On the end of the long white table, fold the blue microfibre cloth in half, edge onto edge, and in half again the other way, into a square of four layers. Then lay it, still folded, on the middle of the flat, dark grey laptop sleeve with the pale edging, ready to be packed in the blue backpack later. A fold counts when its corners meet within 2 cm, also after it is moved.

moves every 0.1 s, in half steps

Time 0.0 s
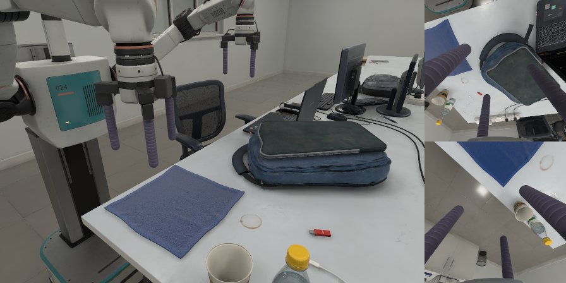C524 R469553366500600500562500578116e382480414 L531539495500600500562500578116e474495574

R496498500500500500496 L496498500500500500496
R498504501500498500500 L494504492500498500500
R499510503499496498488 L493514481499496498487
R503524505496492497500 L490530460496490497500
R505534506496486495490 L486544438496486495490
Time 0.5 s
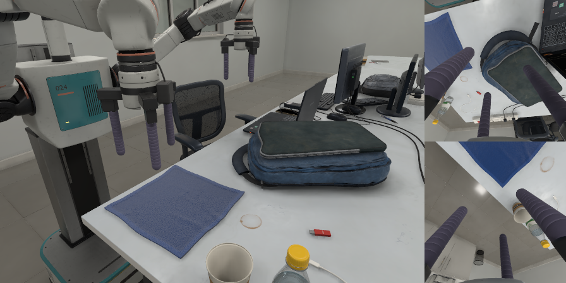C524 R469557367501600498558501581098e382480414 L529545489501600498558501581098e475495572

R509542509496482495500 L483556424496484495500e518506463
R511546508494482496490 L481562418494482496490e520510459
R511548510493482495500 L481564418493480495500e519508456
R511546513495480494489 L482562420493480495489
R508544512495480494500 L481560418491482495500
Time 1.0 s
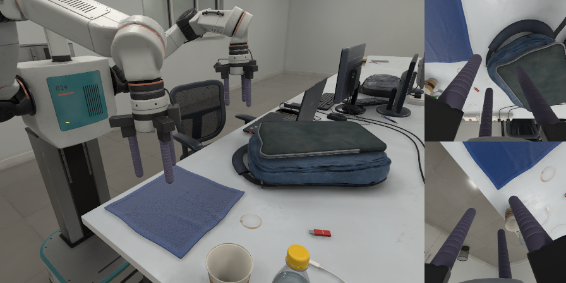C524 R473569370505600494544503590072e383480415 L526561469505600495544502590072e479496561

R510546511494482496490 L481560418491482495490
R510548511494482496500 L481562418493480495500e515508438
R510548511495482494490 L483564417493480495490e515512433
R511546510495482494500 L483564417493482495500e512512428
R510544511493480495491 L481562418493482495491e508512425
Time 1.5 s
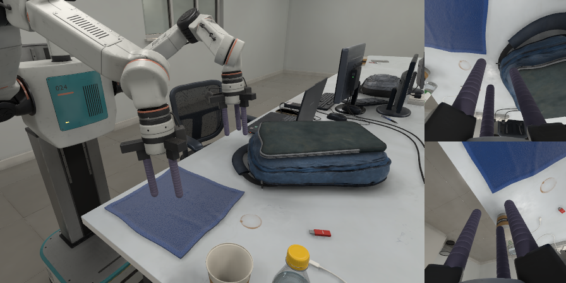C524 R476583373511599490528506596052e385482415 L521579446511599491528506596052e482497544

R510546511493480495500 L482562420493482495500e505514422
R511548510496482495495 L485562423493482495495e502518421
R512554506496486497500 L491566431493484495500e503526428
R513560500496490497500 L499570447494488496500e506532437
R515568495 L508574465e510540451
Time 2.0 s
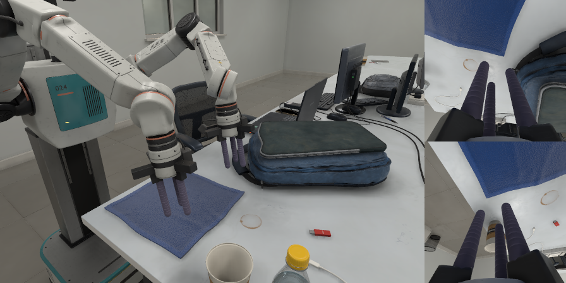C524 R480598374516598488513510599038e389487414 L519597427516598488513509599038e483502524

R517574490499498498500 L516576477e514546460
R518576487 L517576485e517550465
R516574488 L516574488e514550469
R511564490 L512564492e512546474
R504550494 L505550496e508536480
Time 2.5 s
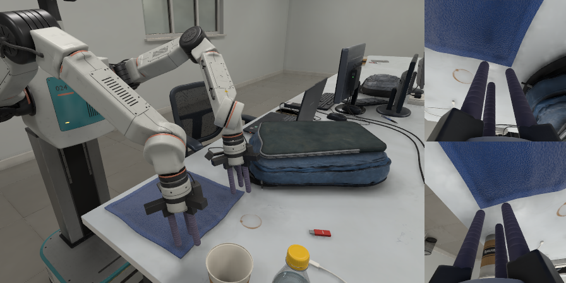C524 R485620371516598488512510599038e398500409 L524620422516598488513510599038e486514516

R499534498 L501532497e506526484
R498520501 L498520501e504518489
R498508501 L498508501e503514492
L498502501
hold
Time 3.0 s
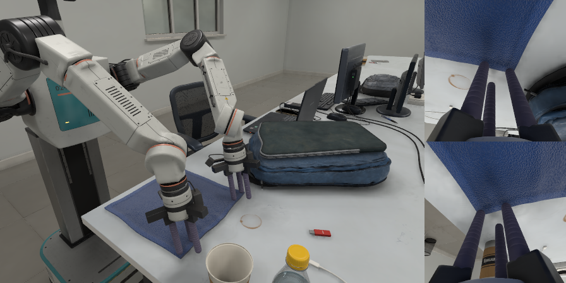C524 R486624371517598488512510599038e400504409 L524624422516598488513510599038e487517514

hold
hold
hold
L498496501
R496496500 L496494502
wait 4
R501500497 L500500500
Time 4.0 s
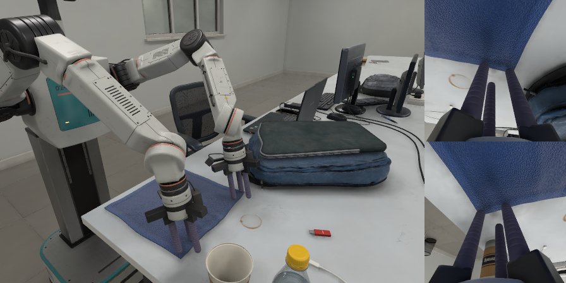C524 R485624371517598488512510599038e400503409 L524624422516598487513510599038e487516514

R504504494 L504504500
R503510496 L502510499
R499514498 L500512500
R496512502
L498506501
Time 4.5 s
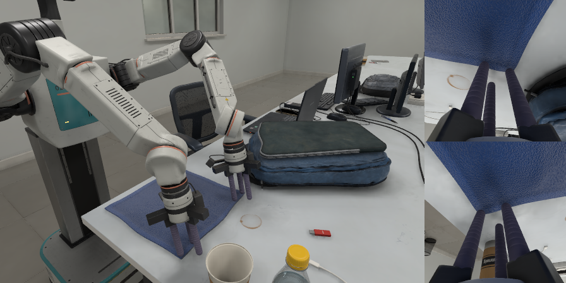C524 R486625370517598487513511599038e401505408 L524625422517598487513511599038e487517514

R496508502 L498504501
hold
hold
R496506502500500500490 L498504501500498500490
R497506504 L496504500
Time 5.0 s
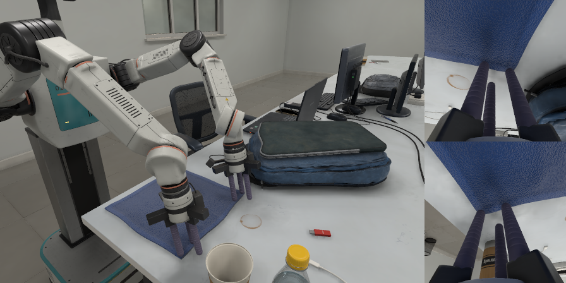C524 R486625370517598487513511599038e401505408 L524625422516598488512511599038e487517513

R497506508500500500490 L492504497500500500490
R499506512 L490504498
R499506512 L488504499
R497506512 L488504499
R499506512500500500490 L489504496500500500490
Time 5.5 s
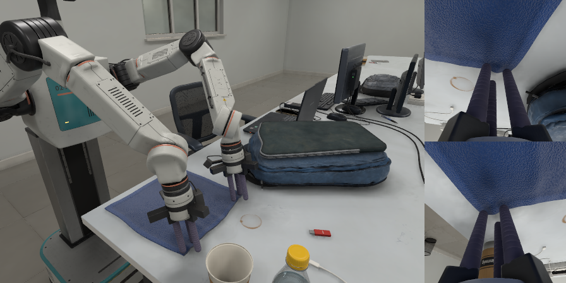C524 R486625372517598487513511599023e401505409 L522625421516598487513511599028e486517513

R499506512500500500490 L489504496500500500490
R498506510502500499491 L490506498500500500490
R499506507502500499491 L493504499500500500491
R497504504500500500495 L496504500500500500491
R497504504500500500495 L498504501500500500495
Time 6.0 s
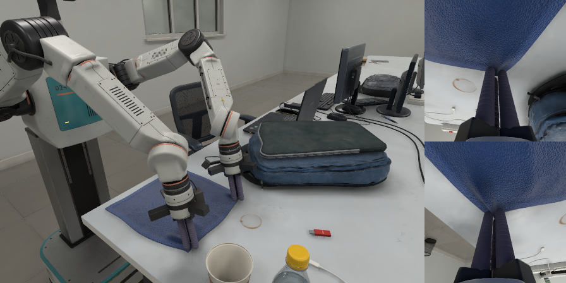C524 R487625374517598487513511599009e401504410 L521625420517598487513511599010e486516512

R498506501500500500495 L498504501500500500495
R498504501 L498504501500500500495
hold
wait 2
Re497514479
Re491516467
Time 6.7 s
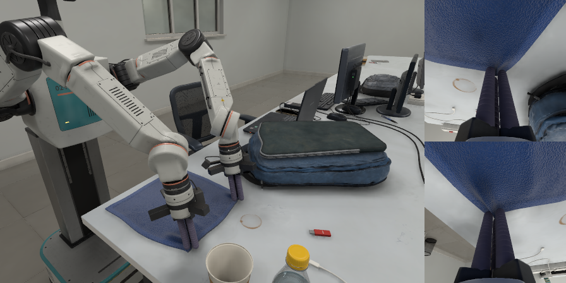C524 R487625374517598487513511599009e401504409 L521625420516598487513511599009e486516512

R496506502e489518463
Re489518463
Re489520463
Re489524463
Re489526463
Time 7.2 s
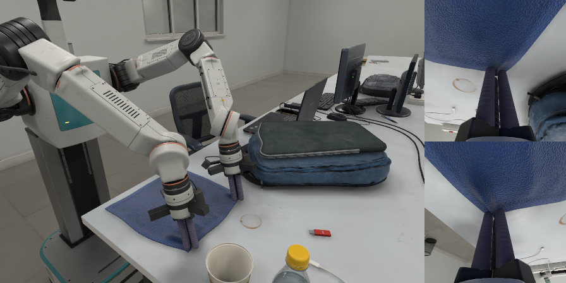C524 R487625374517598487513511599009e396507400 L521625420516598487513511599009e486516512

Re489526463
Re489528463
Re486532462
Re487534464
Re489534468
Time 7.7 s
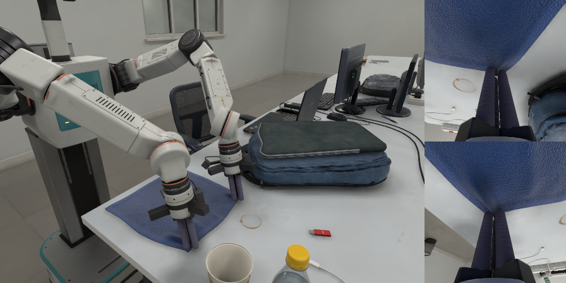C524 R487625374517598487513511599009e392512391 L521625420517598487513511599009e486516512

Re489536468
R496500502e490528474 L497498504
R494490505e491510486 L494488505
R487472511 L490472511
R479448517499500498500 L482448518502500499500
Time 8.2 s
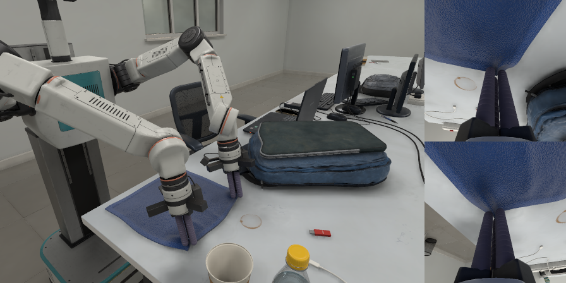C524 R485621375517598487513511599009e387513386 L520622422517598487513511599009e485514514

R470430521498500496500 L473430526e491460528
R462424527496500497500 L465424534e490456540
R454428533496500497500 L459428540e488454545
R447434538496500495500 L452434547e486452549
R439444545497500495500 L445444551e482456551
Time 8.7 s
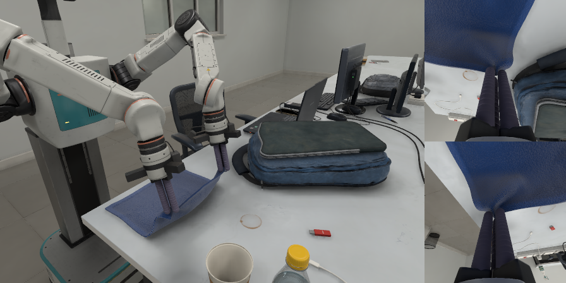C524 R473602384522596484513514598009e375494389 L509602432517598487513511599009e482499527

R431456551497500495500 L436456555e480460552
R428468552496500495500 L431470560e481464549
R427482552496500497500 L431482560e482468546
R428498552496500497500e465462524 L430498558e483476539
R428516552496500495500e472472520 L429516556e486482531
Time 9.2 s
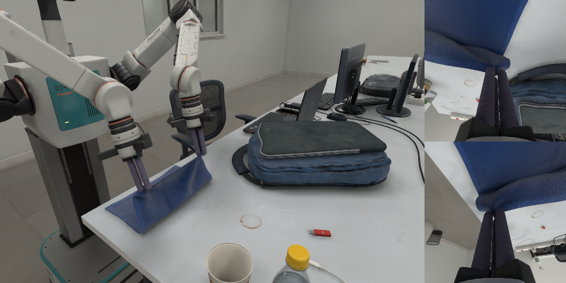C524 R454597398527594480514517598009e360479396 L490598448517598487513511599009e476489542

R429528552496502495500e484474527 L428530554e488486521
R433536550496502497500e498474538 L431536551e491490513
R438540547496500497500e513476545 L438542547e495494504
R447544538498500496500 L448546540e499498494
R456548532498500496500 L456548534e502502486
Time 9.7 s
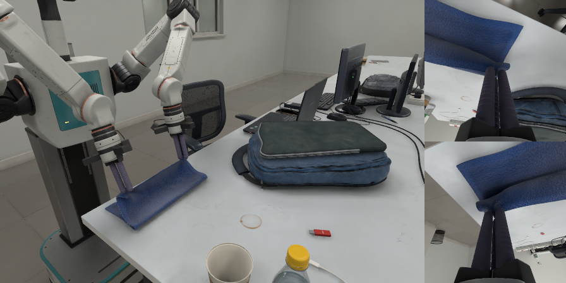C524 R437609411531592477516519597009e360471407 L473609461517598488513510599009e473485545

R460548528 L460548528e504504480
R466540523499500498500 L469540524e506506480
R476528516499500498500 L477528517
R486516509 L485514510
L494504505
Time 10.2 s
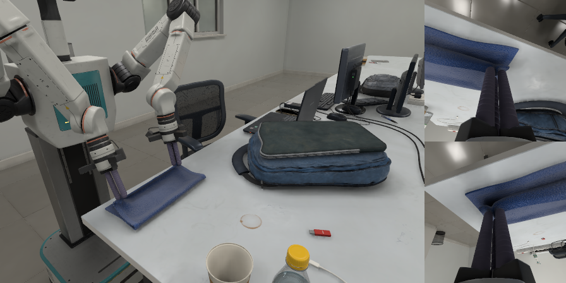C524 R431617415532592476516520597009e367473411 L467617465517598488513510599009e473486541

R498500501
R498498501
hold
hold
R496504502 L495504503
R495508503497500499510 L492510506500502500510
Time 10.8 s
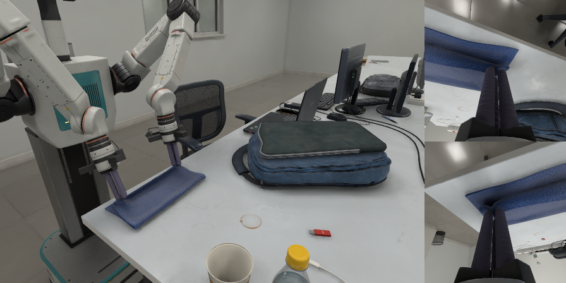C524 R431618415532592476516520597009e367473410 L467618466517598488513510599009e473486541

R495508503497500499506 L492510506499502498506
R498504501499500498532 L495506503499500498532
R501500497 L499500498
R502496495500500500527 L505498496500500500532
R503496496
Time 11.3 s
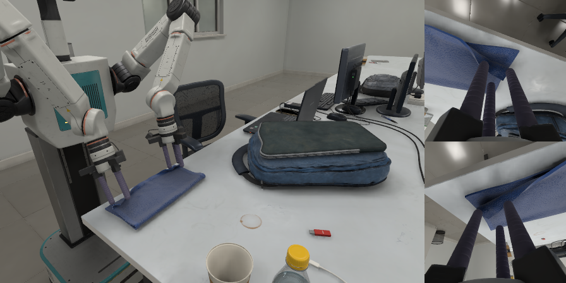C524 R431618415533591475516521597048e369474409 L467620466517598488513510599048e474486539

L500498500
hold
R496496502 L498496501
R491488504 L494486505
R486478507 L488476512
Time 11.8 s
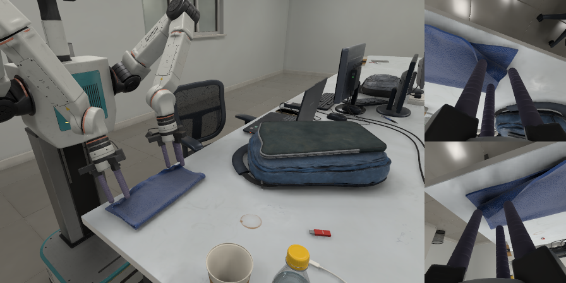C524 R431617415533591475516521597048e368473410 L466618466517598488513510599048e473486541

R482472509 L487472515e493492528
R482472509 L487474515
R488484503 L493484508
L496494502
R499500498
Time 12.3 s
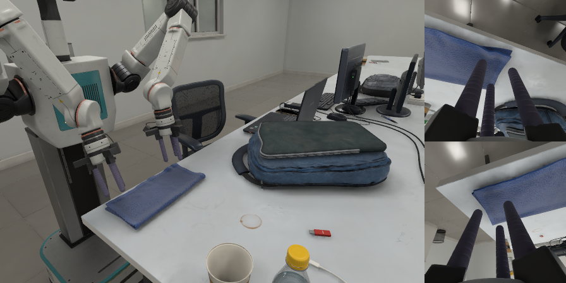C524 R428613416533591475516521597048e362469413 L465614469517598487513510599048e471484546

hold
hold
R496486500 L500486504500498500500
R496474497500498500500 L503472507
R499462494503492501500 L512456516500496500500
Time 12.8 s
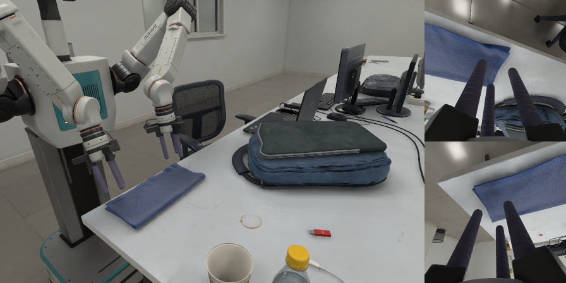C524 R428609416533591476514521597048e359467414 L466610470517598488512510599048e470482548

R505460496506488499500 L525444528500496500500e490502576
R515472499511484499500 L539444545500496500500e491514602
R526490503515480499500 L551450560e489524612
R533500504518478500500 L557454568e484534614
R531504505518476500500 L558460570e480538607
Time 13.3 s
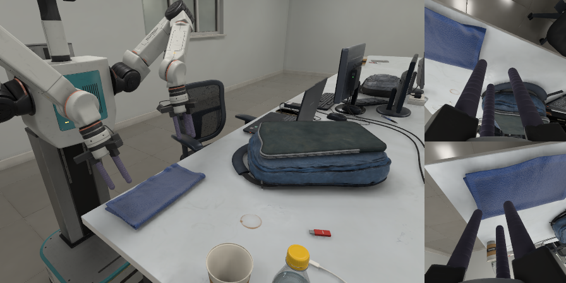C524 R434605416535593494497508600048e348472400 L479596485517598487510511599048e466487577

R522502505513480500500 L544468554e483532577
R512502503508488498500 L527478538e501542553
R511500504508490498500 L521482530e518568551
R511500504508490498500 L524484531e525588552
R510502502506492499500 L525482530e522592547
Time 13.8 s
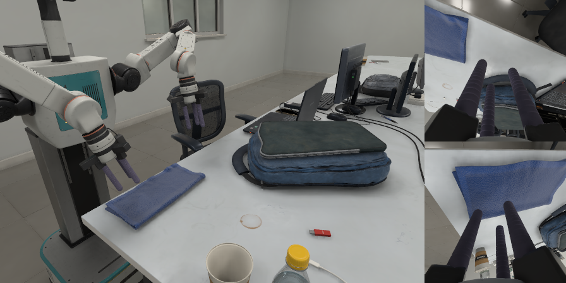C524 R438605417536593506485499599048e345483385 L486591494517598487510511599048e467506597

R509502505506490499500 L524480533e518596542
R509500505509488500500 L524478537e512598539
R509500505511488499500 L525478539e505590533
R507502505511490499500 L527478538e502582523
R507502505511488499500 L531474545e499586521
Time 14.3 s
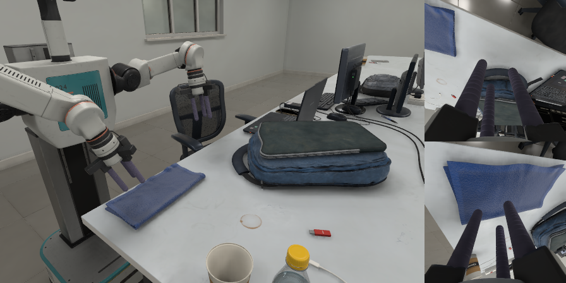C524 R441606418535592519474490596048e343493376 L494585505517598487510511599048e469534608

R510502506513484498500 L536470556
R512502507515480499500 L541466562
R511504510515478499500 L544462570e484558517
R511508508517480499500 L544462570e484532512
R507518505514484498500 L540464565e484514512
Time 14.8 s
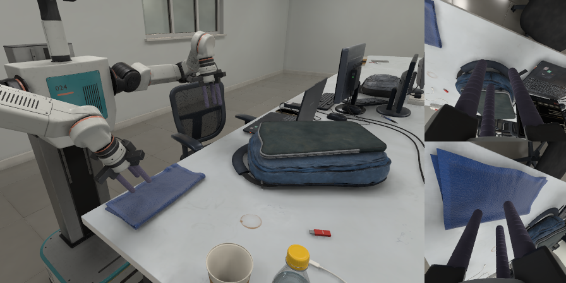C524 R445608420530588537457477587048e342509366 L506576522517598487510512599048e465555613

R504526505508490498500 L524476542e489498510
R501524502504496500500 L509488518
R498520501
R498508501
hold
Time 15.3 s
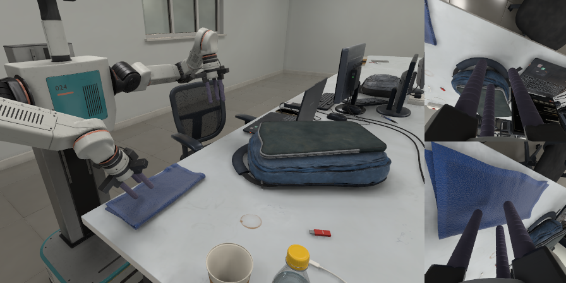C524 R446613421529587541454475585048e344516363 L508574525517598488510511599048e464555615

hold
R497500499
hold
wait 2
R497500499
hold
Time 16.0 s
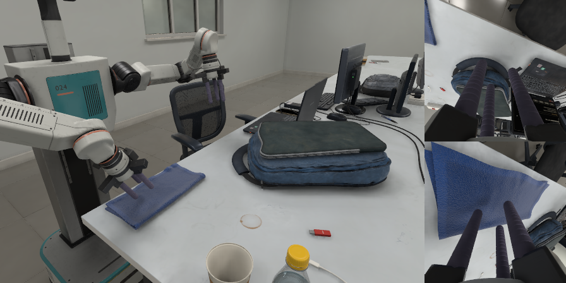C524 R446613421529587541454475585048e344516363 L508574525517598488510510599048e464555614

hold
R497500499
R496510497501500497500
R496522497503500496500
R495528498505498496500
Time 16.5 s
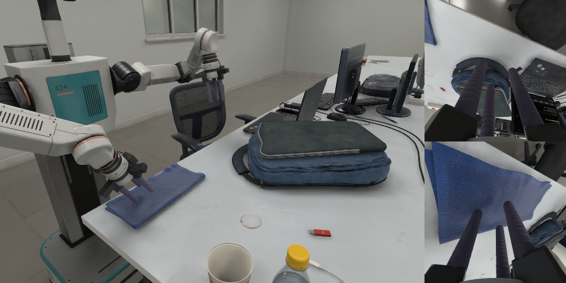C524 R445617420530586542454474585048e344518363 L508574525517598488510510599048e464555614

R496526495506500495500
R491516491505500497500
R485504483505500497500
R474498468506500495500
R464496453508500494500
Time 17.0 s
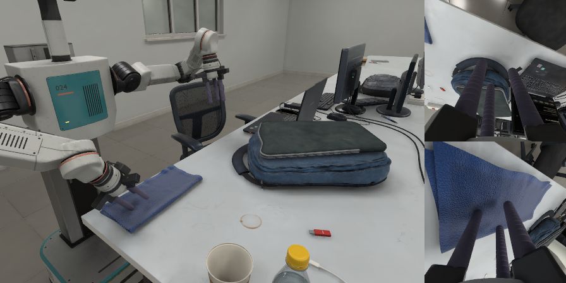C524 R442620416533582546453472583048e337525360 L508574525517598488510511599048e464555614

R459496446508500494500
R461496446508500494500e425544492
R462496447508500494500
R463498451508500494500
R473494462506500495500
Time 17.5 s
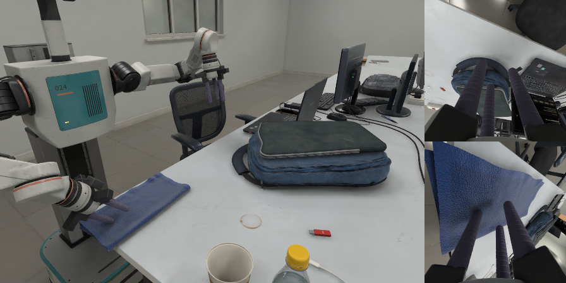C524 R431619400538575553451468581048e317535358 L508574525517598488510511599048e464555614

R482490476505500497514
R489472487507498497500
R489454487510498493535
R475458466512500492500
R458476445512500492528
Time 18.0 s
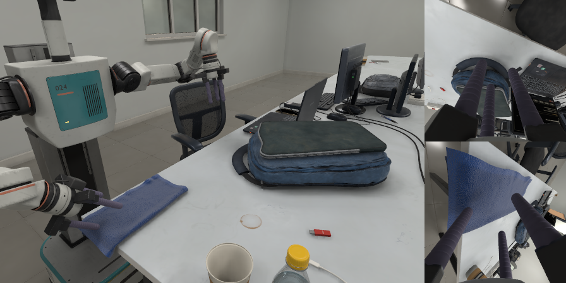C524 R426611393542569560449464578088e307538360 L508574525517598488510511599048e464555614

R457504443515500489500
R468532456516500488516
R486562480514500491500
R503576505509500496500
R517562527504500498500
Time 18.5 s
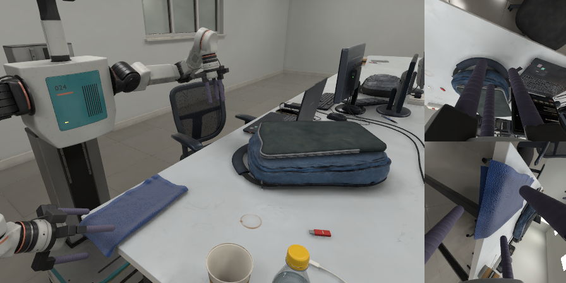C524 R422624387547558567445459573115e303545360 L508574525517598488510510599048e464555614

R524536537
R523514538
R517504532
R510498517
L498498501
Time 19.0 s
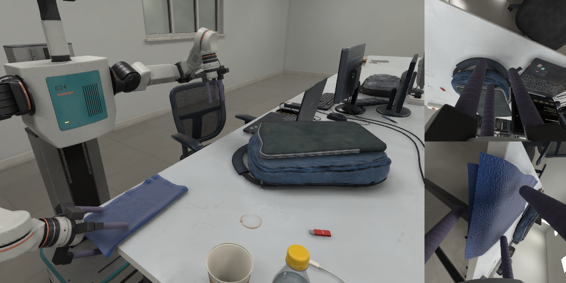C524 R427628394547558567445459573115e310546358 L508574525517598488510510599048e464555614

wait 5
R498498501
hold
hold
R497480499500500500491e492500502
R496460497502500499460e484498503
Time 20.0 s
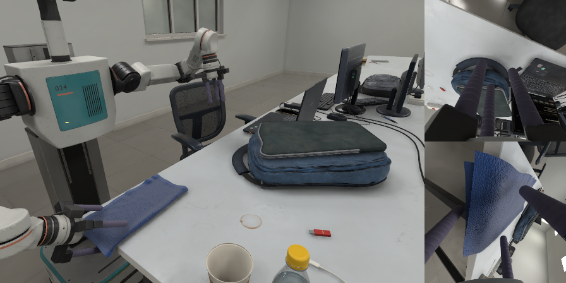C524 R427625394547558567446459573115e309546359 L508574525517598488510510599048e464555614

R495448498502500499460
R493448499500500500460
R496462500500500500460
R502474504502500499460
R501490502502500499460
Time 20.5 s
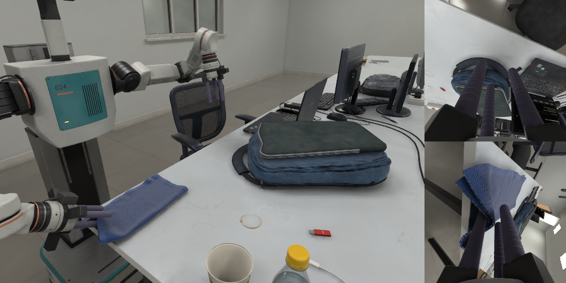C524 R426615393547557567446459573024e305543360 L508574525517598488510510599048e464555614

R498494501500500500471
R498494501498500501500
R499490503496500502500
R502480508488498508500
R506468513480498514500
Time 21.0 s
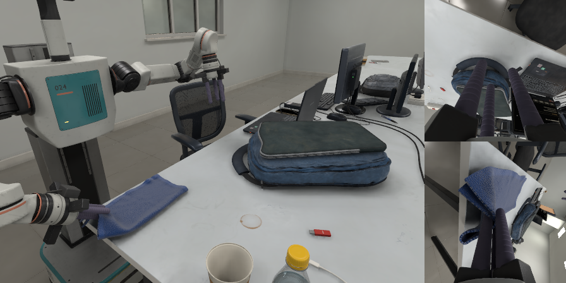C524 R426613394545561565447460575009e305541360 L508574525517598488510510599048e464555614

R511462519475500517500
R516464524472500520500
R517464527470500521500
R518466529470500521500
R521468530472500520500
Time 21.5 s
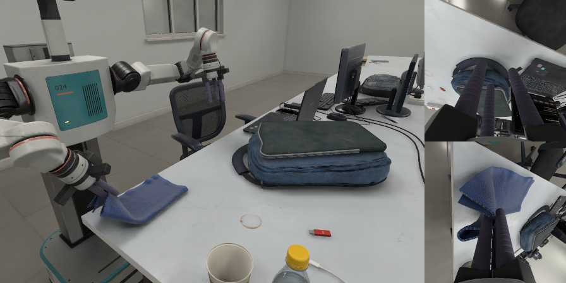C524 R431603400532583546453472584009e316524360 L508574525517598488510510599048e464555614

R519472531472500520500e580422519
R519478531470500521500e584422527
R519484531469500519500
R519486531469500519500
R519486531472500520500
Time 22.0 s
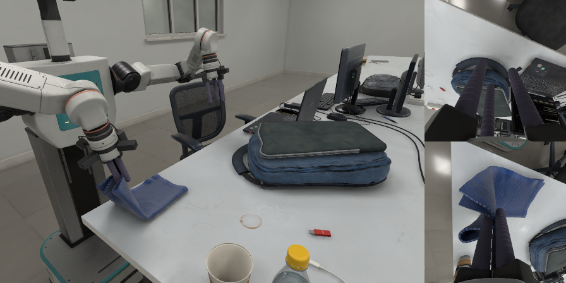C524 R438598410513598517457490590009e339502369 L508574525517598488510510599048e464555614

R519488531472500520500e597448554
R519492531472500520500e595468550
R520500533470500521500e600482552
R521510534470500521500e605492556
R524514535470500521500e604498564
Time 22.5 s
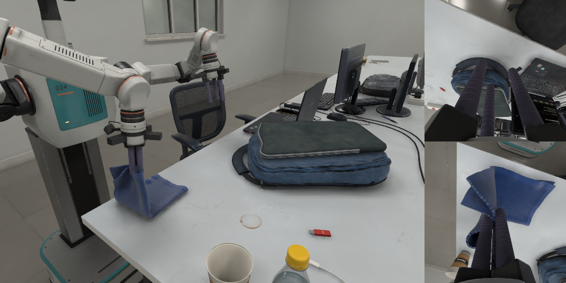C524 R444598419492599489458506590009e366493384 L508574525517598488510510599048e464555614

R524512535471500518500e600508565
R521516534471500518500e599522563
R521518534470500521500e599536563
R521528534470500521500e598550566
R524538535469500519500e595562568
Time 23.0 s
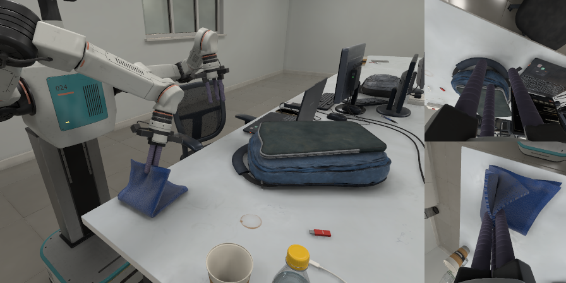C524 R450603428475590465456521587009e393500402 L508574525517598488510510599048e464555614

R523542534471498518500e589570570
R520544533473498517500e578576571
R516546530475500517500e567576570
R514544524478500515500e554566572
R511536519485500510500e539558554
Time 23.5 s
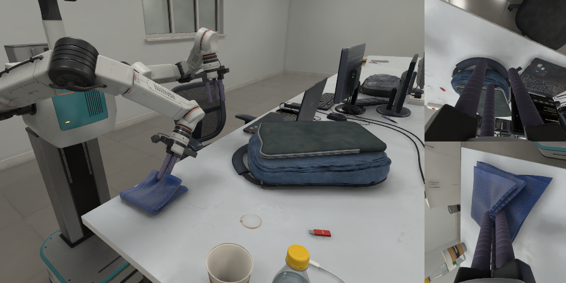C524 R457617437460572443450535579009e413519422 L508574525517598488510510599048e464555614

R506526513489498505500e525550530
R503512505495498503500e513532514
hold
R497498499
hold
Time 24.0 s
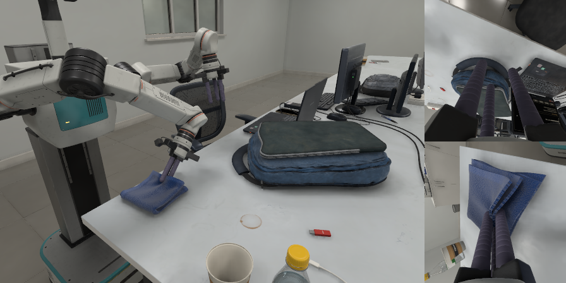C524 R458620438459569441449536578009e416525425 L508574525517598488510510599048e464555614

hold
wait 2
R495504504497500504500
R495506507497500504512
R495502507496500502500
R495498504496502502529e503510505
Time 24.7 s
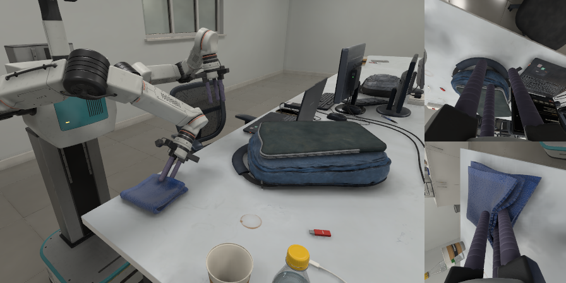C524 R457621439457567439448537577027e417526428 L508574525517598488510510599048e464555614

R496496502e503512501
R497494499500500500506
hold
R499496503502500499503
R509496514506500495500
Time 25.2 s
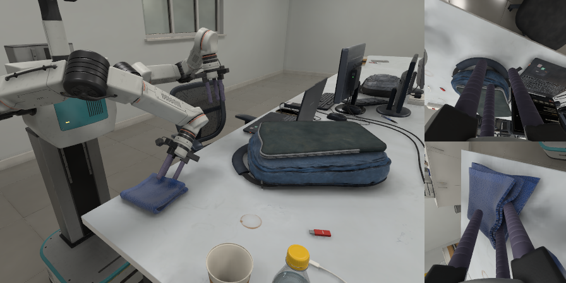C524 R458620440457568440449536578046e417526427 L508574525517598488510510599048e464555614

R517494525512500492500
R520488533516500488500
R521480534520500486500e492498475
R517476527520500486500e491500467
R511478519516500488500
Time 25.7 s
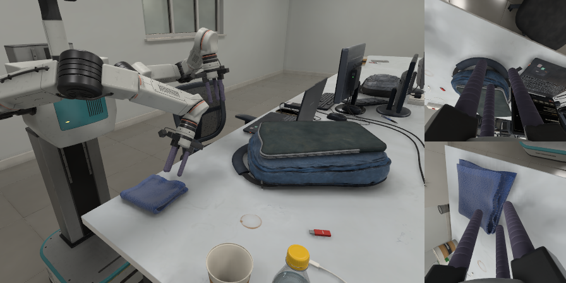C524 R463616448466581452453529583046e415525422 L508574525517598488510510599048e464555614

R506486508510500493500
R499494503
hold
hold
hold
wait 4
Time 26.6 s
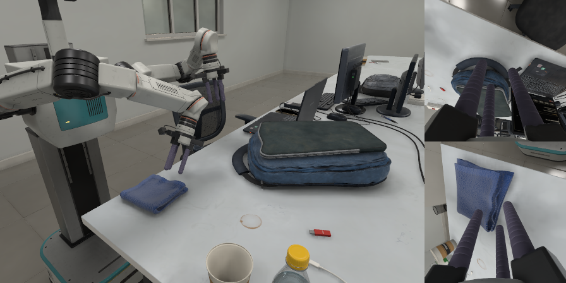C524 R464615449467583454453528584046e414524420 L508574525517598488510510599048e464555614

R493500499503504496500
R489500501505510491503
R487498502507520488500
R484500503511526486500
R482500504514526482500e480498454
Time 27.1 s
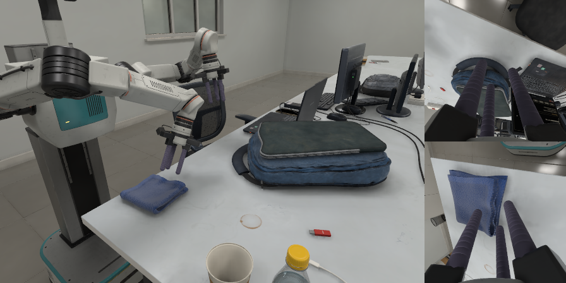C524 R461615450469589465470526592049e411522414 L508574525517598488510510599048e464555614

R484500503513526481500e476500449
R484500503514528482500e475498452
R485498505514528482500e474498455
R485498505512528483500e472498456
R484500503512528483503
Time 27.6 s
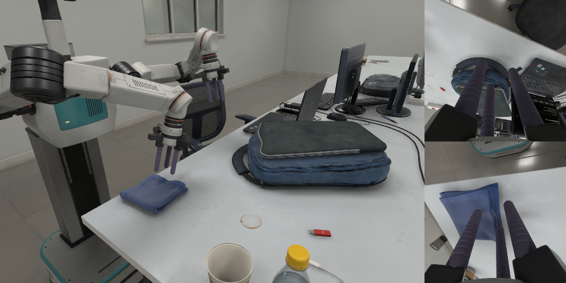C524 R457616451479596483499517599049e403521400 L508574525517598488510511599048e464555614

R484500503514528482500
R484498503514528482500
R486498502514526482500e464502457
R487498504512526483500e464506457
R486500502512528483500
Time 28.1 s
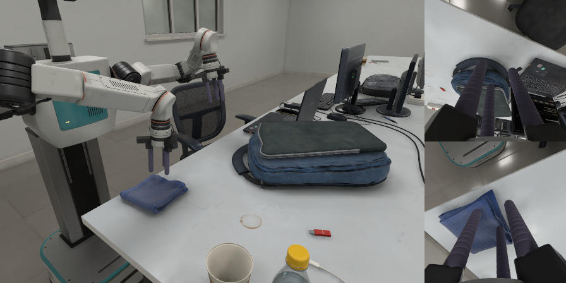C524 R454616452493600499526503596052e393520388 L508574525517598488510510599048e464555614

R486502502514528482500
R486508502513528481500
R487510502511526481500e467512467
R487512502512526483500
R487514502513526485500
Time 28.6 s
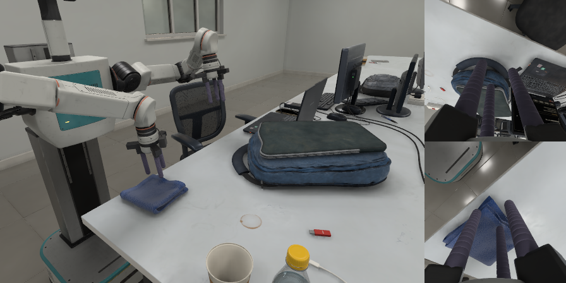C524 R451619452511599510550486586052e383521378 L508574525517598488510511599048e464555614

R489510501509520487500
R491506500506512490500
hold
R497500499502502499500
hold
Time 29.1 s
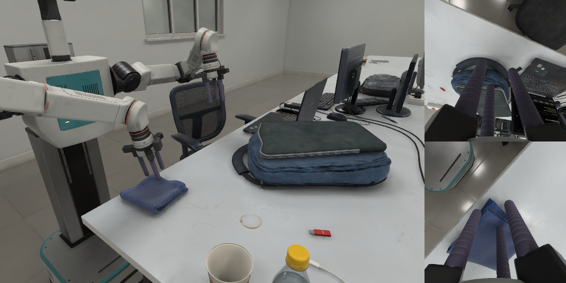C524 R450620452518598513556479580052e378522375 L508574525517598488510510599048e464555614

hold
hold
R498502501501500502500
R499506503503500505500
R500510504505500506500
R500510504505500506500
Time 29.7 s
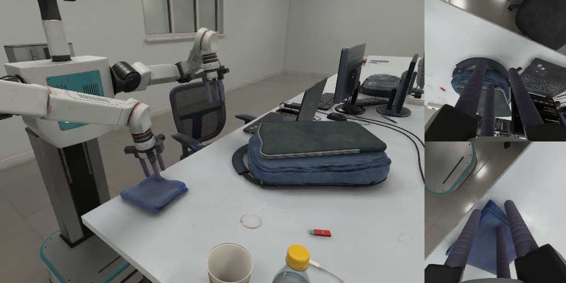C524 R450622453514598516557479580052e379524375 L508574525517598488510510599048e464555614

hold
R497500499501500502500
hold
hold
R498500501499500498500e501510497
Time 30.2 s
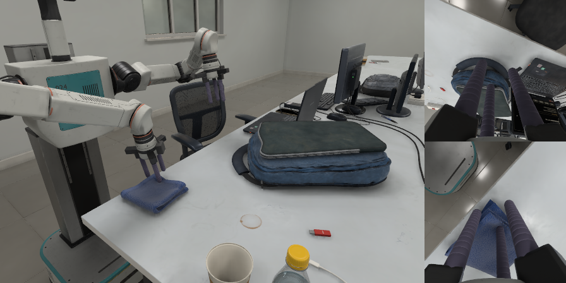C524 R450622453513598516557480580052e380524375 L508574525517598488510510599048e464555614

R498502501498500496493e501510497
R500502496
R501500493500500500485
R503500492
R503500492502500499491
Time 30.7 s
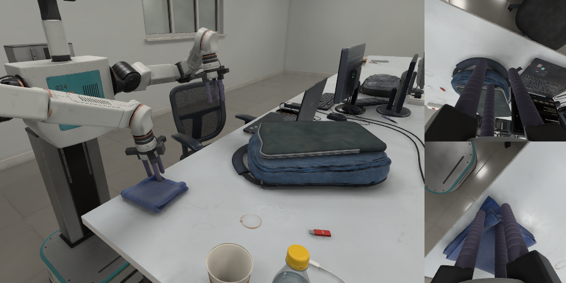C524 R451623452514598515557479580031e380525374 L508574525517598488510510599048e464555614

R502500490
R500500491500500500492
R502500490
R503500492500500500490
R502500490
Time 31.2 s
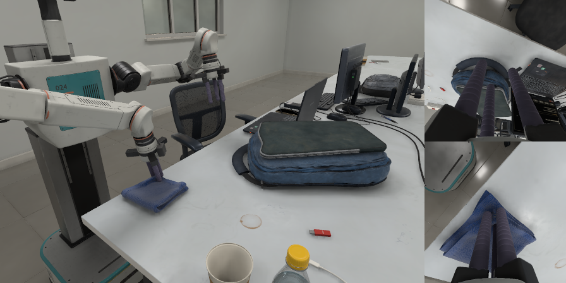C524 R452623449514598516557479580013e379526374 L508574525517598488510510599048e464555614

R501500493
hold
R497500499
R497500499500500500490
hold
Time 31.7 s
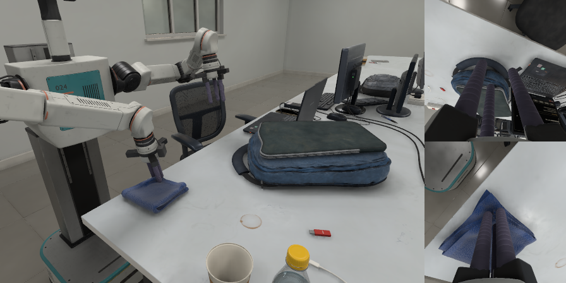C524 R452623448514598516557479580011e378526373 L508574525517598488510510599048e464555614

R497500499500500500495
R498500501500500500495
R498498501500500500495
R497494499
R497490499
R498486501
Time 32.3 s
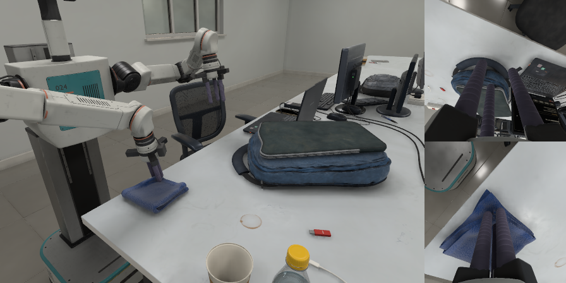C524 R452622448514598516557479580011e378525373 L508574525517598488510510599048e464555614

R498482501
hold
hold
hold
R498484501e496500497
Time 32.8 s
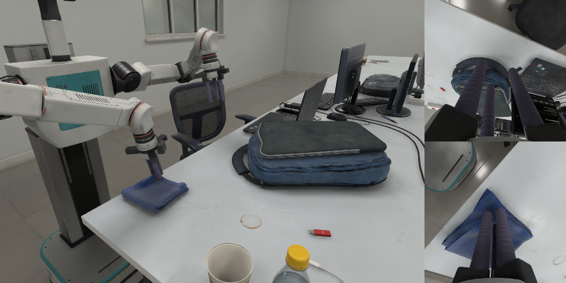C524 R452620448513598516557479580011e378524374 L508574525517598488510510599048e464555614

R499470503e495494498
R499466507
R502470513
R505482520
R507500523
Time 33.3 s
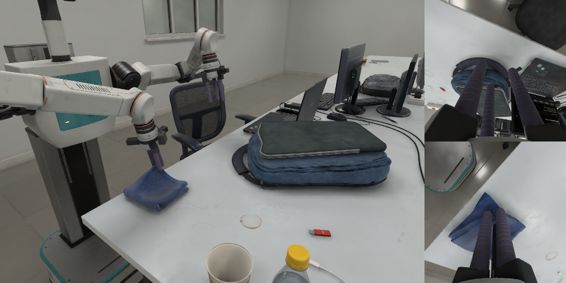C524 R454613452513598516557479580011e378520375 L508574525517598488510510599048e464555614

R503518516
R499530507e513524500
R497530504501500497500
R498524501
R496512502
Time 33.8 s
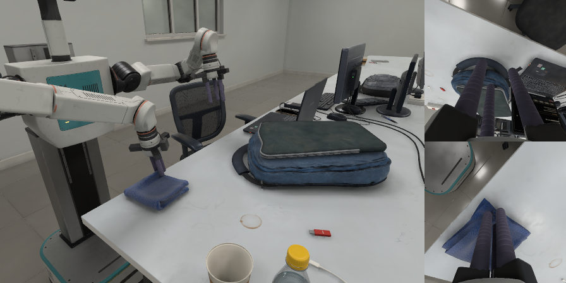C524 R454620454514598516557479580011e382524376 L508574525517598488510510599048e464555614

hold
R498498501
hold
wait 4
R500498500500500500504
R500498500501500502513
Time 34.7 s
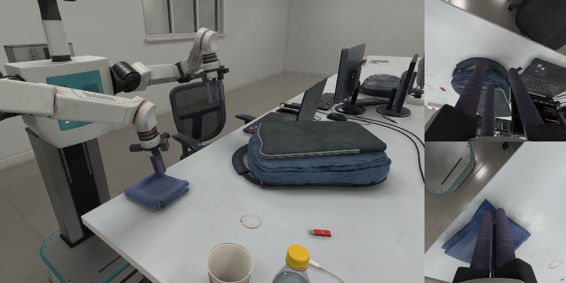C524 R454620454514598516556479580016e382524377 L508574525517598488510510599048e464555614

R498498505
R494496512500500500520
R492496515
R491496513500500500514
R492496511
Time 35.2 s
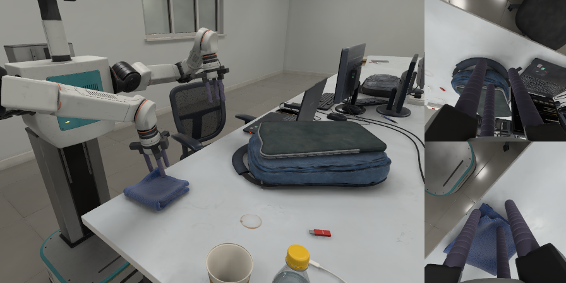C524 R453620457513598516557479580054e383523378 L508574525517598488510510599048e464555614

R493494508
R495486504e501500502
R497474504e498494501
R498466501e494486501
R498464501e494484501
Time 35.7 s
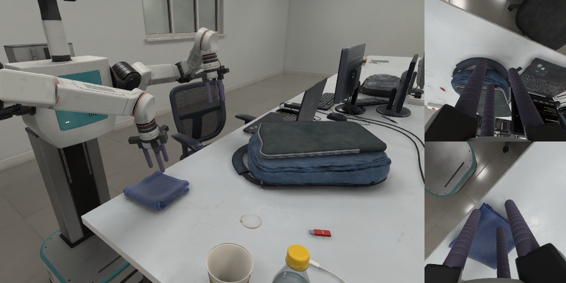C524 R453614458513598516557479580054e383520378 L508574525517598488510510599048e464555614

R497478499e499494503
hold
hold
hold
hold
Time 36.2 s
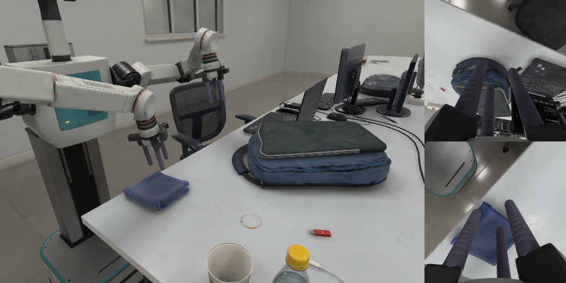C524 R453612458513598516557479580054e382519378 L508574525517598488510510599048e464555614

R494514505497500495500
R492532511493500490500
R492540511493500490500e518510509
R494536510496500491500e517518507
R495528504
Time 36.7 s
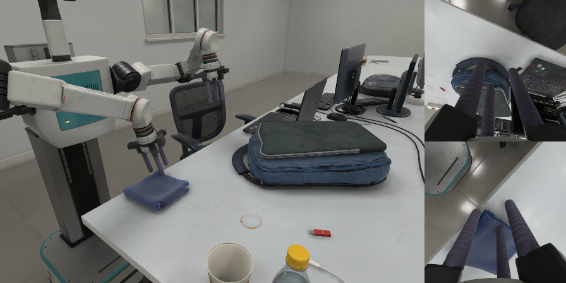C524 R452620460519597512555479581054e385521380 L508574525517598488510510599048e464555614

R496518500499500498500
R497508499
R497502499500500500491
R500500496
R501500493500500500482
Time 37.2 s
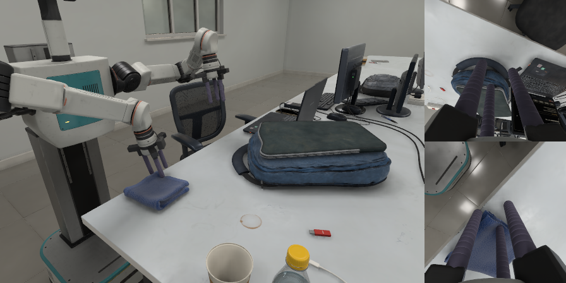C524 R452623460520597511555479581039e386522380 L508574525517598488510510599048e464555614

R502500490
R502500490500500500492
R502500490
R501500493500500500491
R503500492
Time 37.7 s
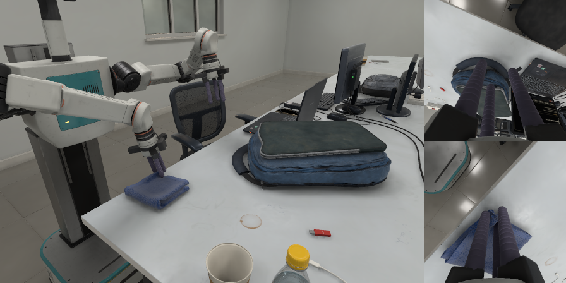C524 R453623457520597511555480581020e385522379 L508574525517598488510510599048e464555614

R502498490500500500491
R502498490
R501498493
hold
R499498498500500500497
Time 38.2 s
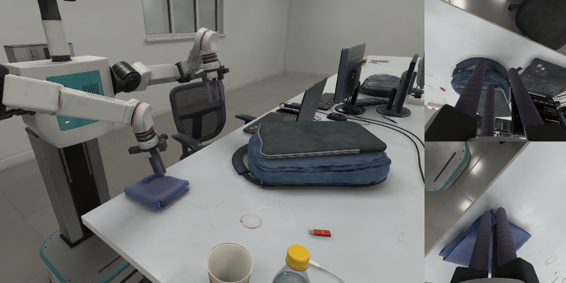C524 R454623456520597511555480581013e384522379 L508574525517598488510510599048e464555614

R497500499500500500493
R497498499500500500493e501510497
R498498501502500499494
R498498501502500499495
R498498501500500500495
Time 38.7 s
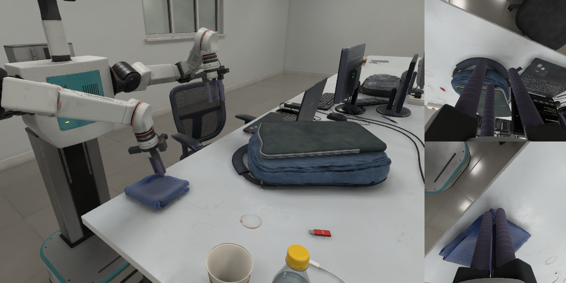C524 R454623456520597512555479581010e383523378 L508574525517598488510510599048e464555614

R497494499501500502500
R499490498502500504500
R501484497505500506500
R503484496505500506500
R501488497
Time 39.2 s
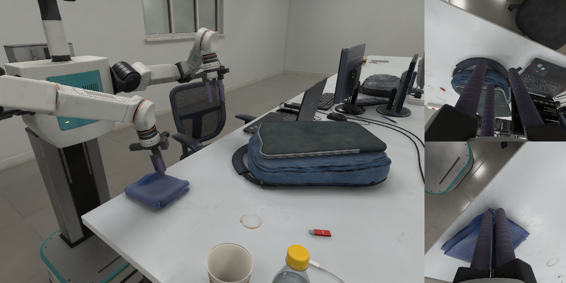C524 R454620455516598514556479580010e383522378 L508574525517598488510510599048e464555614

R499494498501500502500
hold
hold
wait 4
R495508503
R492518506501500502500
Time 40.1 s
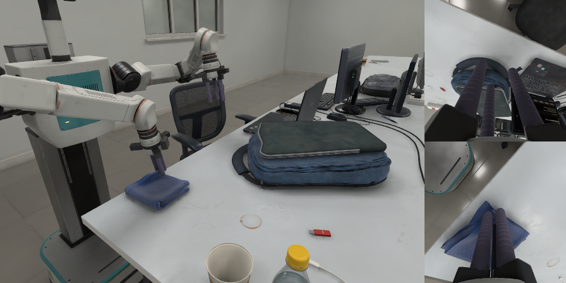C524 R454620455515598515556479580010e383523378 L508574525517598488510510599048e464555614

R494516505
R496508502502500499510
R496504502502500499505
R495502504500500500515
R495500507e505506502
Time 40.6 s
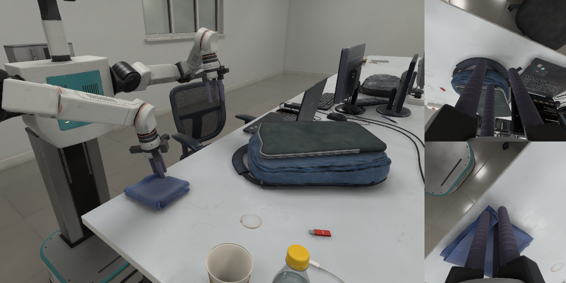C524 R454623456514598515557479580020e384524378 L508574525517598488510510599048e464555614

R493498508500500500514
R493498508
R495498507
R496500506
hold
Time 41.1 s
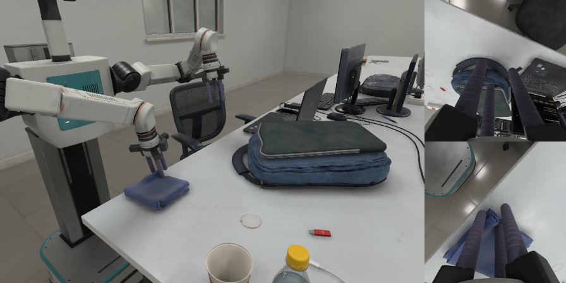C524 R452623458514598515557479580034e385524379 L508574525517598488510510599048e464555614

hold
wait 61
R495488504500498500508
R493478508500498500518
R492474511
R492474511e498492501
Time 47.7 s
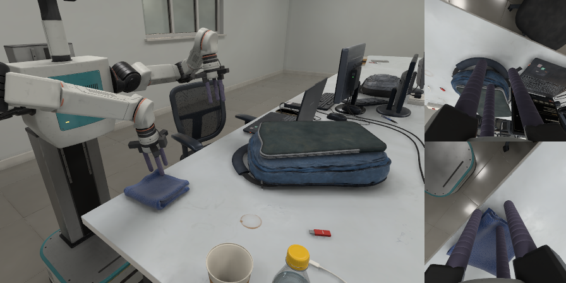C524 R452620459514598515556479580050e384521379 L508574525517598488510510599048e464555614

R494482505
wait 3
R498498501
hold
R498498501
hold
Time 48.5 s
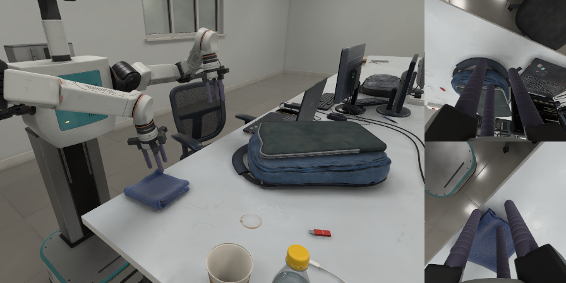C524 R451617461514598515556479580052e384520379 L508574525517598488510510599048e464555614

hold
R497496495498500492485
R497494490496498482469
R494494487494498478500
R494496487492500479460
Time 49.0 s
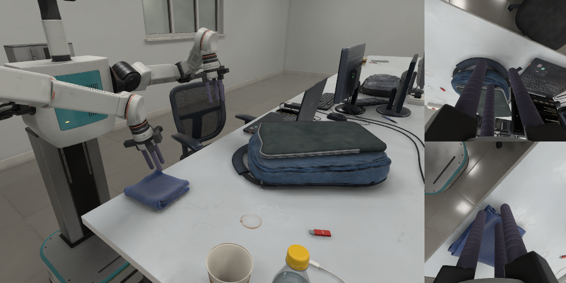C524 R451616458526596512553475581019e381518378 L508574525517598488510510599048e464555614

R496496487493500481475
R497498488493498481500e486504489
R499508489
R501518493
R503518496
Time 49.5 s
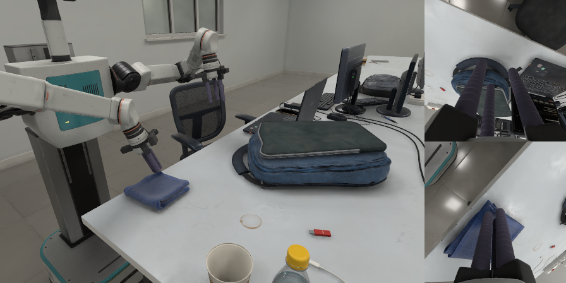C524 R451619456536593509549473583009e378519376 L508574525517598488510510599048e464555614

R505516496
R507512492499500498500
R505508493
R502506495501500502500
R501506497504500505509
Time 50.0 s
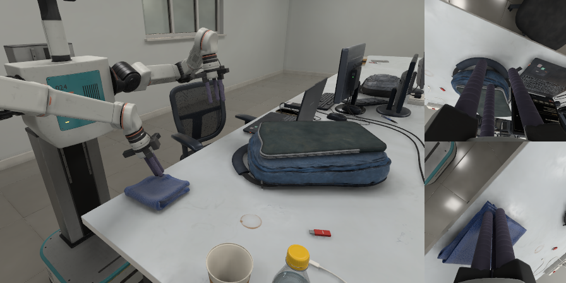C524 R453622455535593509549473583009e379521376 L508574525517598488510510599048e464555614

R502502499507500510500
R506500499512500516522
R511500499512500516500e505520496
R511498499509500514515e508522498
R512498501506500508500e510516502
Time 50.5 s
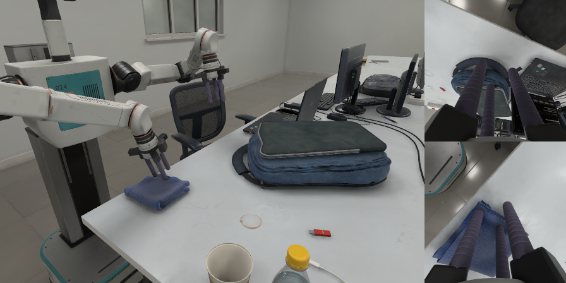C524 R456622454523596518553473580045e380524375 L508574525517598488510510599048e464555614

R512498501504500505514
R513496498504500503500
R513498498502500504515
R514498498
R513498498503500501514
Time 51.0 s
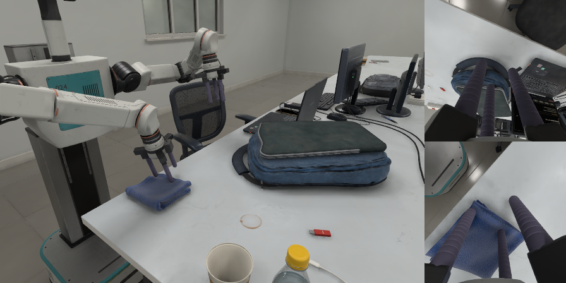C524 R460621454520596520554473579078e382526376 L508574525517598488510510599048e464555614

R513496498
R513496498500500500510
R511498499
R508498498
R504498498
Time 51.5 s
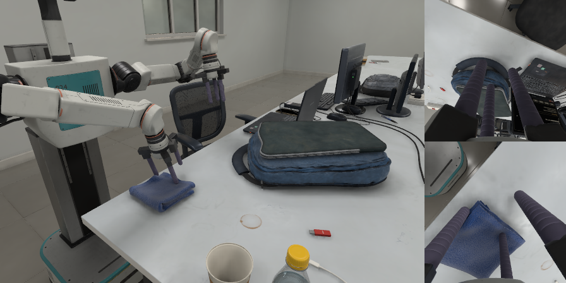C524 R463621454519596520554472579095e384526377 L508574525517598488510510599048e464555614

R500496500
R497486499499500498500
R497474499498500496500
R498460501500500500500e493488499
R498452501504500503500
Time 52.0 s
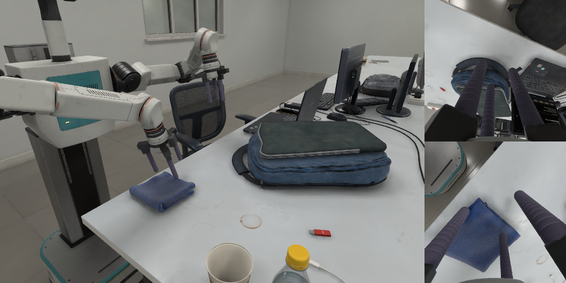C524 R463614454520596520554472579095e383524377 L508574525517598488510510599048e464555614

R497468499504498503500
R497490499
R498498501
hold
R500498500500500500493
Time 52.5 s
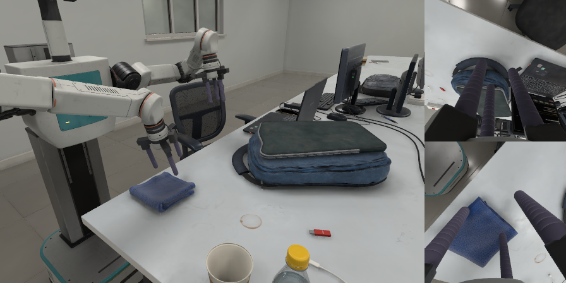C524 R463612454518596521554472580095e382522377 L508574525517598488510510599048e464555614

R511502490498502501500
R526504481497504499479
R543508469496504500500e520516508
R554510461494504501486e526522512
R560512458494504501500e527520516
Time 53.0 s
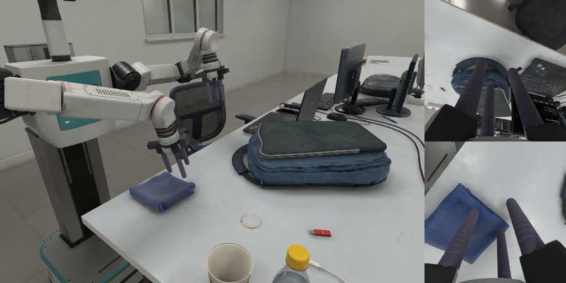C524 R475614446518597517556476579060e386525379 L508574525517598488510510599048e464555614

R558510459495504498492e529516519
R547508469495504498500e523514516
R533504476
R516500488497502499500
hold
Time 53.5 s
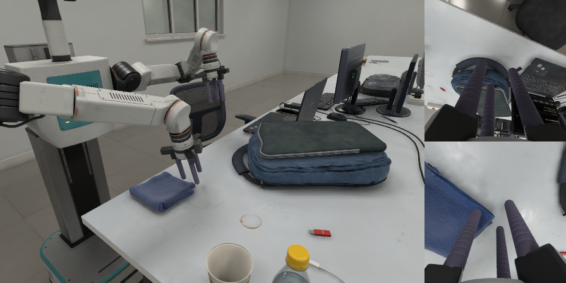C524 R485616440518597513559478578053e391528383 L508574525517598488510510599048e464555614

hold
hold
R492514497502498499497
R489530496502496499497
R492528497502496499497
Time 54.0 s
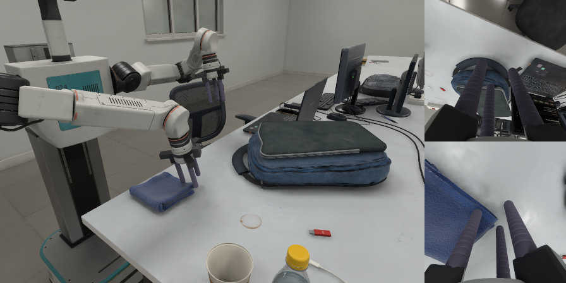C524 R483621439518597514557477579050e390529382 L508574525517598488510510599048e464555614

R497516499
R498508501
R496502502500500500492
R494500501
R491500500499500498492e498508496
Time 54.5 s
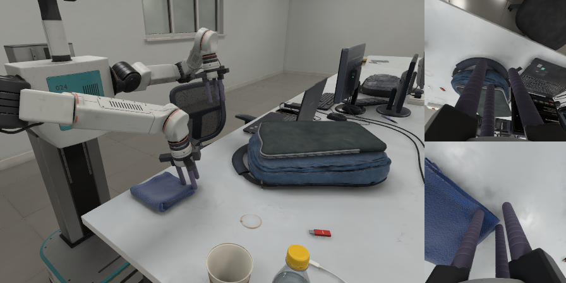C524 R483622440518597515557477579042e391530382 L508574525517598488510510599048e464555614

R488500499
R487500502499500498491
R487500502
R489500501499500498492
R489500501
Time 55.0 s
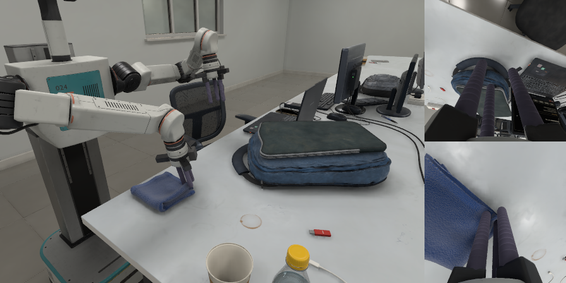C524 R480623440520597514556477579017e389530380 L508574525517598488510510599048e464555614

R489500501499500498492
R489500501
R491498500
hold
hold
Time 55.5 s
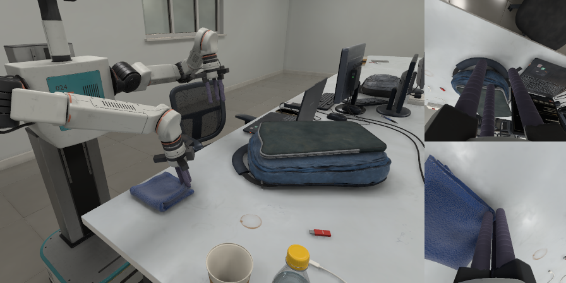C524 R479623440521597514556477579010e388529379 L508574525517598488510510599048e464555614

R498498501500500500495
R498498501500500500495
R497498499500500500495
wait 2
R498494501
R498488501
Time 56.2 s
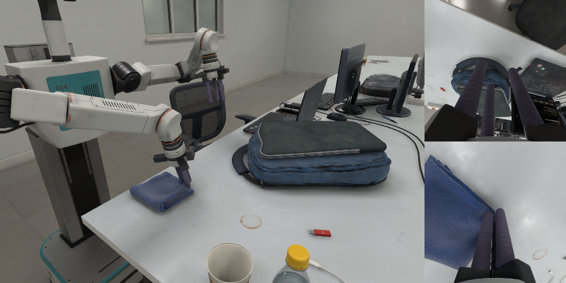C524 R479622440520597514556477579009e388529380 L508574525517598488510510599048e464555614

R497482499
R496480500
hold
hold
R500498500
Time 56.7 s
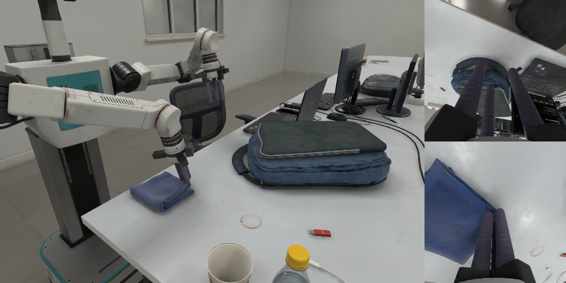C524 R478619440520597514556477579009e387527380 L508574525517598488510510599048e464555614

hold
R497496499e502506499
R496484497e500500500
R496472495498502501500e496490500
R493470495
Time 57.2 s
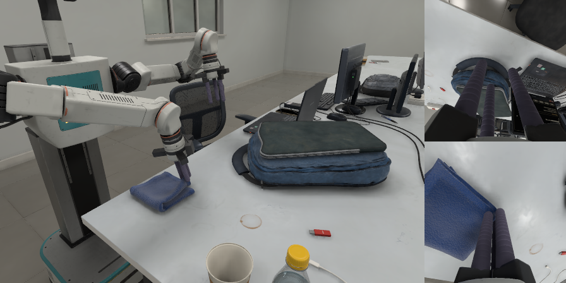C524 R478616439520597513557478579009e386526379 L508574525517598488510510599048e464555614

R492474493
R495486494
R496494497
hold
hold
R498510501
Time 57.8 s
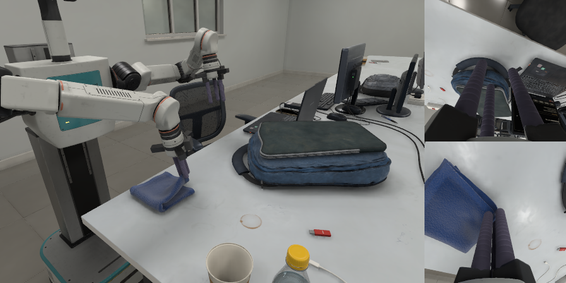C524 R478613439520597513557478579009e385524379 L508574525517598488510510599048e464555614

R500522500499498498504
R503528501
R504526500502500499512e508526498
R506514499
R512502497499500498518
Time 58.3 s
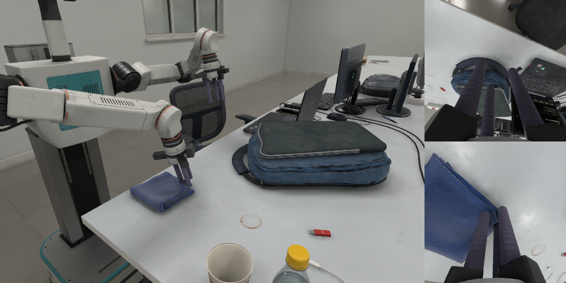C524 R479620439520597513557477579021e387528379 L508574525517598488510510599048e464555614

R513496498
R513494498500500500511
R513488498
R510486497500500500495
R507482497
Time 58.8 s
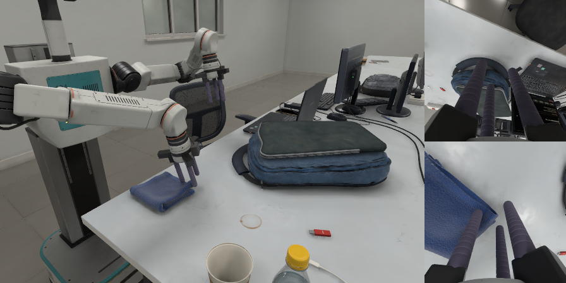C524 R483618438520597513557478579046e389528381 L508574525517598488510510599048e464555614

R505484497503500501486
R505492496504500503500
R504500494502500504500
hold
hold
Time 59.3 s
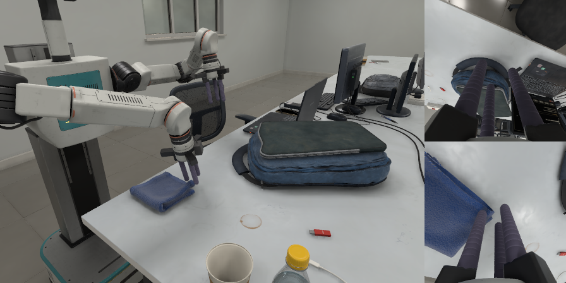C524 R485616437518597515557478579032e390528382 L508574525517598488510510599048e464555614

hold
hold
hold
R498498496
hold
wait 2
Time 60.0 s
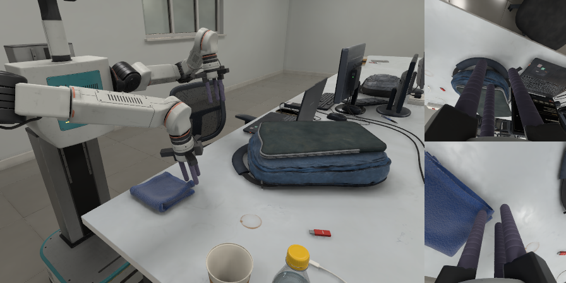C524 R485616437518597514557478579032e390528382 L508574525517598488510510599048e464555614

R499516503508498507500e512530503
R500532504514496515500e521548508
R499532503511496515500e520540510
R498520501507498510500e516524510
R496508502e510514506
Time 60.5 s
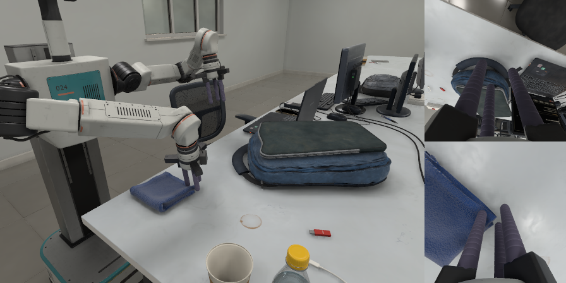C524 R485623437508597523558477579032e393536383 L508574525517598488510510599048e464555614

R496500500500500500492e503508501
R494500501500500500500
R491500500500500500484
R488500499496500495500
R488498499492502488493
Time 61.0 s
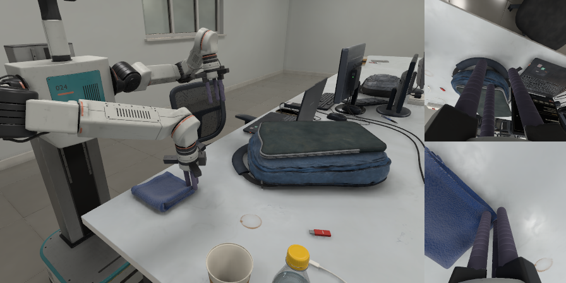C524 R484623437508597522557478579016e392535382 L508574525517598488510510599048e464555614

R489496501490502483500
R491494500486500480495
R494496501489498485495
R498496501495500494495
R499498498499500498500
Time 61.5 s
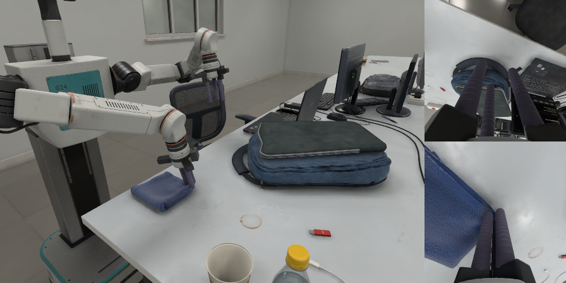C524 R482623437521597513555478581009e389530381 L508574525517598488510510599048e464555614

R497496499e498510496
R497490499
R496482497
R495472498
R492468497
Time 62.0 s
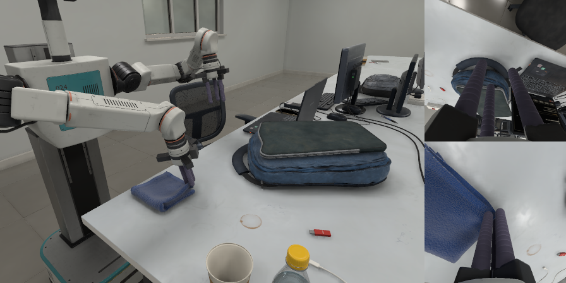C524 R482619437521597513554477581009e388529380 L508574525517598488510510599048e464555614

R493470495
R493476495
R495484498
hold
hold
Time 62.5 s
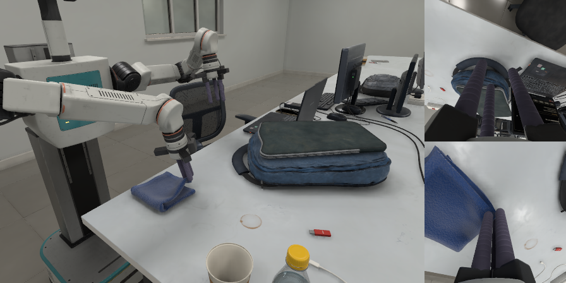C524 R481614436521597513554477581009e386525379 L508574525517598488510510599048e464555614

hold
R499498498505500506500e510518502
R500498496511500515500e512524503
R500500496514502520500
R501498497515502522500
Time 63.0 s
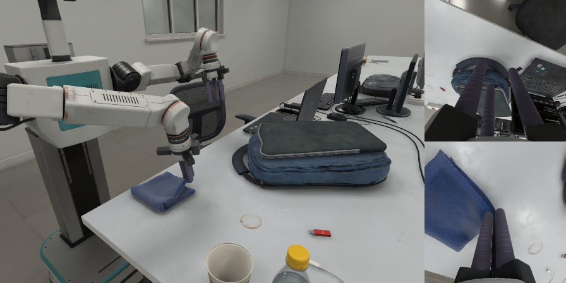C524 R482614435512597519557477579009e388529380 L508574525517598488510510599048e464555614

R501496497514500520500
R500494496512500516500e521526512
R497496499507500510500
R497498499
hold
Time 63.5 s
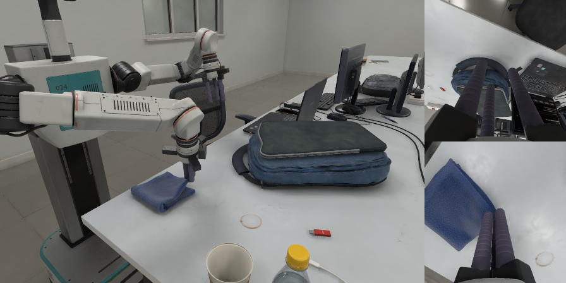C524 R482614435500596528560478577009e392533382 L508574525517598488510510599048e464555614

hold
hold
R496492497504500503500
R496484495505500506500
R496480495506500508500
R494480496505500506500
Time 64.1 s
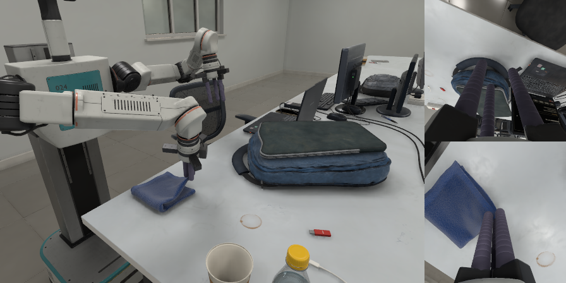C524 R482611434496595531561478576009e393532383 L508574525517598488510510599048e464555614

hold
R497494499501500502500
hold
hold
hold
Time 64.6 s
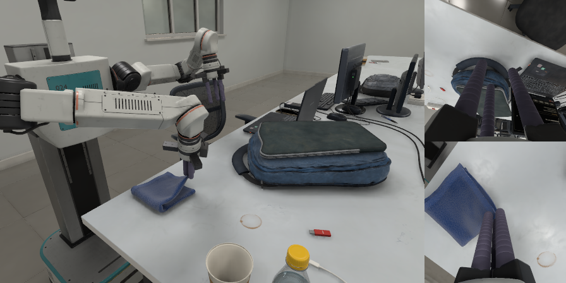C524 R482610434494594532561478576009e393532383 L508574525517598488510510599048e464555614

hold
R499500498
R501502497498500496500
R501514497493500490500
R502526499487500482500
R501534502483500477500e488502488
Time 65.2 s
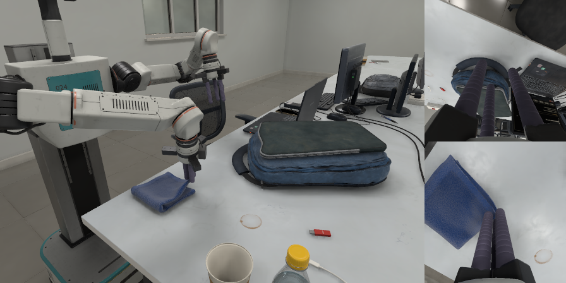C524 R483614434503597525559478578009e392531382 L508574525517598488510510599048e464555614

R501534502485500478510
R503524501490500483500
R507512501493500490519
R509504500
R511498499499500498510
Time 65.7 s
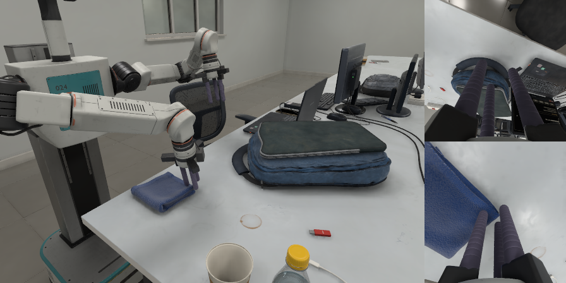C524 R484619434513598518557478579028e390531381 L508574525517598488510510599048e464555614

R508488498
R503478501
R497470504
R495470503e501494502
R496480502
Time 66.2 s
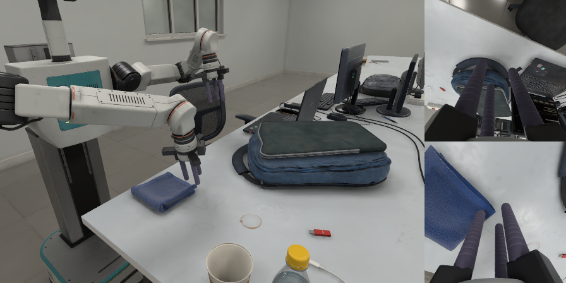C524 R486614434513597518557478579037e390529382 L508574525517598488510510599048e464555614

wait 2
R497498499
hold
R497492499e503498501 L497492499e500490500
R497482499e504488503 L497482499e500480500
R497472499e504476503 L496470502e502472499
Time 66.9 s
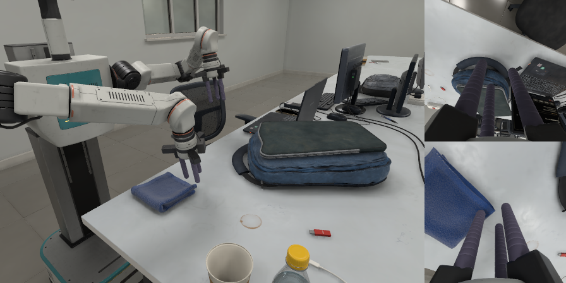C524 R486612434513597518557478579037e390527382 L508572525517598488510511599048e464553614

R496462502e504468503 L496462502e502464499
R498452501e504460503 L497452499e504456498
R497448499e504458503 L496448500e504452498
R497454499e504460503 L496452502e502454499
R497460499e504464503 L496458502e502458499
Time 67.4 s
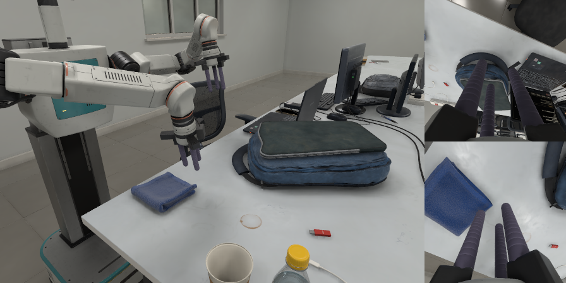C524 R486600434513597518557478579037e390516382 L508560525517598488510510599048e464542614

R498464501e504468503 L497462499e502462499
R498464501e504470503 L497464499e502464499
R497466499e503472501 L497466499e502466499
R496466500e503470501 L496466500e500464500
R496460500e504466503 L496460500e502460499
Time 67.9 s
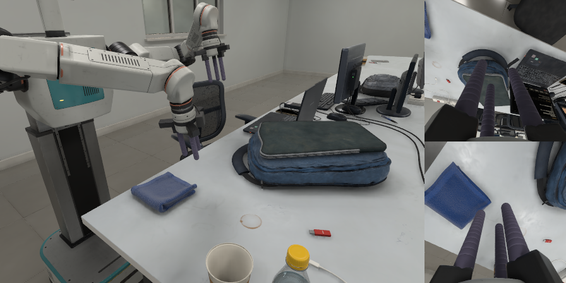C524 R486590434513597518557478579037e390506382 L508550525517598488510510599048e464532614

R497462499e504468503 L496462500e502464499
R498464501e505470502 L498464501e502464499
R498462501e505466502 L498462501e500460500
R497456499e504460503 L496456500e502456499
R497460499e504464503 L496458500e502458499
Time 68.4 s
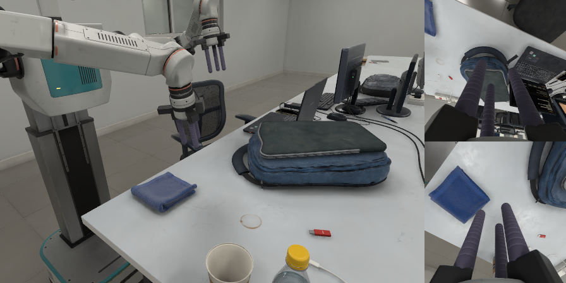C524 R486579434513597518557478579037e390495382 L508540525517598488510510599048e464522614

R496462500e504468503 L496460500e502460499
R497466499e504470503 L496464500e502464499
R497466499e504472503 L497466499e502466499
R498468501e505474502 L498468501e502468499
R496464502e505470502 L496464502e502464499
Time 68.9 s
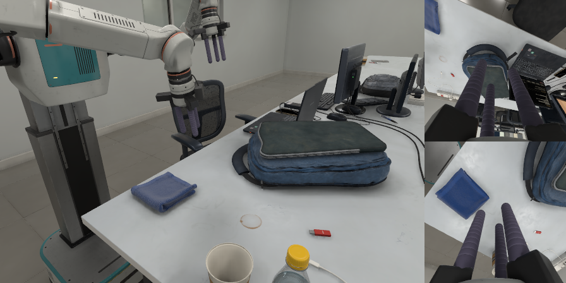C524 R486570434513597518557478579037e390486382 L508531525517598488510510599048e464513614

R496462500e504466503 L496460500e502460499
R497466499e504472503 L496466500e502464499
R497476499e505480502 L496476500e500472500
R497488499e507488501 L496488500e498482501
Le501492497
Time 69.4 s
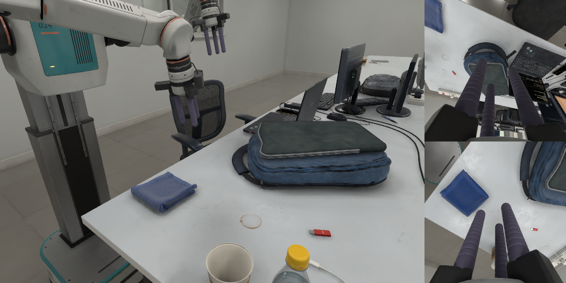C524 R486563434513597518557478579037e390479382 L508524525517598488510510599048e464505615

hold
hold
L497494499
hold
R491496495 L495500494502504499500
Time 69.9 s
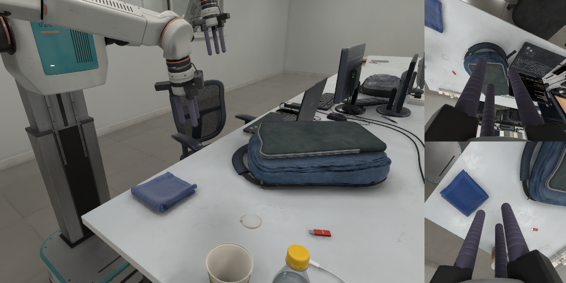C524 R486564434513597518557478579037e390479382 L508524525517598488510510599048e464505614

R485496487498500501503 L492508484503510496500
R472498474 L489520468504518494500
R460498462496500502505e471498476 L486532451506524490500
R451498453497500504500e465498473 L480538441509530487500
R450498451497500504500e463496473 L481538438508532485500
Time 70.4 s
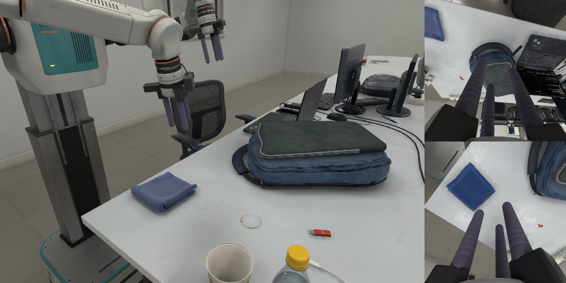C524 R478563426512598516557480580043e383477376 L506531515522597490529503596048e467498612

R450498451496500502500e461494474 L483540437507534486500
R451498453495500503503e459496475 L483542437507534486500
R451498453495500504500e461496479 L483542437508534485500e533452462
R450498451495500504500e459494480 L481540436508534485500
R450498451495500504500e459498480 L481542432507536486500
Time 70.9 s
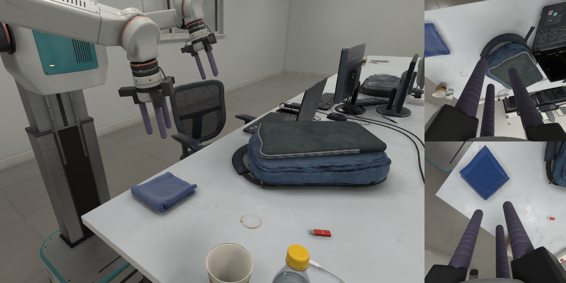C524 R465563413509599512558485580046e370475369 L502543498531594490556490582048e475484602

R448498452e457500480 L481540432507534486500
R446500457497500504500e456498481 L482540435508534485500
R445502464497500504503e458504482 L482540435508534485500
R444504471 L482540435507534486500
R442508477496500502500 L482542435507534488500
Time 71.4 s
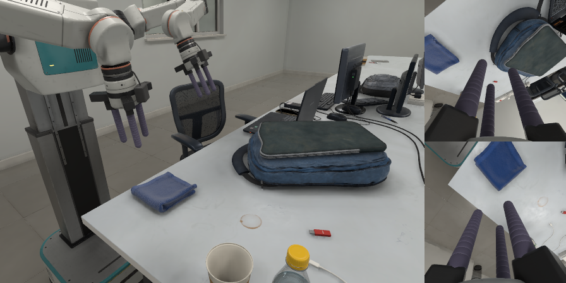C524 R450564402507599510558488581049e356475363 L498555480540591486577475558048e485473583

R442508481 L477542438507534488500
R446510484 L472544442507534486500
R449508487e459512489 L466548448508534485500
R452508488499500503500e462514489 L460552453508534485500
R454508487 L456554454507534486500
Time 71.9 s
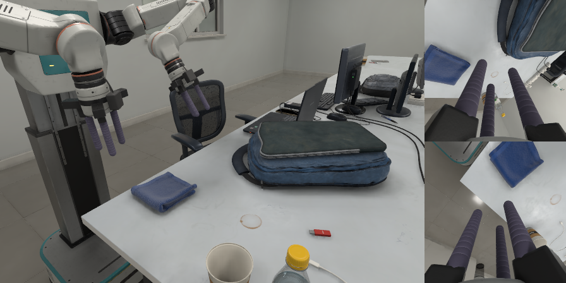C524 R436567397506599508558490581049e343476360 L490569464546586481587460529048e492471559

R456506488 L457552456507532488500e517524414
R455506488 L457552456509532487500e515528415
R455508488498500501500 L457554456507534488500
R455508488 L457554456507534488500
R456506488499500503500 L457552456508534485500
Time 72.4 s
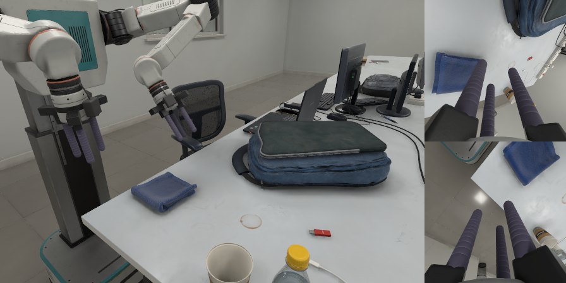C524 R424570393506600507558491581049e331478358 L478585452549582472585448497048e495478536

R456506488 L455552457508534485500
R455506488498500501500e459516497 L457552456507534488500e491540425
R455506488 L458552458507532488500e488544428
R455508490 L456552459509532487500e483546426
R457506489499500503500 L458552458507534488500e482540433
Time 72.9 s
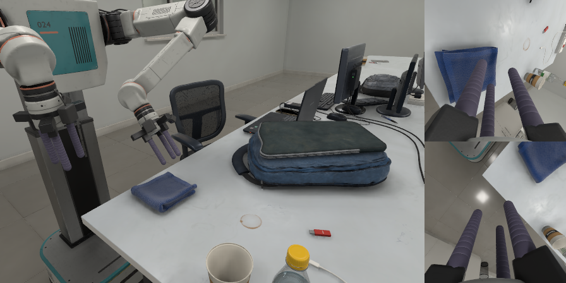C524 R412572390505600506558492581049e318483358 L467600439550579464572439467048e492489513

R459506489 L459550460507532488500e478538435
R468506493 L467540469506524490500
R478504495498500501500 L477526480504518494500
R488498499 L489512492501510497500
L496504500
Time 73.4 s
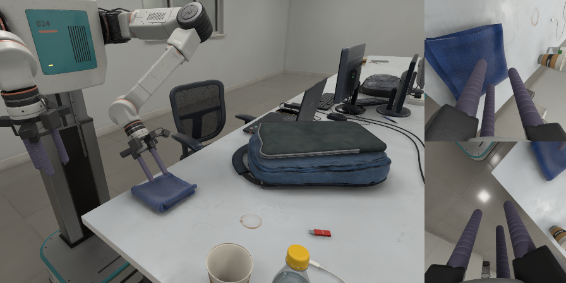C524 R405574387504600506558493581049e310484359 L459609431548577458558436450048e487495501

R500498504 L499498503
hold
hold
hold
R500498504
R501496506 L502498504
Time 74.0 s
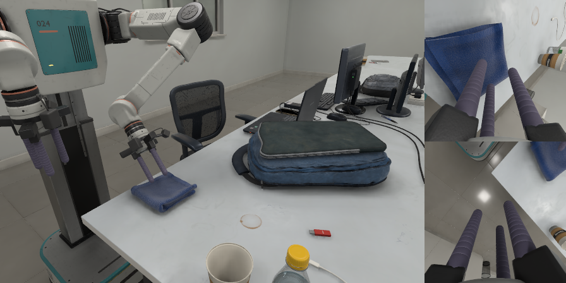C524 R404574387504600506558493581049e310484359 L459610431548577458558436450048e487495501

hold
R500498504 L500500504
hold
L499498503
L501502502
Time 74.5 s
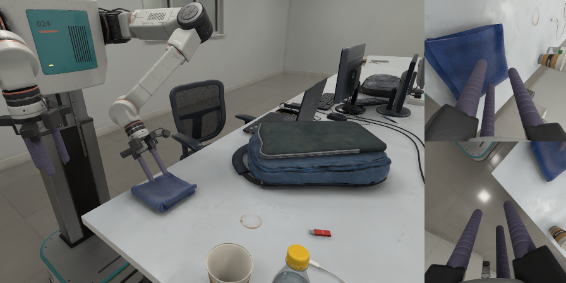C524 R405574387504600505558493581049e310484359 L459610431548577458558436450048e487495501

L501516502499502498500
L500530500498504496500
L502540499497504495500
L502542499
L499526503497500499500
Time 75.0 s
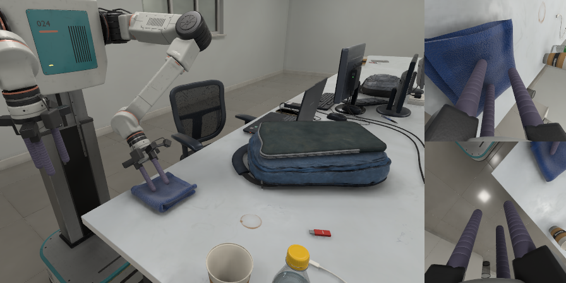C524 R405574387504600506558493581049e310484359 L460619431549575456555434449048e486502499

L493512508497500499500
L480504518497498499500e499524503
L465500530496496497500
L455498539498494496500
L450500544498492496500
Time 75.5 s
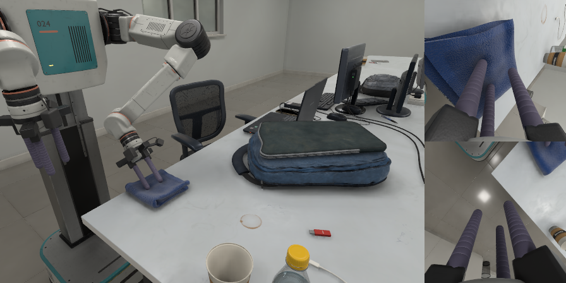C524 R405574388504600505558493581049e310484359 L452620437553572456555431453048e485509498

L453500540496492497500
L463496533496494497505
L476486520498498496500
L486474513498498496521e501504502
L480462518496498495500e502504504
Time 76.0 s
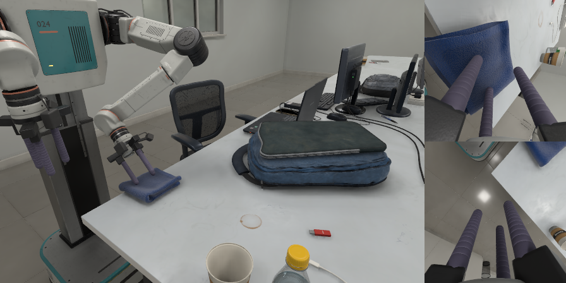C524 R405574387504600506558493581049e310485359 L445617443556570456555428457068e483514497

L464460531495500494519e496518500
L444476545494500492500e484548494
L435502553494500492521e472578493
L446532544493500490500e464592495
L465558530490500489513
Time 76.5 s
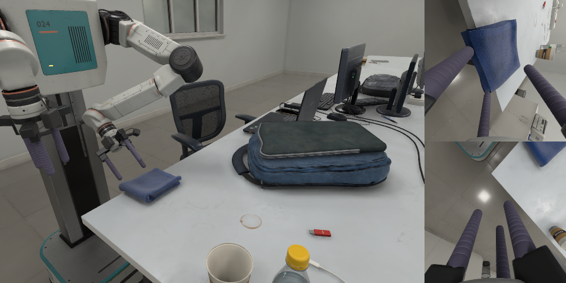C524 R404574388504600506558493581049e310485359 L430617454561562452549422461111e478529496

L488578512490500489500
L507580497494500492500
L526558481
L536532474
L534512475
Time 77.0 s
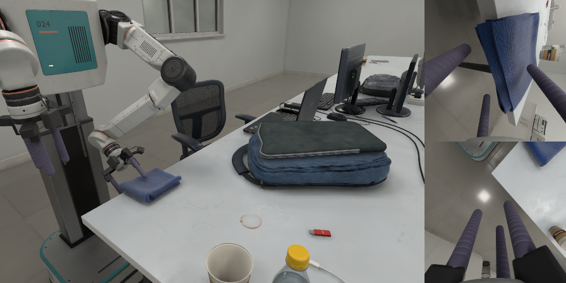C524 R405574387504600506558493581049e310484359 L435632450565557449545418464116e471537492

L525502483
L512496492500500500500
hold
hold
L497482504500500500480
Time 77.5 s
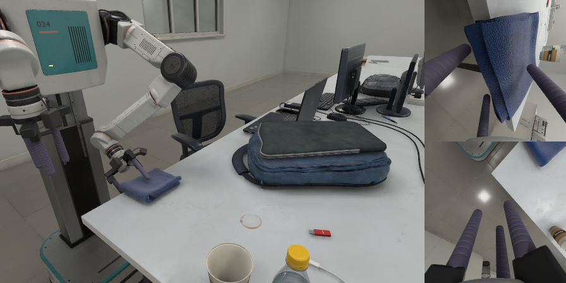C524 R404574388504600505558493581049e310485359 L438632448565557450545418464116e472534490

L497466504498500501460e513486509
L497454504498500501460e517482512
L496452506500500500460
L498464505500500500460
L499480503500500500460
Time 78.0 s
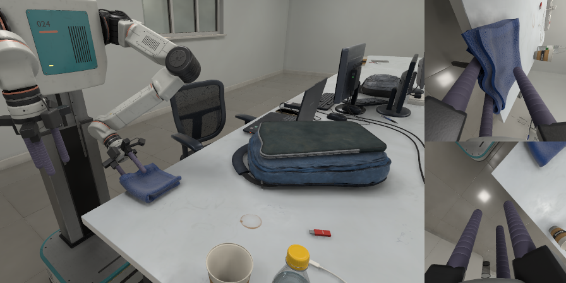C524 R405574388504600505558493581049e310484359 L437622449564558449545418464055e476529492

L499490503499500498460
L501494502499500498460
L502492499
L505482497
L517460490
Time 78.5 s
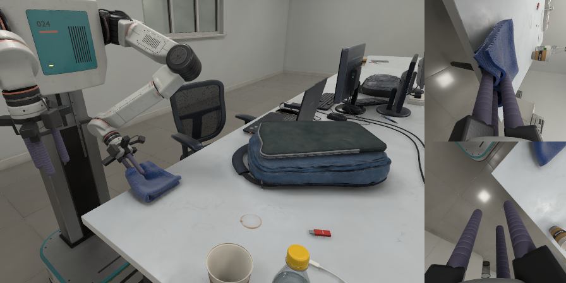C524 R405574387504600506558493581049e310484359 L438618448564557449545418464017e476528492

L529440482
L541430485500498500500e532428516
L550426494500496500500e536424529
L565430511500494500500
L576436524497492499500
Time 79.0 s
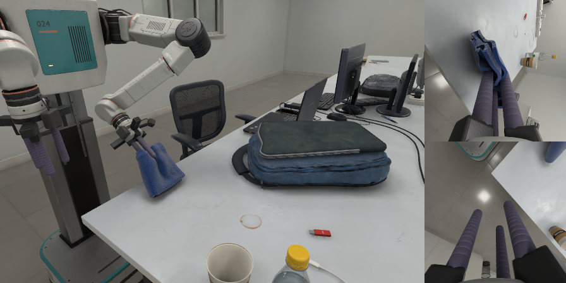C524 R405574387504600506558493581049e310484359 L452599447565558451547418466017e485507499

L581438530499490498500
L582438532500490500500e531416574
L581438530500490500500e525420581
L581438530499490498500
L586442527499490498500
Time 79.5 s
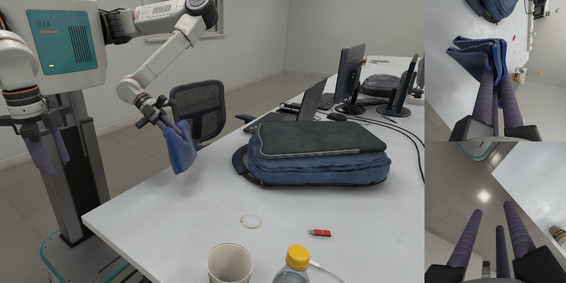C524 R405574388504600506558493581049e310485359 L475583454569557456549418470017e493484519

L591446523499488498500
L592446520499488498500
L594448520500488496500e496452580
L594448520500488496500e493462579
L594448520498488496500
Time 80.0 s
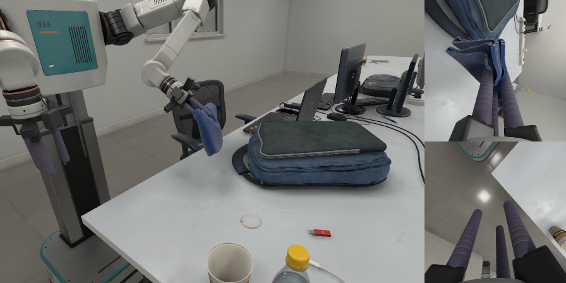C524 R405574388504600506558493581049e310485359 L501569459575556463550417476016e492469543

L594448520498488496500
L594448520499488498500
L594448520499486498500
L594450520498486496500
L594460520498488496500e493496532
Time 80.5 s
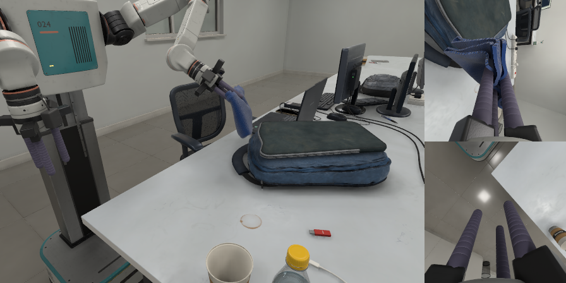C524 R405574388504600505558493581049e310485359 L527555464579553471550415482016e488461559

L598472520499490498500e497504526
L601486521499490498500
L603496522498492496500
L603502522500492496500
L603502520500492496500
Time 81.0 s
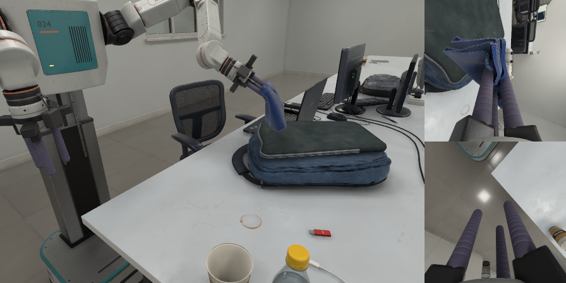C524 R405574388504600505558493581049e310485359 L556554469583552477550414486016e488463563

L601502521499492498500
L603500520499492498500
L603500520498492496500e514522473
L603502520498492496500e514524469
L601502521499492498500e515524462
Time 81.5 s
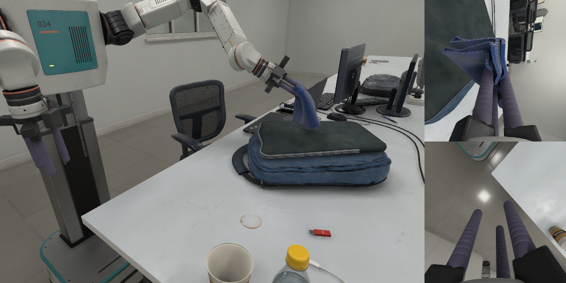C524 R405574388504600505558493581049e310485359 L586555475585550483549413490016e491467558

L600502519501492497500
L602500518498492496500
L602500518498492496500
L595502519499492498500
L590502517501492497500
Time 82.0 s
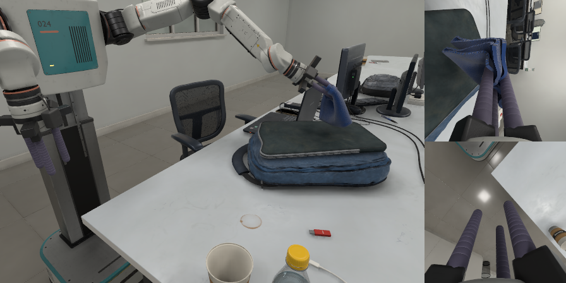C524 R405574388504600505558493581049e310484359 L614556480587548489548413494016e494474545

L572500512501494497500
L553500508499494498500
L527498505
L505498502499498498500
L496498500
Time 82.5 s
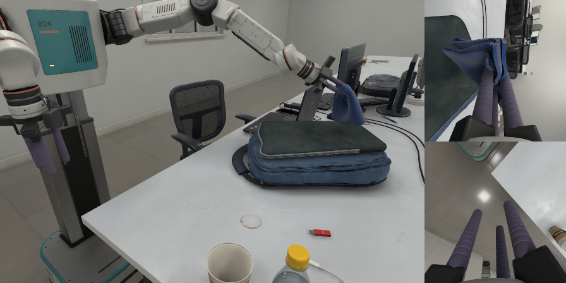C524 R405574388504600505558493581049e310484359 L625556481588547491547412496016e495481536

hold
hold
hold
hold
L494498501
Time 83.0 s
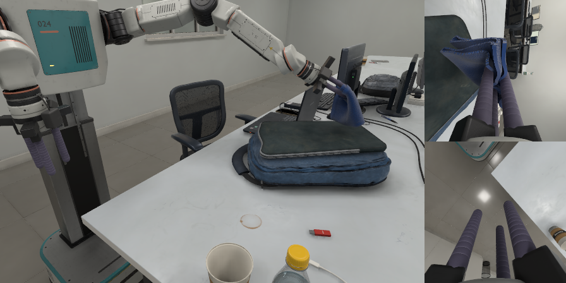C524 R405574388504600505558493581049e310484359 L625556481588547491547412496016e495481536

hold
hold
hold
hold
hold
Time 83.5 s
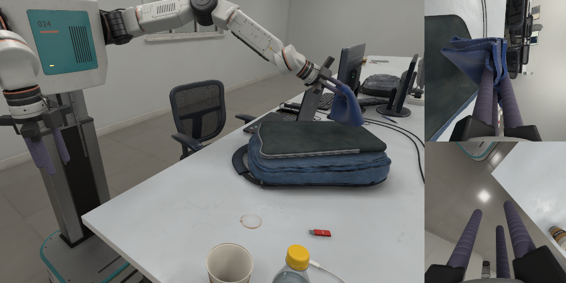C524 R405574388504600505558493581049e310484359 L624556481588547491547412496016e495481536

hold
hold
hold
hold
hold
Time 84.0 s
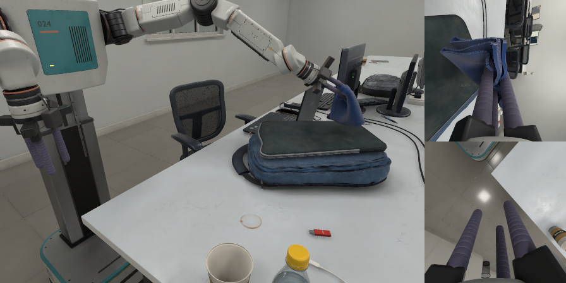C524 R405574388504600505558493581049e310484359 L624556481588547491547412496016e495481536

hold
hold
hold
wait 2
L481512502
L464530504
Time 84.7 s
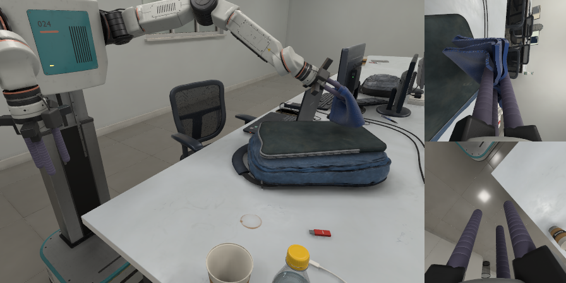C524 R405574388504600505558493581049e310484359 L622559481588547491547412496016e495480537

L448544507e504512522
L437554508500498500500e503514525
L435560509501498502500e502516519
L437558508501498506500
L444552507502498508500
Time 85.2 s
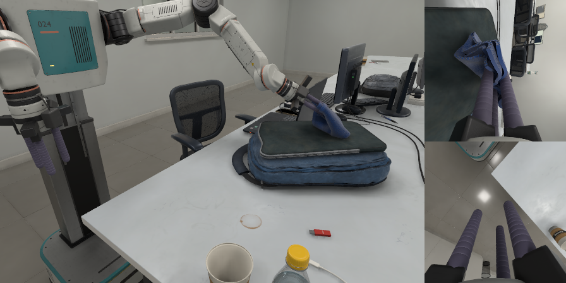C524 R405574388504600505558493581049e310485359 L606574483586550492549413496016e496482545

L450544506502500508500
L460534504500500509500
L471522505501498506500
L484510503502498504500
hold
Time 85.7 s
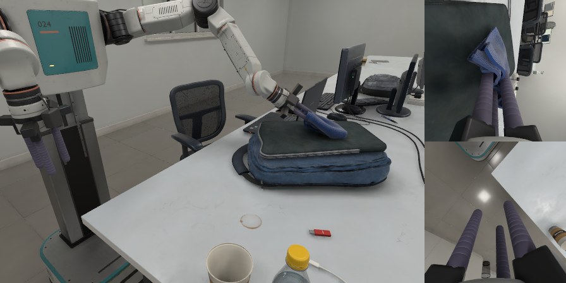C524 R405574388504600505558493581049e310485359 L598581483584554492554416495016e496483546

L498498501
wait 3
L499496503
hold
L499496503
hold
hold
L488500503499500503500
L479500503499500503507
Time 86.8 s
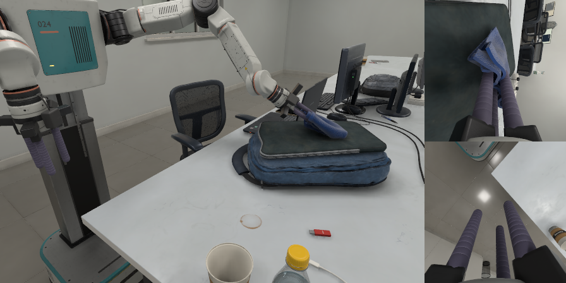C524 R405574388504600505558493581049e310485359 L598581484583555492555416495016e496482547

L475500503499500503500
L479498503499500503526
L489494501
L498490501500500500535
L503488501
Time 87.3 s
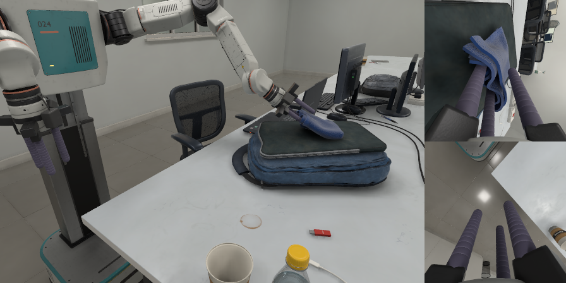C524 R405574388504600505558493581049e310485359 L594581484582556491556417495058e496481549

L504488500500500500539
L504488500
L501490502500500500520
L494502501501500502500
L487514502
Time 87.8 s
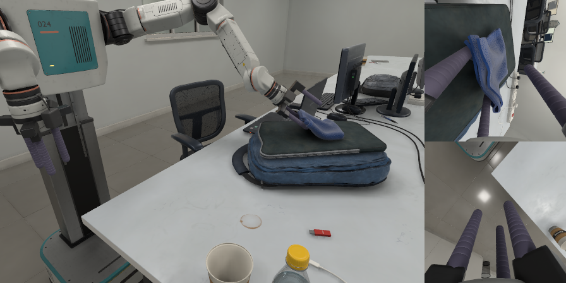C524 R405574388504600505558493581049e310485359 L595579484582557492556418495107e495480549

L486516502501500502500
L488514503
L492508502
hold
hold
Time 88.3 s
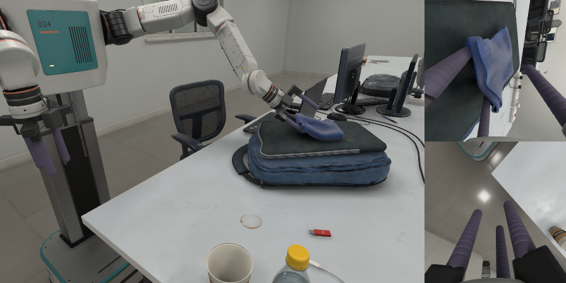C524 R405574388504600505558493581049e310485359 L593583484582557492557418494107e496481548

hold
L488498503
L476498505
L462498505499500503500e499498516
L452498505
L448494507500500504500
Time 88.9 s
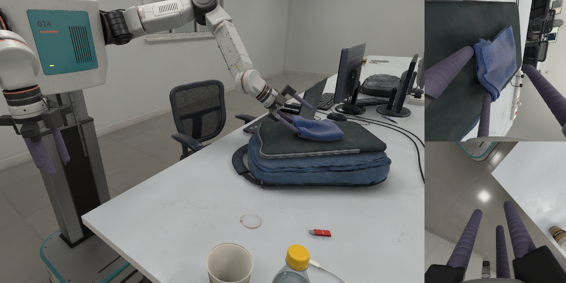C524 R405574388504600505558493581049e310484359 L585583485581558492558419495107e495480553

L448486507502500508500
L453464505503500516500
L460444504503500525500
L475432503502500528500e480442514
L488430503504500527500e484462517
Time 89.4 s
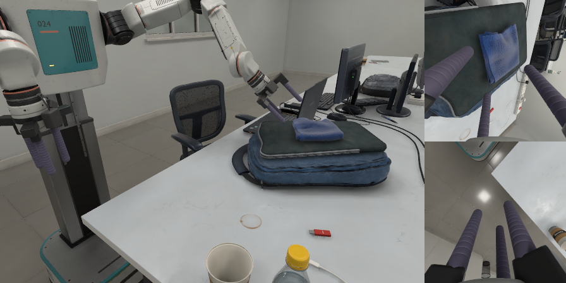C524 R405574388504600505558493581049e310484359 L574572486570571493571430493107e491468560

L495438503503500525500e487474511
L498448501501500521500e492480502
L500464500502500513500
L500482500
hold
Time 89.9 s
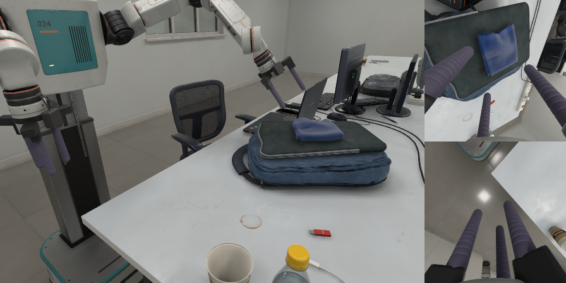C524 R405574388504600505558493581049e310484359 L574561486558581494581441491107e488463562

hold
hold
L500514504498504496486
L505530506497508490460
L510546511498514486460
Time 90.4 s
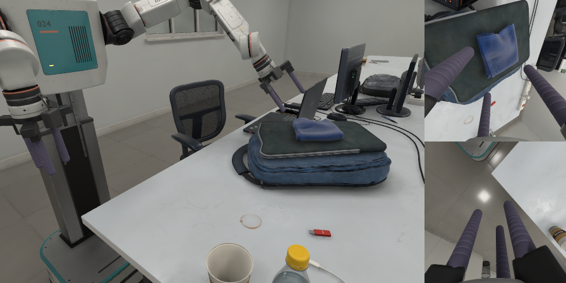C524 R405574388504600505558493581049e310484359 L575565487561579492578439490105e489464563

L511556510496518482460
L510560511493518481460e513560527
L510560511493518481460e512584543
L510552511496518482460e507576539
L508540512496514487500e503554525
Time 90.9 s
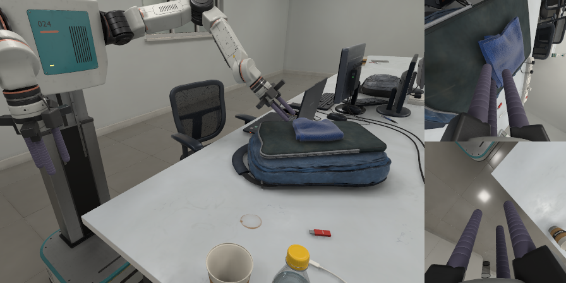C524 R405573388504600505558493581049e310484359 L578582489571567477564426479026e491480572

L503522505496508491500e502532513
Le502518504
hold
hold
L500498500
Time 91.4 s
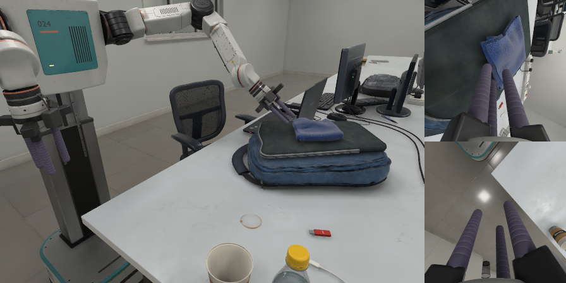C524 R405574388504600505558493581049e310484359 L579584490572565474561424479026e491485574

L504506500
L508514503502502499500
L510518502
L510518502
L512508501499500498500
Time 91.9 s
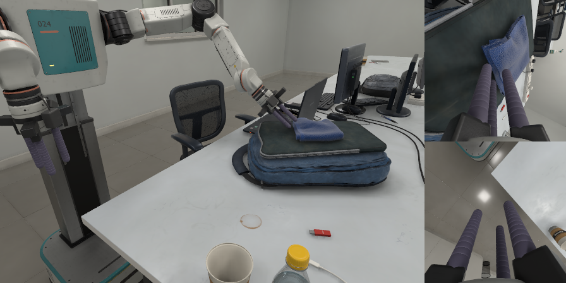C524 R405574388504600505558493581049e310484359 L582589490572565474561424478026e492487572

L509502500
L509498500
L509496500
L506496499
L504498500
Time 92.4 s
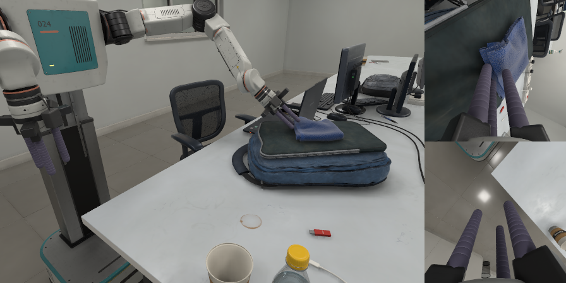C524 R405574388504600505558493581049e310484359 L585589490572564474560423478026e493487570

L503498501
hold
hold
L494492501
L489488501
L487484502
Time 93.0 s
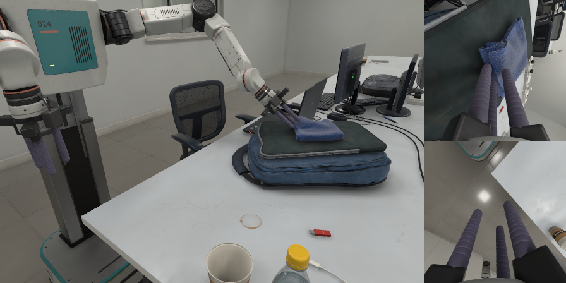C524 R405574388504600505558493581049e310484359 L584588490572564474560423478026e493487570

L488482503
L487480504
L489480505
L493488503
L496494502
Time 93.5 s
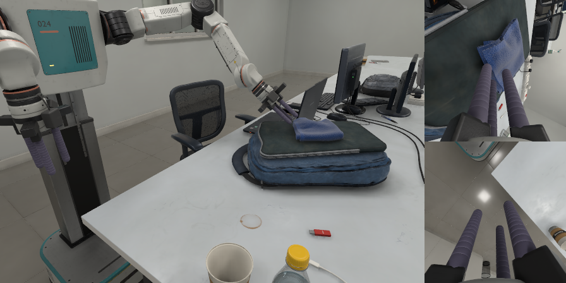C524 R405574388504600505558493581049e310484359 L582584491572564474560423478026e491485573

hold
hold
L504496503495498504503
L510496506489496510510
L516494510483494515500
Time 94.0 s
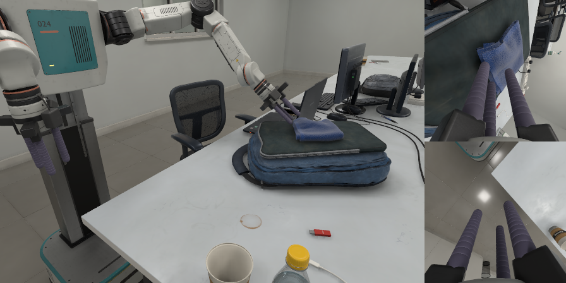C524 R405574388504600505558493581049e310484359 L583584491569566472565425484036e491484574

L520492515479492517507
L522490514476492518500
L522492514476492520507
L519490511481494516500
L512492506484496512500
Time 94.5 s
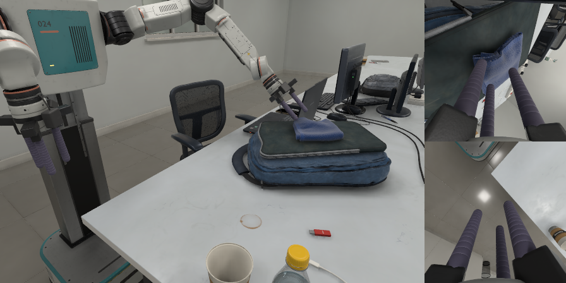C524 R405574388504600505558493581049e310484359 L590582495560570462577436503050e491480572

L507498505486496513500
L508500507489496510506
L509498505490496507500
L505496506492496506500e500454376
L509480505494496505500e496466393
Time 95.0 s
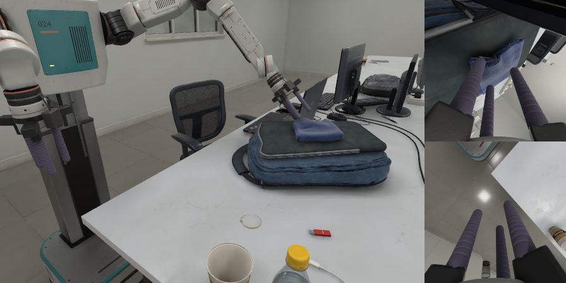C524 R405574388504600505558493581049e310484359 L593582496556571457581443512056e492467550

L508484507494496505500e499490434
L505494506492496506500
L506498508492496506504
L509496509490498507500
L505496506491498509500
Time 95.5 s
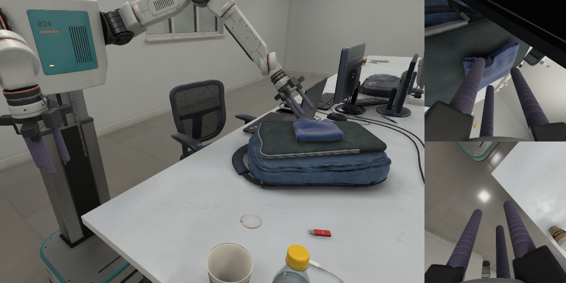C524 R405574388504600505558493581049e310484359 L596580498553571453584450519060e492466540

hold
hold
hold
L498498501
L498498501
hold
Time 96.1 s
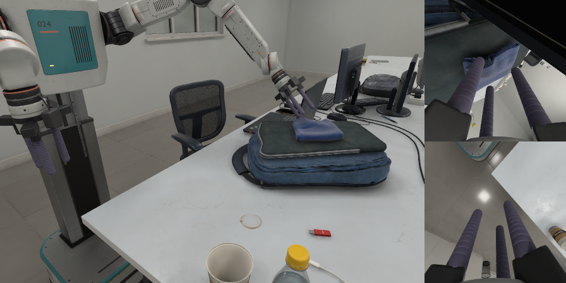C524 R405574388504600505558493581049e310484359 L596580498552571452585451520060e492467539

hold
L501496502498490496500
L501496502497482493503
L501496502497482493503e503506539
L499498503497484495503
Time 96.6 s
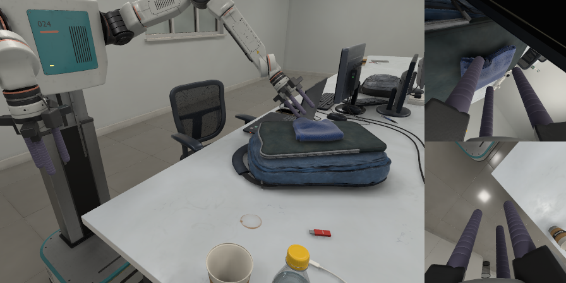C524 R405573388504600505558493581049e310484359 L597580498560568457580448531063e492466545

L496500500498488496500
L496500500498488496500
L497498499497486495500e497494437
L501496502498480492500
L502496504498476492500
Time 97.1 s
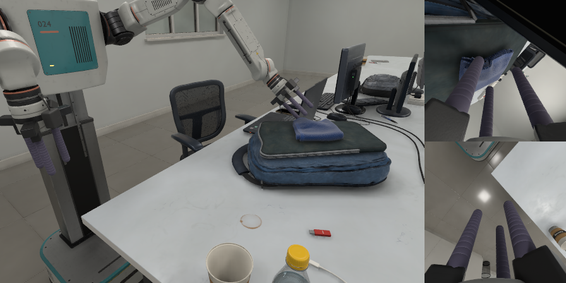C524 R405574388504600505558493581049e310484359 L597580498569564466572445543063e490464533

L504496503497476493500
L502500504497478493500
L500504504499484494500
L499508503
L498512501499498498500
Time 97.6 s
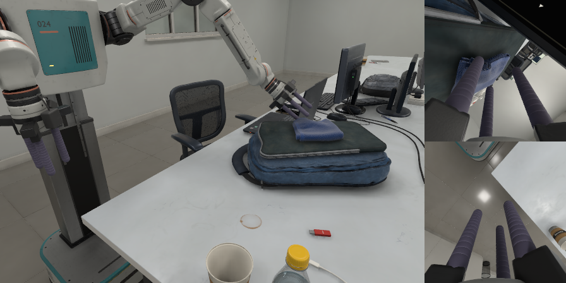C524 R405574388504600505558493581049e310484359 L597582499576560475563443553063e487466515

L499510503
L498508501
L498506501
L497506499
L498504501
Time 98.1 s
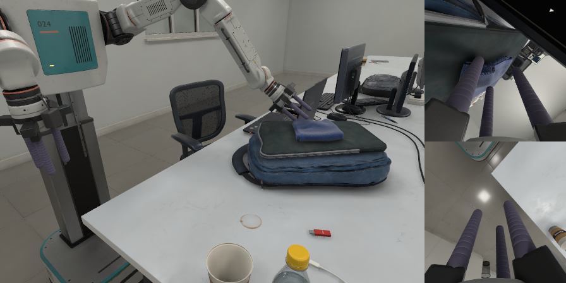C524 R405574388504600505558493581049e310484359 L597585499576560474563443553063e487469514

L498502501
hold
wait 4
L496500502
L495500503
L491498504
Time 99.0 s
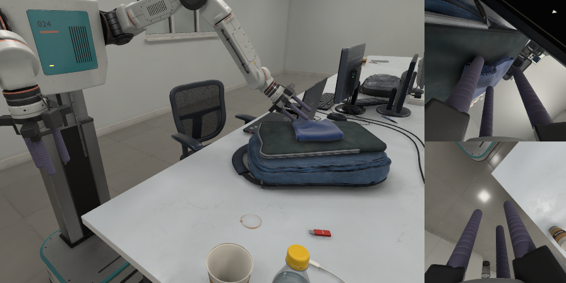C524 R405574388504600505558493581049e310484359 L597585499576560474563443553062e487469513

L491498504
L488498503
L488498503
L490498503
L491500504
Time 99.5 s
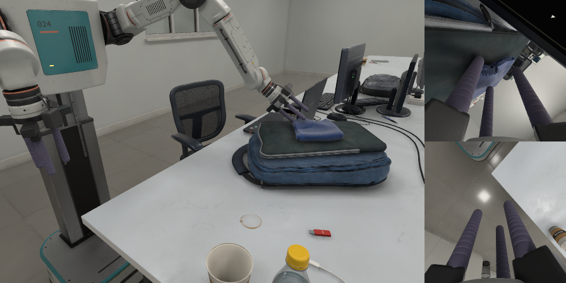C524 R405574388504600505558493581049e310484359 L595585499576560474563443553063e487468512

L491500504
L493500503
L495498503
hold
L496498502
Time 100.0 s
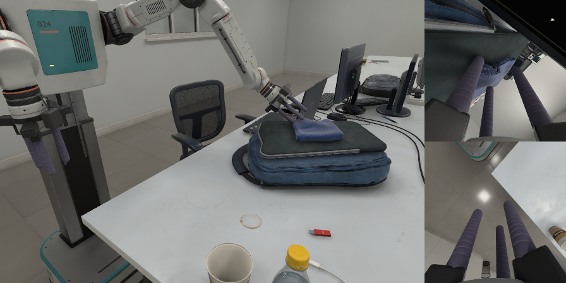C524 R405574388504600505558493581049e310484359 L593585500576560474562443553062e487468512

hold
hold
L498488501
L498474501501500502500
L498462501
L496460502
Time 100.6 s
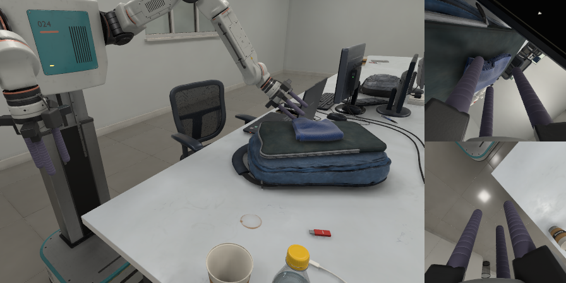C524 R405574388504600505558493581049e310484359 L593580500576560475563443553063e485464513

L498470501
L500486500
hold
hold
hold
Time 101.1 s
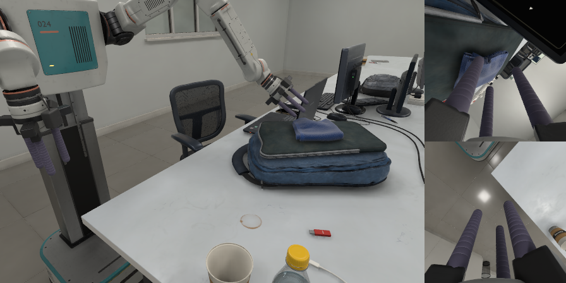C524 R405574388504600505558493581049e310484359 L594577500576560475563443553063e484461514

L505504497
L513512494498500501500
L514518493
L512518497
L505514497
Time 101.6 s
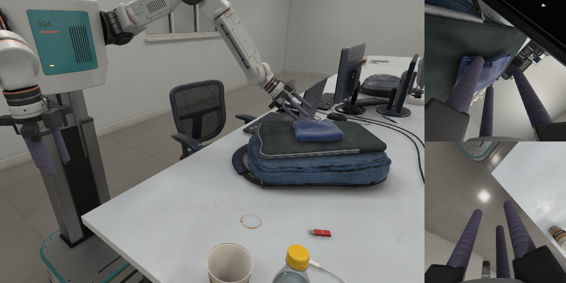C524 R405574388504600505558493581049e310484359 L597582498575561474563444554063e487466515

L499508498
L496506500
L496506502
L498504501
hold
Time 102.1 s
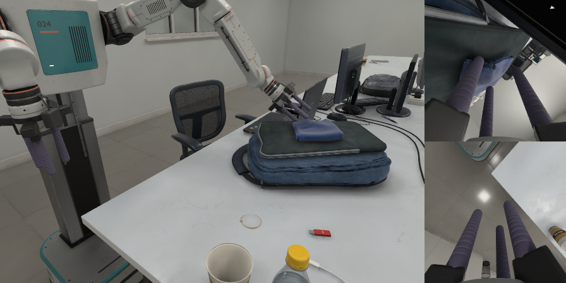C524 R405574388504600505558493581049e310484359 L597584498575561474563444554063e487468514

L498498501
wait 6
L496498502
L493498503
L490498503
L490498503
L490498503
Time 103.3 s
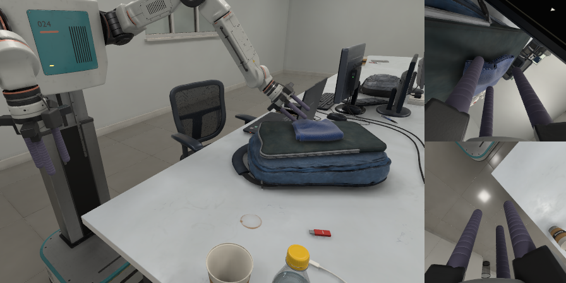C524 R405574388504600505558493581049e310484359 L595584498575560474563444554063e487467513

L491500504
L491500504
L490500503
L492498502
L493498503
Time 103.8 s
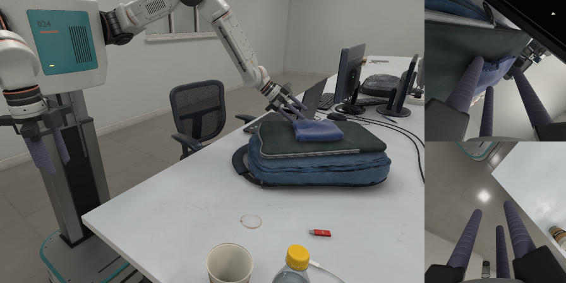C524 R405574388504600505558493581049e310484359 L593584499575561474563444554063e486466512

hold
hold
hold
L498490501
L497484499
L496478497499496503500
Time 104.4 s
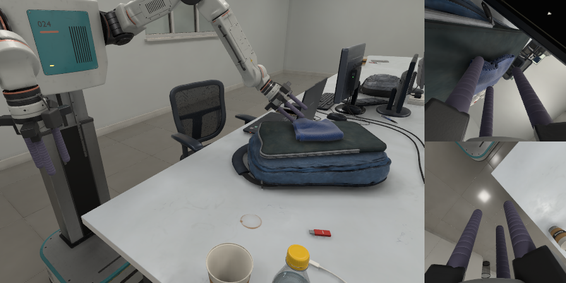C524 R405574388504600505558493581049e310484359 L593583499575561474563444554063e486465513

L495476494495492507500
L492480493491486513500
L490486494488480521500
L489490490487478524500
L489490490487476524500
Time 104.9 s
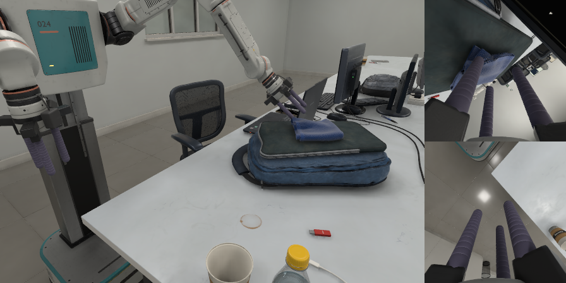C524 R405574388504600505558493581049e310484359 L591579497569569479561458567063e484458518

L486490489487476524500
L486488489486478522500
L486488489486478522500
L487490491487476524504
L491496495489474523500
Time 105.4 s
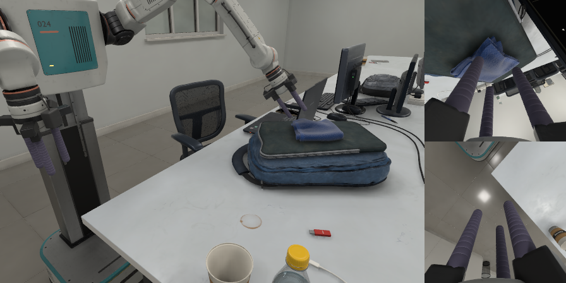C524 R405574388504600505558493581049e310484359 L588576493557581484551481584064e484455524

L494502501492474521507
L493504503494474520500
L493504503494472520504
L494504505494470520500
L494504505494472520503
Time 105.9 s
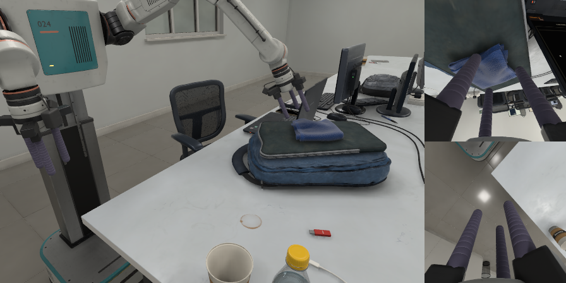C524 R405574388504600505558493581049e310484359 L586578494543590492528495596075e486458522

L493504503494472520500
L493504503494472520503
L493504503494472520500
L492504506494472520505
L494504505494470520500
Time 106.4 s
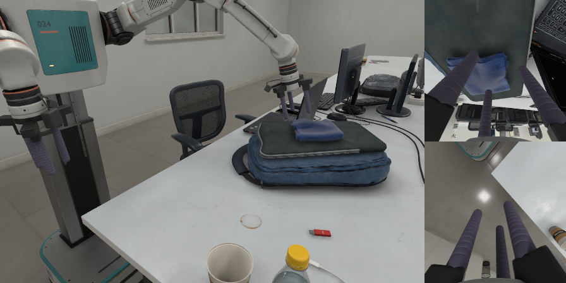C524 R405574388504600505558493581049e310484359 L585579495525597496502503600086e488465521

L495504507496470520512
L498508514498472519500
L503510521500470518512
L505512524500470518500
L505512524499470516507
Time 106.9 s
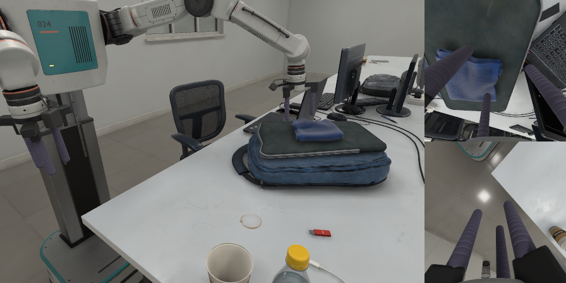C524 R405574388504600505558493581049e310484359 L585582498508600499472503596109e493479521

L502508523500476513500
L500504518500484509500
L498500510500490504500
hold
hold
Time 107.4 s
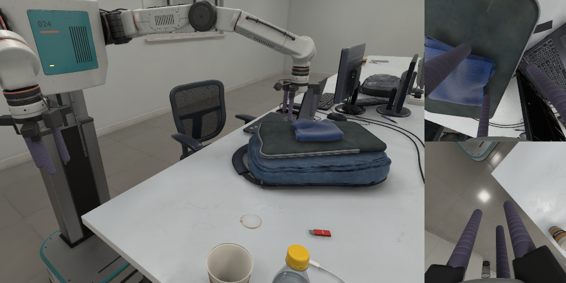C524 R405574388504600505558493581049e310484359 L587584502500600500458500591116e495489523

hold
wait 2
L496498500
hold
L494498501
hold
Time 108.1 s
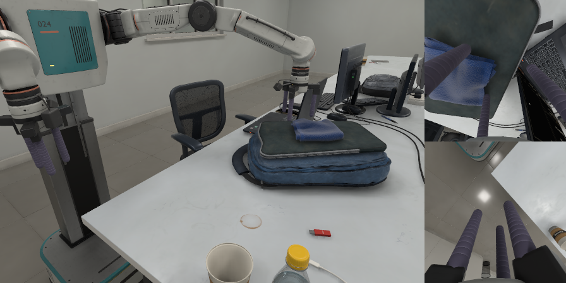C524 R405574388504600505558493581049e310484359 L586584502500600500458500591116e495489523

hold
L472500507501500506500
L450502511501500511500
L442506512501500511500
L448510512503500510500
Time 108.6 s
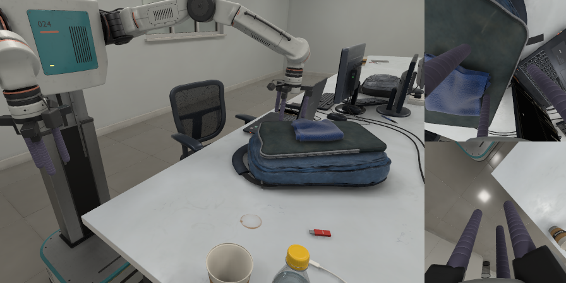C524 R405574388504600505558493581049e310484359 L577586504493600500459497591116e494481524

L464516508
L482518504
L490516503499500503500
L495512503
L497510504500500500500
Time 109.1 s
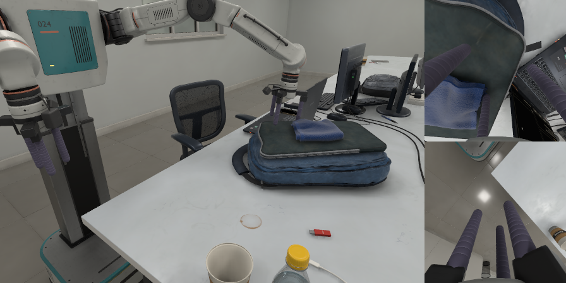C524 R405574388504600505558493581049e310484359 L573590504491600501459495591116e494481524

L498506501
L497502499
hold
L496498502
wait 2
L496498502
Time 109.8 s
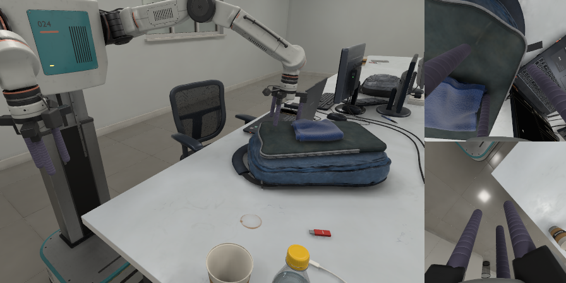C524 R405574388504600505558493581049e310484359 L573591504491600501459495591116e494481523

L494498501
L492498502
L490498503
L490500503
L489500501
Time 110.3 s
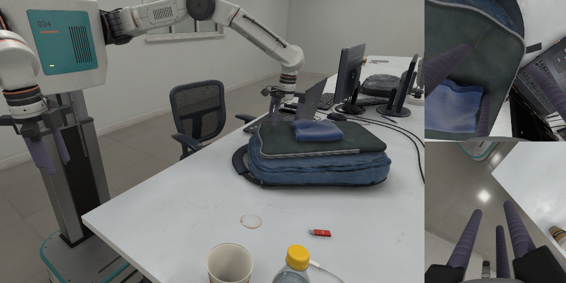C524 R405574388504600505558493581049e310484359 L572592505491600501459495591116e493480524

L489500501
L490500503
L492500502
L492500502
hold
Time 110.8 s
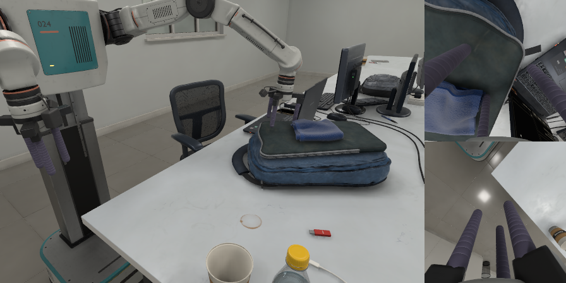C524 R405574388504600505558493581049e310484359 L570592505491600501459495591116e493478523

hold
hold
L497488504
L500478504
L506468504
L514466502
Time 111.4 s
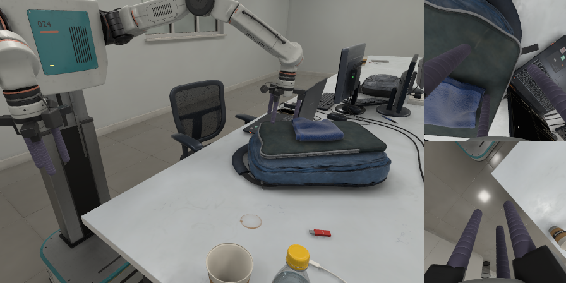C524 R405574388504600505558493581049e310484359 L571588505491600501459495591116e493476524

L530470497499502498500
L544480490500502496500
L549490487499500494500
L545498487498500492500
L524500495
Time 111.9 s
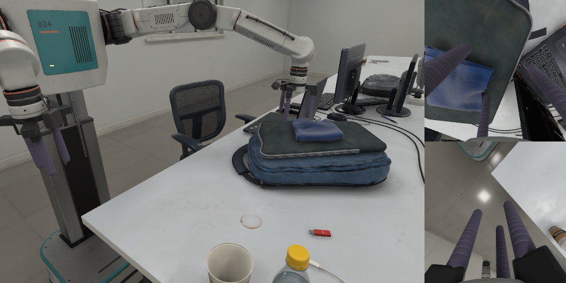C524 R405574388504600505558493581049e310484359 L584584502496600500459498591116e495488523

hold
L496494502
hold
L498498501
L506508499500498496500
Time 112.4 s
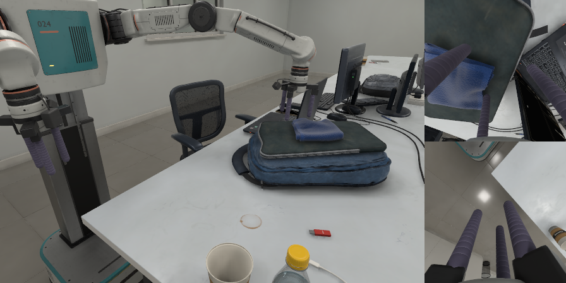C524 R405574388504600505558493581049e310484359 L584584502497600500459498591116e495489523

L511518499499498494500
L507526501
L501528502
L494526501
L489518501
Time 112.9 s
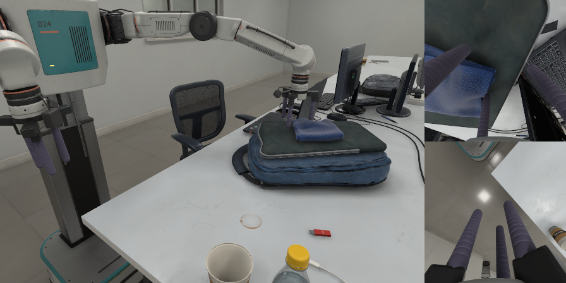C524 R405574388504600505558493581049e310484359 L586592502499600500458499591116e495497523

L486506498
L481498498
L479494499
L481494502
L482492504
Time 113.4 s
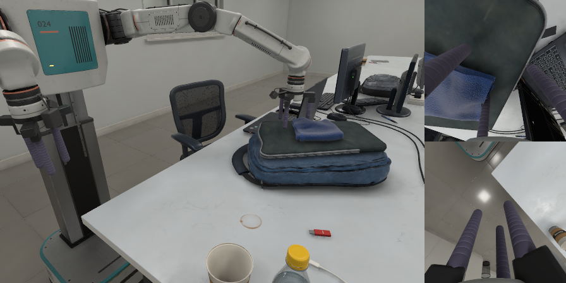C524 R405574388504600505558493581049e310484359 L583592502499600500459500591116e495489522

L482490504
L484490503
L487492504
L491494504
hold
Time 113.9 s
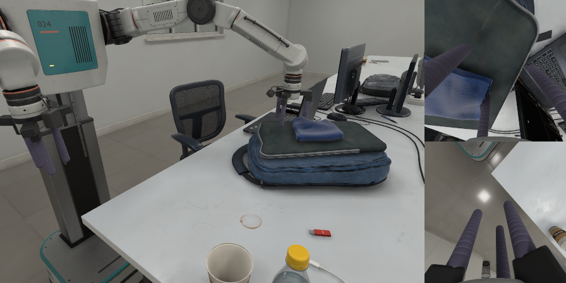C524 R405574388504600505558493581049e310484359 L580591502499600500459500591116e494483522

hold
hold
L493498503
L489498505
L487498504
L485500505501500502500
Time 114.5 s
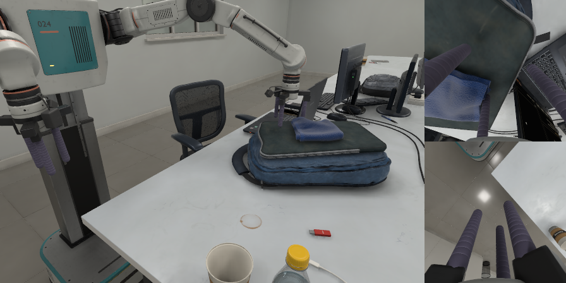C524 R405574388504600505558493581049e310484359 L578591503499600500459499591116e493481523

L485500505
L487500504
L487500504
L488502503
hold
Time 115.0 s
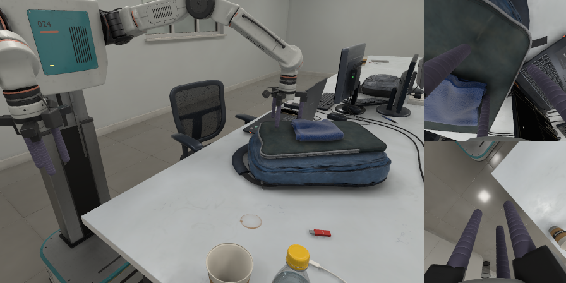C524 R405574388504600505558493581049e310484359 L575592504498600500458499591116e493478523

L496498502
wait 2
L497494508
L500488513
L502478513
L504470509
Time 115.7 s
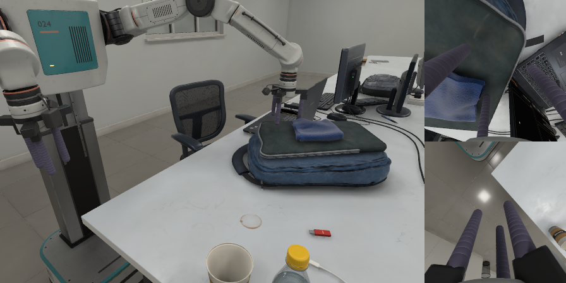C524 R405574388504600505558493581049e310484359 L576589506498600500459499591116e493477524

L507464505
L509464500
L504478498
L498492501
hold
L498498501
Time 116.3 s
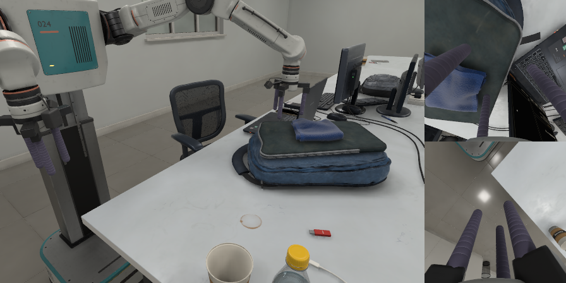C524 R405574388504600505558493581049e310484359 L577583506498600500459499591116e492475525

hold
L498498501499500498484
L503500501502502499500
L510504502504502500464
L513508500504500500500
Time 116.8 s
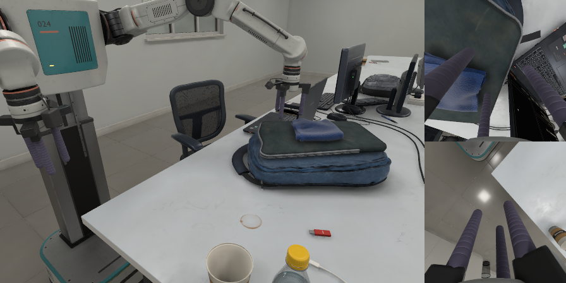C524 R405574388504600505558493581049e310484359 L579584506498600502459498591089e493477524

L516508501504500500472
L516508501504502500500
L514510502504502500496
L507518501
L501524502502500499500
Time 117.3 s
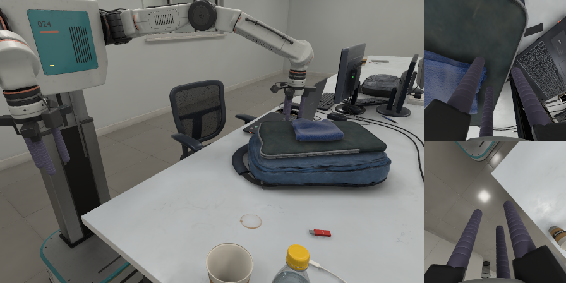C524 R405574388504600505558493581049e310484359 L583588506498600506460494592060e494489522

L496524502
L496520502
L496512502
hold
hold
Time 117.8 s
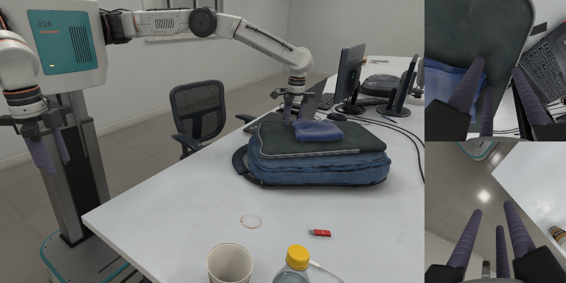C524 R405574388504600505558493581049e310484359 L584593506498600506460493591060e495493522

hold
hold
L495496498500498500493
L496496495500498500485
L496496495500498500500
L496498495498496501495
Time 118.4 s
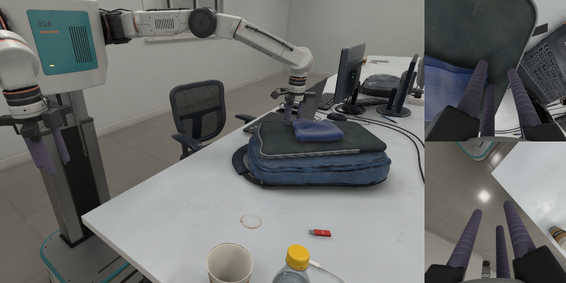C524 R405574388504600505558493581049e310484359 L584593505497600506459493591041e495494521

L496498495498492501500
L496498497500490500496
L498496496500490500500
L499498498500488500496
L500498500500486500500
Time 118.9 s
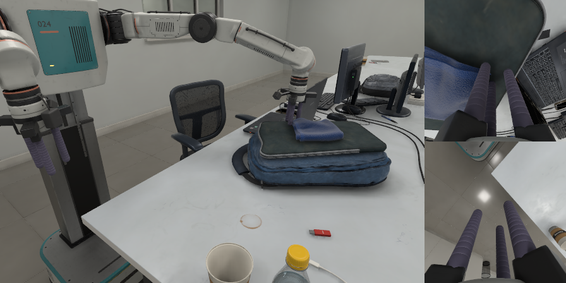C524 R405574388504600505558493581049e310484359 L584593504496600506449493586032e495498521

L498498501500488500497
L497496499500488500500
L497496499500490500500
hold
L494498501499498498500
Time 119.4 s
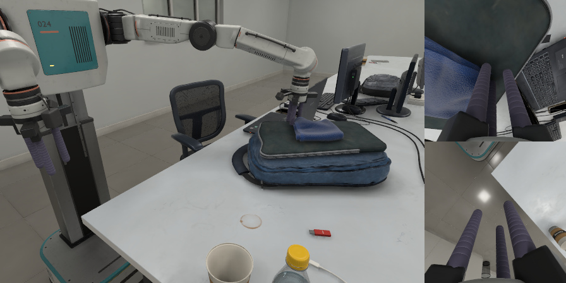C524 R405574388504600505558493581049e310484359 L585593503496600505443493582029e495505522

hold
L492494502500500500500
hold
hold
L495498503
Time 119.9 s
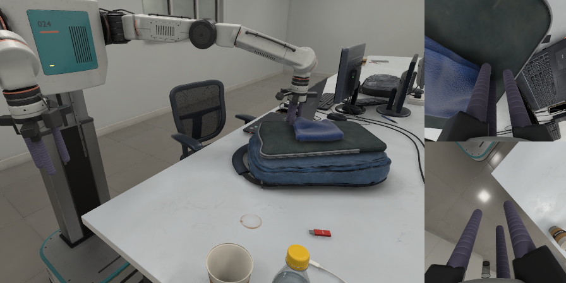C524 R405574388504600505558493581049e310484359 L585593503496600505442493581029e495504522

hold
L492498502500502500505
L490496503500508500500
L487496504499512498509
L485496505499512498500
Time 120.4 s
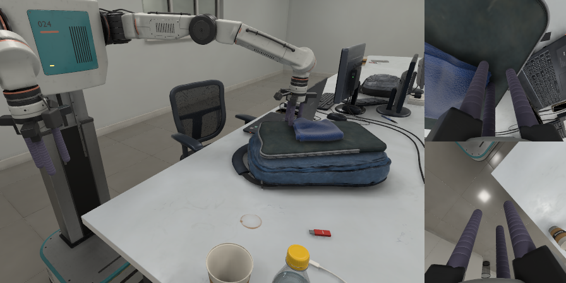C524 R405574388504600505558493581049e310484359 L584593504496600505448494585040e495500521

L486494507502510499511
L487496511502508499500
L486490509500504500521
L483484510498502501500
L480474509496504500530
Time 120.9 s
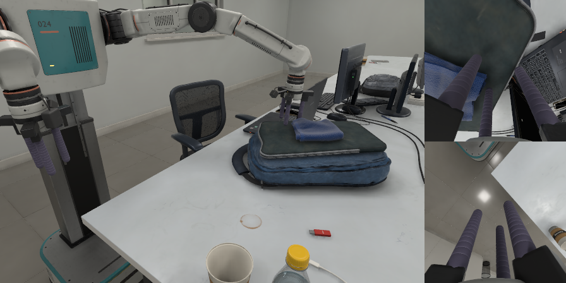C524 R405574388504600505558493581049e310484359 L581591506497600505452494588077e494489522

L478468506495508498500
L479466501495510498528
L480468501493508499500
L486476502496506500500
hold
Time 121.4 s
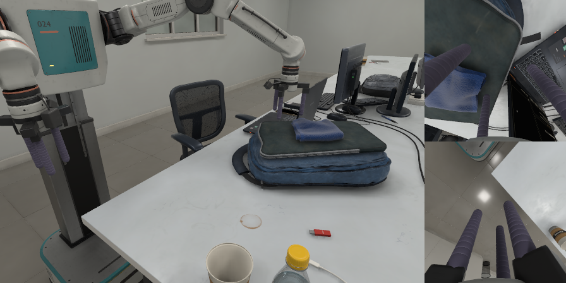C524 R405574388504600505558493581049e310484359 L577583506499600500459499591116e492474525

hold
hold
hold
L506484499499500498500
L517468499
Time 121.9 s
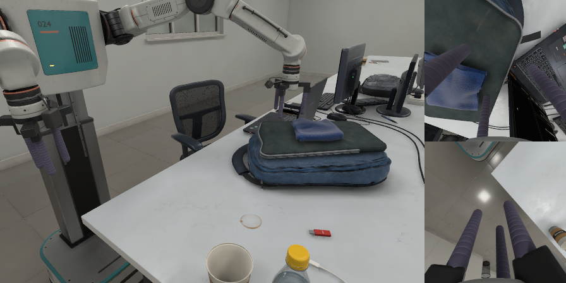C524 R405574388504600505558493581049e310484359 L579582506499600500459499591116e492474525

L527458496
L531454496
L535450494499500498500
L532452493
L527458496499500498500
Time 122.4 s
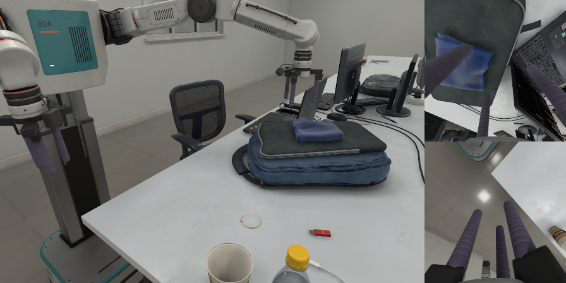C524 R405574388504600505558493581049e310484359 L588570504499600500459500591116e494482525

L519468498
L509480500
hold
hold
hold
hold
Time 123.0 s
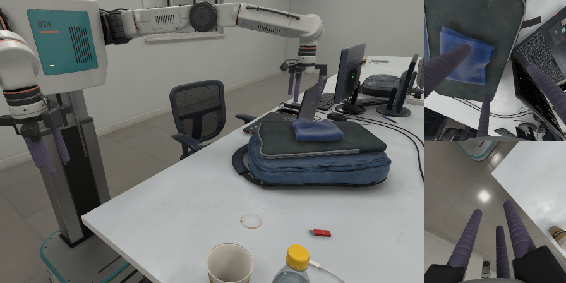C524 R405574388504600505558493581049e310484359 L591566504500600500459500591116e495490525

hold
L490498503
hold
hold
L492498502
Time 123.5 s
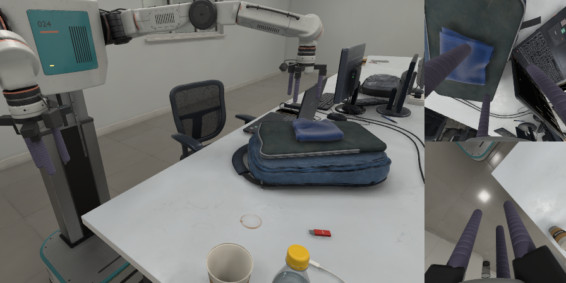C524 R405574388504600505558493581049e310484359 L591566504500600500459500591116e495488525

hold
L492498502
L481508498
L466518494500500504500
L449532491502500508500
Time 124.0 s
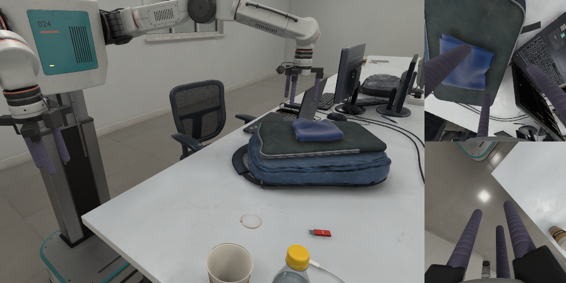C524 R405574388504600505558493581049e310484359 L586570503498600500459499591116e494482525

L437546488502500508500
L438550487500500509500
L448548489502500508500
L463546496
L477542498
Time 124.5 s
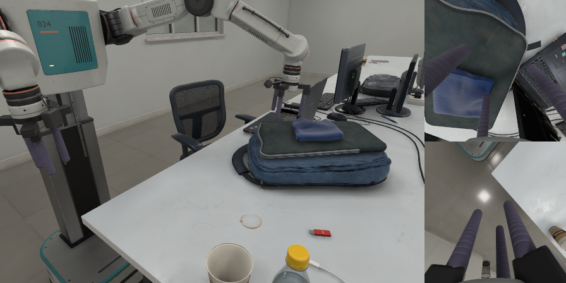C524 R405574388504600505558493581049e310484359 L574582500492600501459495591116e492476522

L487532500498500501500
L491524500
L496514502
L498506501
hold
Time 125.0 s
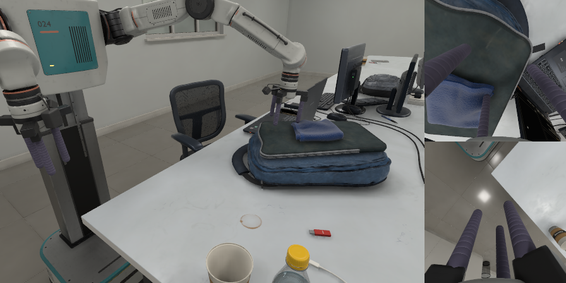C524 R405574388504600505558493581049e310484359 L572589500491600500459496591116e493479522

hold
hold
hold
hold
L501500502
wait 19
L496500502
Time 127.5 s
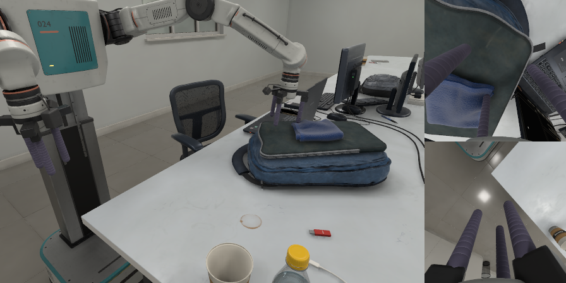C524 R405574388504600505558493581049e310484359 L573589500491600500459496591116e493480522

L496502502
L498502501
hold
L496502502
hold
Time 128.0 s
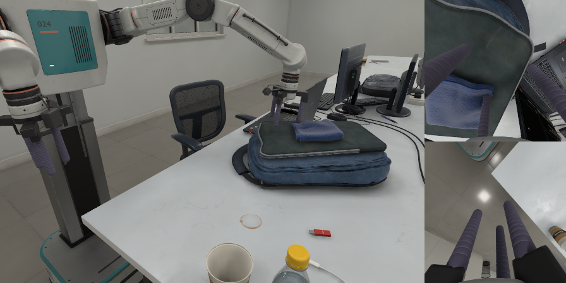C524 R405574388504600505558493581049e310484359 L573590500492600500459496591116e493480522

L495500503
L493500503
L492502506
L490502507
L490502507
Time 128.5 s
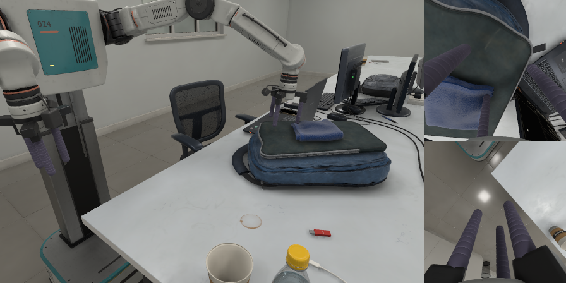C524 R405574388504600505558493581049e310484359 L572590500492600500459496591116e493479522

L490502507
L490502507
hold
L495500503
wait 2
L495502503
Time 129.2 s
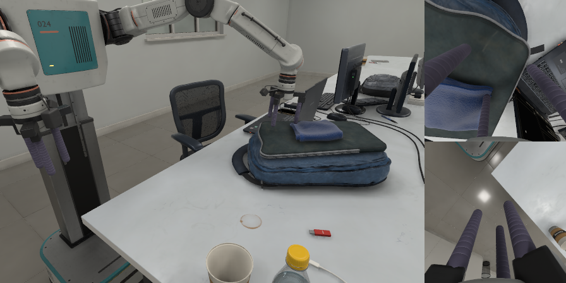C524 R405574388504600505558493581049e310484359 L571590501492600500459496591116e492477522

L498494501500500500500
L498486501
L498474501501498502492
L502458499
L509452496504504498483
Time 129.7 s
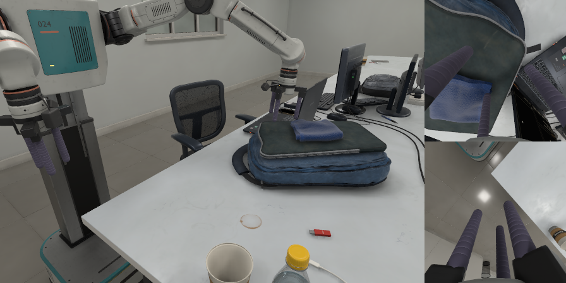C524 R405574388504600505558493581049e310484359 L571585501492600501459496591108e492475522

L517462494508512494500
L527478496512518488489
L536490496514524482500
L538496495516528481488
L540496496516528479500
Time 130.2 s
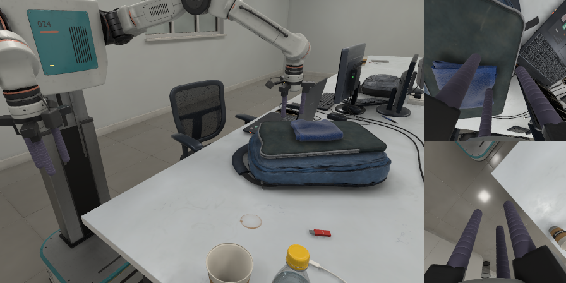C524 R405574388504600505558493581049e310484359 L581580499507599513478488597076e490475516

L542494495516528479489
L539494494515528480500
L539496494515528480488
L540494496516528479500
L539494494516528479488
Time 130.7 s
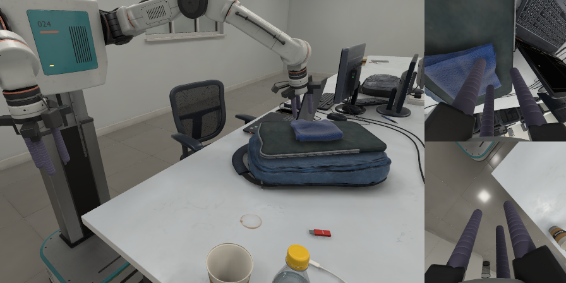C524 R405574388504600505558493581049e310484359 L593579497531592523501475597048e488477508

L540494492514528478500
L539494494515526480489
L539494494516528479500
L540494492516528479488
L540492490515528480500
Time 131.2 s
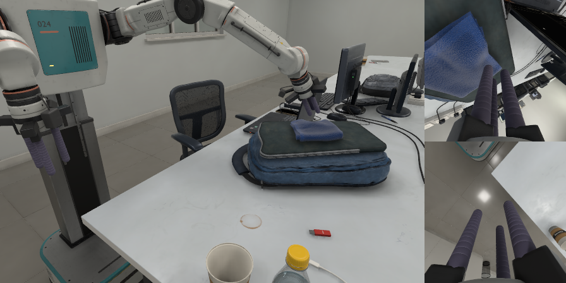C524 R405574388504600505558493581049e310484359 L605578495553581525520459589019e486480502

L539494493515526480491
L539498494513524481500
L534510497510520484500
L527522500506514490500
L520532504504508494500
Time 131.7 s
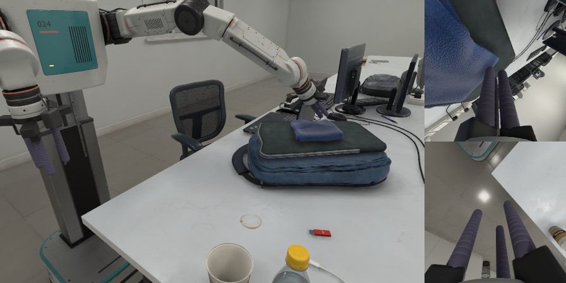C524 R405574388504600505558493581049e310484359 L614581493568571521530448580010e486488499

L514534507
L505528506499500498503
L500514504499500498503
L496504502500500500503
L496500502500500500503
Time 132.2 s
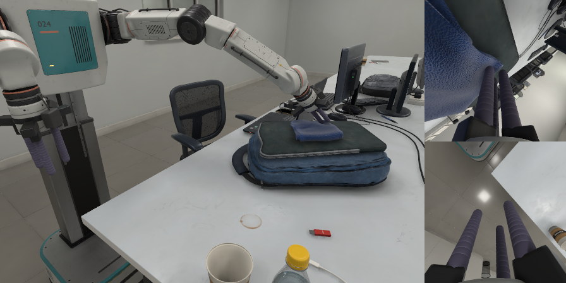C524 R405574388504600505558493581049e310484359 L616587494568570521530447580013e487496500

L497500504500500500496
L496500502
hold
L496498502
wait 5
L496500502
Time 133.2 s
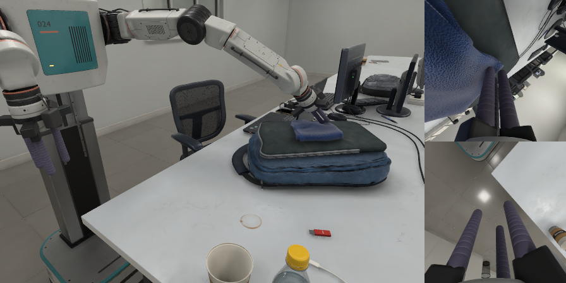C524 R405574388504600505558493581049e310484359 L616587494568570521530447580010e487496500

hold
L499500503
L503498501
L504500500
L506498499
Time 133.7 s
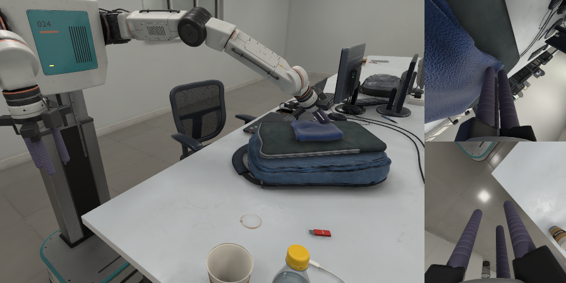C524 R405574388504600505558493581049e310484359 L617588494568570521530447580010e487498501

L506498499
L508498498
L509500500
L509500500
L506498499
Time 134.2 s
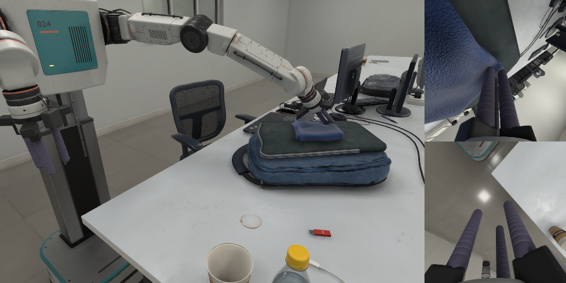C524 R405574388504600505558493581049e310484359 L620588493568570521530447580010e489504505

L504498500
L504498500
L501502502
hold
hold
hold
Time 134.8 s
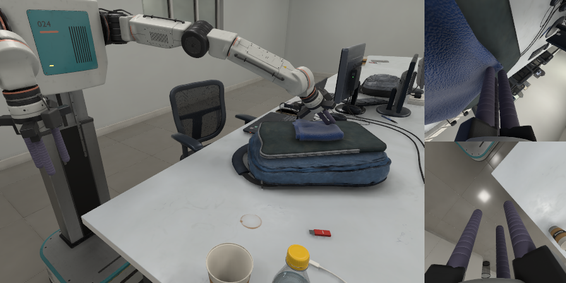C524 R405574388504600505558493581049e310484359 L621588493568570521530447580010e489508507

L496498502
L495494503
L495486503
L494474501
L491462500498498501500
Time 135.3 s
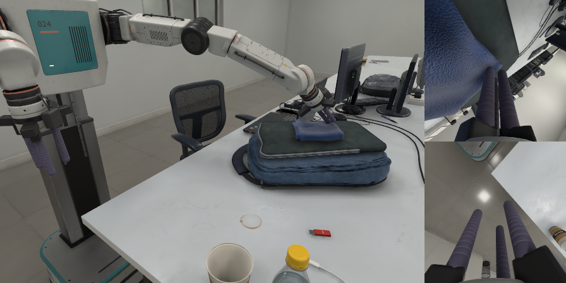C524 R405574388504600505558493581049e310484359 L621585493568570521530447580010e489504506

L482456500496494502504
L474458501492490506500
L468464502488484512506
L464470504485476516500
L461472506484474517505
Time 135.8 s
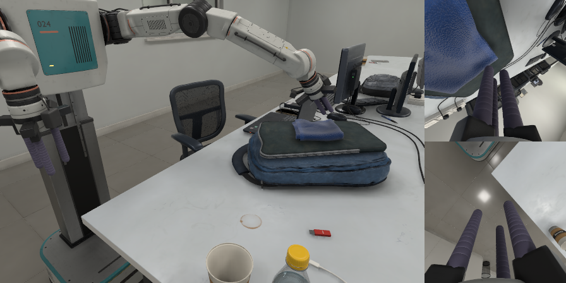C524 R405574388504600505558493581049e310484359 L615576492560577523522457587016e488490504

L460472504484474519500
L458472505484474519505
L458472505482474518500
L457472503482474518509
L459476506483474519500
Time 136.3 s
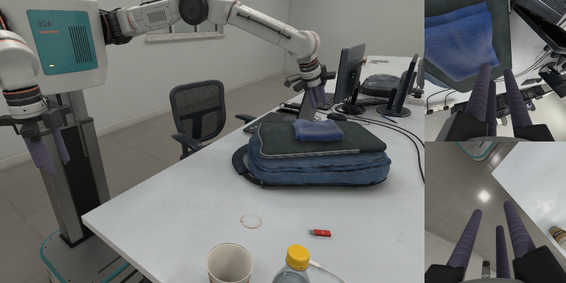C524 R405574388504600505558493581049e310484359 L604568493541589522505474596035e489481508

L462480509483472519518
L463486511484472519500
L465490515484474517522
L465492515482474518500
L465490515483474519523
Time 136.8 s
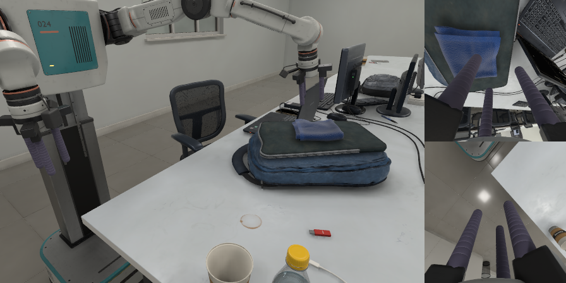C524 R405574388504600505558493581049e310484359 L595565495520597514483489598072e491479514

L465490515483474519500
L467490514484474517521
L466492512484476517500
L471492509486480513509
L480492509491486509500
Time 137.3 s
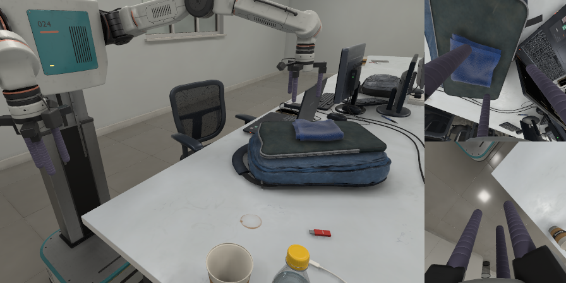C524 R405574388504600505558493581049e310484359 L588563498504600503464499593114e492477522

L487494504495492507500
hold
L495500503
hold
hold
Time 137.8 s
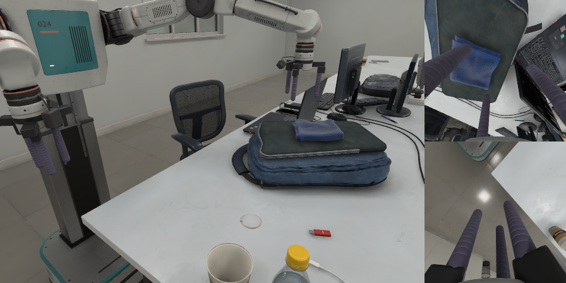C524 R405574388504600505558493581049e310484359 L587563499500600500459500591116e493478523

hold
hold
L494496501
hold
hold
hold
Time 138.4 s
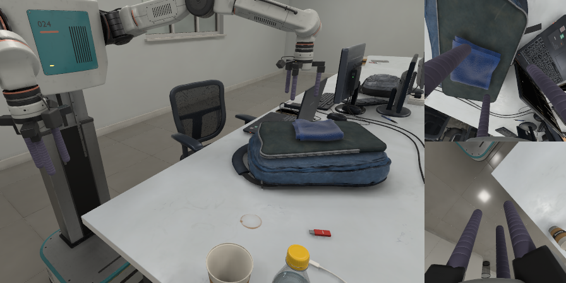C524 R405574388504600505558493581049e310484359 L586562499500600500459500591116e493477523

L494500505499504498500
L491504509497510495500
L485504516497516493500
L481506520497524490500
L479510521496528487500
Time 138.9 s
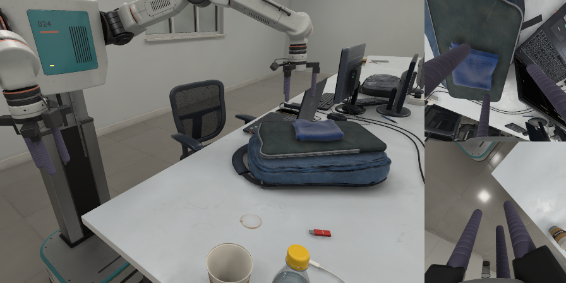C524 R405574388504600505558493581049e310484359 L583565502506600497473505596116e490467527

L479510521494530487500
L477510522494532487500
L478512524496532487500
L480512523496532487500
L480512523494532487500
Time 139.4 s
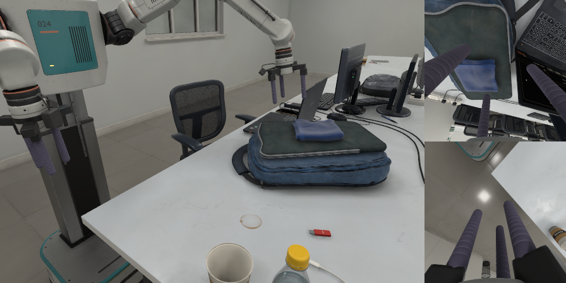C524 R405574388504600505558493581049e310484359 L579568507516598489501511599116e487455538

L482514522493532486500
L485516520493532486500
L492518520496532487500
L494522520496532487500
L495522518494530487500
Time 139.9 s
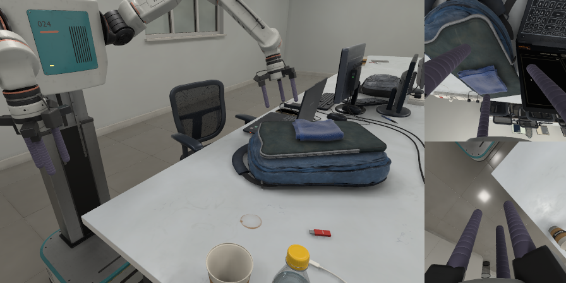C524 R405574388504600505558493581049e310484359 L576574513524594477536513592116e486455554

L496522520494530487500
L496522520493532486500
L496522520493532486500
L495520518496528487500
L494518516497526488500
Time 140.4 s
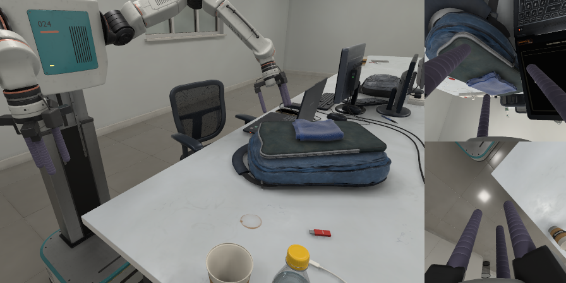C524 R405573388504600505558493581049e310484359 L575580518527590466561512579116e486464572

L494512512497520493500
L497506508497512495500
L497500504
hold
hold
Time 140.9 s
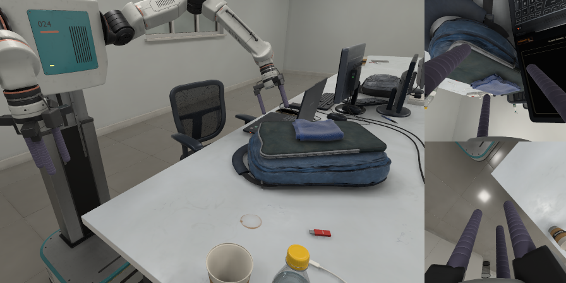C524 R405574388504600505558493581049e310484359 L575583520527588461569510572116e485468578

hold
hold
L499496498
hold
hold
hold
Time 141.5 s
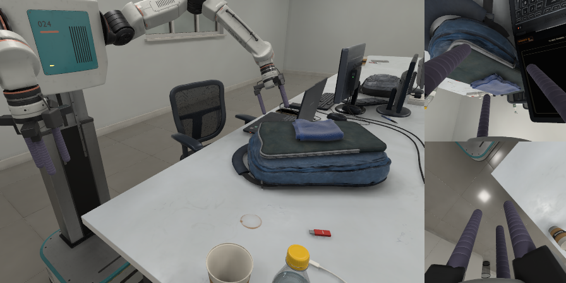C524 R405574388504600505558493581049e310484359 L575583519527588461569510572116e485468578

L493496490501500497493
L489496481504498494474
L483492464508494489500
L480490454513492485460e502444421
L485490454512492483500e503448408
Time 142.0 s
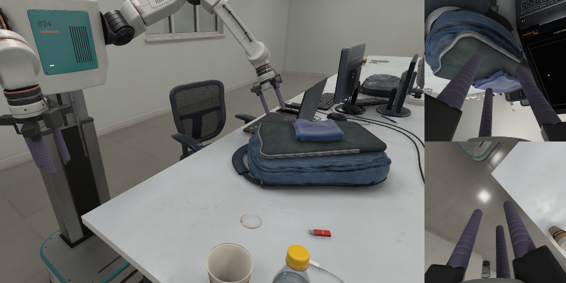C524 R405573388504600505558493581049e310484359 L573582512535588467567501574074e485460568

L494494459512492483500e502458397
L502498462513492485492e501468386
L511500464511492486500
L519500466510492484500
L522502467510492484494
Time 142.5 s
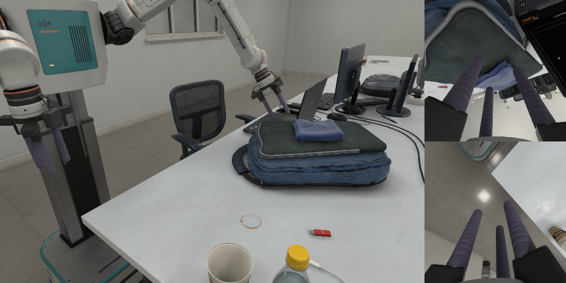C524 R405574388504600505558493581049e310484359 L575582501551584481559482579062e485451537

L526502466512492483500
L530504466512492483500
L528506471509494487500
L526508481505496493500
L523510491503498496500
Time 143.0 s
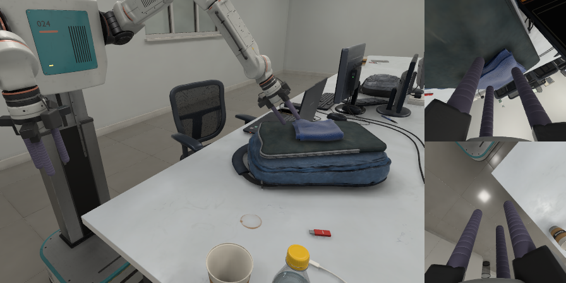C524 R405574387504600506558493581049e310484359 L583584492560579490552470580060e481458510

L519510498
L515508499
L511504499
L503502501
hold
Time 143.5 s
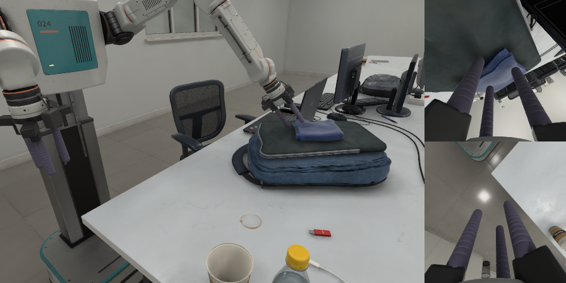C524 R405574388504600505558493581049e310484359 L586586492561579491552469580060e483462509

hold
hold
L498498501
hold
L501500502
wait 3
L501498502
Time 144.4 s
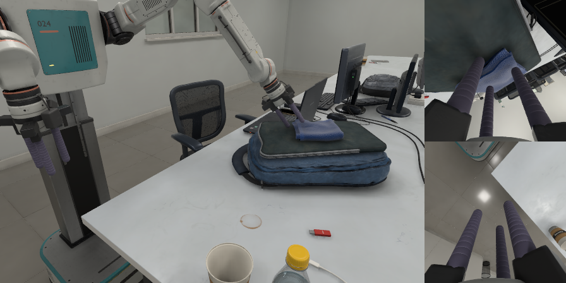C524 R405574388504600505558493581049e310484359 L587587492561579491552469580060e483462509

L504498500499500498500
L508498498498500496500
L510498497499500494500
L510496497498500486500
L509492500497500479500
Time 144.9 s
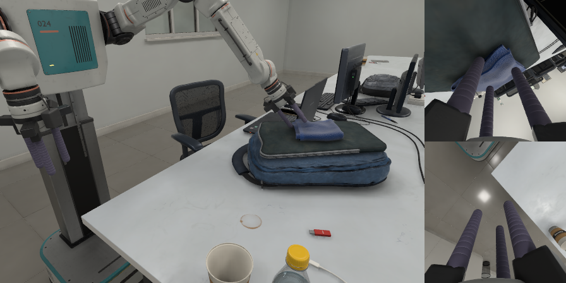C524 R405574388504600505558493581049e310484359 L589586491565575490550467580060e482465505

L507486501498500477500
L506480504497500479500
L507478505497500484500
L510478506499500489500
L511480508499498494500
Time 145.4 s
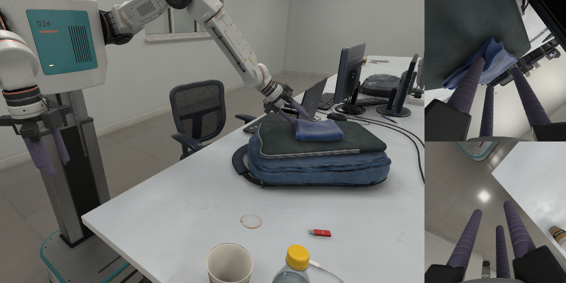C524 R405574388504600505558493581049e310484359 L592582492577563488545461581060e477468494

L510480506
L509484505501500497500
L507488505
L502492504499500498500
hold
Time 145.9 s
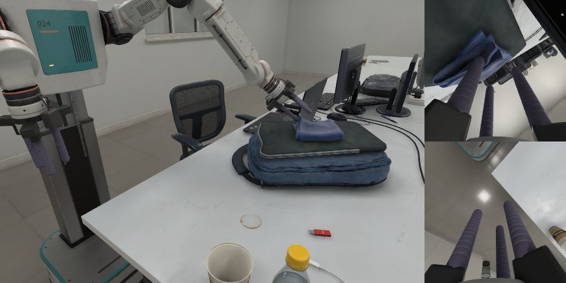C524 R405574388504600505558493581049e310484359 L594578493578562488543460581060e477467494

hold
hold
L501502502501500502500
L501506502501500506500
L502512499502500508500
L504514498502500508500
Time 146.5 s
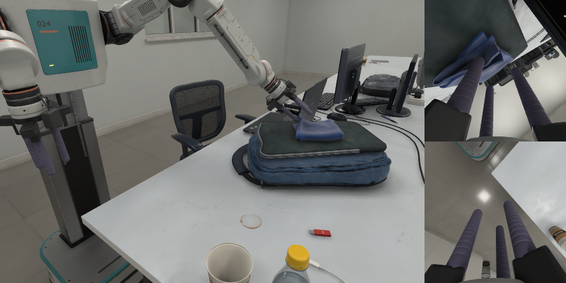C524 R405574388504600505558493581049e310484359 L595580492576564489544462581060e479467497

L504512500502500508500
L504508500500500509500
L506506499
L507504501500502504500
L504504500
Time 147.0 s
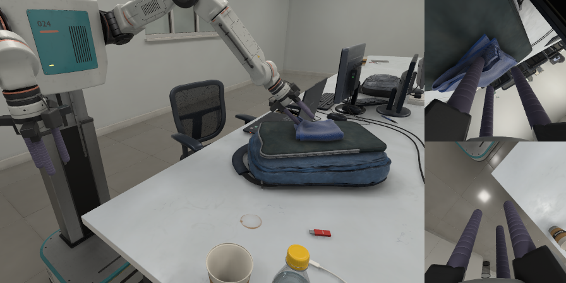C524 R405574388504600505558493581049e310484359 L596583492571569489547464580060e482468503

L504502500501500502500
hold
hold
hold
hold
L501502502497500499500
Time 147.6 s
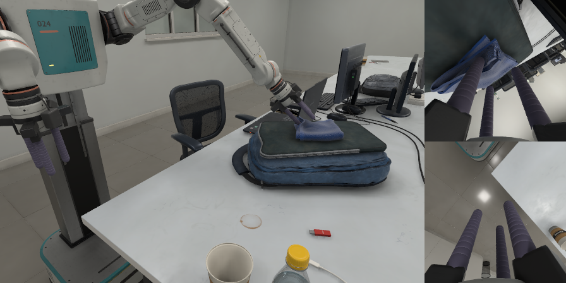C524 R405574388504600505558493581049e310484359 L597584492571570489548464580060e483468504

L501504502
L499504503
L496500502
L495500503
L493500503
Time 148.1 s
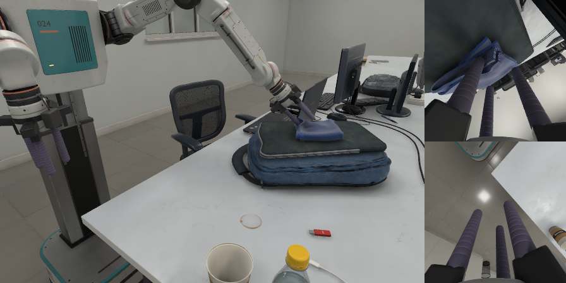C524 R405574388504600505558493581049e310484359 L597584492571570489548465580060e483469504

L490500503
L490498503
L490498503
hold
hold
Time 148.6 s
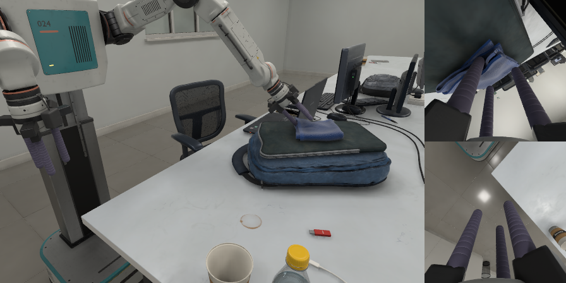C524 R405574388504600505558493581049e310484359 L595585492571569489548464580060e482468503

hold
hold
L499494503
L501492502
L505494502
L510496502501498502500
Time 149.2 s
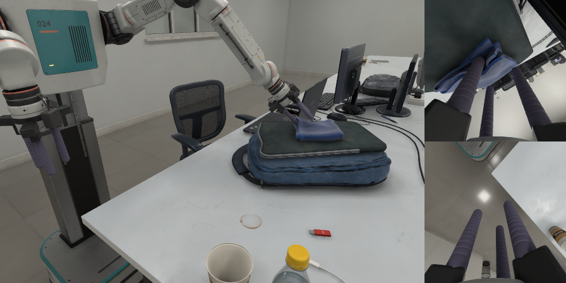C524 R405574388504600505558493581049e310484359 L596584492571570489547464581060e483468503

L512498501502498504500
L512500501502500504500
L511500504
L508498503
hold
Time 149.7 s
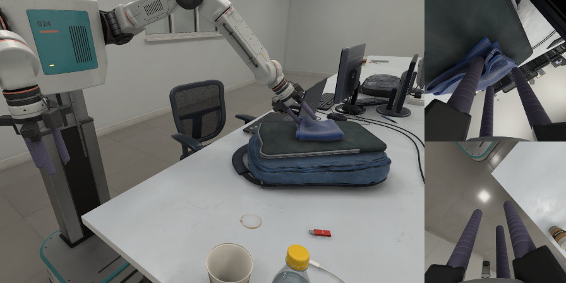C524 R405574388504600505558493581049e310484359 L599584493569571490548465580060e485469507

hold
hold
L499500503499500503500
L501500502
L501500502500500500500
L498502501
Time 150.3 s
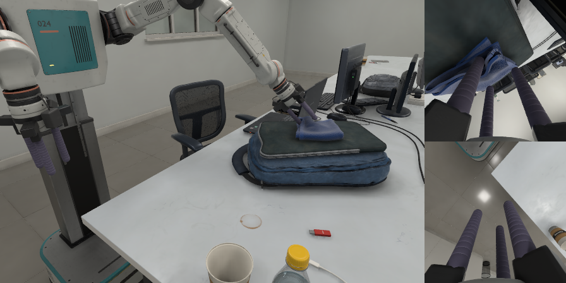C524 R405574388504600505558493581049e310484359 L600585493569572490548465580060e486469508

L497502499
hold
L498500501
L496502502
L495502503
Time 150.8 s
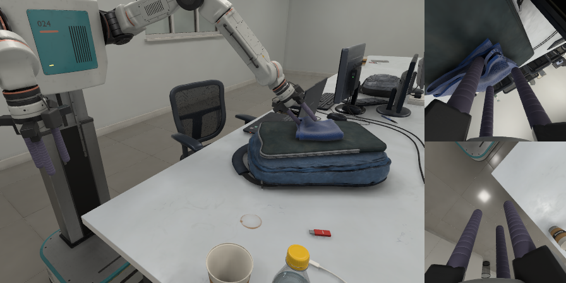C524 R405574388504600505558493581049e310484359 L599585493569572490548465580060e486470508

L492500502
L490500503
L490500503
L492500502
L493500503
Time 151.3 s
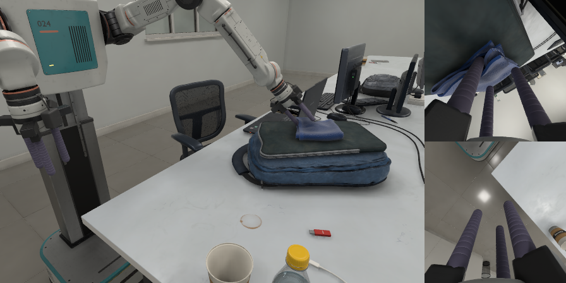C524 R405574388504600505558493581049e310484359 L597586493569572490548465580060e485469506

L491500504
L490500503
hold
L498500501
hold
hold
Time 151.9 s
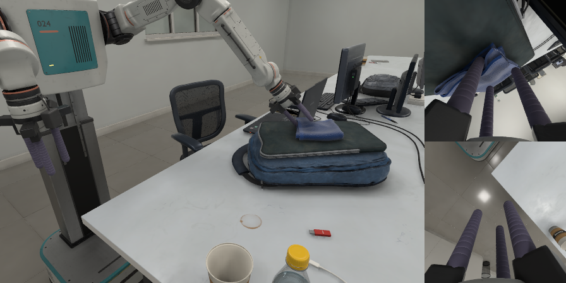C524 R405574388504600505558493581049e310484359 L596586493569572490548465580060e484469506

hold
L498494501499500498500
L499488503
L501484502500502496500
L501478502499502494500
L502474504498500492500
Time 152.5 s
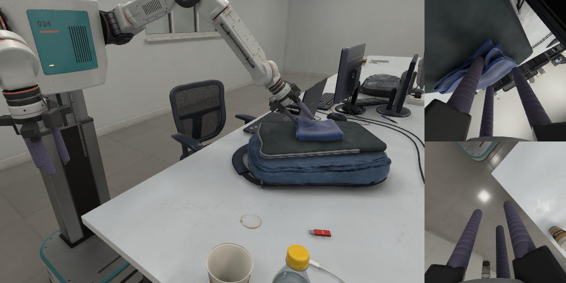C524 R405574388504600505558493581049e310484359 L596583493571570489548464580060e483467504

L504470505497500490500
L504470503497500490500
L507470505498500492500
L511472504498500492500
L512474506499500494500
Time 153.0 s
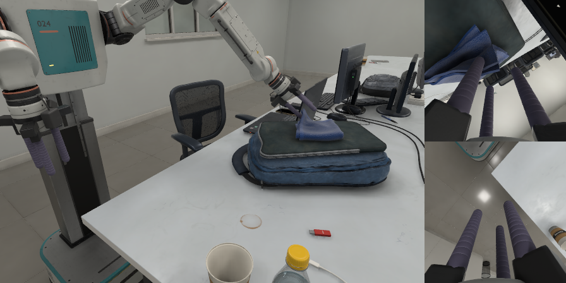C524 R405574388504600505558493581049e310484359 L599576494576564488545462581060e480465501

L509480505499500494500
L508484503
L504492503
hold
hold
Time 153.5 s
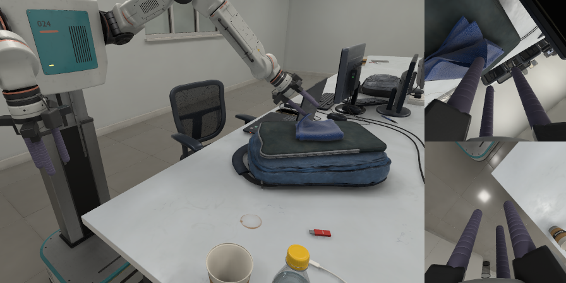C524 R405574388504600505558493581049e310484359 L601573494578562488544461581060e480464501

hold
L498502501504500500500
L496508502509500500500
L496514502512502503500
L497520504515502504500
L498520505515502504500
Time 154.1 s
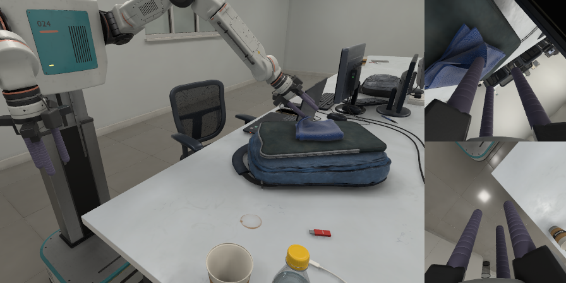C524 R405574388504600505558493581049e310484359 L600576494577564493545454577060e479468497

L498518505513502505500
L503512505511500504500
L503512507507500505500
L503512507507500505500
L503512510506500504500
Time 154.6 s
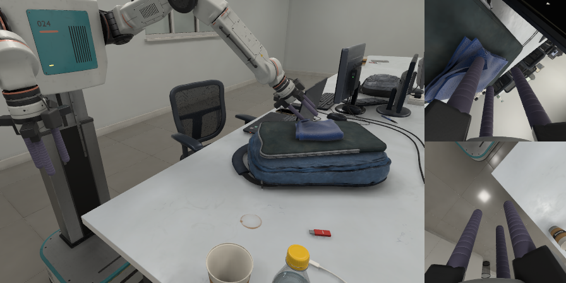C524 R405574388504600505558493581049e310484359 L601580496573568498548449571060e481471497

L501510506504500503500
L500506504
L499504503501500502500
hold
hold
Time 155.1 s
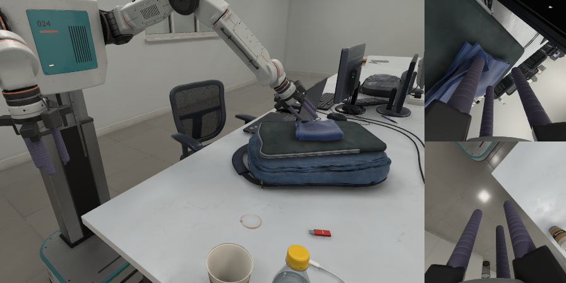C524 R405574388504600505558493581049e310484359 L602582496572569500549449570060e482473498

hold
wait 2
L501494502
L501488502
L502484499500502500500
L503480496
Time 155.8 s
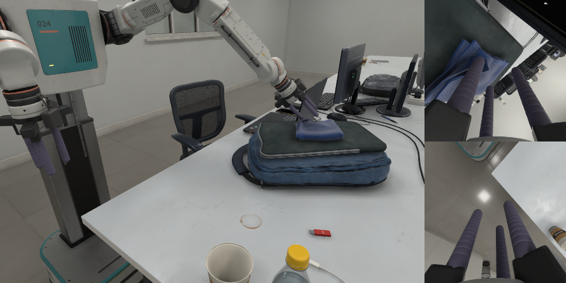C524 R405574388504600505558493581049e310484359 L602580496572569499550449570060e482471499

L507480492
L511482486
L515484484
L516486483
L516492481
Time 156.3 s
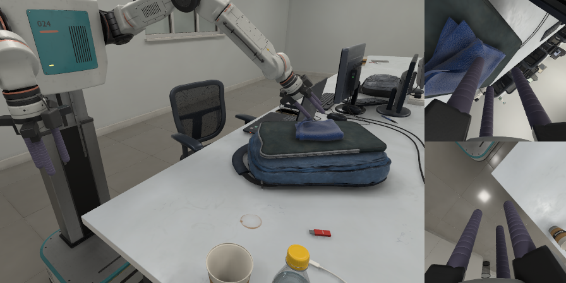C524 R405574388504600505558493581049e310484359 L606576492572569499550449570060e482471501

L516496479
L516496479
L516496481
L513496485
L508496489
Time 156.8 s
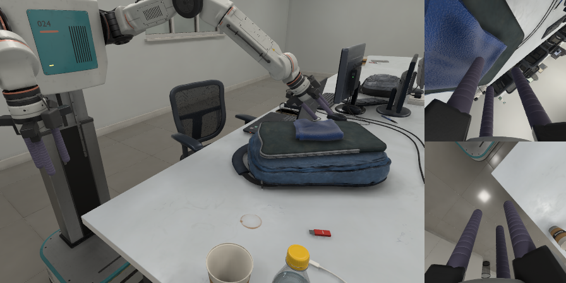C524 R405574388504600505558493581049e310484359 L610576486572570499550449570060e484475502

hold
L500498500
L498498501
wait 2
L487498504497500499500
L472498507496500502500
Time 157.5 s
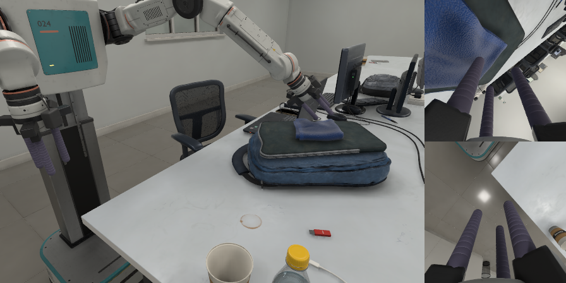C524 R405574388504600505558493581049e310484359 L610576486572569499550449570060e484475501

L454496511493498503500
L438496514489496505500
L432498515490496507500
L436502515491496509500
L443514516489496510500
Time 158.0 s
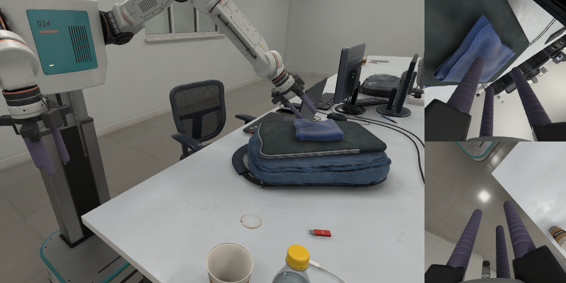C524 R405574388504600505558493581049e310484359 L596576489569572495550457575060e479462501

L451524514488496512500
L463528511490498511500
L475528508494498510500
L487526506496500506500
L496524502497500504500
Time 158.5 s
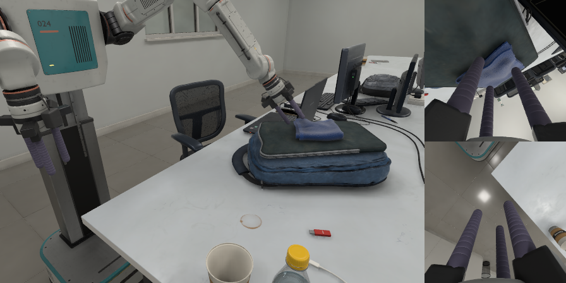C524 R405574388504600505558493581049e310484359 L586583491562578491551468580060e481460507

L501518502499500503500
L501512502
hold
hold
hold
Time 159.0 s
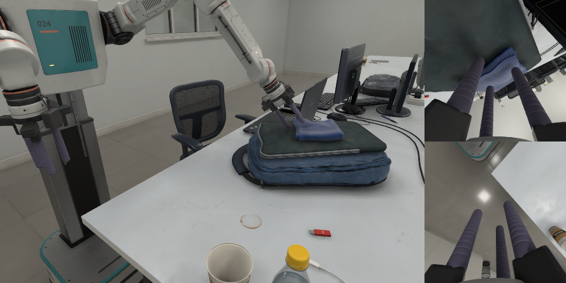C524 R405574388504600505558493581049e310484359 L587586491561578490552469580060e483462508

L498498501
hold
L502500499
L508500498
L514498498501500497500
L516498497499500494500
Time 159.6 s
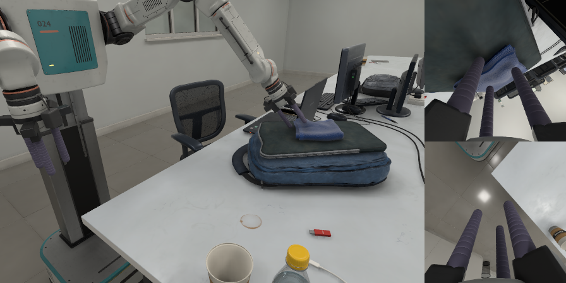C524 R405574388504600505558493581049e310484359 L589587491562578491552468580060e483464508

L516494497497500484500
L512486501498500477500
L507480501497500475500
L507476501496500478500
L511474504498500486500
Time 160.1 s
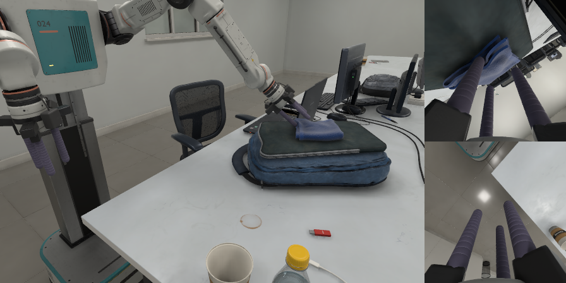C524 R405574387504600505558493581049e310484359 L592583490576564488545462581060e478468496

L512476506498500492500
L512478506
L510482506501498497500
L506490504500498500500
L501500502500500504500
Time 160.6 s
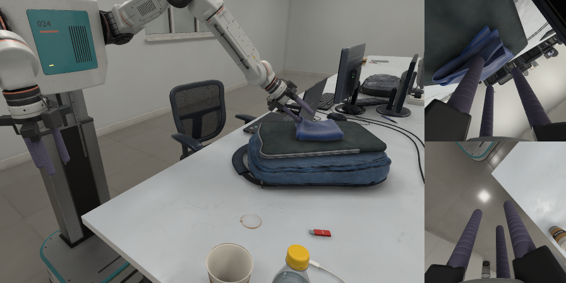C524 R405574388504600505558493581049e310484359 L595579491577563488544461581060e478467495

L501510502502500508500
L503514501503500510500
L504514500502500513500
L507510501501500511500
L507508501500500509500
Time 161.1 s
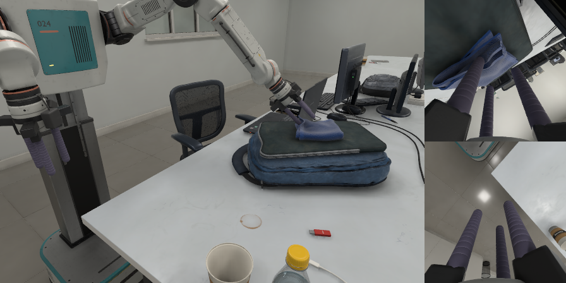C524 R405574388504600505558493581049e310484359 L597583491571570490547464581060e482467503

L506506499502502508500
L504502500501502506500
L504500503500500504500
L503500501
hold
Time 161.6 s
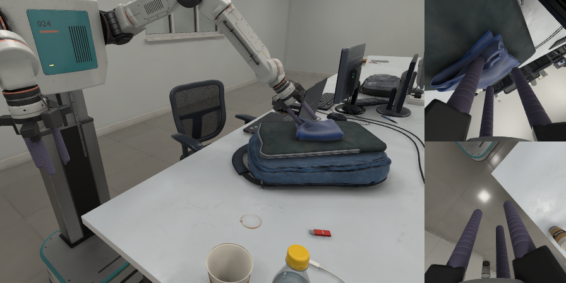C524 R405574388504600505558493581049e310484359 L598584491568573490549466580060e485468508

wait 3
L498500501
hold
hold
L499500503
hold
L496500502
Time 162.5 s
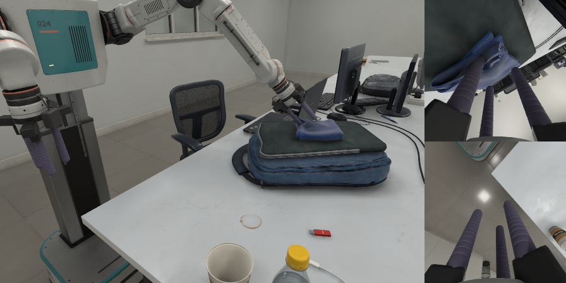C524 R405574388504600505558493581049e310484359 L598584491568573490549466580060e485468508

L492500502
L487500500
L484498499
L482498500
L483500501
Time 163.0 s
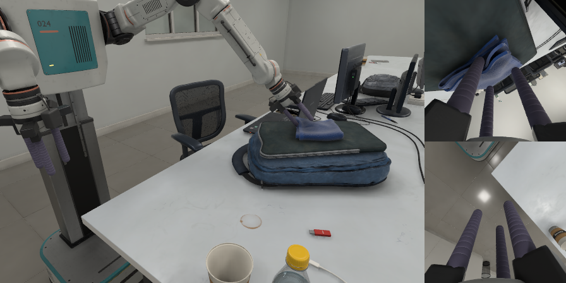C524 R405574388504600505558493581049e310484359 L595585490568573490549466580060e484467506

L489498501
L494498501
hold
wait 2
L498494501498500496500
L501490502498500492500
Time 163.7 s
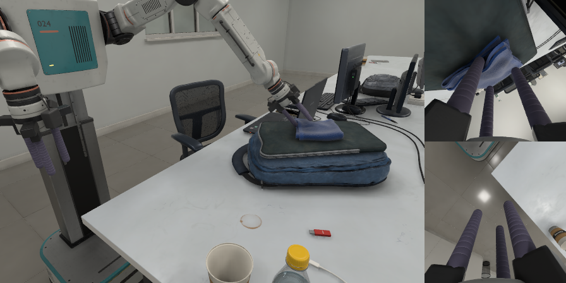C524 R405574388504600505558493581049e310484359 L594584490568572489549466580060e483466504

L503490501498500487500
L504490500498500486500
L507490501497500484500
L507492501498500486500
L504496500500500491500
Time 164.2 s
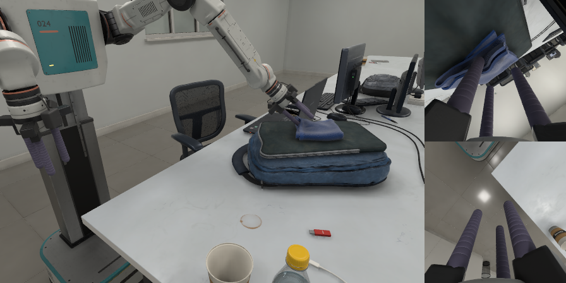C524 R405574388504600505558493581049e310484359 L596582490577563488544462581060e479470495

hold
hold
hold
hold
L499500503
L499504503
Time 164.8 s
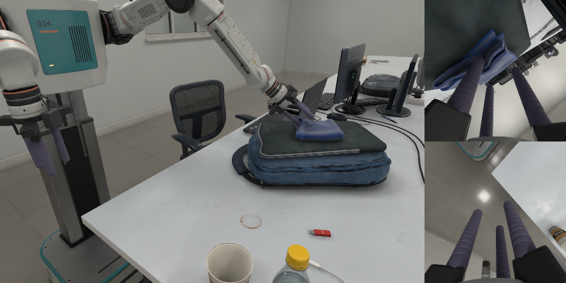C524 R405574388504600505558493581049e310484359 L596582490578562488544460581060e478471494

L500506504
L502506504
L502504504
L499504503
L495502503
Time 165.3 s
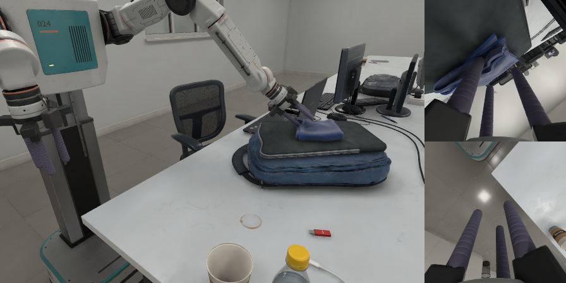C524 R405574388504600505558493581049e310484359 L596584490578562488544461581060e479473494

L492500502
L490498503
L489498501
L491498500
hold
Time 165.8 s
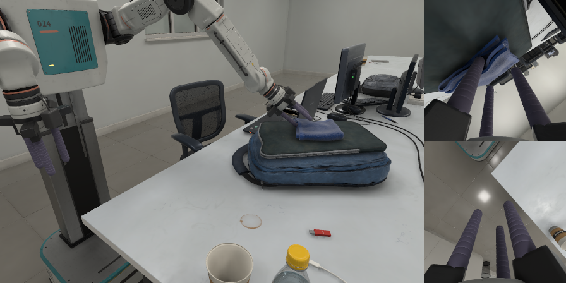C524 R405574388504600505558493581049e310484359 L594584490578562488544460581060e478472493

hold
hold
L499494503497498499500
L497490504
L500488504
L505488506
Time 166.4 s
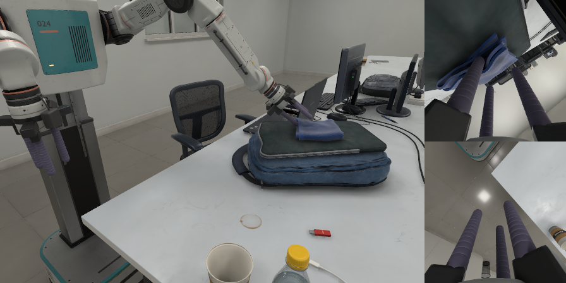C524 R405574388504600505558493581049e310484359 L594583490578561488543461582060e478471493

L510492506499500498500
L512496506
L509502505501500497500
L505504502
L503508501
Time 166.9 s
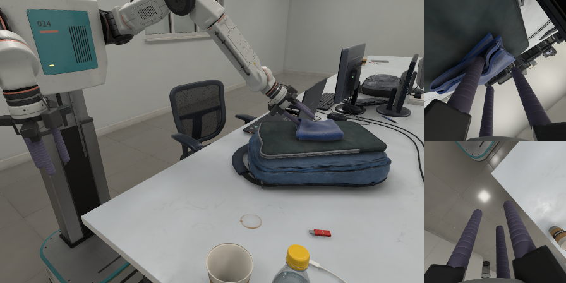C524 R405574388504600505558493581049e310484359 L597583491579560488542460581060e479473494

L502508504
L502508504
L501504502
L499502503
hold
L496502502
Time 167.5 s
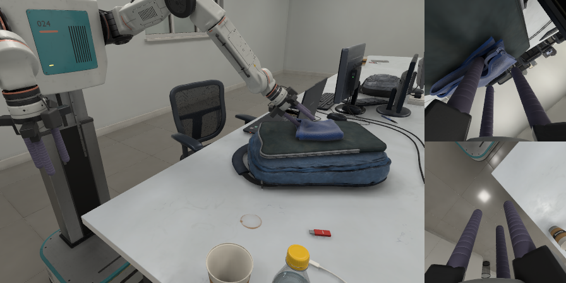C524 R405574388504600505558493581049e310484359 L597585491579560489542460582060e479475494

hold
L495500503
hold
L494500501
L492500502
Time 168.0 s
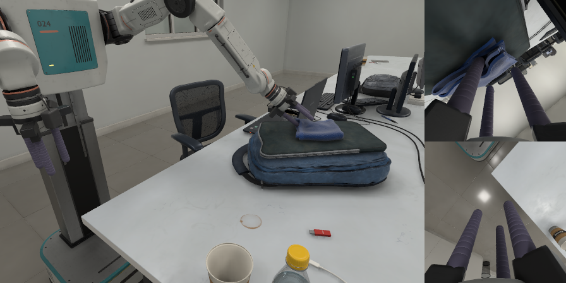C524 R405574388504600505558493581049e310484359 L596585491579560488542460582059e479474493

hold
L495500503
hold
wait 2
L496500502
L494500501
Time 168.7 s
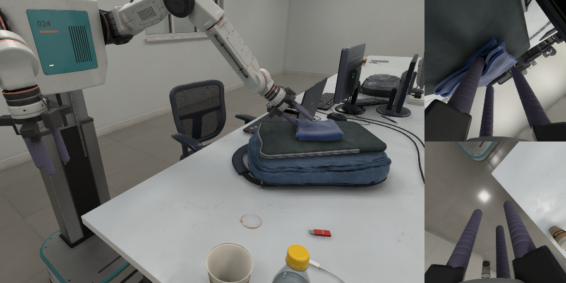C524 R405574388504600505558493581049e310484359 L596585491579560489542460581059e478474492

hold
L495498503
L493500503498502501500
L492500502
hold
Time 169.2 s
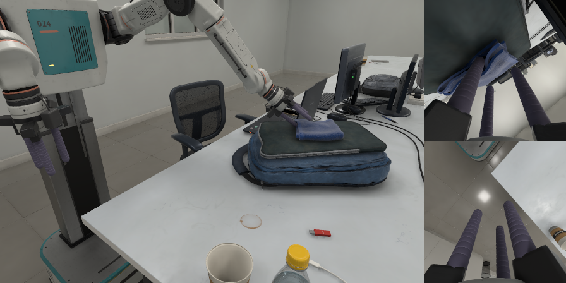C524 R405574388504600505558493581049e310484359 L594585491579560487543461581060e478473493

L494500501
L494500501
L494500501
L495500503
L495498503
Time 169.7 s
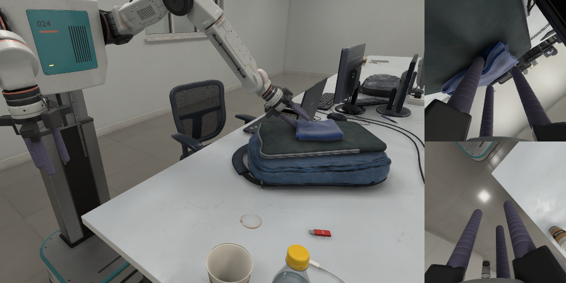C524 R405574388504600505558493581049e310484359 L593585491579560488543461581060e478473492

L495498503
L496498502
L496498502
L496498500
hold
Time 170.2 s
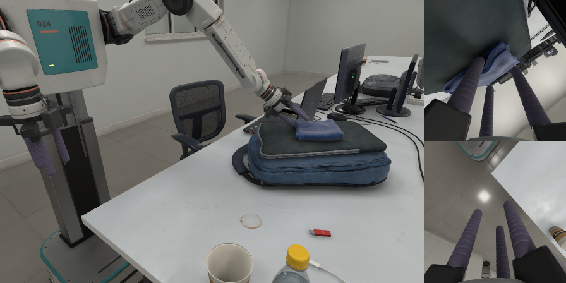C524 R405574388504600505558493581049e310484359 L592585491579560487543461581060e477473491

hold
hold
L499494503
L502490504502500499496
L504490503
L505490502500500500489
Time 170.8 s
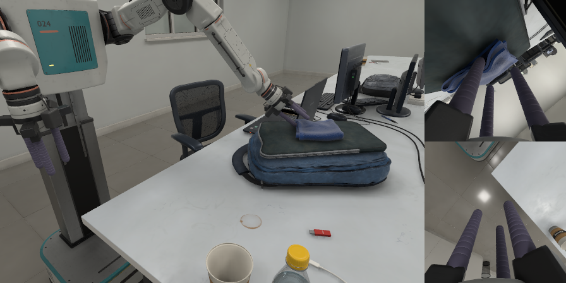C524 R405574388504600505558493581049e310484359 L593584491579560488543460581051e477472491

hold
L502496504501500502491
L499500503
L496500502500500500490
L496502502
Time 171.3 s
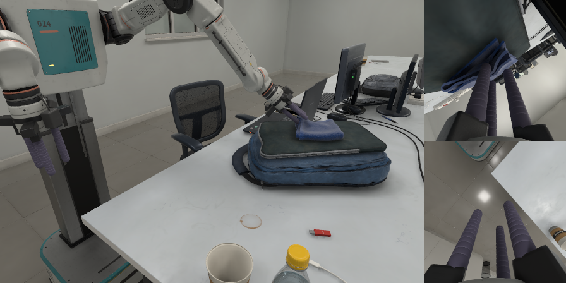C524 R405574388504600505558493581049e310484359 L593584491578561488543460581030e477472492

L497502504500500500490
L495502504
L495502503499500503490
L495502503
L495500503500500500495
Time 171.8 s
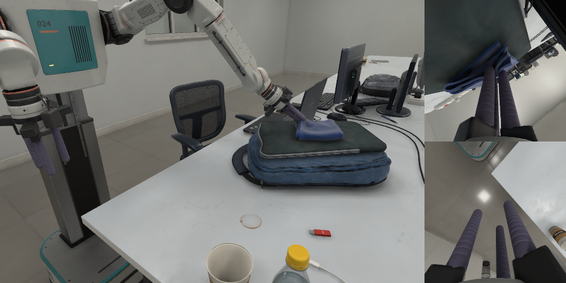C524 R405574388504600505558493581049e310484359 L592585492578562488544461581009e478471493

L495502503
L496502502500500500495
L496500502500500500495
L496500502500500500495
hold
hold
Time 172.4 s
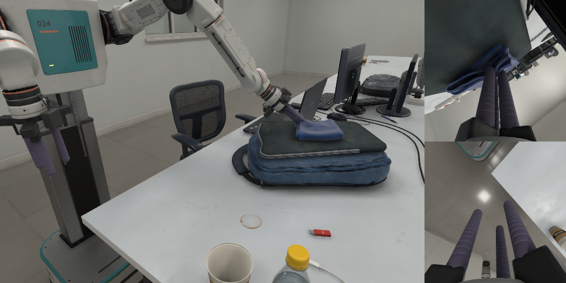C524 R405574388504600505558493581049e310484359 L591586492578562488544460581009e477472492

hold
L496496502
L493492503499500503500
L490490503500500504500
L490488503500500504500
L490490503
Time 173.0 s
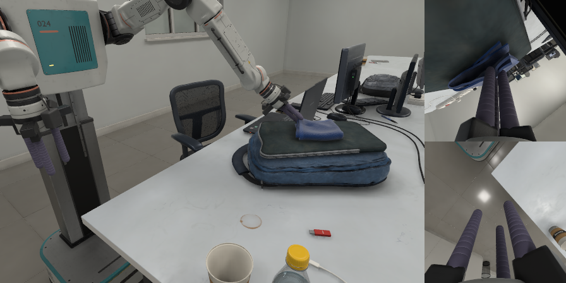C524 R405574388504600505558493581049e310484359 L590584492576564488545462581009e477469493

L492492502501500502500
hold
hold
L499498503
hold
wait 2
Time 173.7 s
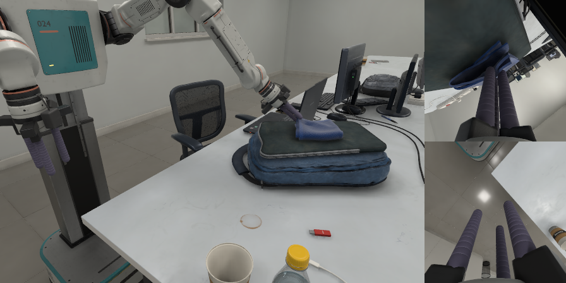C524 R405574388504600505558493581049e310484359 L589583492576564489545461581009e477467493

L500494500498498505500
L503492496497496508500
L505488491497494512500
L507484488495492518500
L508480485494490520500
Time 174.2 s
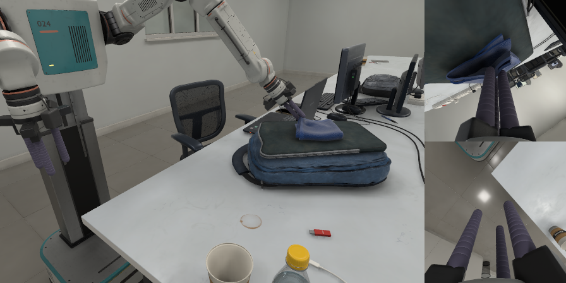C524 R405574388504600505558493581049e310484359 L590581490570571490544468584009e479463500

L509480487496490520500
L508484485496490520500
L509486482494490520500
L510492484495488522500
L512494483496486524500
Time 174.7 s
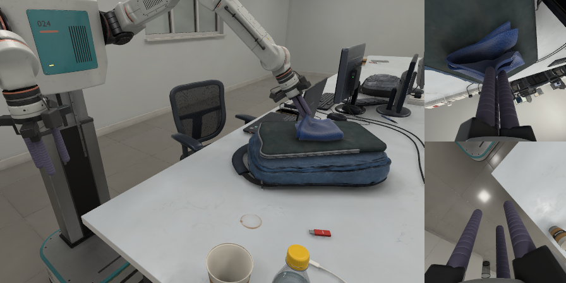C524 R405574388504600505558493581049e310484359 L593578485556583494540480589009e484463511

L511496481494486525500
L511496481494486525500
L510496484495486522500
L508494485497486521500
L507494486497490517500
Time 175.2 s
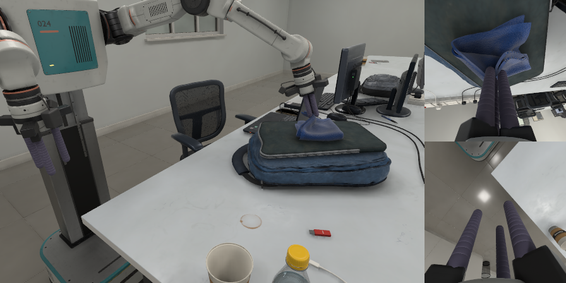C524 R405574388504600505558493581049e310484359 L597577479535594497530492595009e490476514

L504496489497492512500
hold
hold
L496496502500500500500
hold
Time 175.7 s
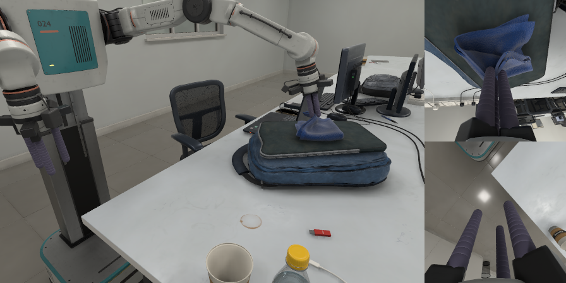C524 R405574388504600505558493581049e310484359 L598577478531595497527494596009e491482514

hold
L493498508501504493500
L489500514503510488500
L484498519502514481500
L482500522505516478500
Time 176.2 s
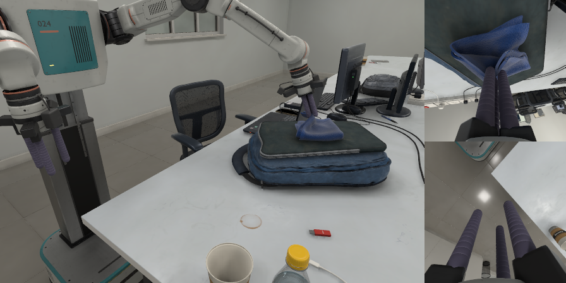C524 R405574388504600505558493581049e310484359 L596577481541591496534489593009e489473515

L482502527506516475500
L482504527505518473500
L483504526505518473500
L484508523506516475500
L489512523507514477500
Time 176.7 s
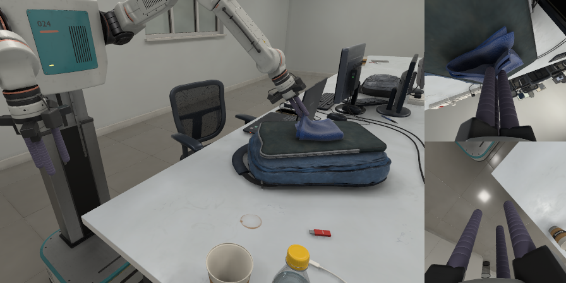C524 R405574388504600505558493581049e310484359 L592579488560579492545475586009e483461511

L491516522505514478500
L490518520506512480500
L491518518505508482500
L495516513502506486500
L499518512500504491504
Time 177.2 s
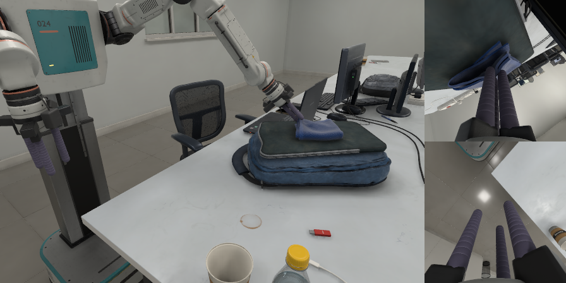C524 R405574388504600505558493581049e310484359 L590584492571570489547465581009e480465500

L502514508499500494500
L503510507500500496510
L504504505501500497504
L504496503499500498505
L504490500500500500505
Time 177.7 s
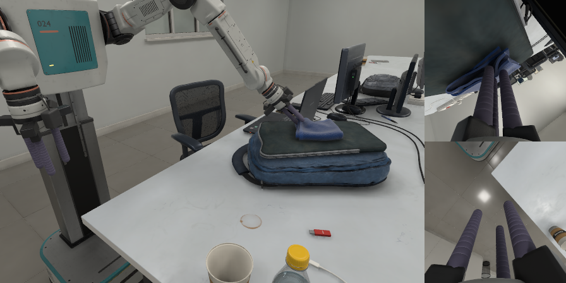C524 R405574388504600505558493581049e310484359 L591586493573567488546463580014e480469498

L504490500500500500519
L504490500
L505490502500500500517
L501494502500498504500
L494500501501498511505
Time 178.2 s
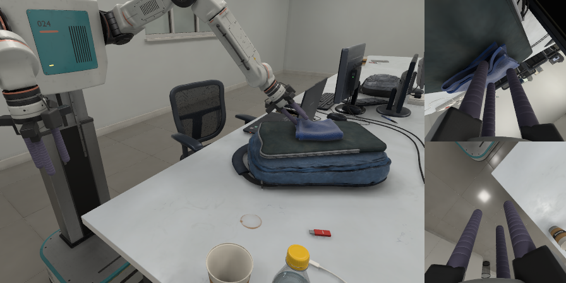C524 R405574388504600505558493581049e310484359 L592585493572569489547464581045e481467500

L482502500502500514500
L471502499503502516500
L466504499501500517500
L471502496501500515500
L480500501503500510500
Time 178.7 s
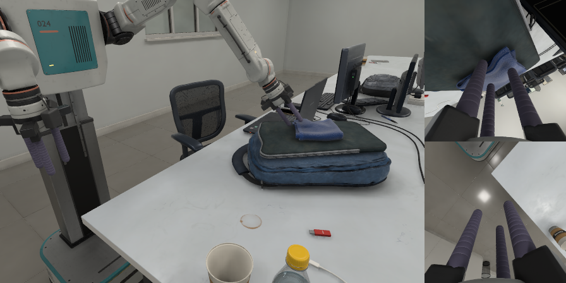C524 R405574388504600505558493581049e310484359 L586586492561578491552469580046e482462508

L492498502
hold
hold
L498498501
L495490498496496502500
L489480492495488503500
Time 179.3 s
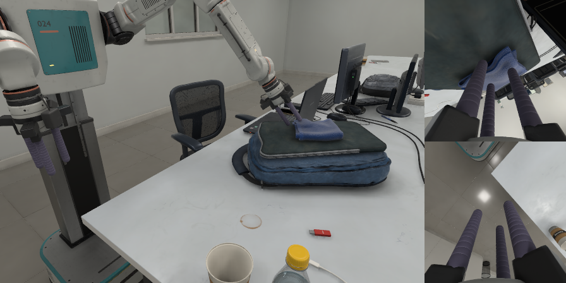C524 R405574388504600505558493581049e310484359 L585585492560579491550471582046e482460508

L485470483492478502500
L485466474490472503500
L491472471487468506500
L498486472487466506500
L505496473487466506500
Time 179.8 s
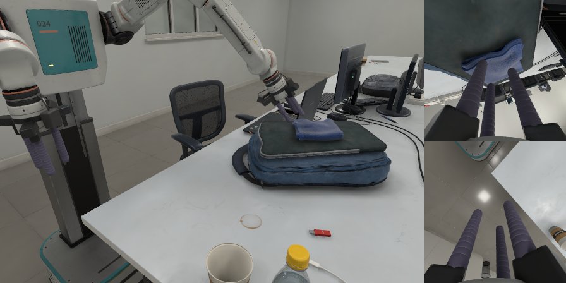C524 R405574388504600505558493581049e310484359 L583579484558581500525482595046e475458498

L509502472487466504497
L509502472487466504500
L508502470487466504500
L506502471487466506496
L506502471487466506500
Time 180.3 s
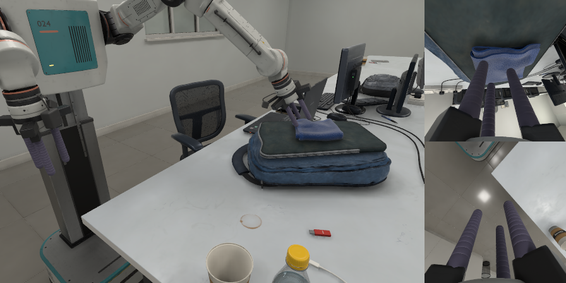C524 R405574388504600505558493581049e310484359 L585580475552585508493495600042e474467490

L509500472487466504500
L509502472487468504500
L509504473488470503500
L508506476488472503500
L508512480493480503500
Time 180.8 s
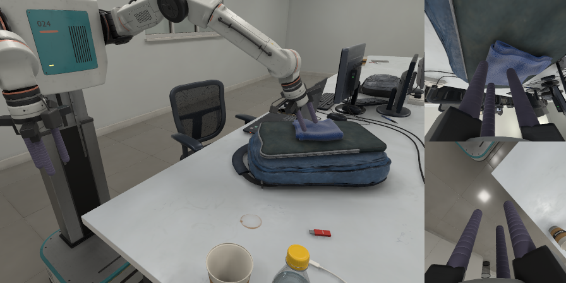C524 R405574387504600505558493581049e310484359 L588582467546588512465505593042e475478486

L512514488496490502500
L511512495497496499500
L506508499
hold
hold
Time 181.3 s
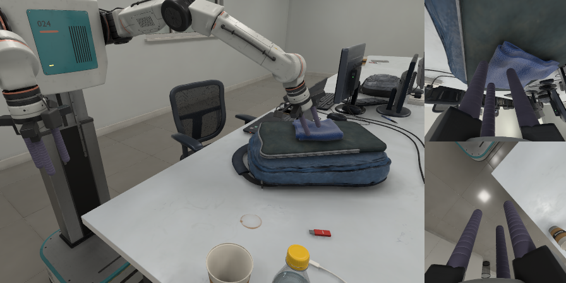C524 R405574388504600505558493581049e310484359 L590584466545588513462506592042e477485487

hold
hold
L498508501
L498516501
L499520503501500502500
L499518503501500502494
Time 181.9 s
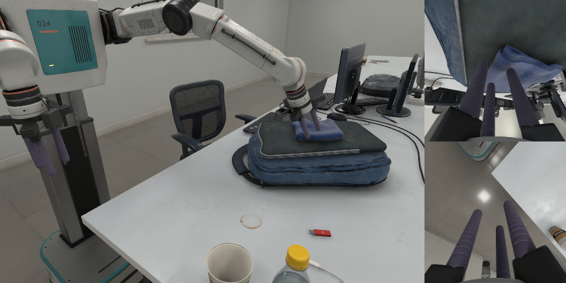C524 R405574388504600505558493581049e310484359 L590588465545589513462505592042e478488487

L496518506
L496508506499500498487
L495502509
L495500507500500500493
L495500507
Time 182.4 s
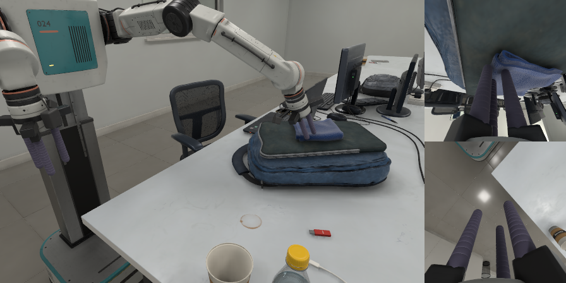C524 R405574388504600505558493581049e310484359 L590591467545588513462505592022e478489487

L495500509498500501492
L495498509
L495498509500500500495
L495500509
L495500509500500500497
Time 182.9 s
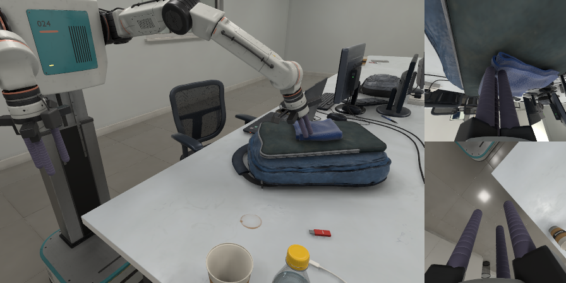C524 R405574388504600505558493581049e310484359 L589591468545589513462506592010e478487487

L495498507
L495498507500500500495
hold
L496498506
hold
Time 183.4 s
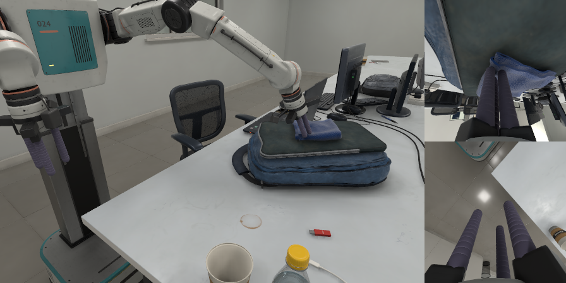C524 R405574388504600505558493581049e310484359 L588591469545589513462506592009e477486487

hold
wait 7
L497496504
L497492504
L495484503
L490480503
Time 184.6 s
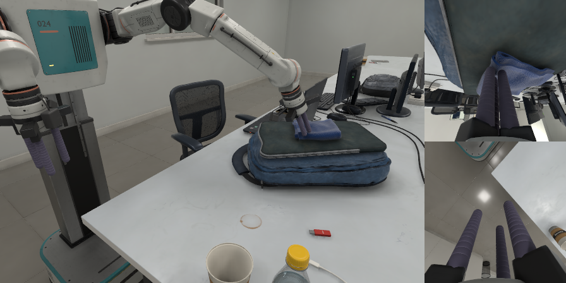C524 R405574388504600505558493581049e310484359 L588589469545588513462506592009e477484487

L487482502
L485484501
L482488500
L479492499
L484494499
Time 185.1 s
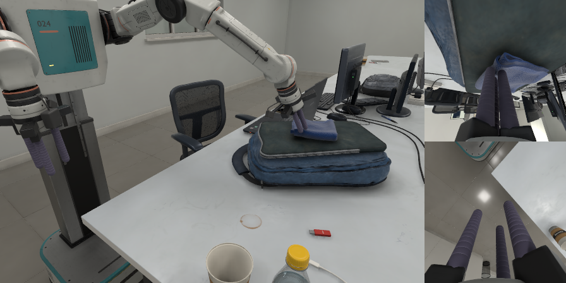C524 R405574388504600505558493581049e310484359 L583586469545588513462506592009e474478484

L489496501
hold
hold
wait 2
L494496501
L491496500499498498500
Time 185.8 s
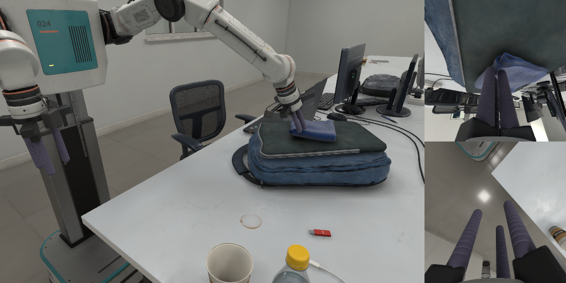C524 R405574388504600505558493581049e310484359 L582586468545589513462506592009e473477484

L486496498
L483496497
L480498496
L480498496
L484498499
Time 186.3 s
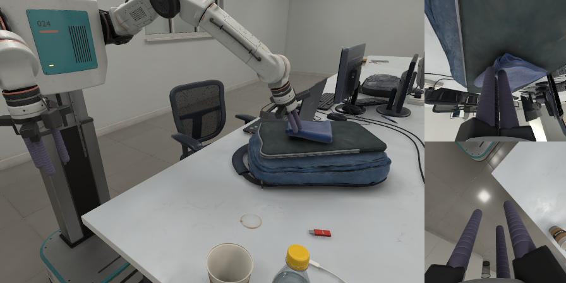C524 R405574388504600505558493581049e310484359 L578585467545588513461506592009e469475481

L490496498
hold
hold
hold
hold
L497506504
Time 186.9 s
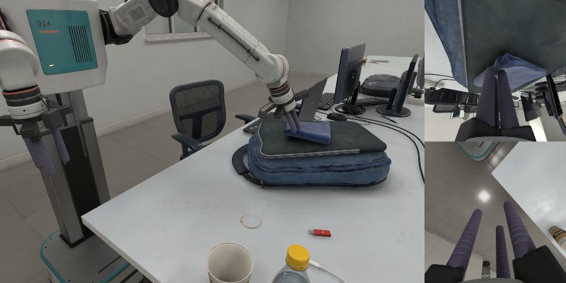C524 R405574388504600505558493581049e310484359 L577585466545588513461506592009e469474480

L497512504
L499516503
L501518502500502500504
L500516500
L499508498500500500510
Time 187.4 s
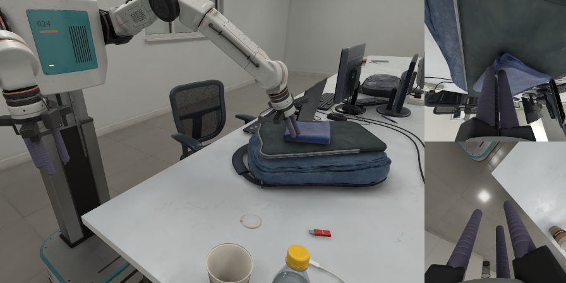C524 R405574388504600505558493581049e310484359 L577590466545588513462506592014e470477480

L501500497
L503498496
L502498495
L502498495500500500508
L502494495
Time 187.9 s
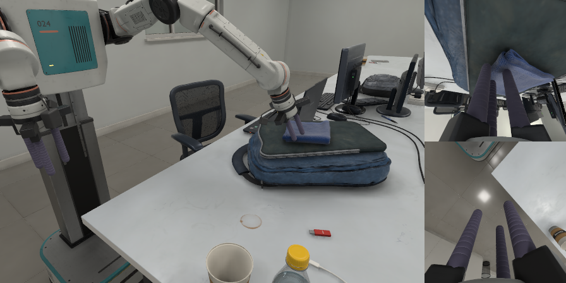C524 R405574388504600505558493581049e310484359 L578590464545588514462505592027e470479480

L502492495500500500504
L500490496
L499488498499500498503
L500478500
L498468501
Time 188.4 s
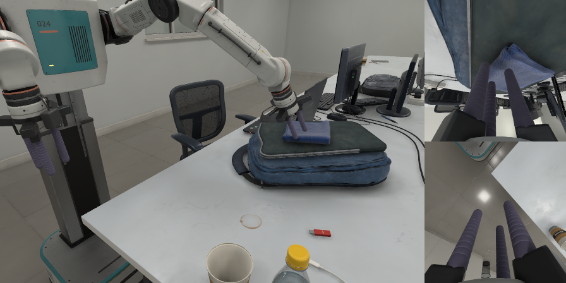C524 R405574387504600505558493581049e310484359 L578587463546588513462506592034e469478480

L494464501
L494468501
L496482502
L499492503501500502503
hold
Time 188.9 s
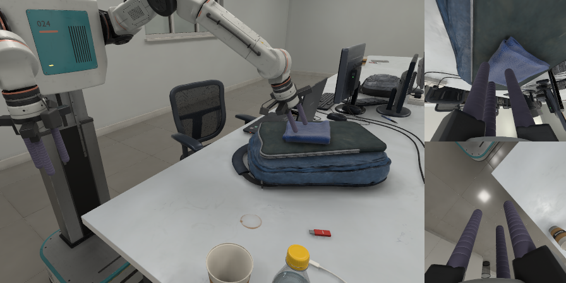C524 R405574387504600506558493581049e310484359 L578581462545588514462505592037e468473480

hold
hold
hold
L497498512497504499503
L496498524497508499514
L493496541498512501500
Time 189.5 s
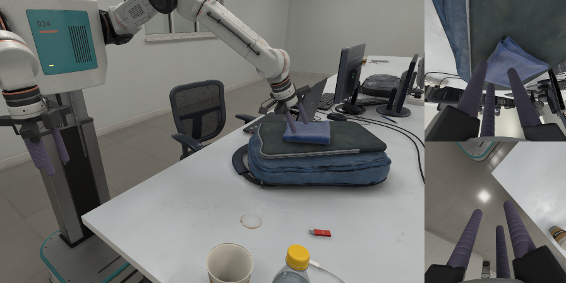C524 R405574387504600506558493581049e310484359 L577581465546588512464506593051e468471481

L491494555498518501516
L489494570497524499500
L486494578497526499517
L486494582496526502500
L486496582496528502516
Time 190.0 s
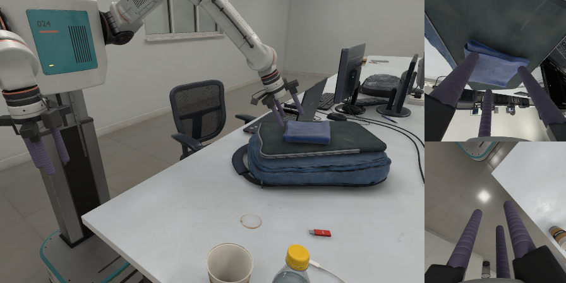C524 R405574388504600506558493581049e310484359 L574580481547588501483508598083e474455498

L485496580498528501500
L484494578498528501513
L487494575496528502500
L487496570496528502506
L492500557498530501500
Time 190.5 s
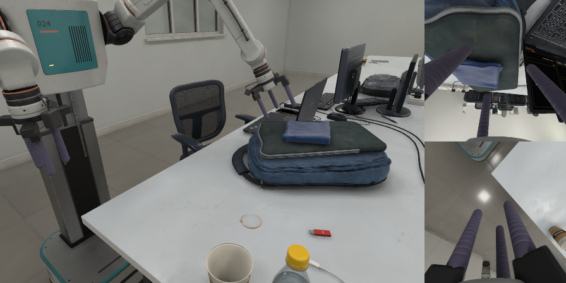C524 R405574388504600506558493581049e310484359 L571579504544588485513511599116e481447533

L497502544500532500500
L499504531499532498500
L504506522498534501500
L504508518498534501500
L504508518500534500500
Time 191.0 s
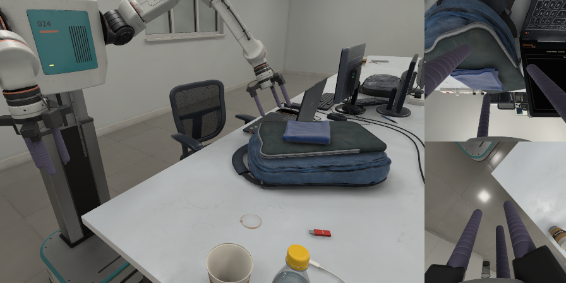C524 R405574388504600505558493581049e310484359 L571580512538588472540511591116e485454561

L502508519500534500500e506558582
L502506519500534500500
L502506519499532498500
L502504514499526498500
L500502509500518500500
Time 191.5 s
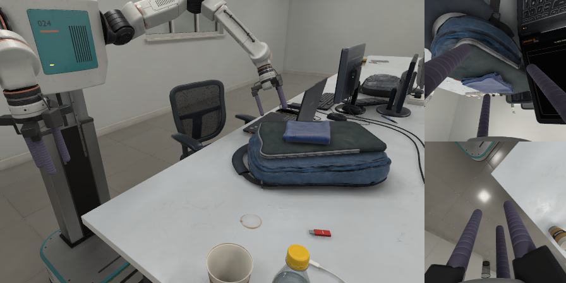C524 R405574388504600505558493581049e310484359 L573583517528588462567511574116e485469580

L498498505500510500500
L497498504500504500500
hold
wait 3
L496496497
L496496495
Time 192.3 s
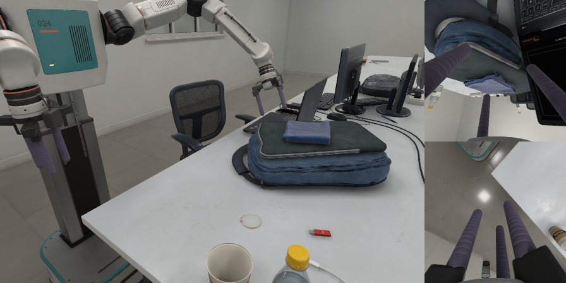C524 R405574388504600505558493581049e310484359 L573583518525588460572511569116e485471581

hold
hold
hold
L497494495501500497497
L497492488503498496487
L498488477504494494500
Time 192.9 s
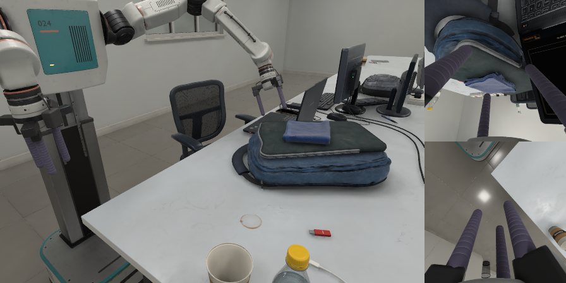C524 R405573388504600505558493581049e310484359 L573583516527588461571509570103e485469579

L497484466506492490485
L498480454509490487500e506448424
L498478450512488483483e503444405
L502480453512488483500e500448394
L506482457511488486500e497458388
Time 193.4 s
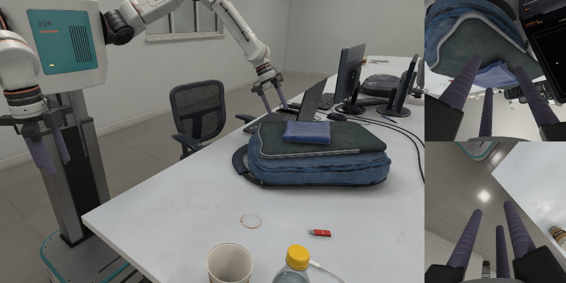C524 R405574388504600505558493581049e310484359 L573579504541587472564494576072e485455559

L512486465510488489485
L521490470512488488500
L529494473514488487486
L539500475515488486500
L553504481518486482486
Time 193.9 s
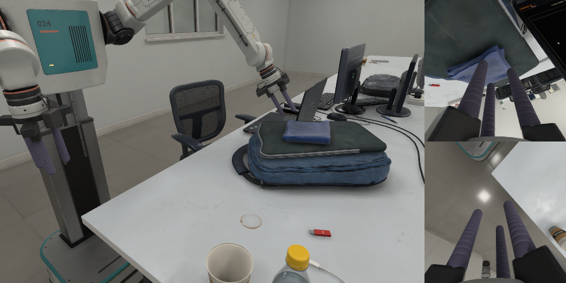C524 R405574388504600505558493581049e310484359 L581577495553584487554478581044e483451525

L563506483521484483500
L565506482519484484487e495574396
L564508485519486484500e498584417
L561508489519486484492e500590431
L553504490517488485500
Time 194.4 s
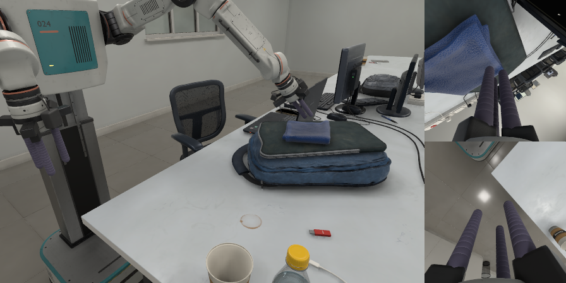C524 R405574388504600505558493581049e310484359 L598580490565575510538457582010e481470499

L543502493514490487500
L530502497509492491500
L517500503506494495500
L508498503
L501498502501500497503
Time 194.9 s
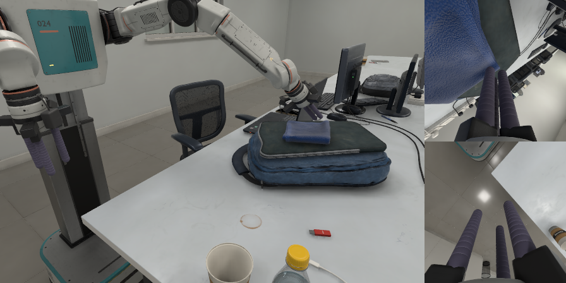C524 R405574388504600505558493581049e310484359 L606581488569570520530448580010e481482494

hold
L499498503500500500500
L500496504500500500496
L498498505500500500500
hold
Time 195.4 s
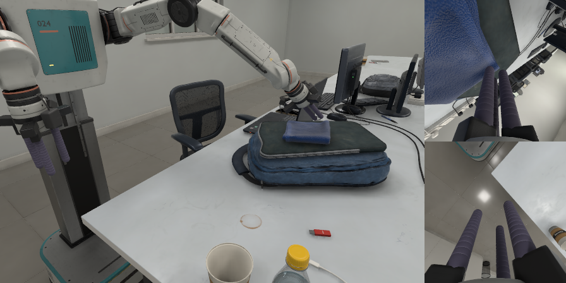C524 R405574388504600505558493581049e310484359 L606581488569569520530447580009e481482493

hold
L498498501
hold
L499502503
L502510504
L505518502
L507520501
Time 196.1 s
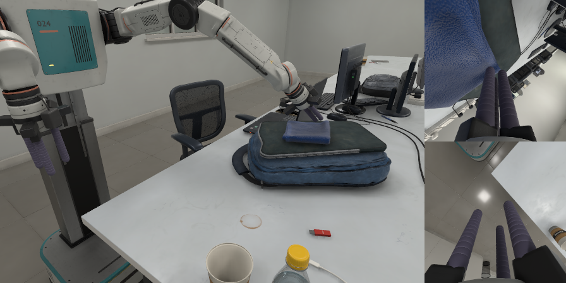C524 R405574388504600505558493581049e310484359 L607583488569569520530447580010e482484494

L505520502
L504516503
L504512503
L504506503
L505502502
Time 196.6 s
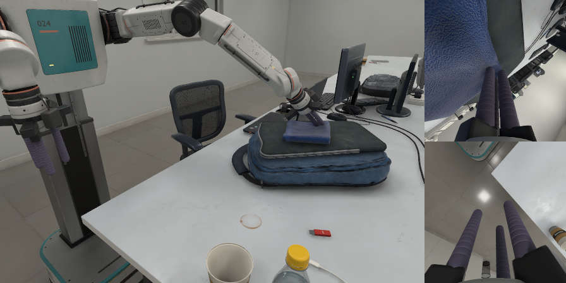C524 R405574388504600505558493581049e310484359 L609587488569569520530447580010e484490495

L507500501
L508500503
L510498502
L510498502
L512498501
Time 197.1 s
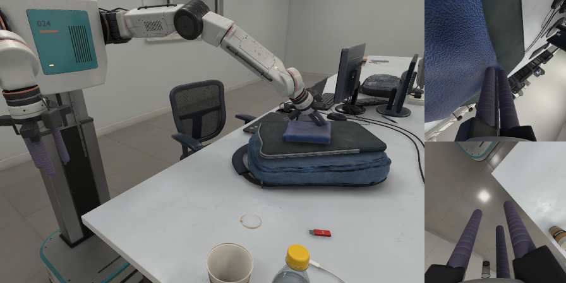C524 R405574388504600505558493581049e310484359 L611587488569569520530447580010e485492498

L509498500500500500500
hold
L499492503
L496480502
L496470502
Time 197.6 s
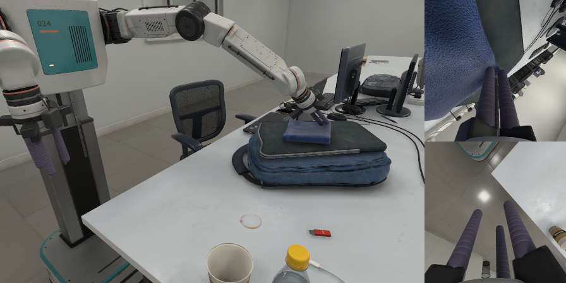C524 R405574388504600505558493581049e310484359 L613586488569570520530447580010e486492499

L496466502
L496470502
hold
hold
hold
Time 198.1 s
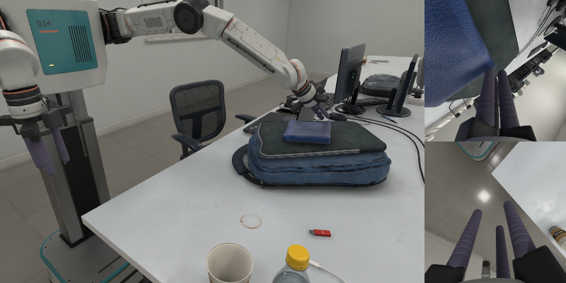C524 R405574388504600505558493581049e310484359 L613581488569569520530447580010e485488499

hold
hold
hold
L498496505
hold
L497498504
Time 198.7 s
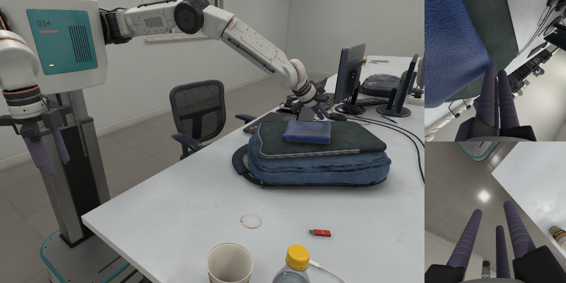C524 R405574388504600505558493581049e310484359 L613581489569569520530447580010e485488499

hold
hold
L490498507
L479500512
L464500522
L452498530
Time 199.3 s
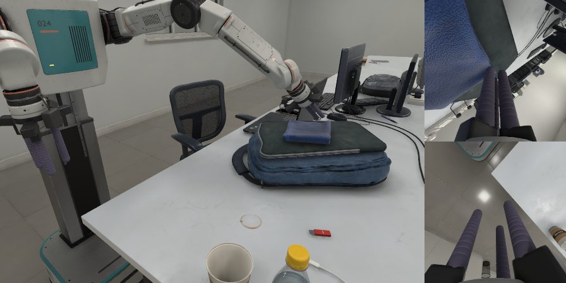C524 R405574388504600505558493581049e310484359 L607581492569569520530447580010e483483496

L446500535
L444502536
L444502536
L446502535
L448500534
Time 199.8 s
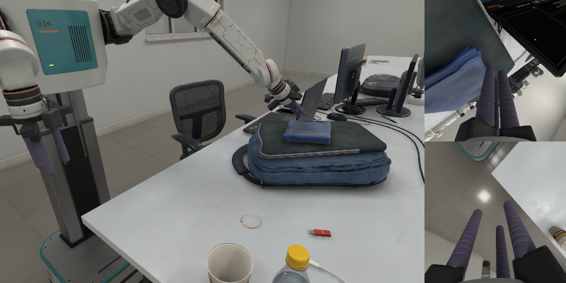C524 R405574388504600505558493581049e310484359 L594582500569569520530447580010e473474486

L449500533
L462500527
L476500518
L489500510
hold
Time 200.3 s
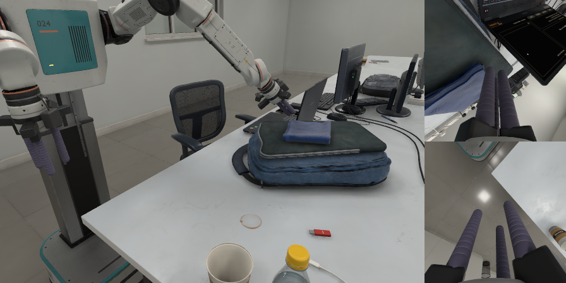C524 R405574388504600505558493581049e310484359 L585582506569569520530447580010e468473480

hold
hold
hold
L500500500
L500502500
hold
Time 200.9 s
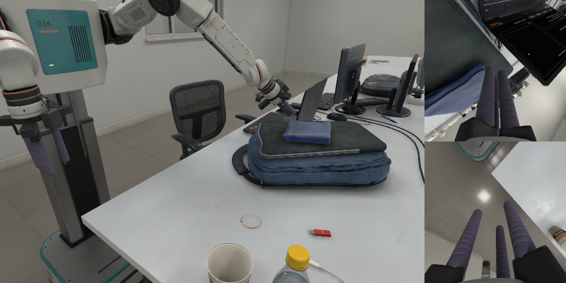C524 R405574388504600505558493581049e310484359 L585582506569569520530447580010e468473481

hold
hold
L502498499
L505498493
L511500486
L516502481
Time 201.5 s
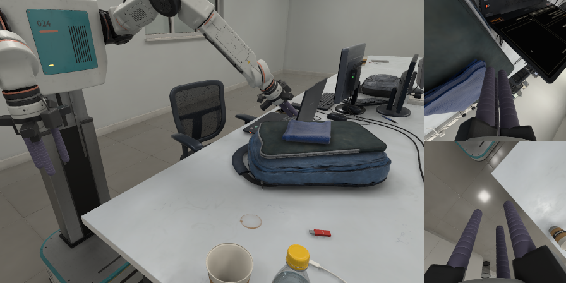C524 R405574388504600505558493581049e310484359 L587583503569569520530447580010e469473481

L519502480
L520500477
L519500475
L518502478
L513502485
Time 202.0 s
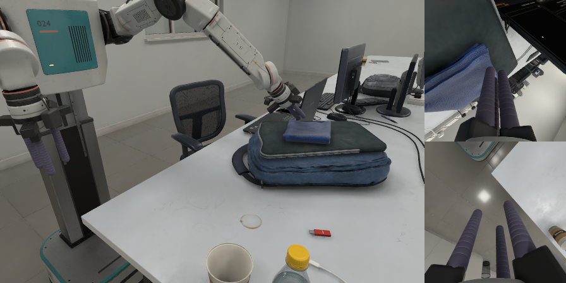C524 R405574388504600505558493581049e310484359 L593583496569570520529447580010e473476484

L507500492
hold
hold
L498496501
hold
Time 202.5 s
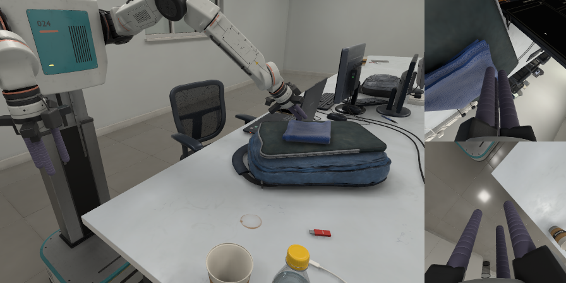C524 R405574388504600505558493581049e310484359 L594583496569569520530447580010e473477485

hold
L499500503
hold
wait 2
L498506505
L499514507
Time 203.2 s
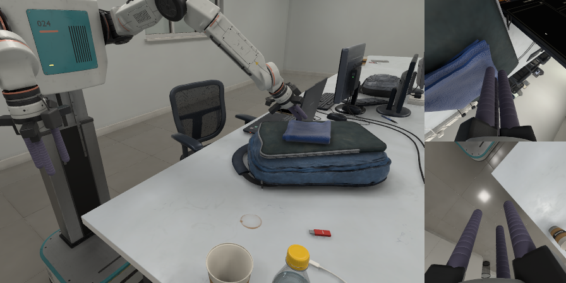C524 R405574388504600505558493581049e310484359 L594584496569569520530447580010e473477484

L498518505
L498514505
L499508503
L496502502
L493500503
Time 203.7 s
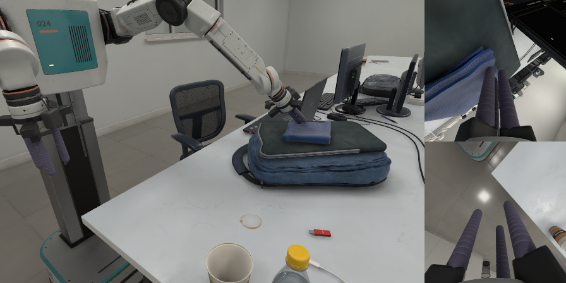C524 R405574388504600505558493581049e310484359 L594587496569569520530447580010e474480484

L492498502
L492498502
L495498503
L497494504
L497488504
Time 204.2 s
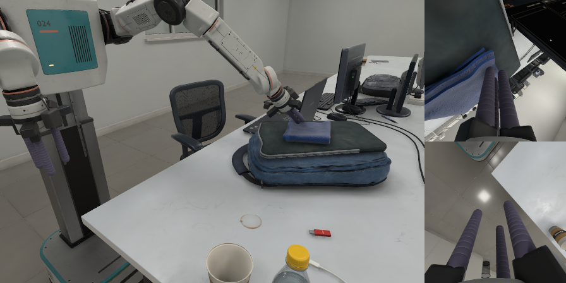C524 R405574388504600505558493581049e310484359 L592587496569569520530447580010e473479483

L497482504
L499478503
L499486503
hold
hold
hold
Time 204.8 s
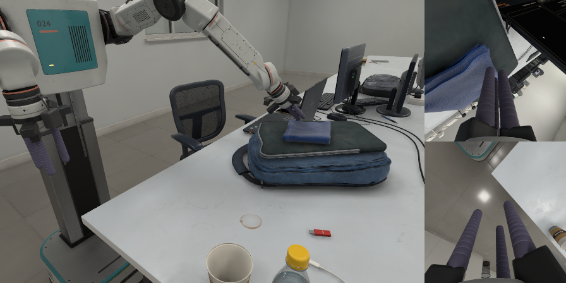C524 R405574388504600505558493581049e310484359 L592584497569569520530447580010e472476484

hold
hold
L498496501
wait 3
L492492502
L486484502
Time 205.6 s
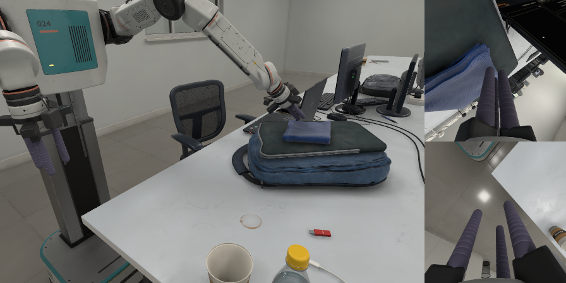C524 R405574388504600505558493581049e310484359 L592583497569569520530447580010e472476483

L477472502
L466464503498500501506
L455456504496500502500
L444452509496500506527
L434454516493502512500
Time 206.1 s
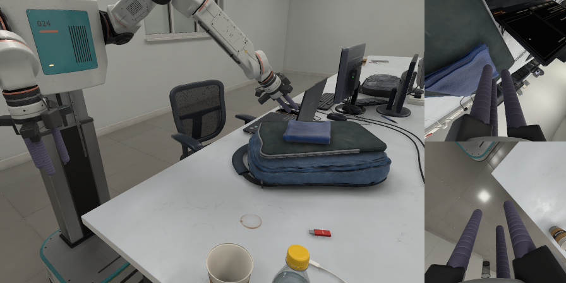C524 R405574388504600506558493581049e310484359 L583574497568570519530449580021e464463481

L429458523490502516530
L423462528489502519500
L420462532486502522537
L420464532487502524500e505404635
L421464529487504524529e501418641
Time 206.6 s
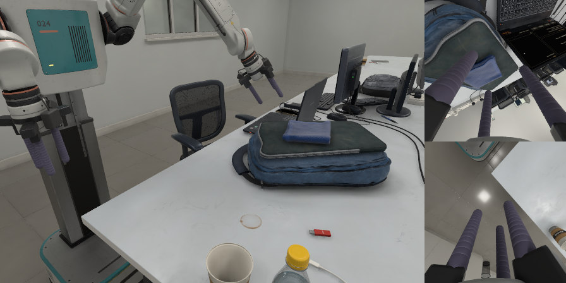C524 R405574388504600506558493581049e310484359 L560562504555583509540464585090e461435504

L428466526488504521500e499438631
L439472520489502519510
L457480516493500512500
L473488508495500509500
L487494504
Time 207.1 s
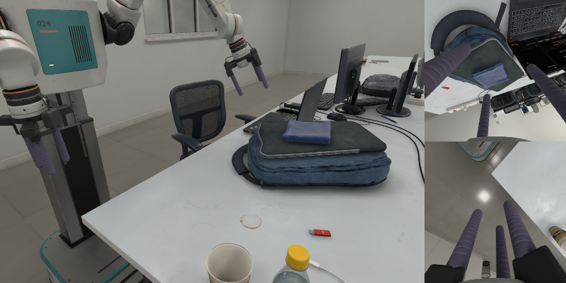C524 R405574388504600505558493581049e310484359 L546556509543590501545477586116e458423529

hold
hold
hold
hold
hold
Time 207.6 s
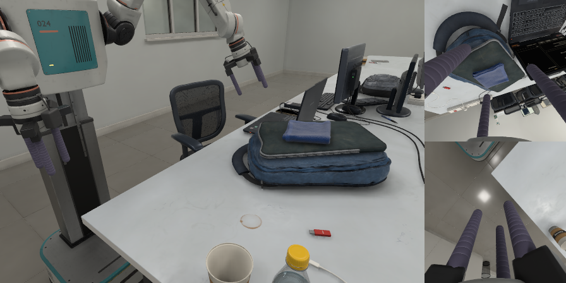C524 R405574388504600505558493581049e310484359 L546555509543590501545478586116e458423530

hold
hold
hold
hold
hold
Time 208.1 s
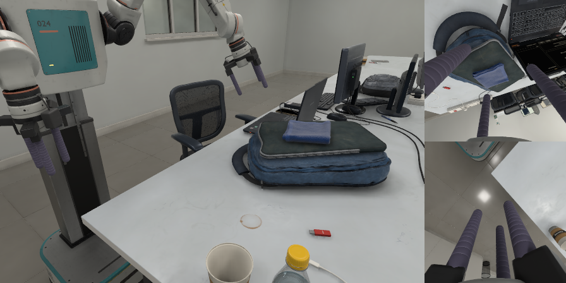C524 R405574388504600505558493581049e310484359 L546555509543590501545478586116e458423530

done
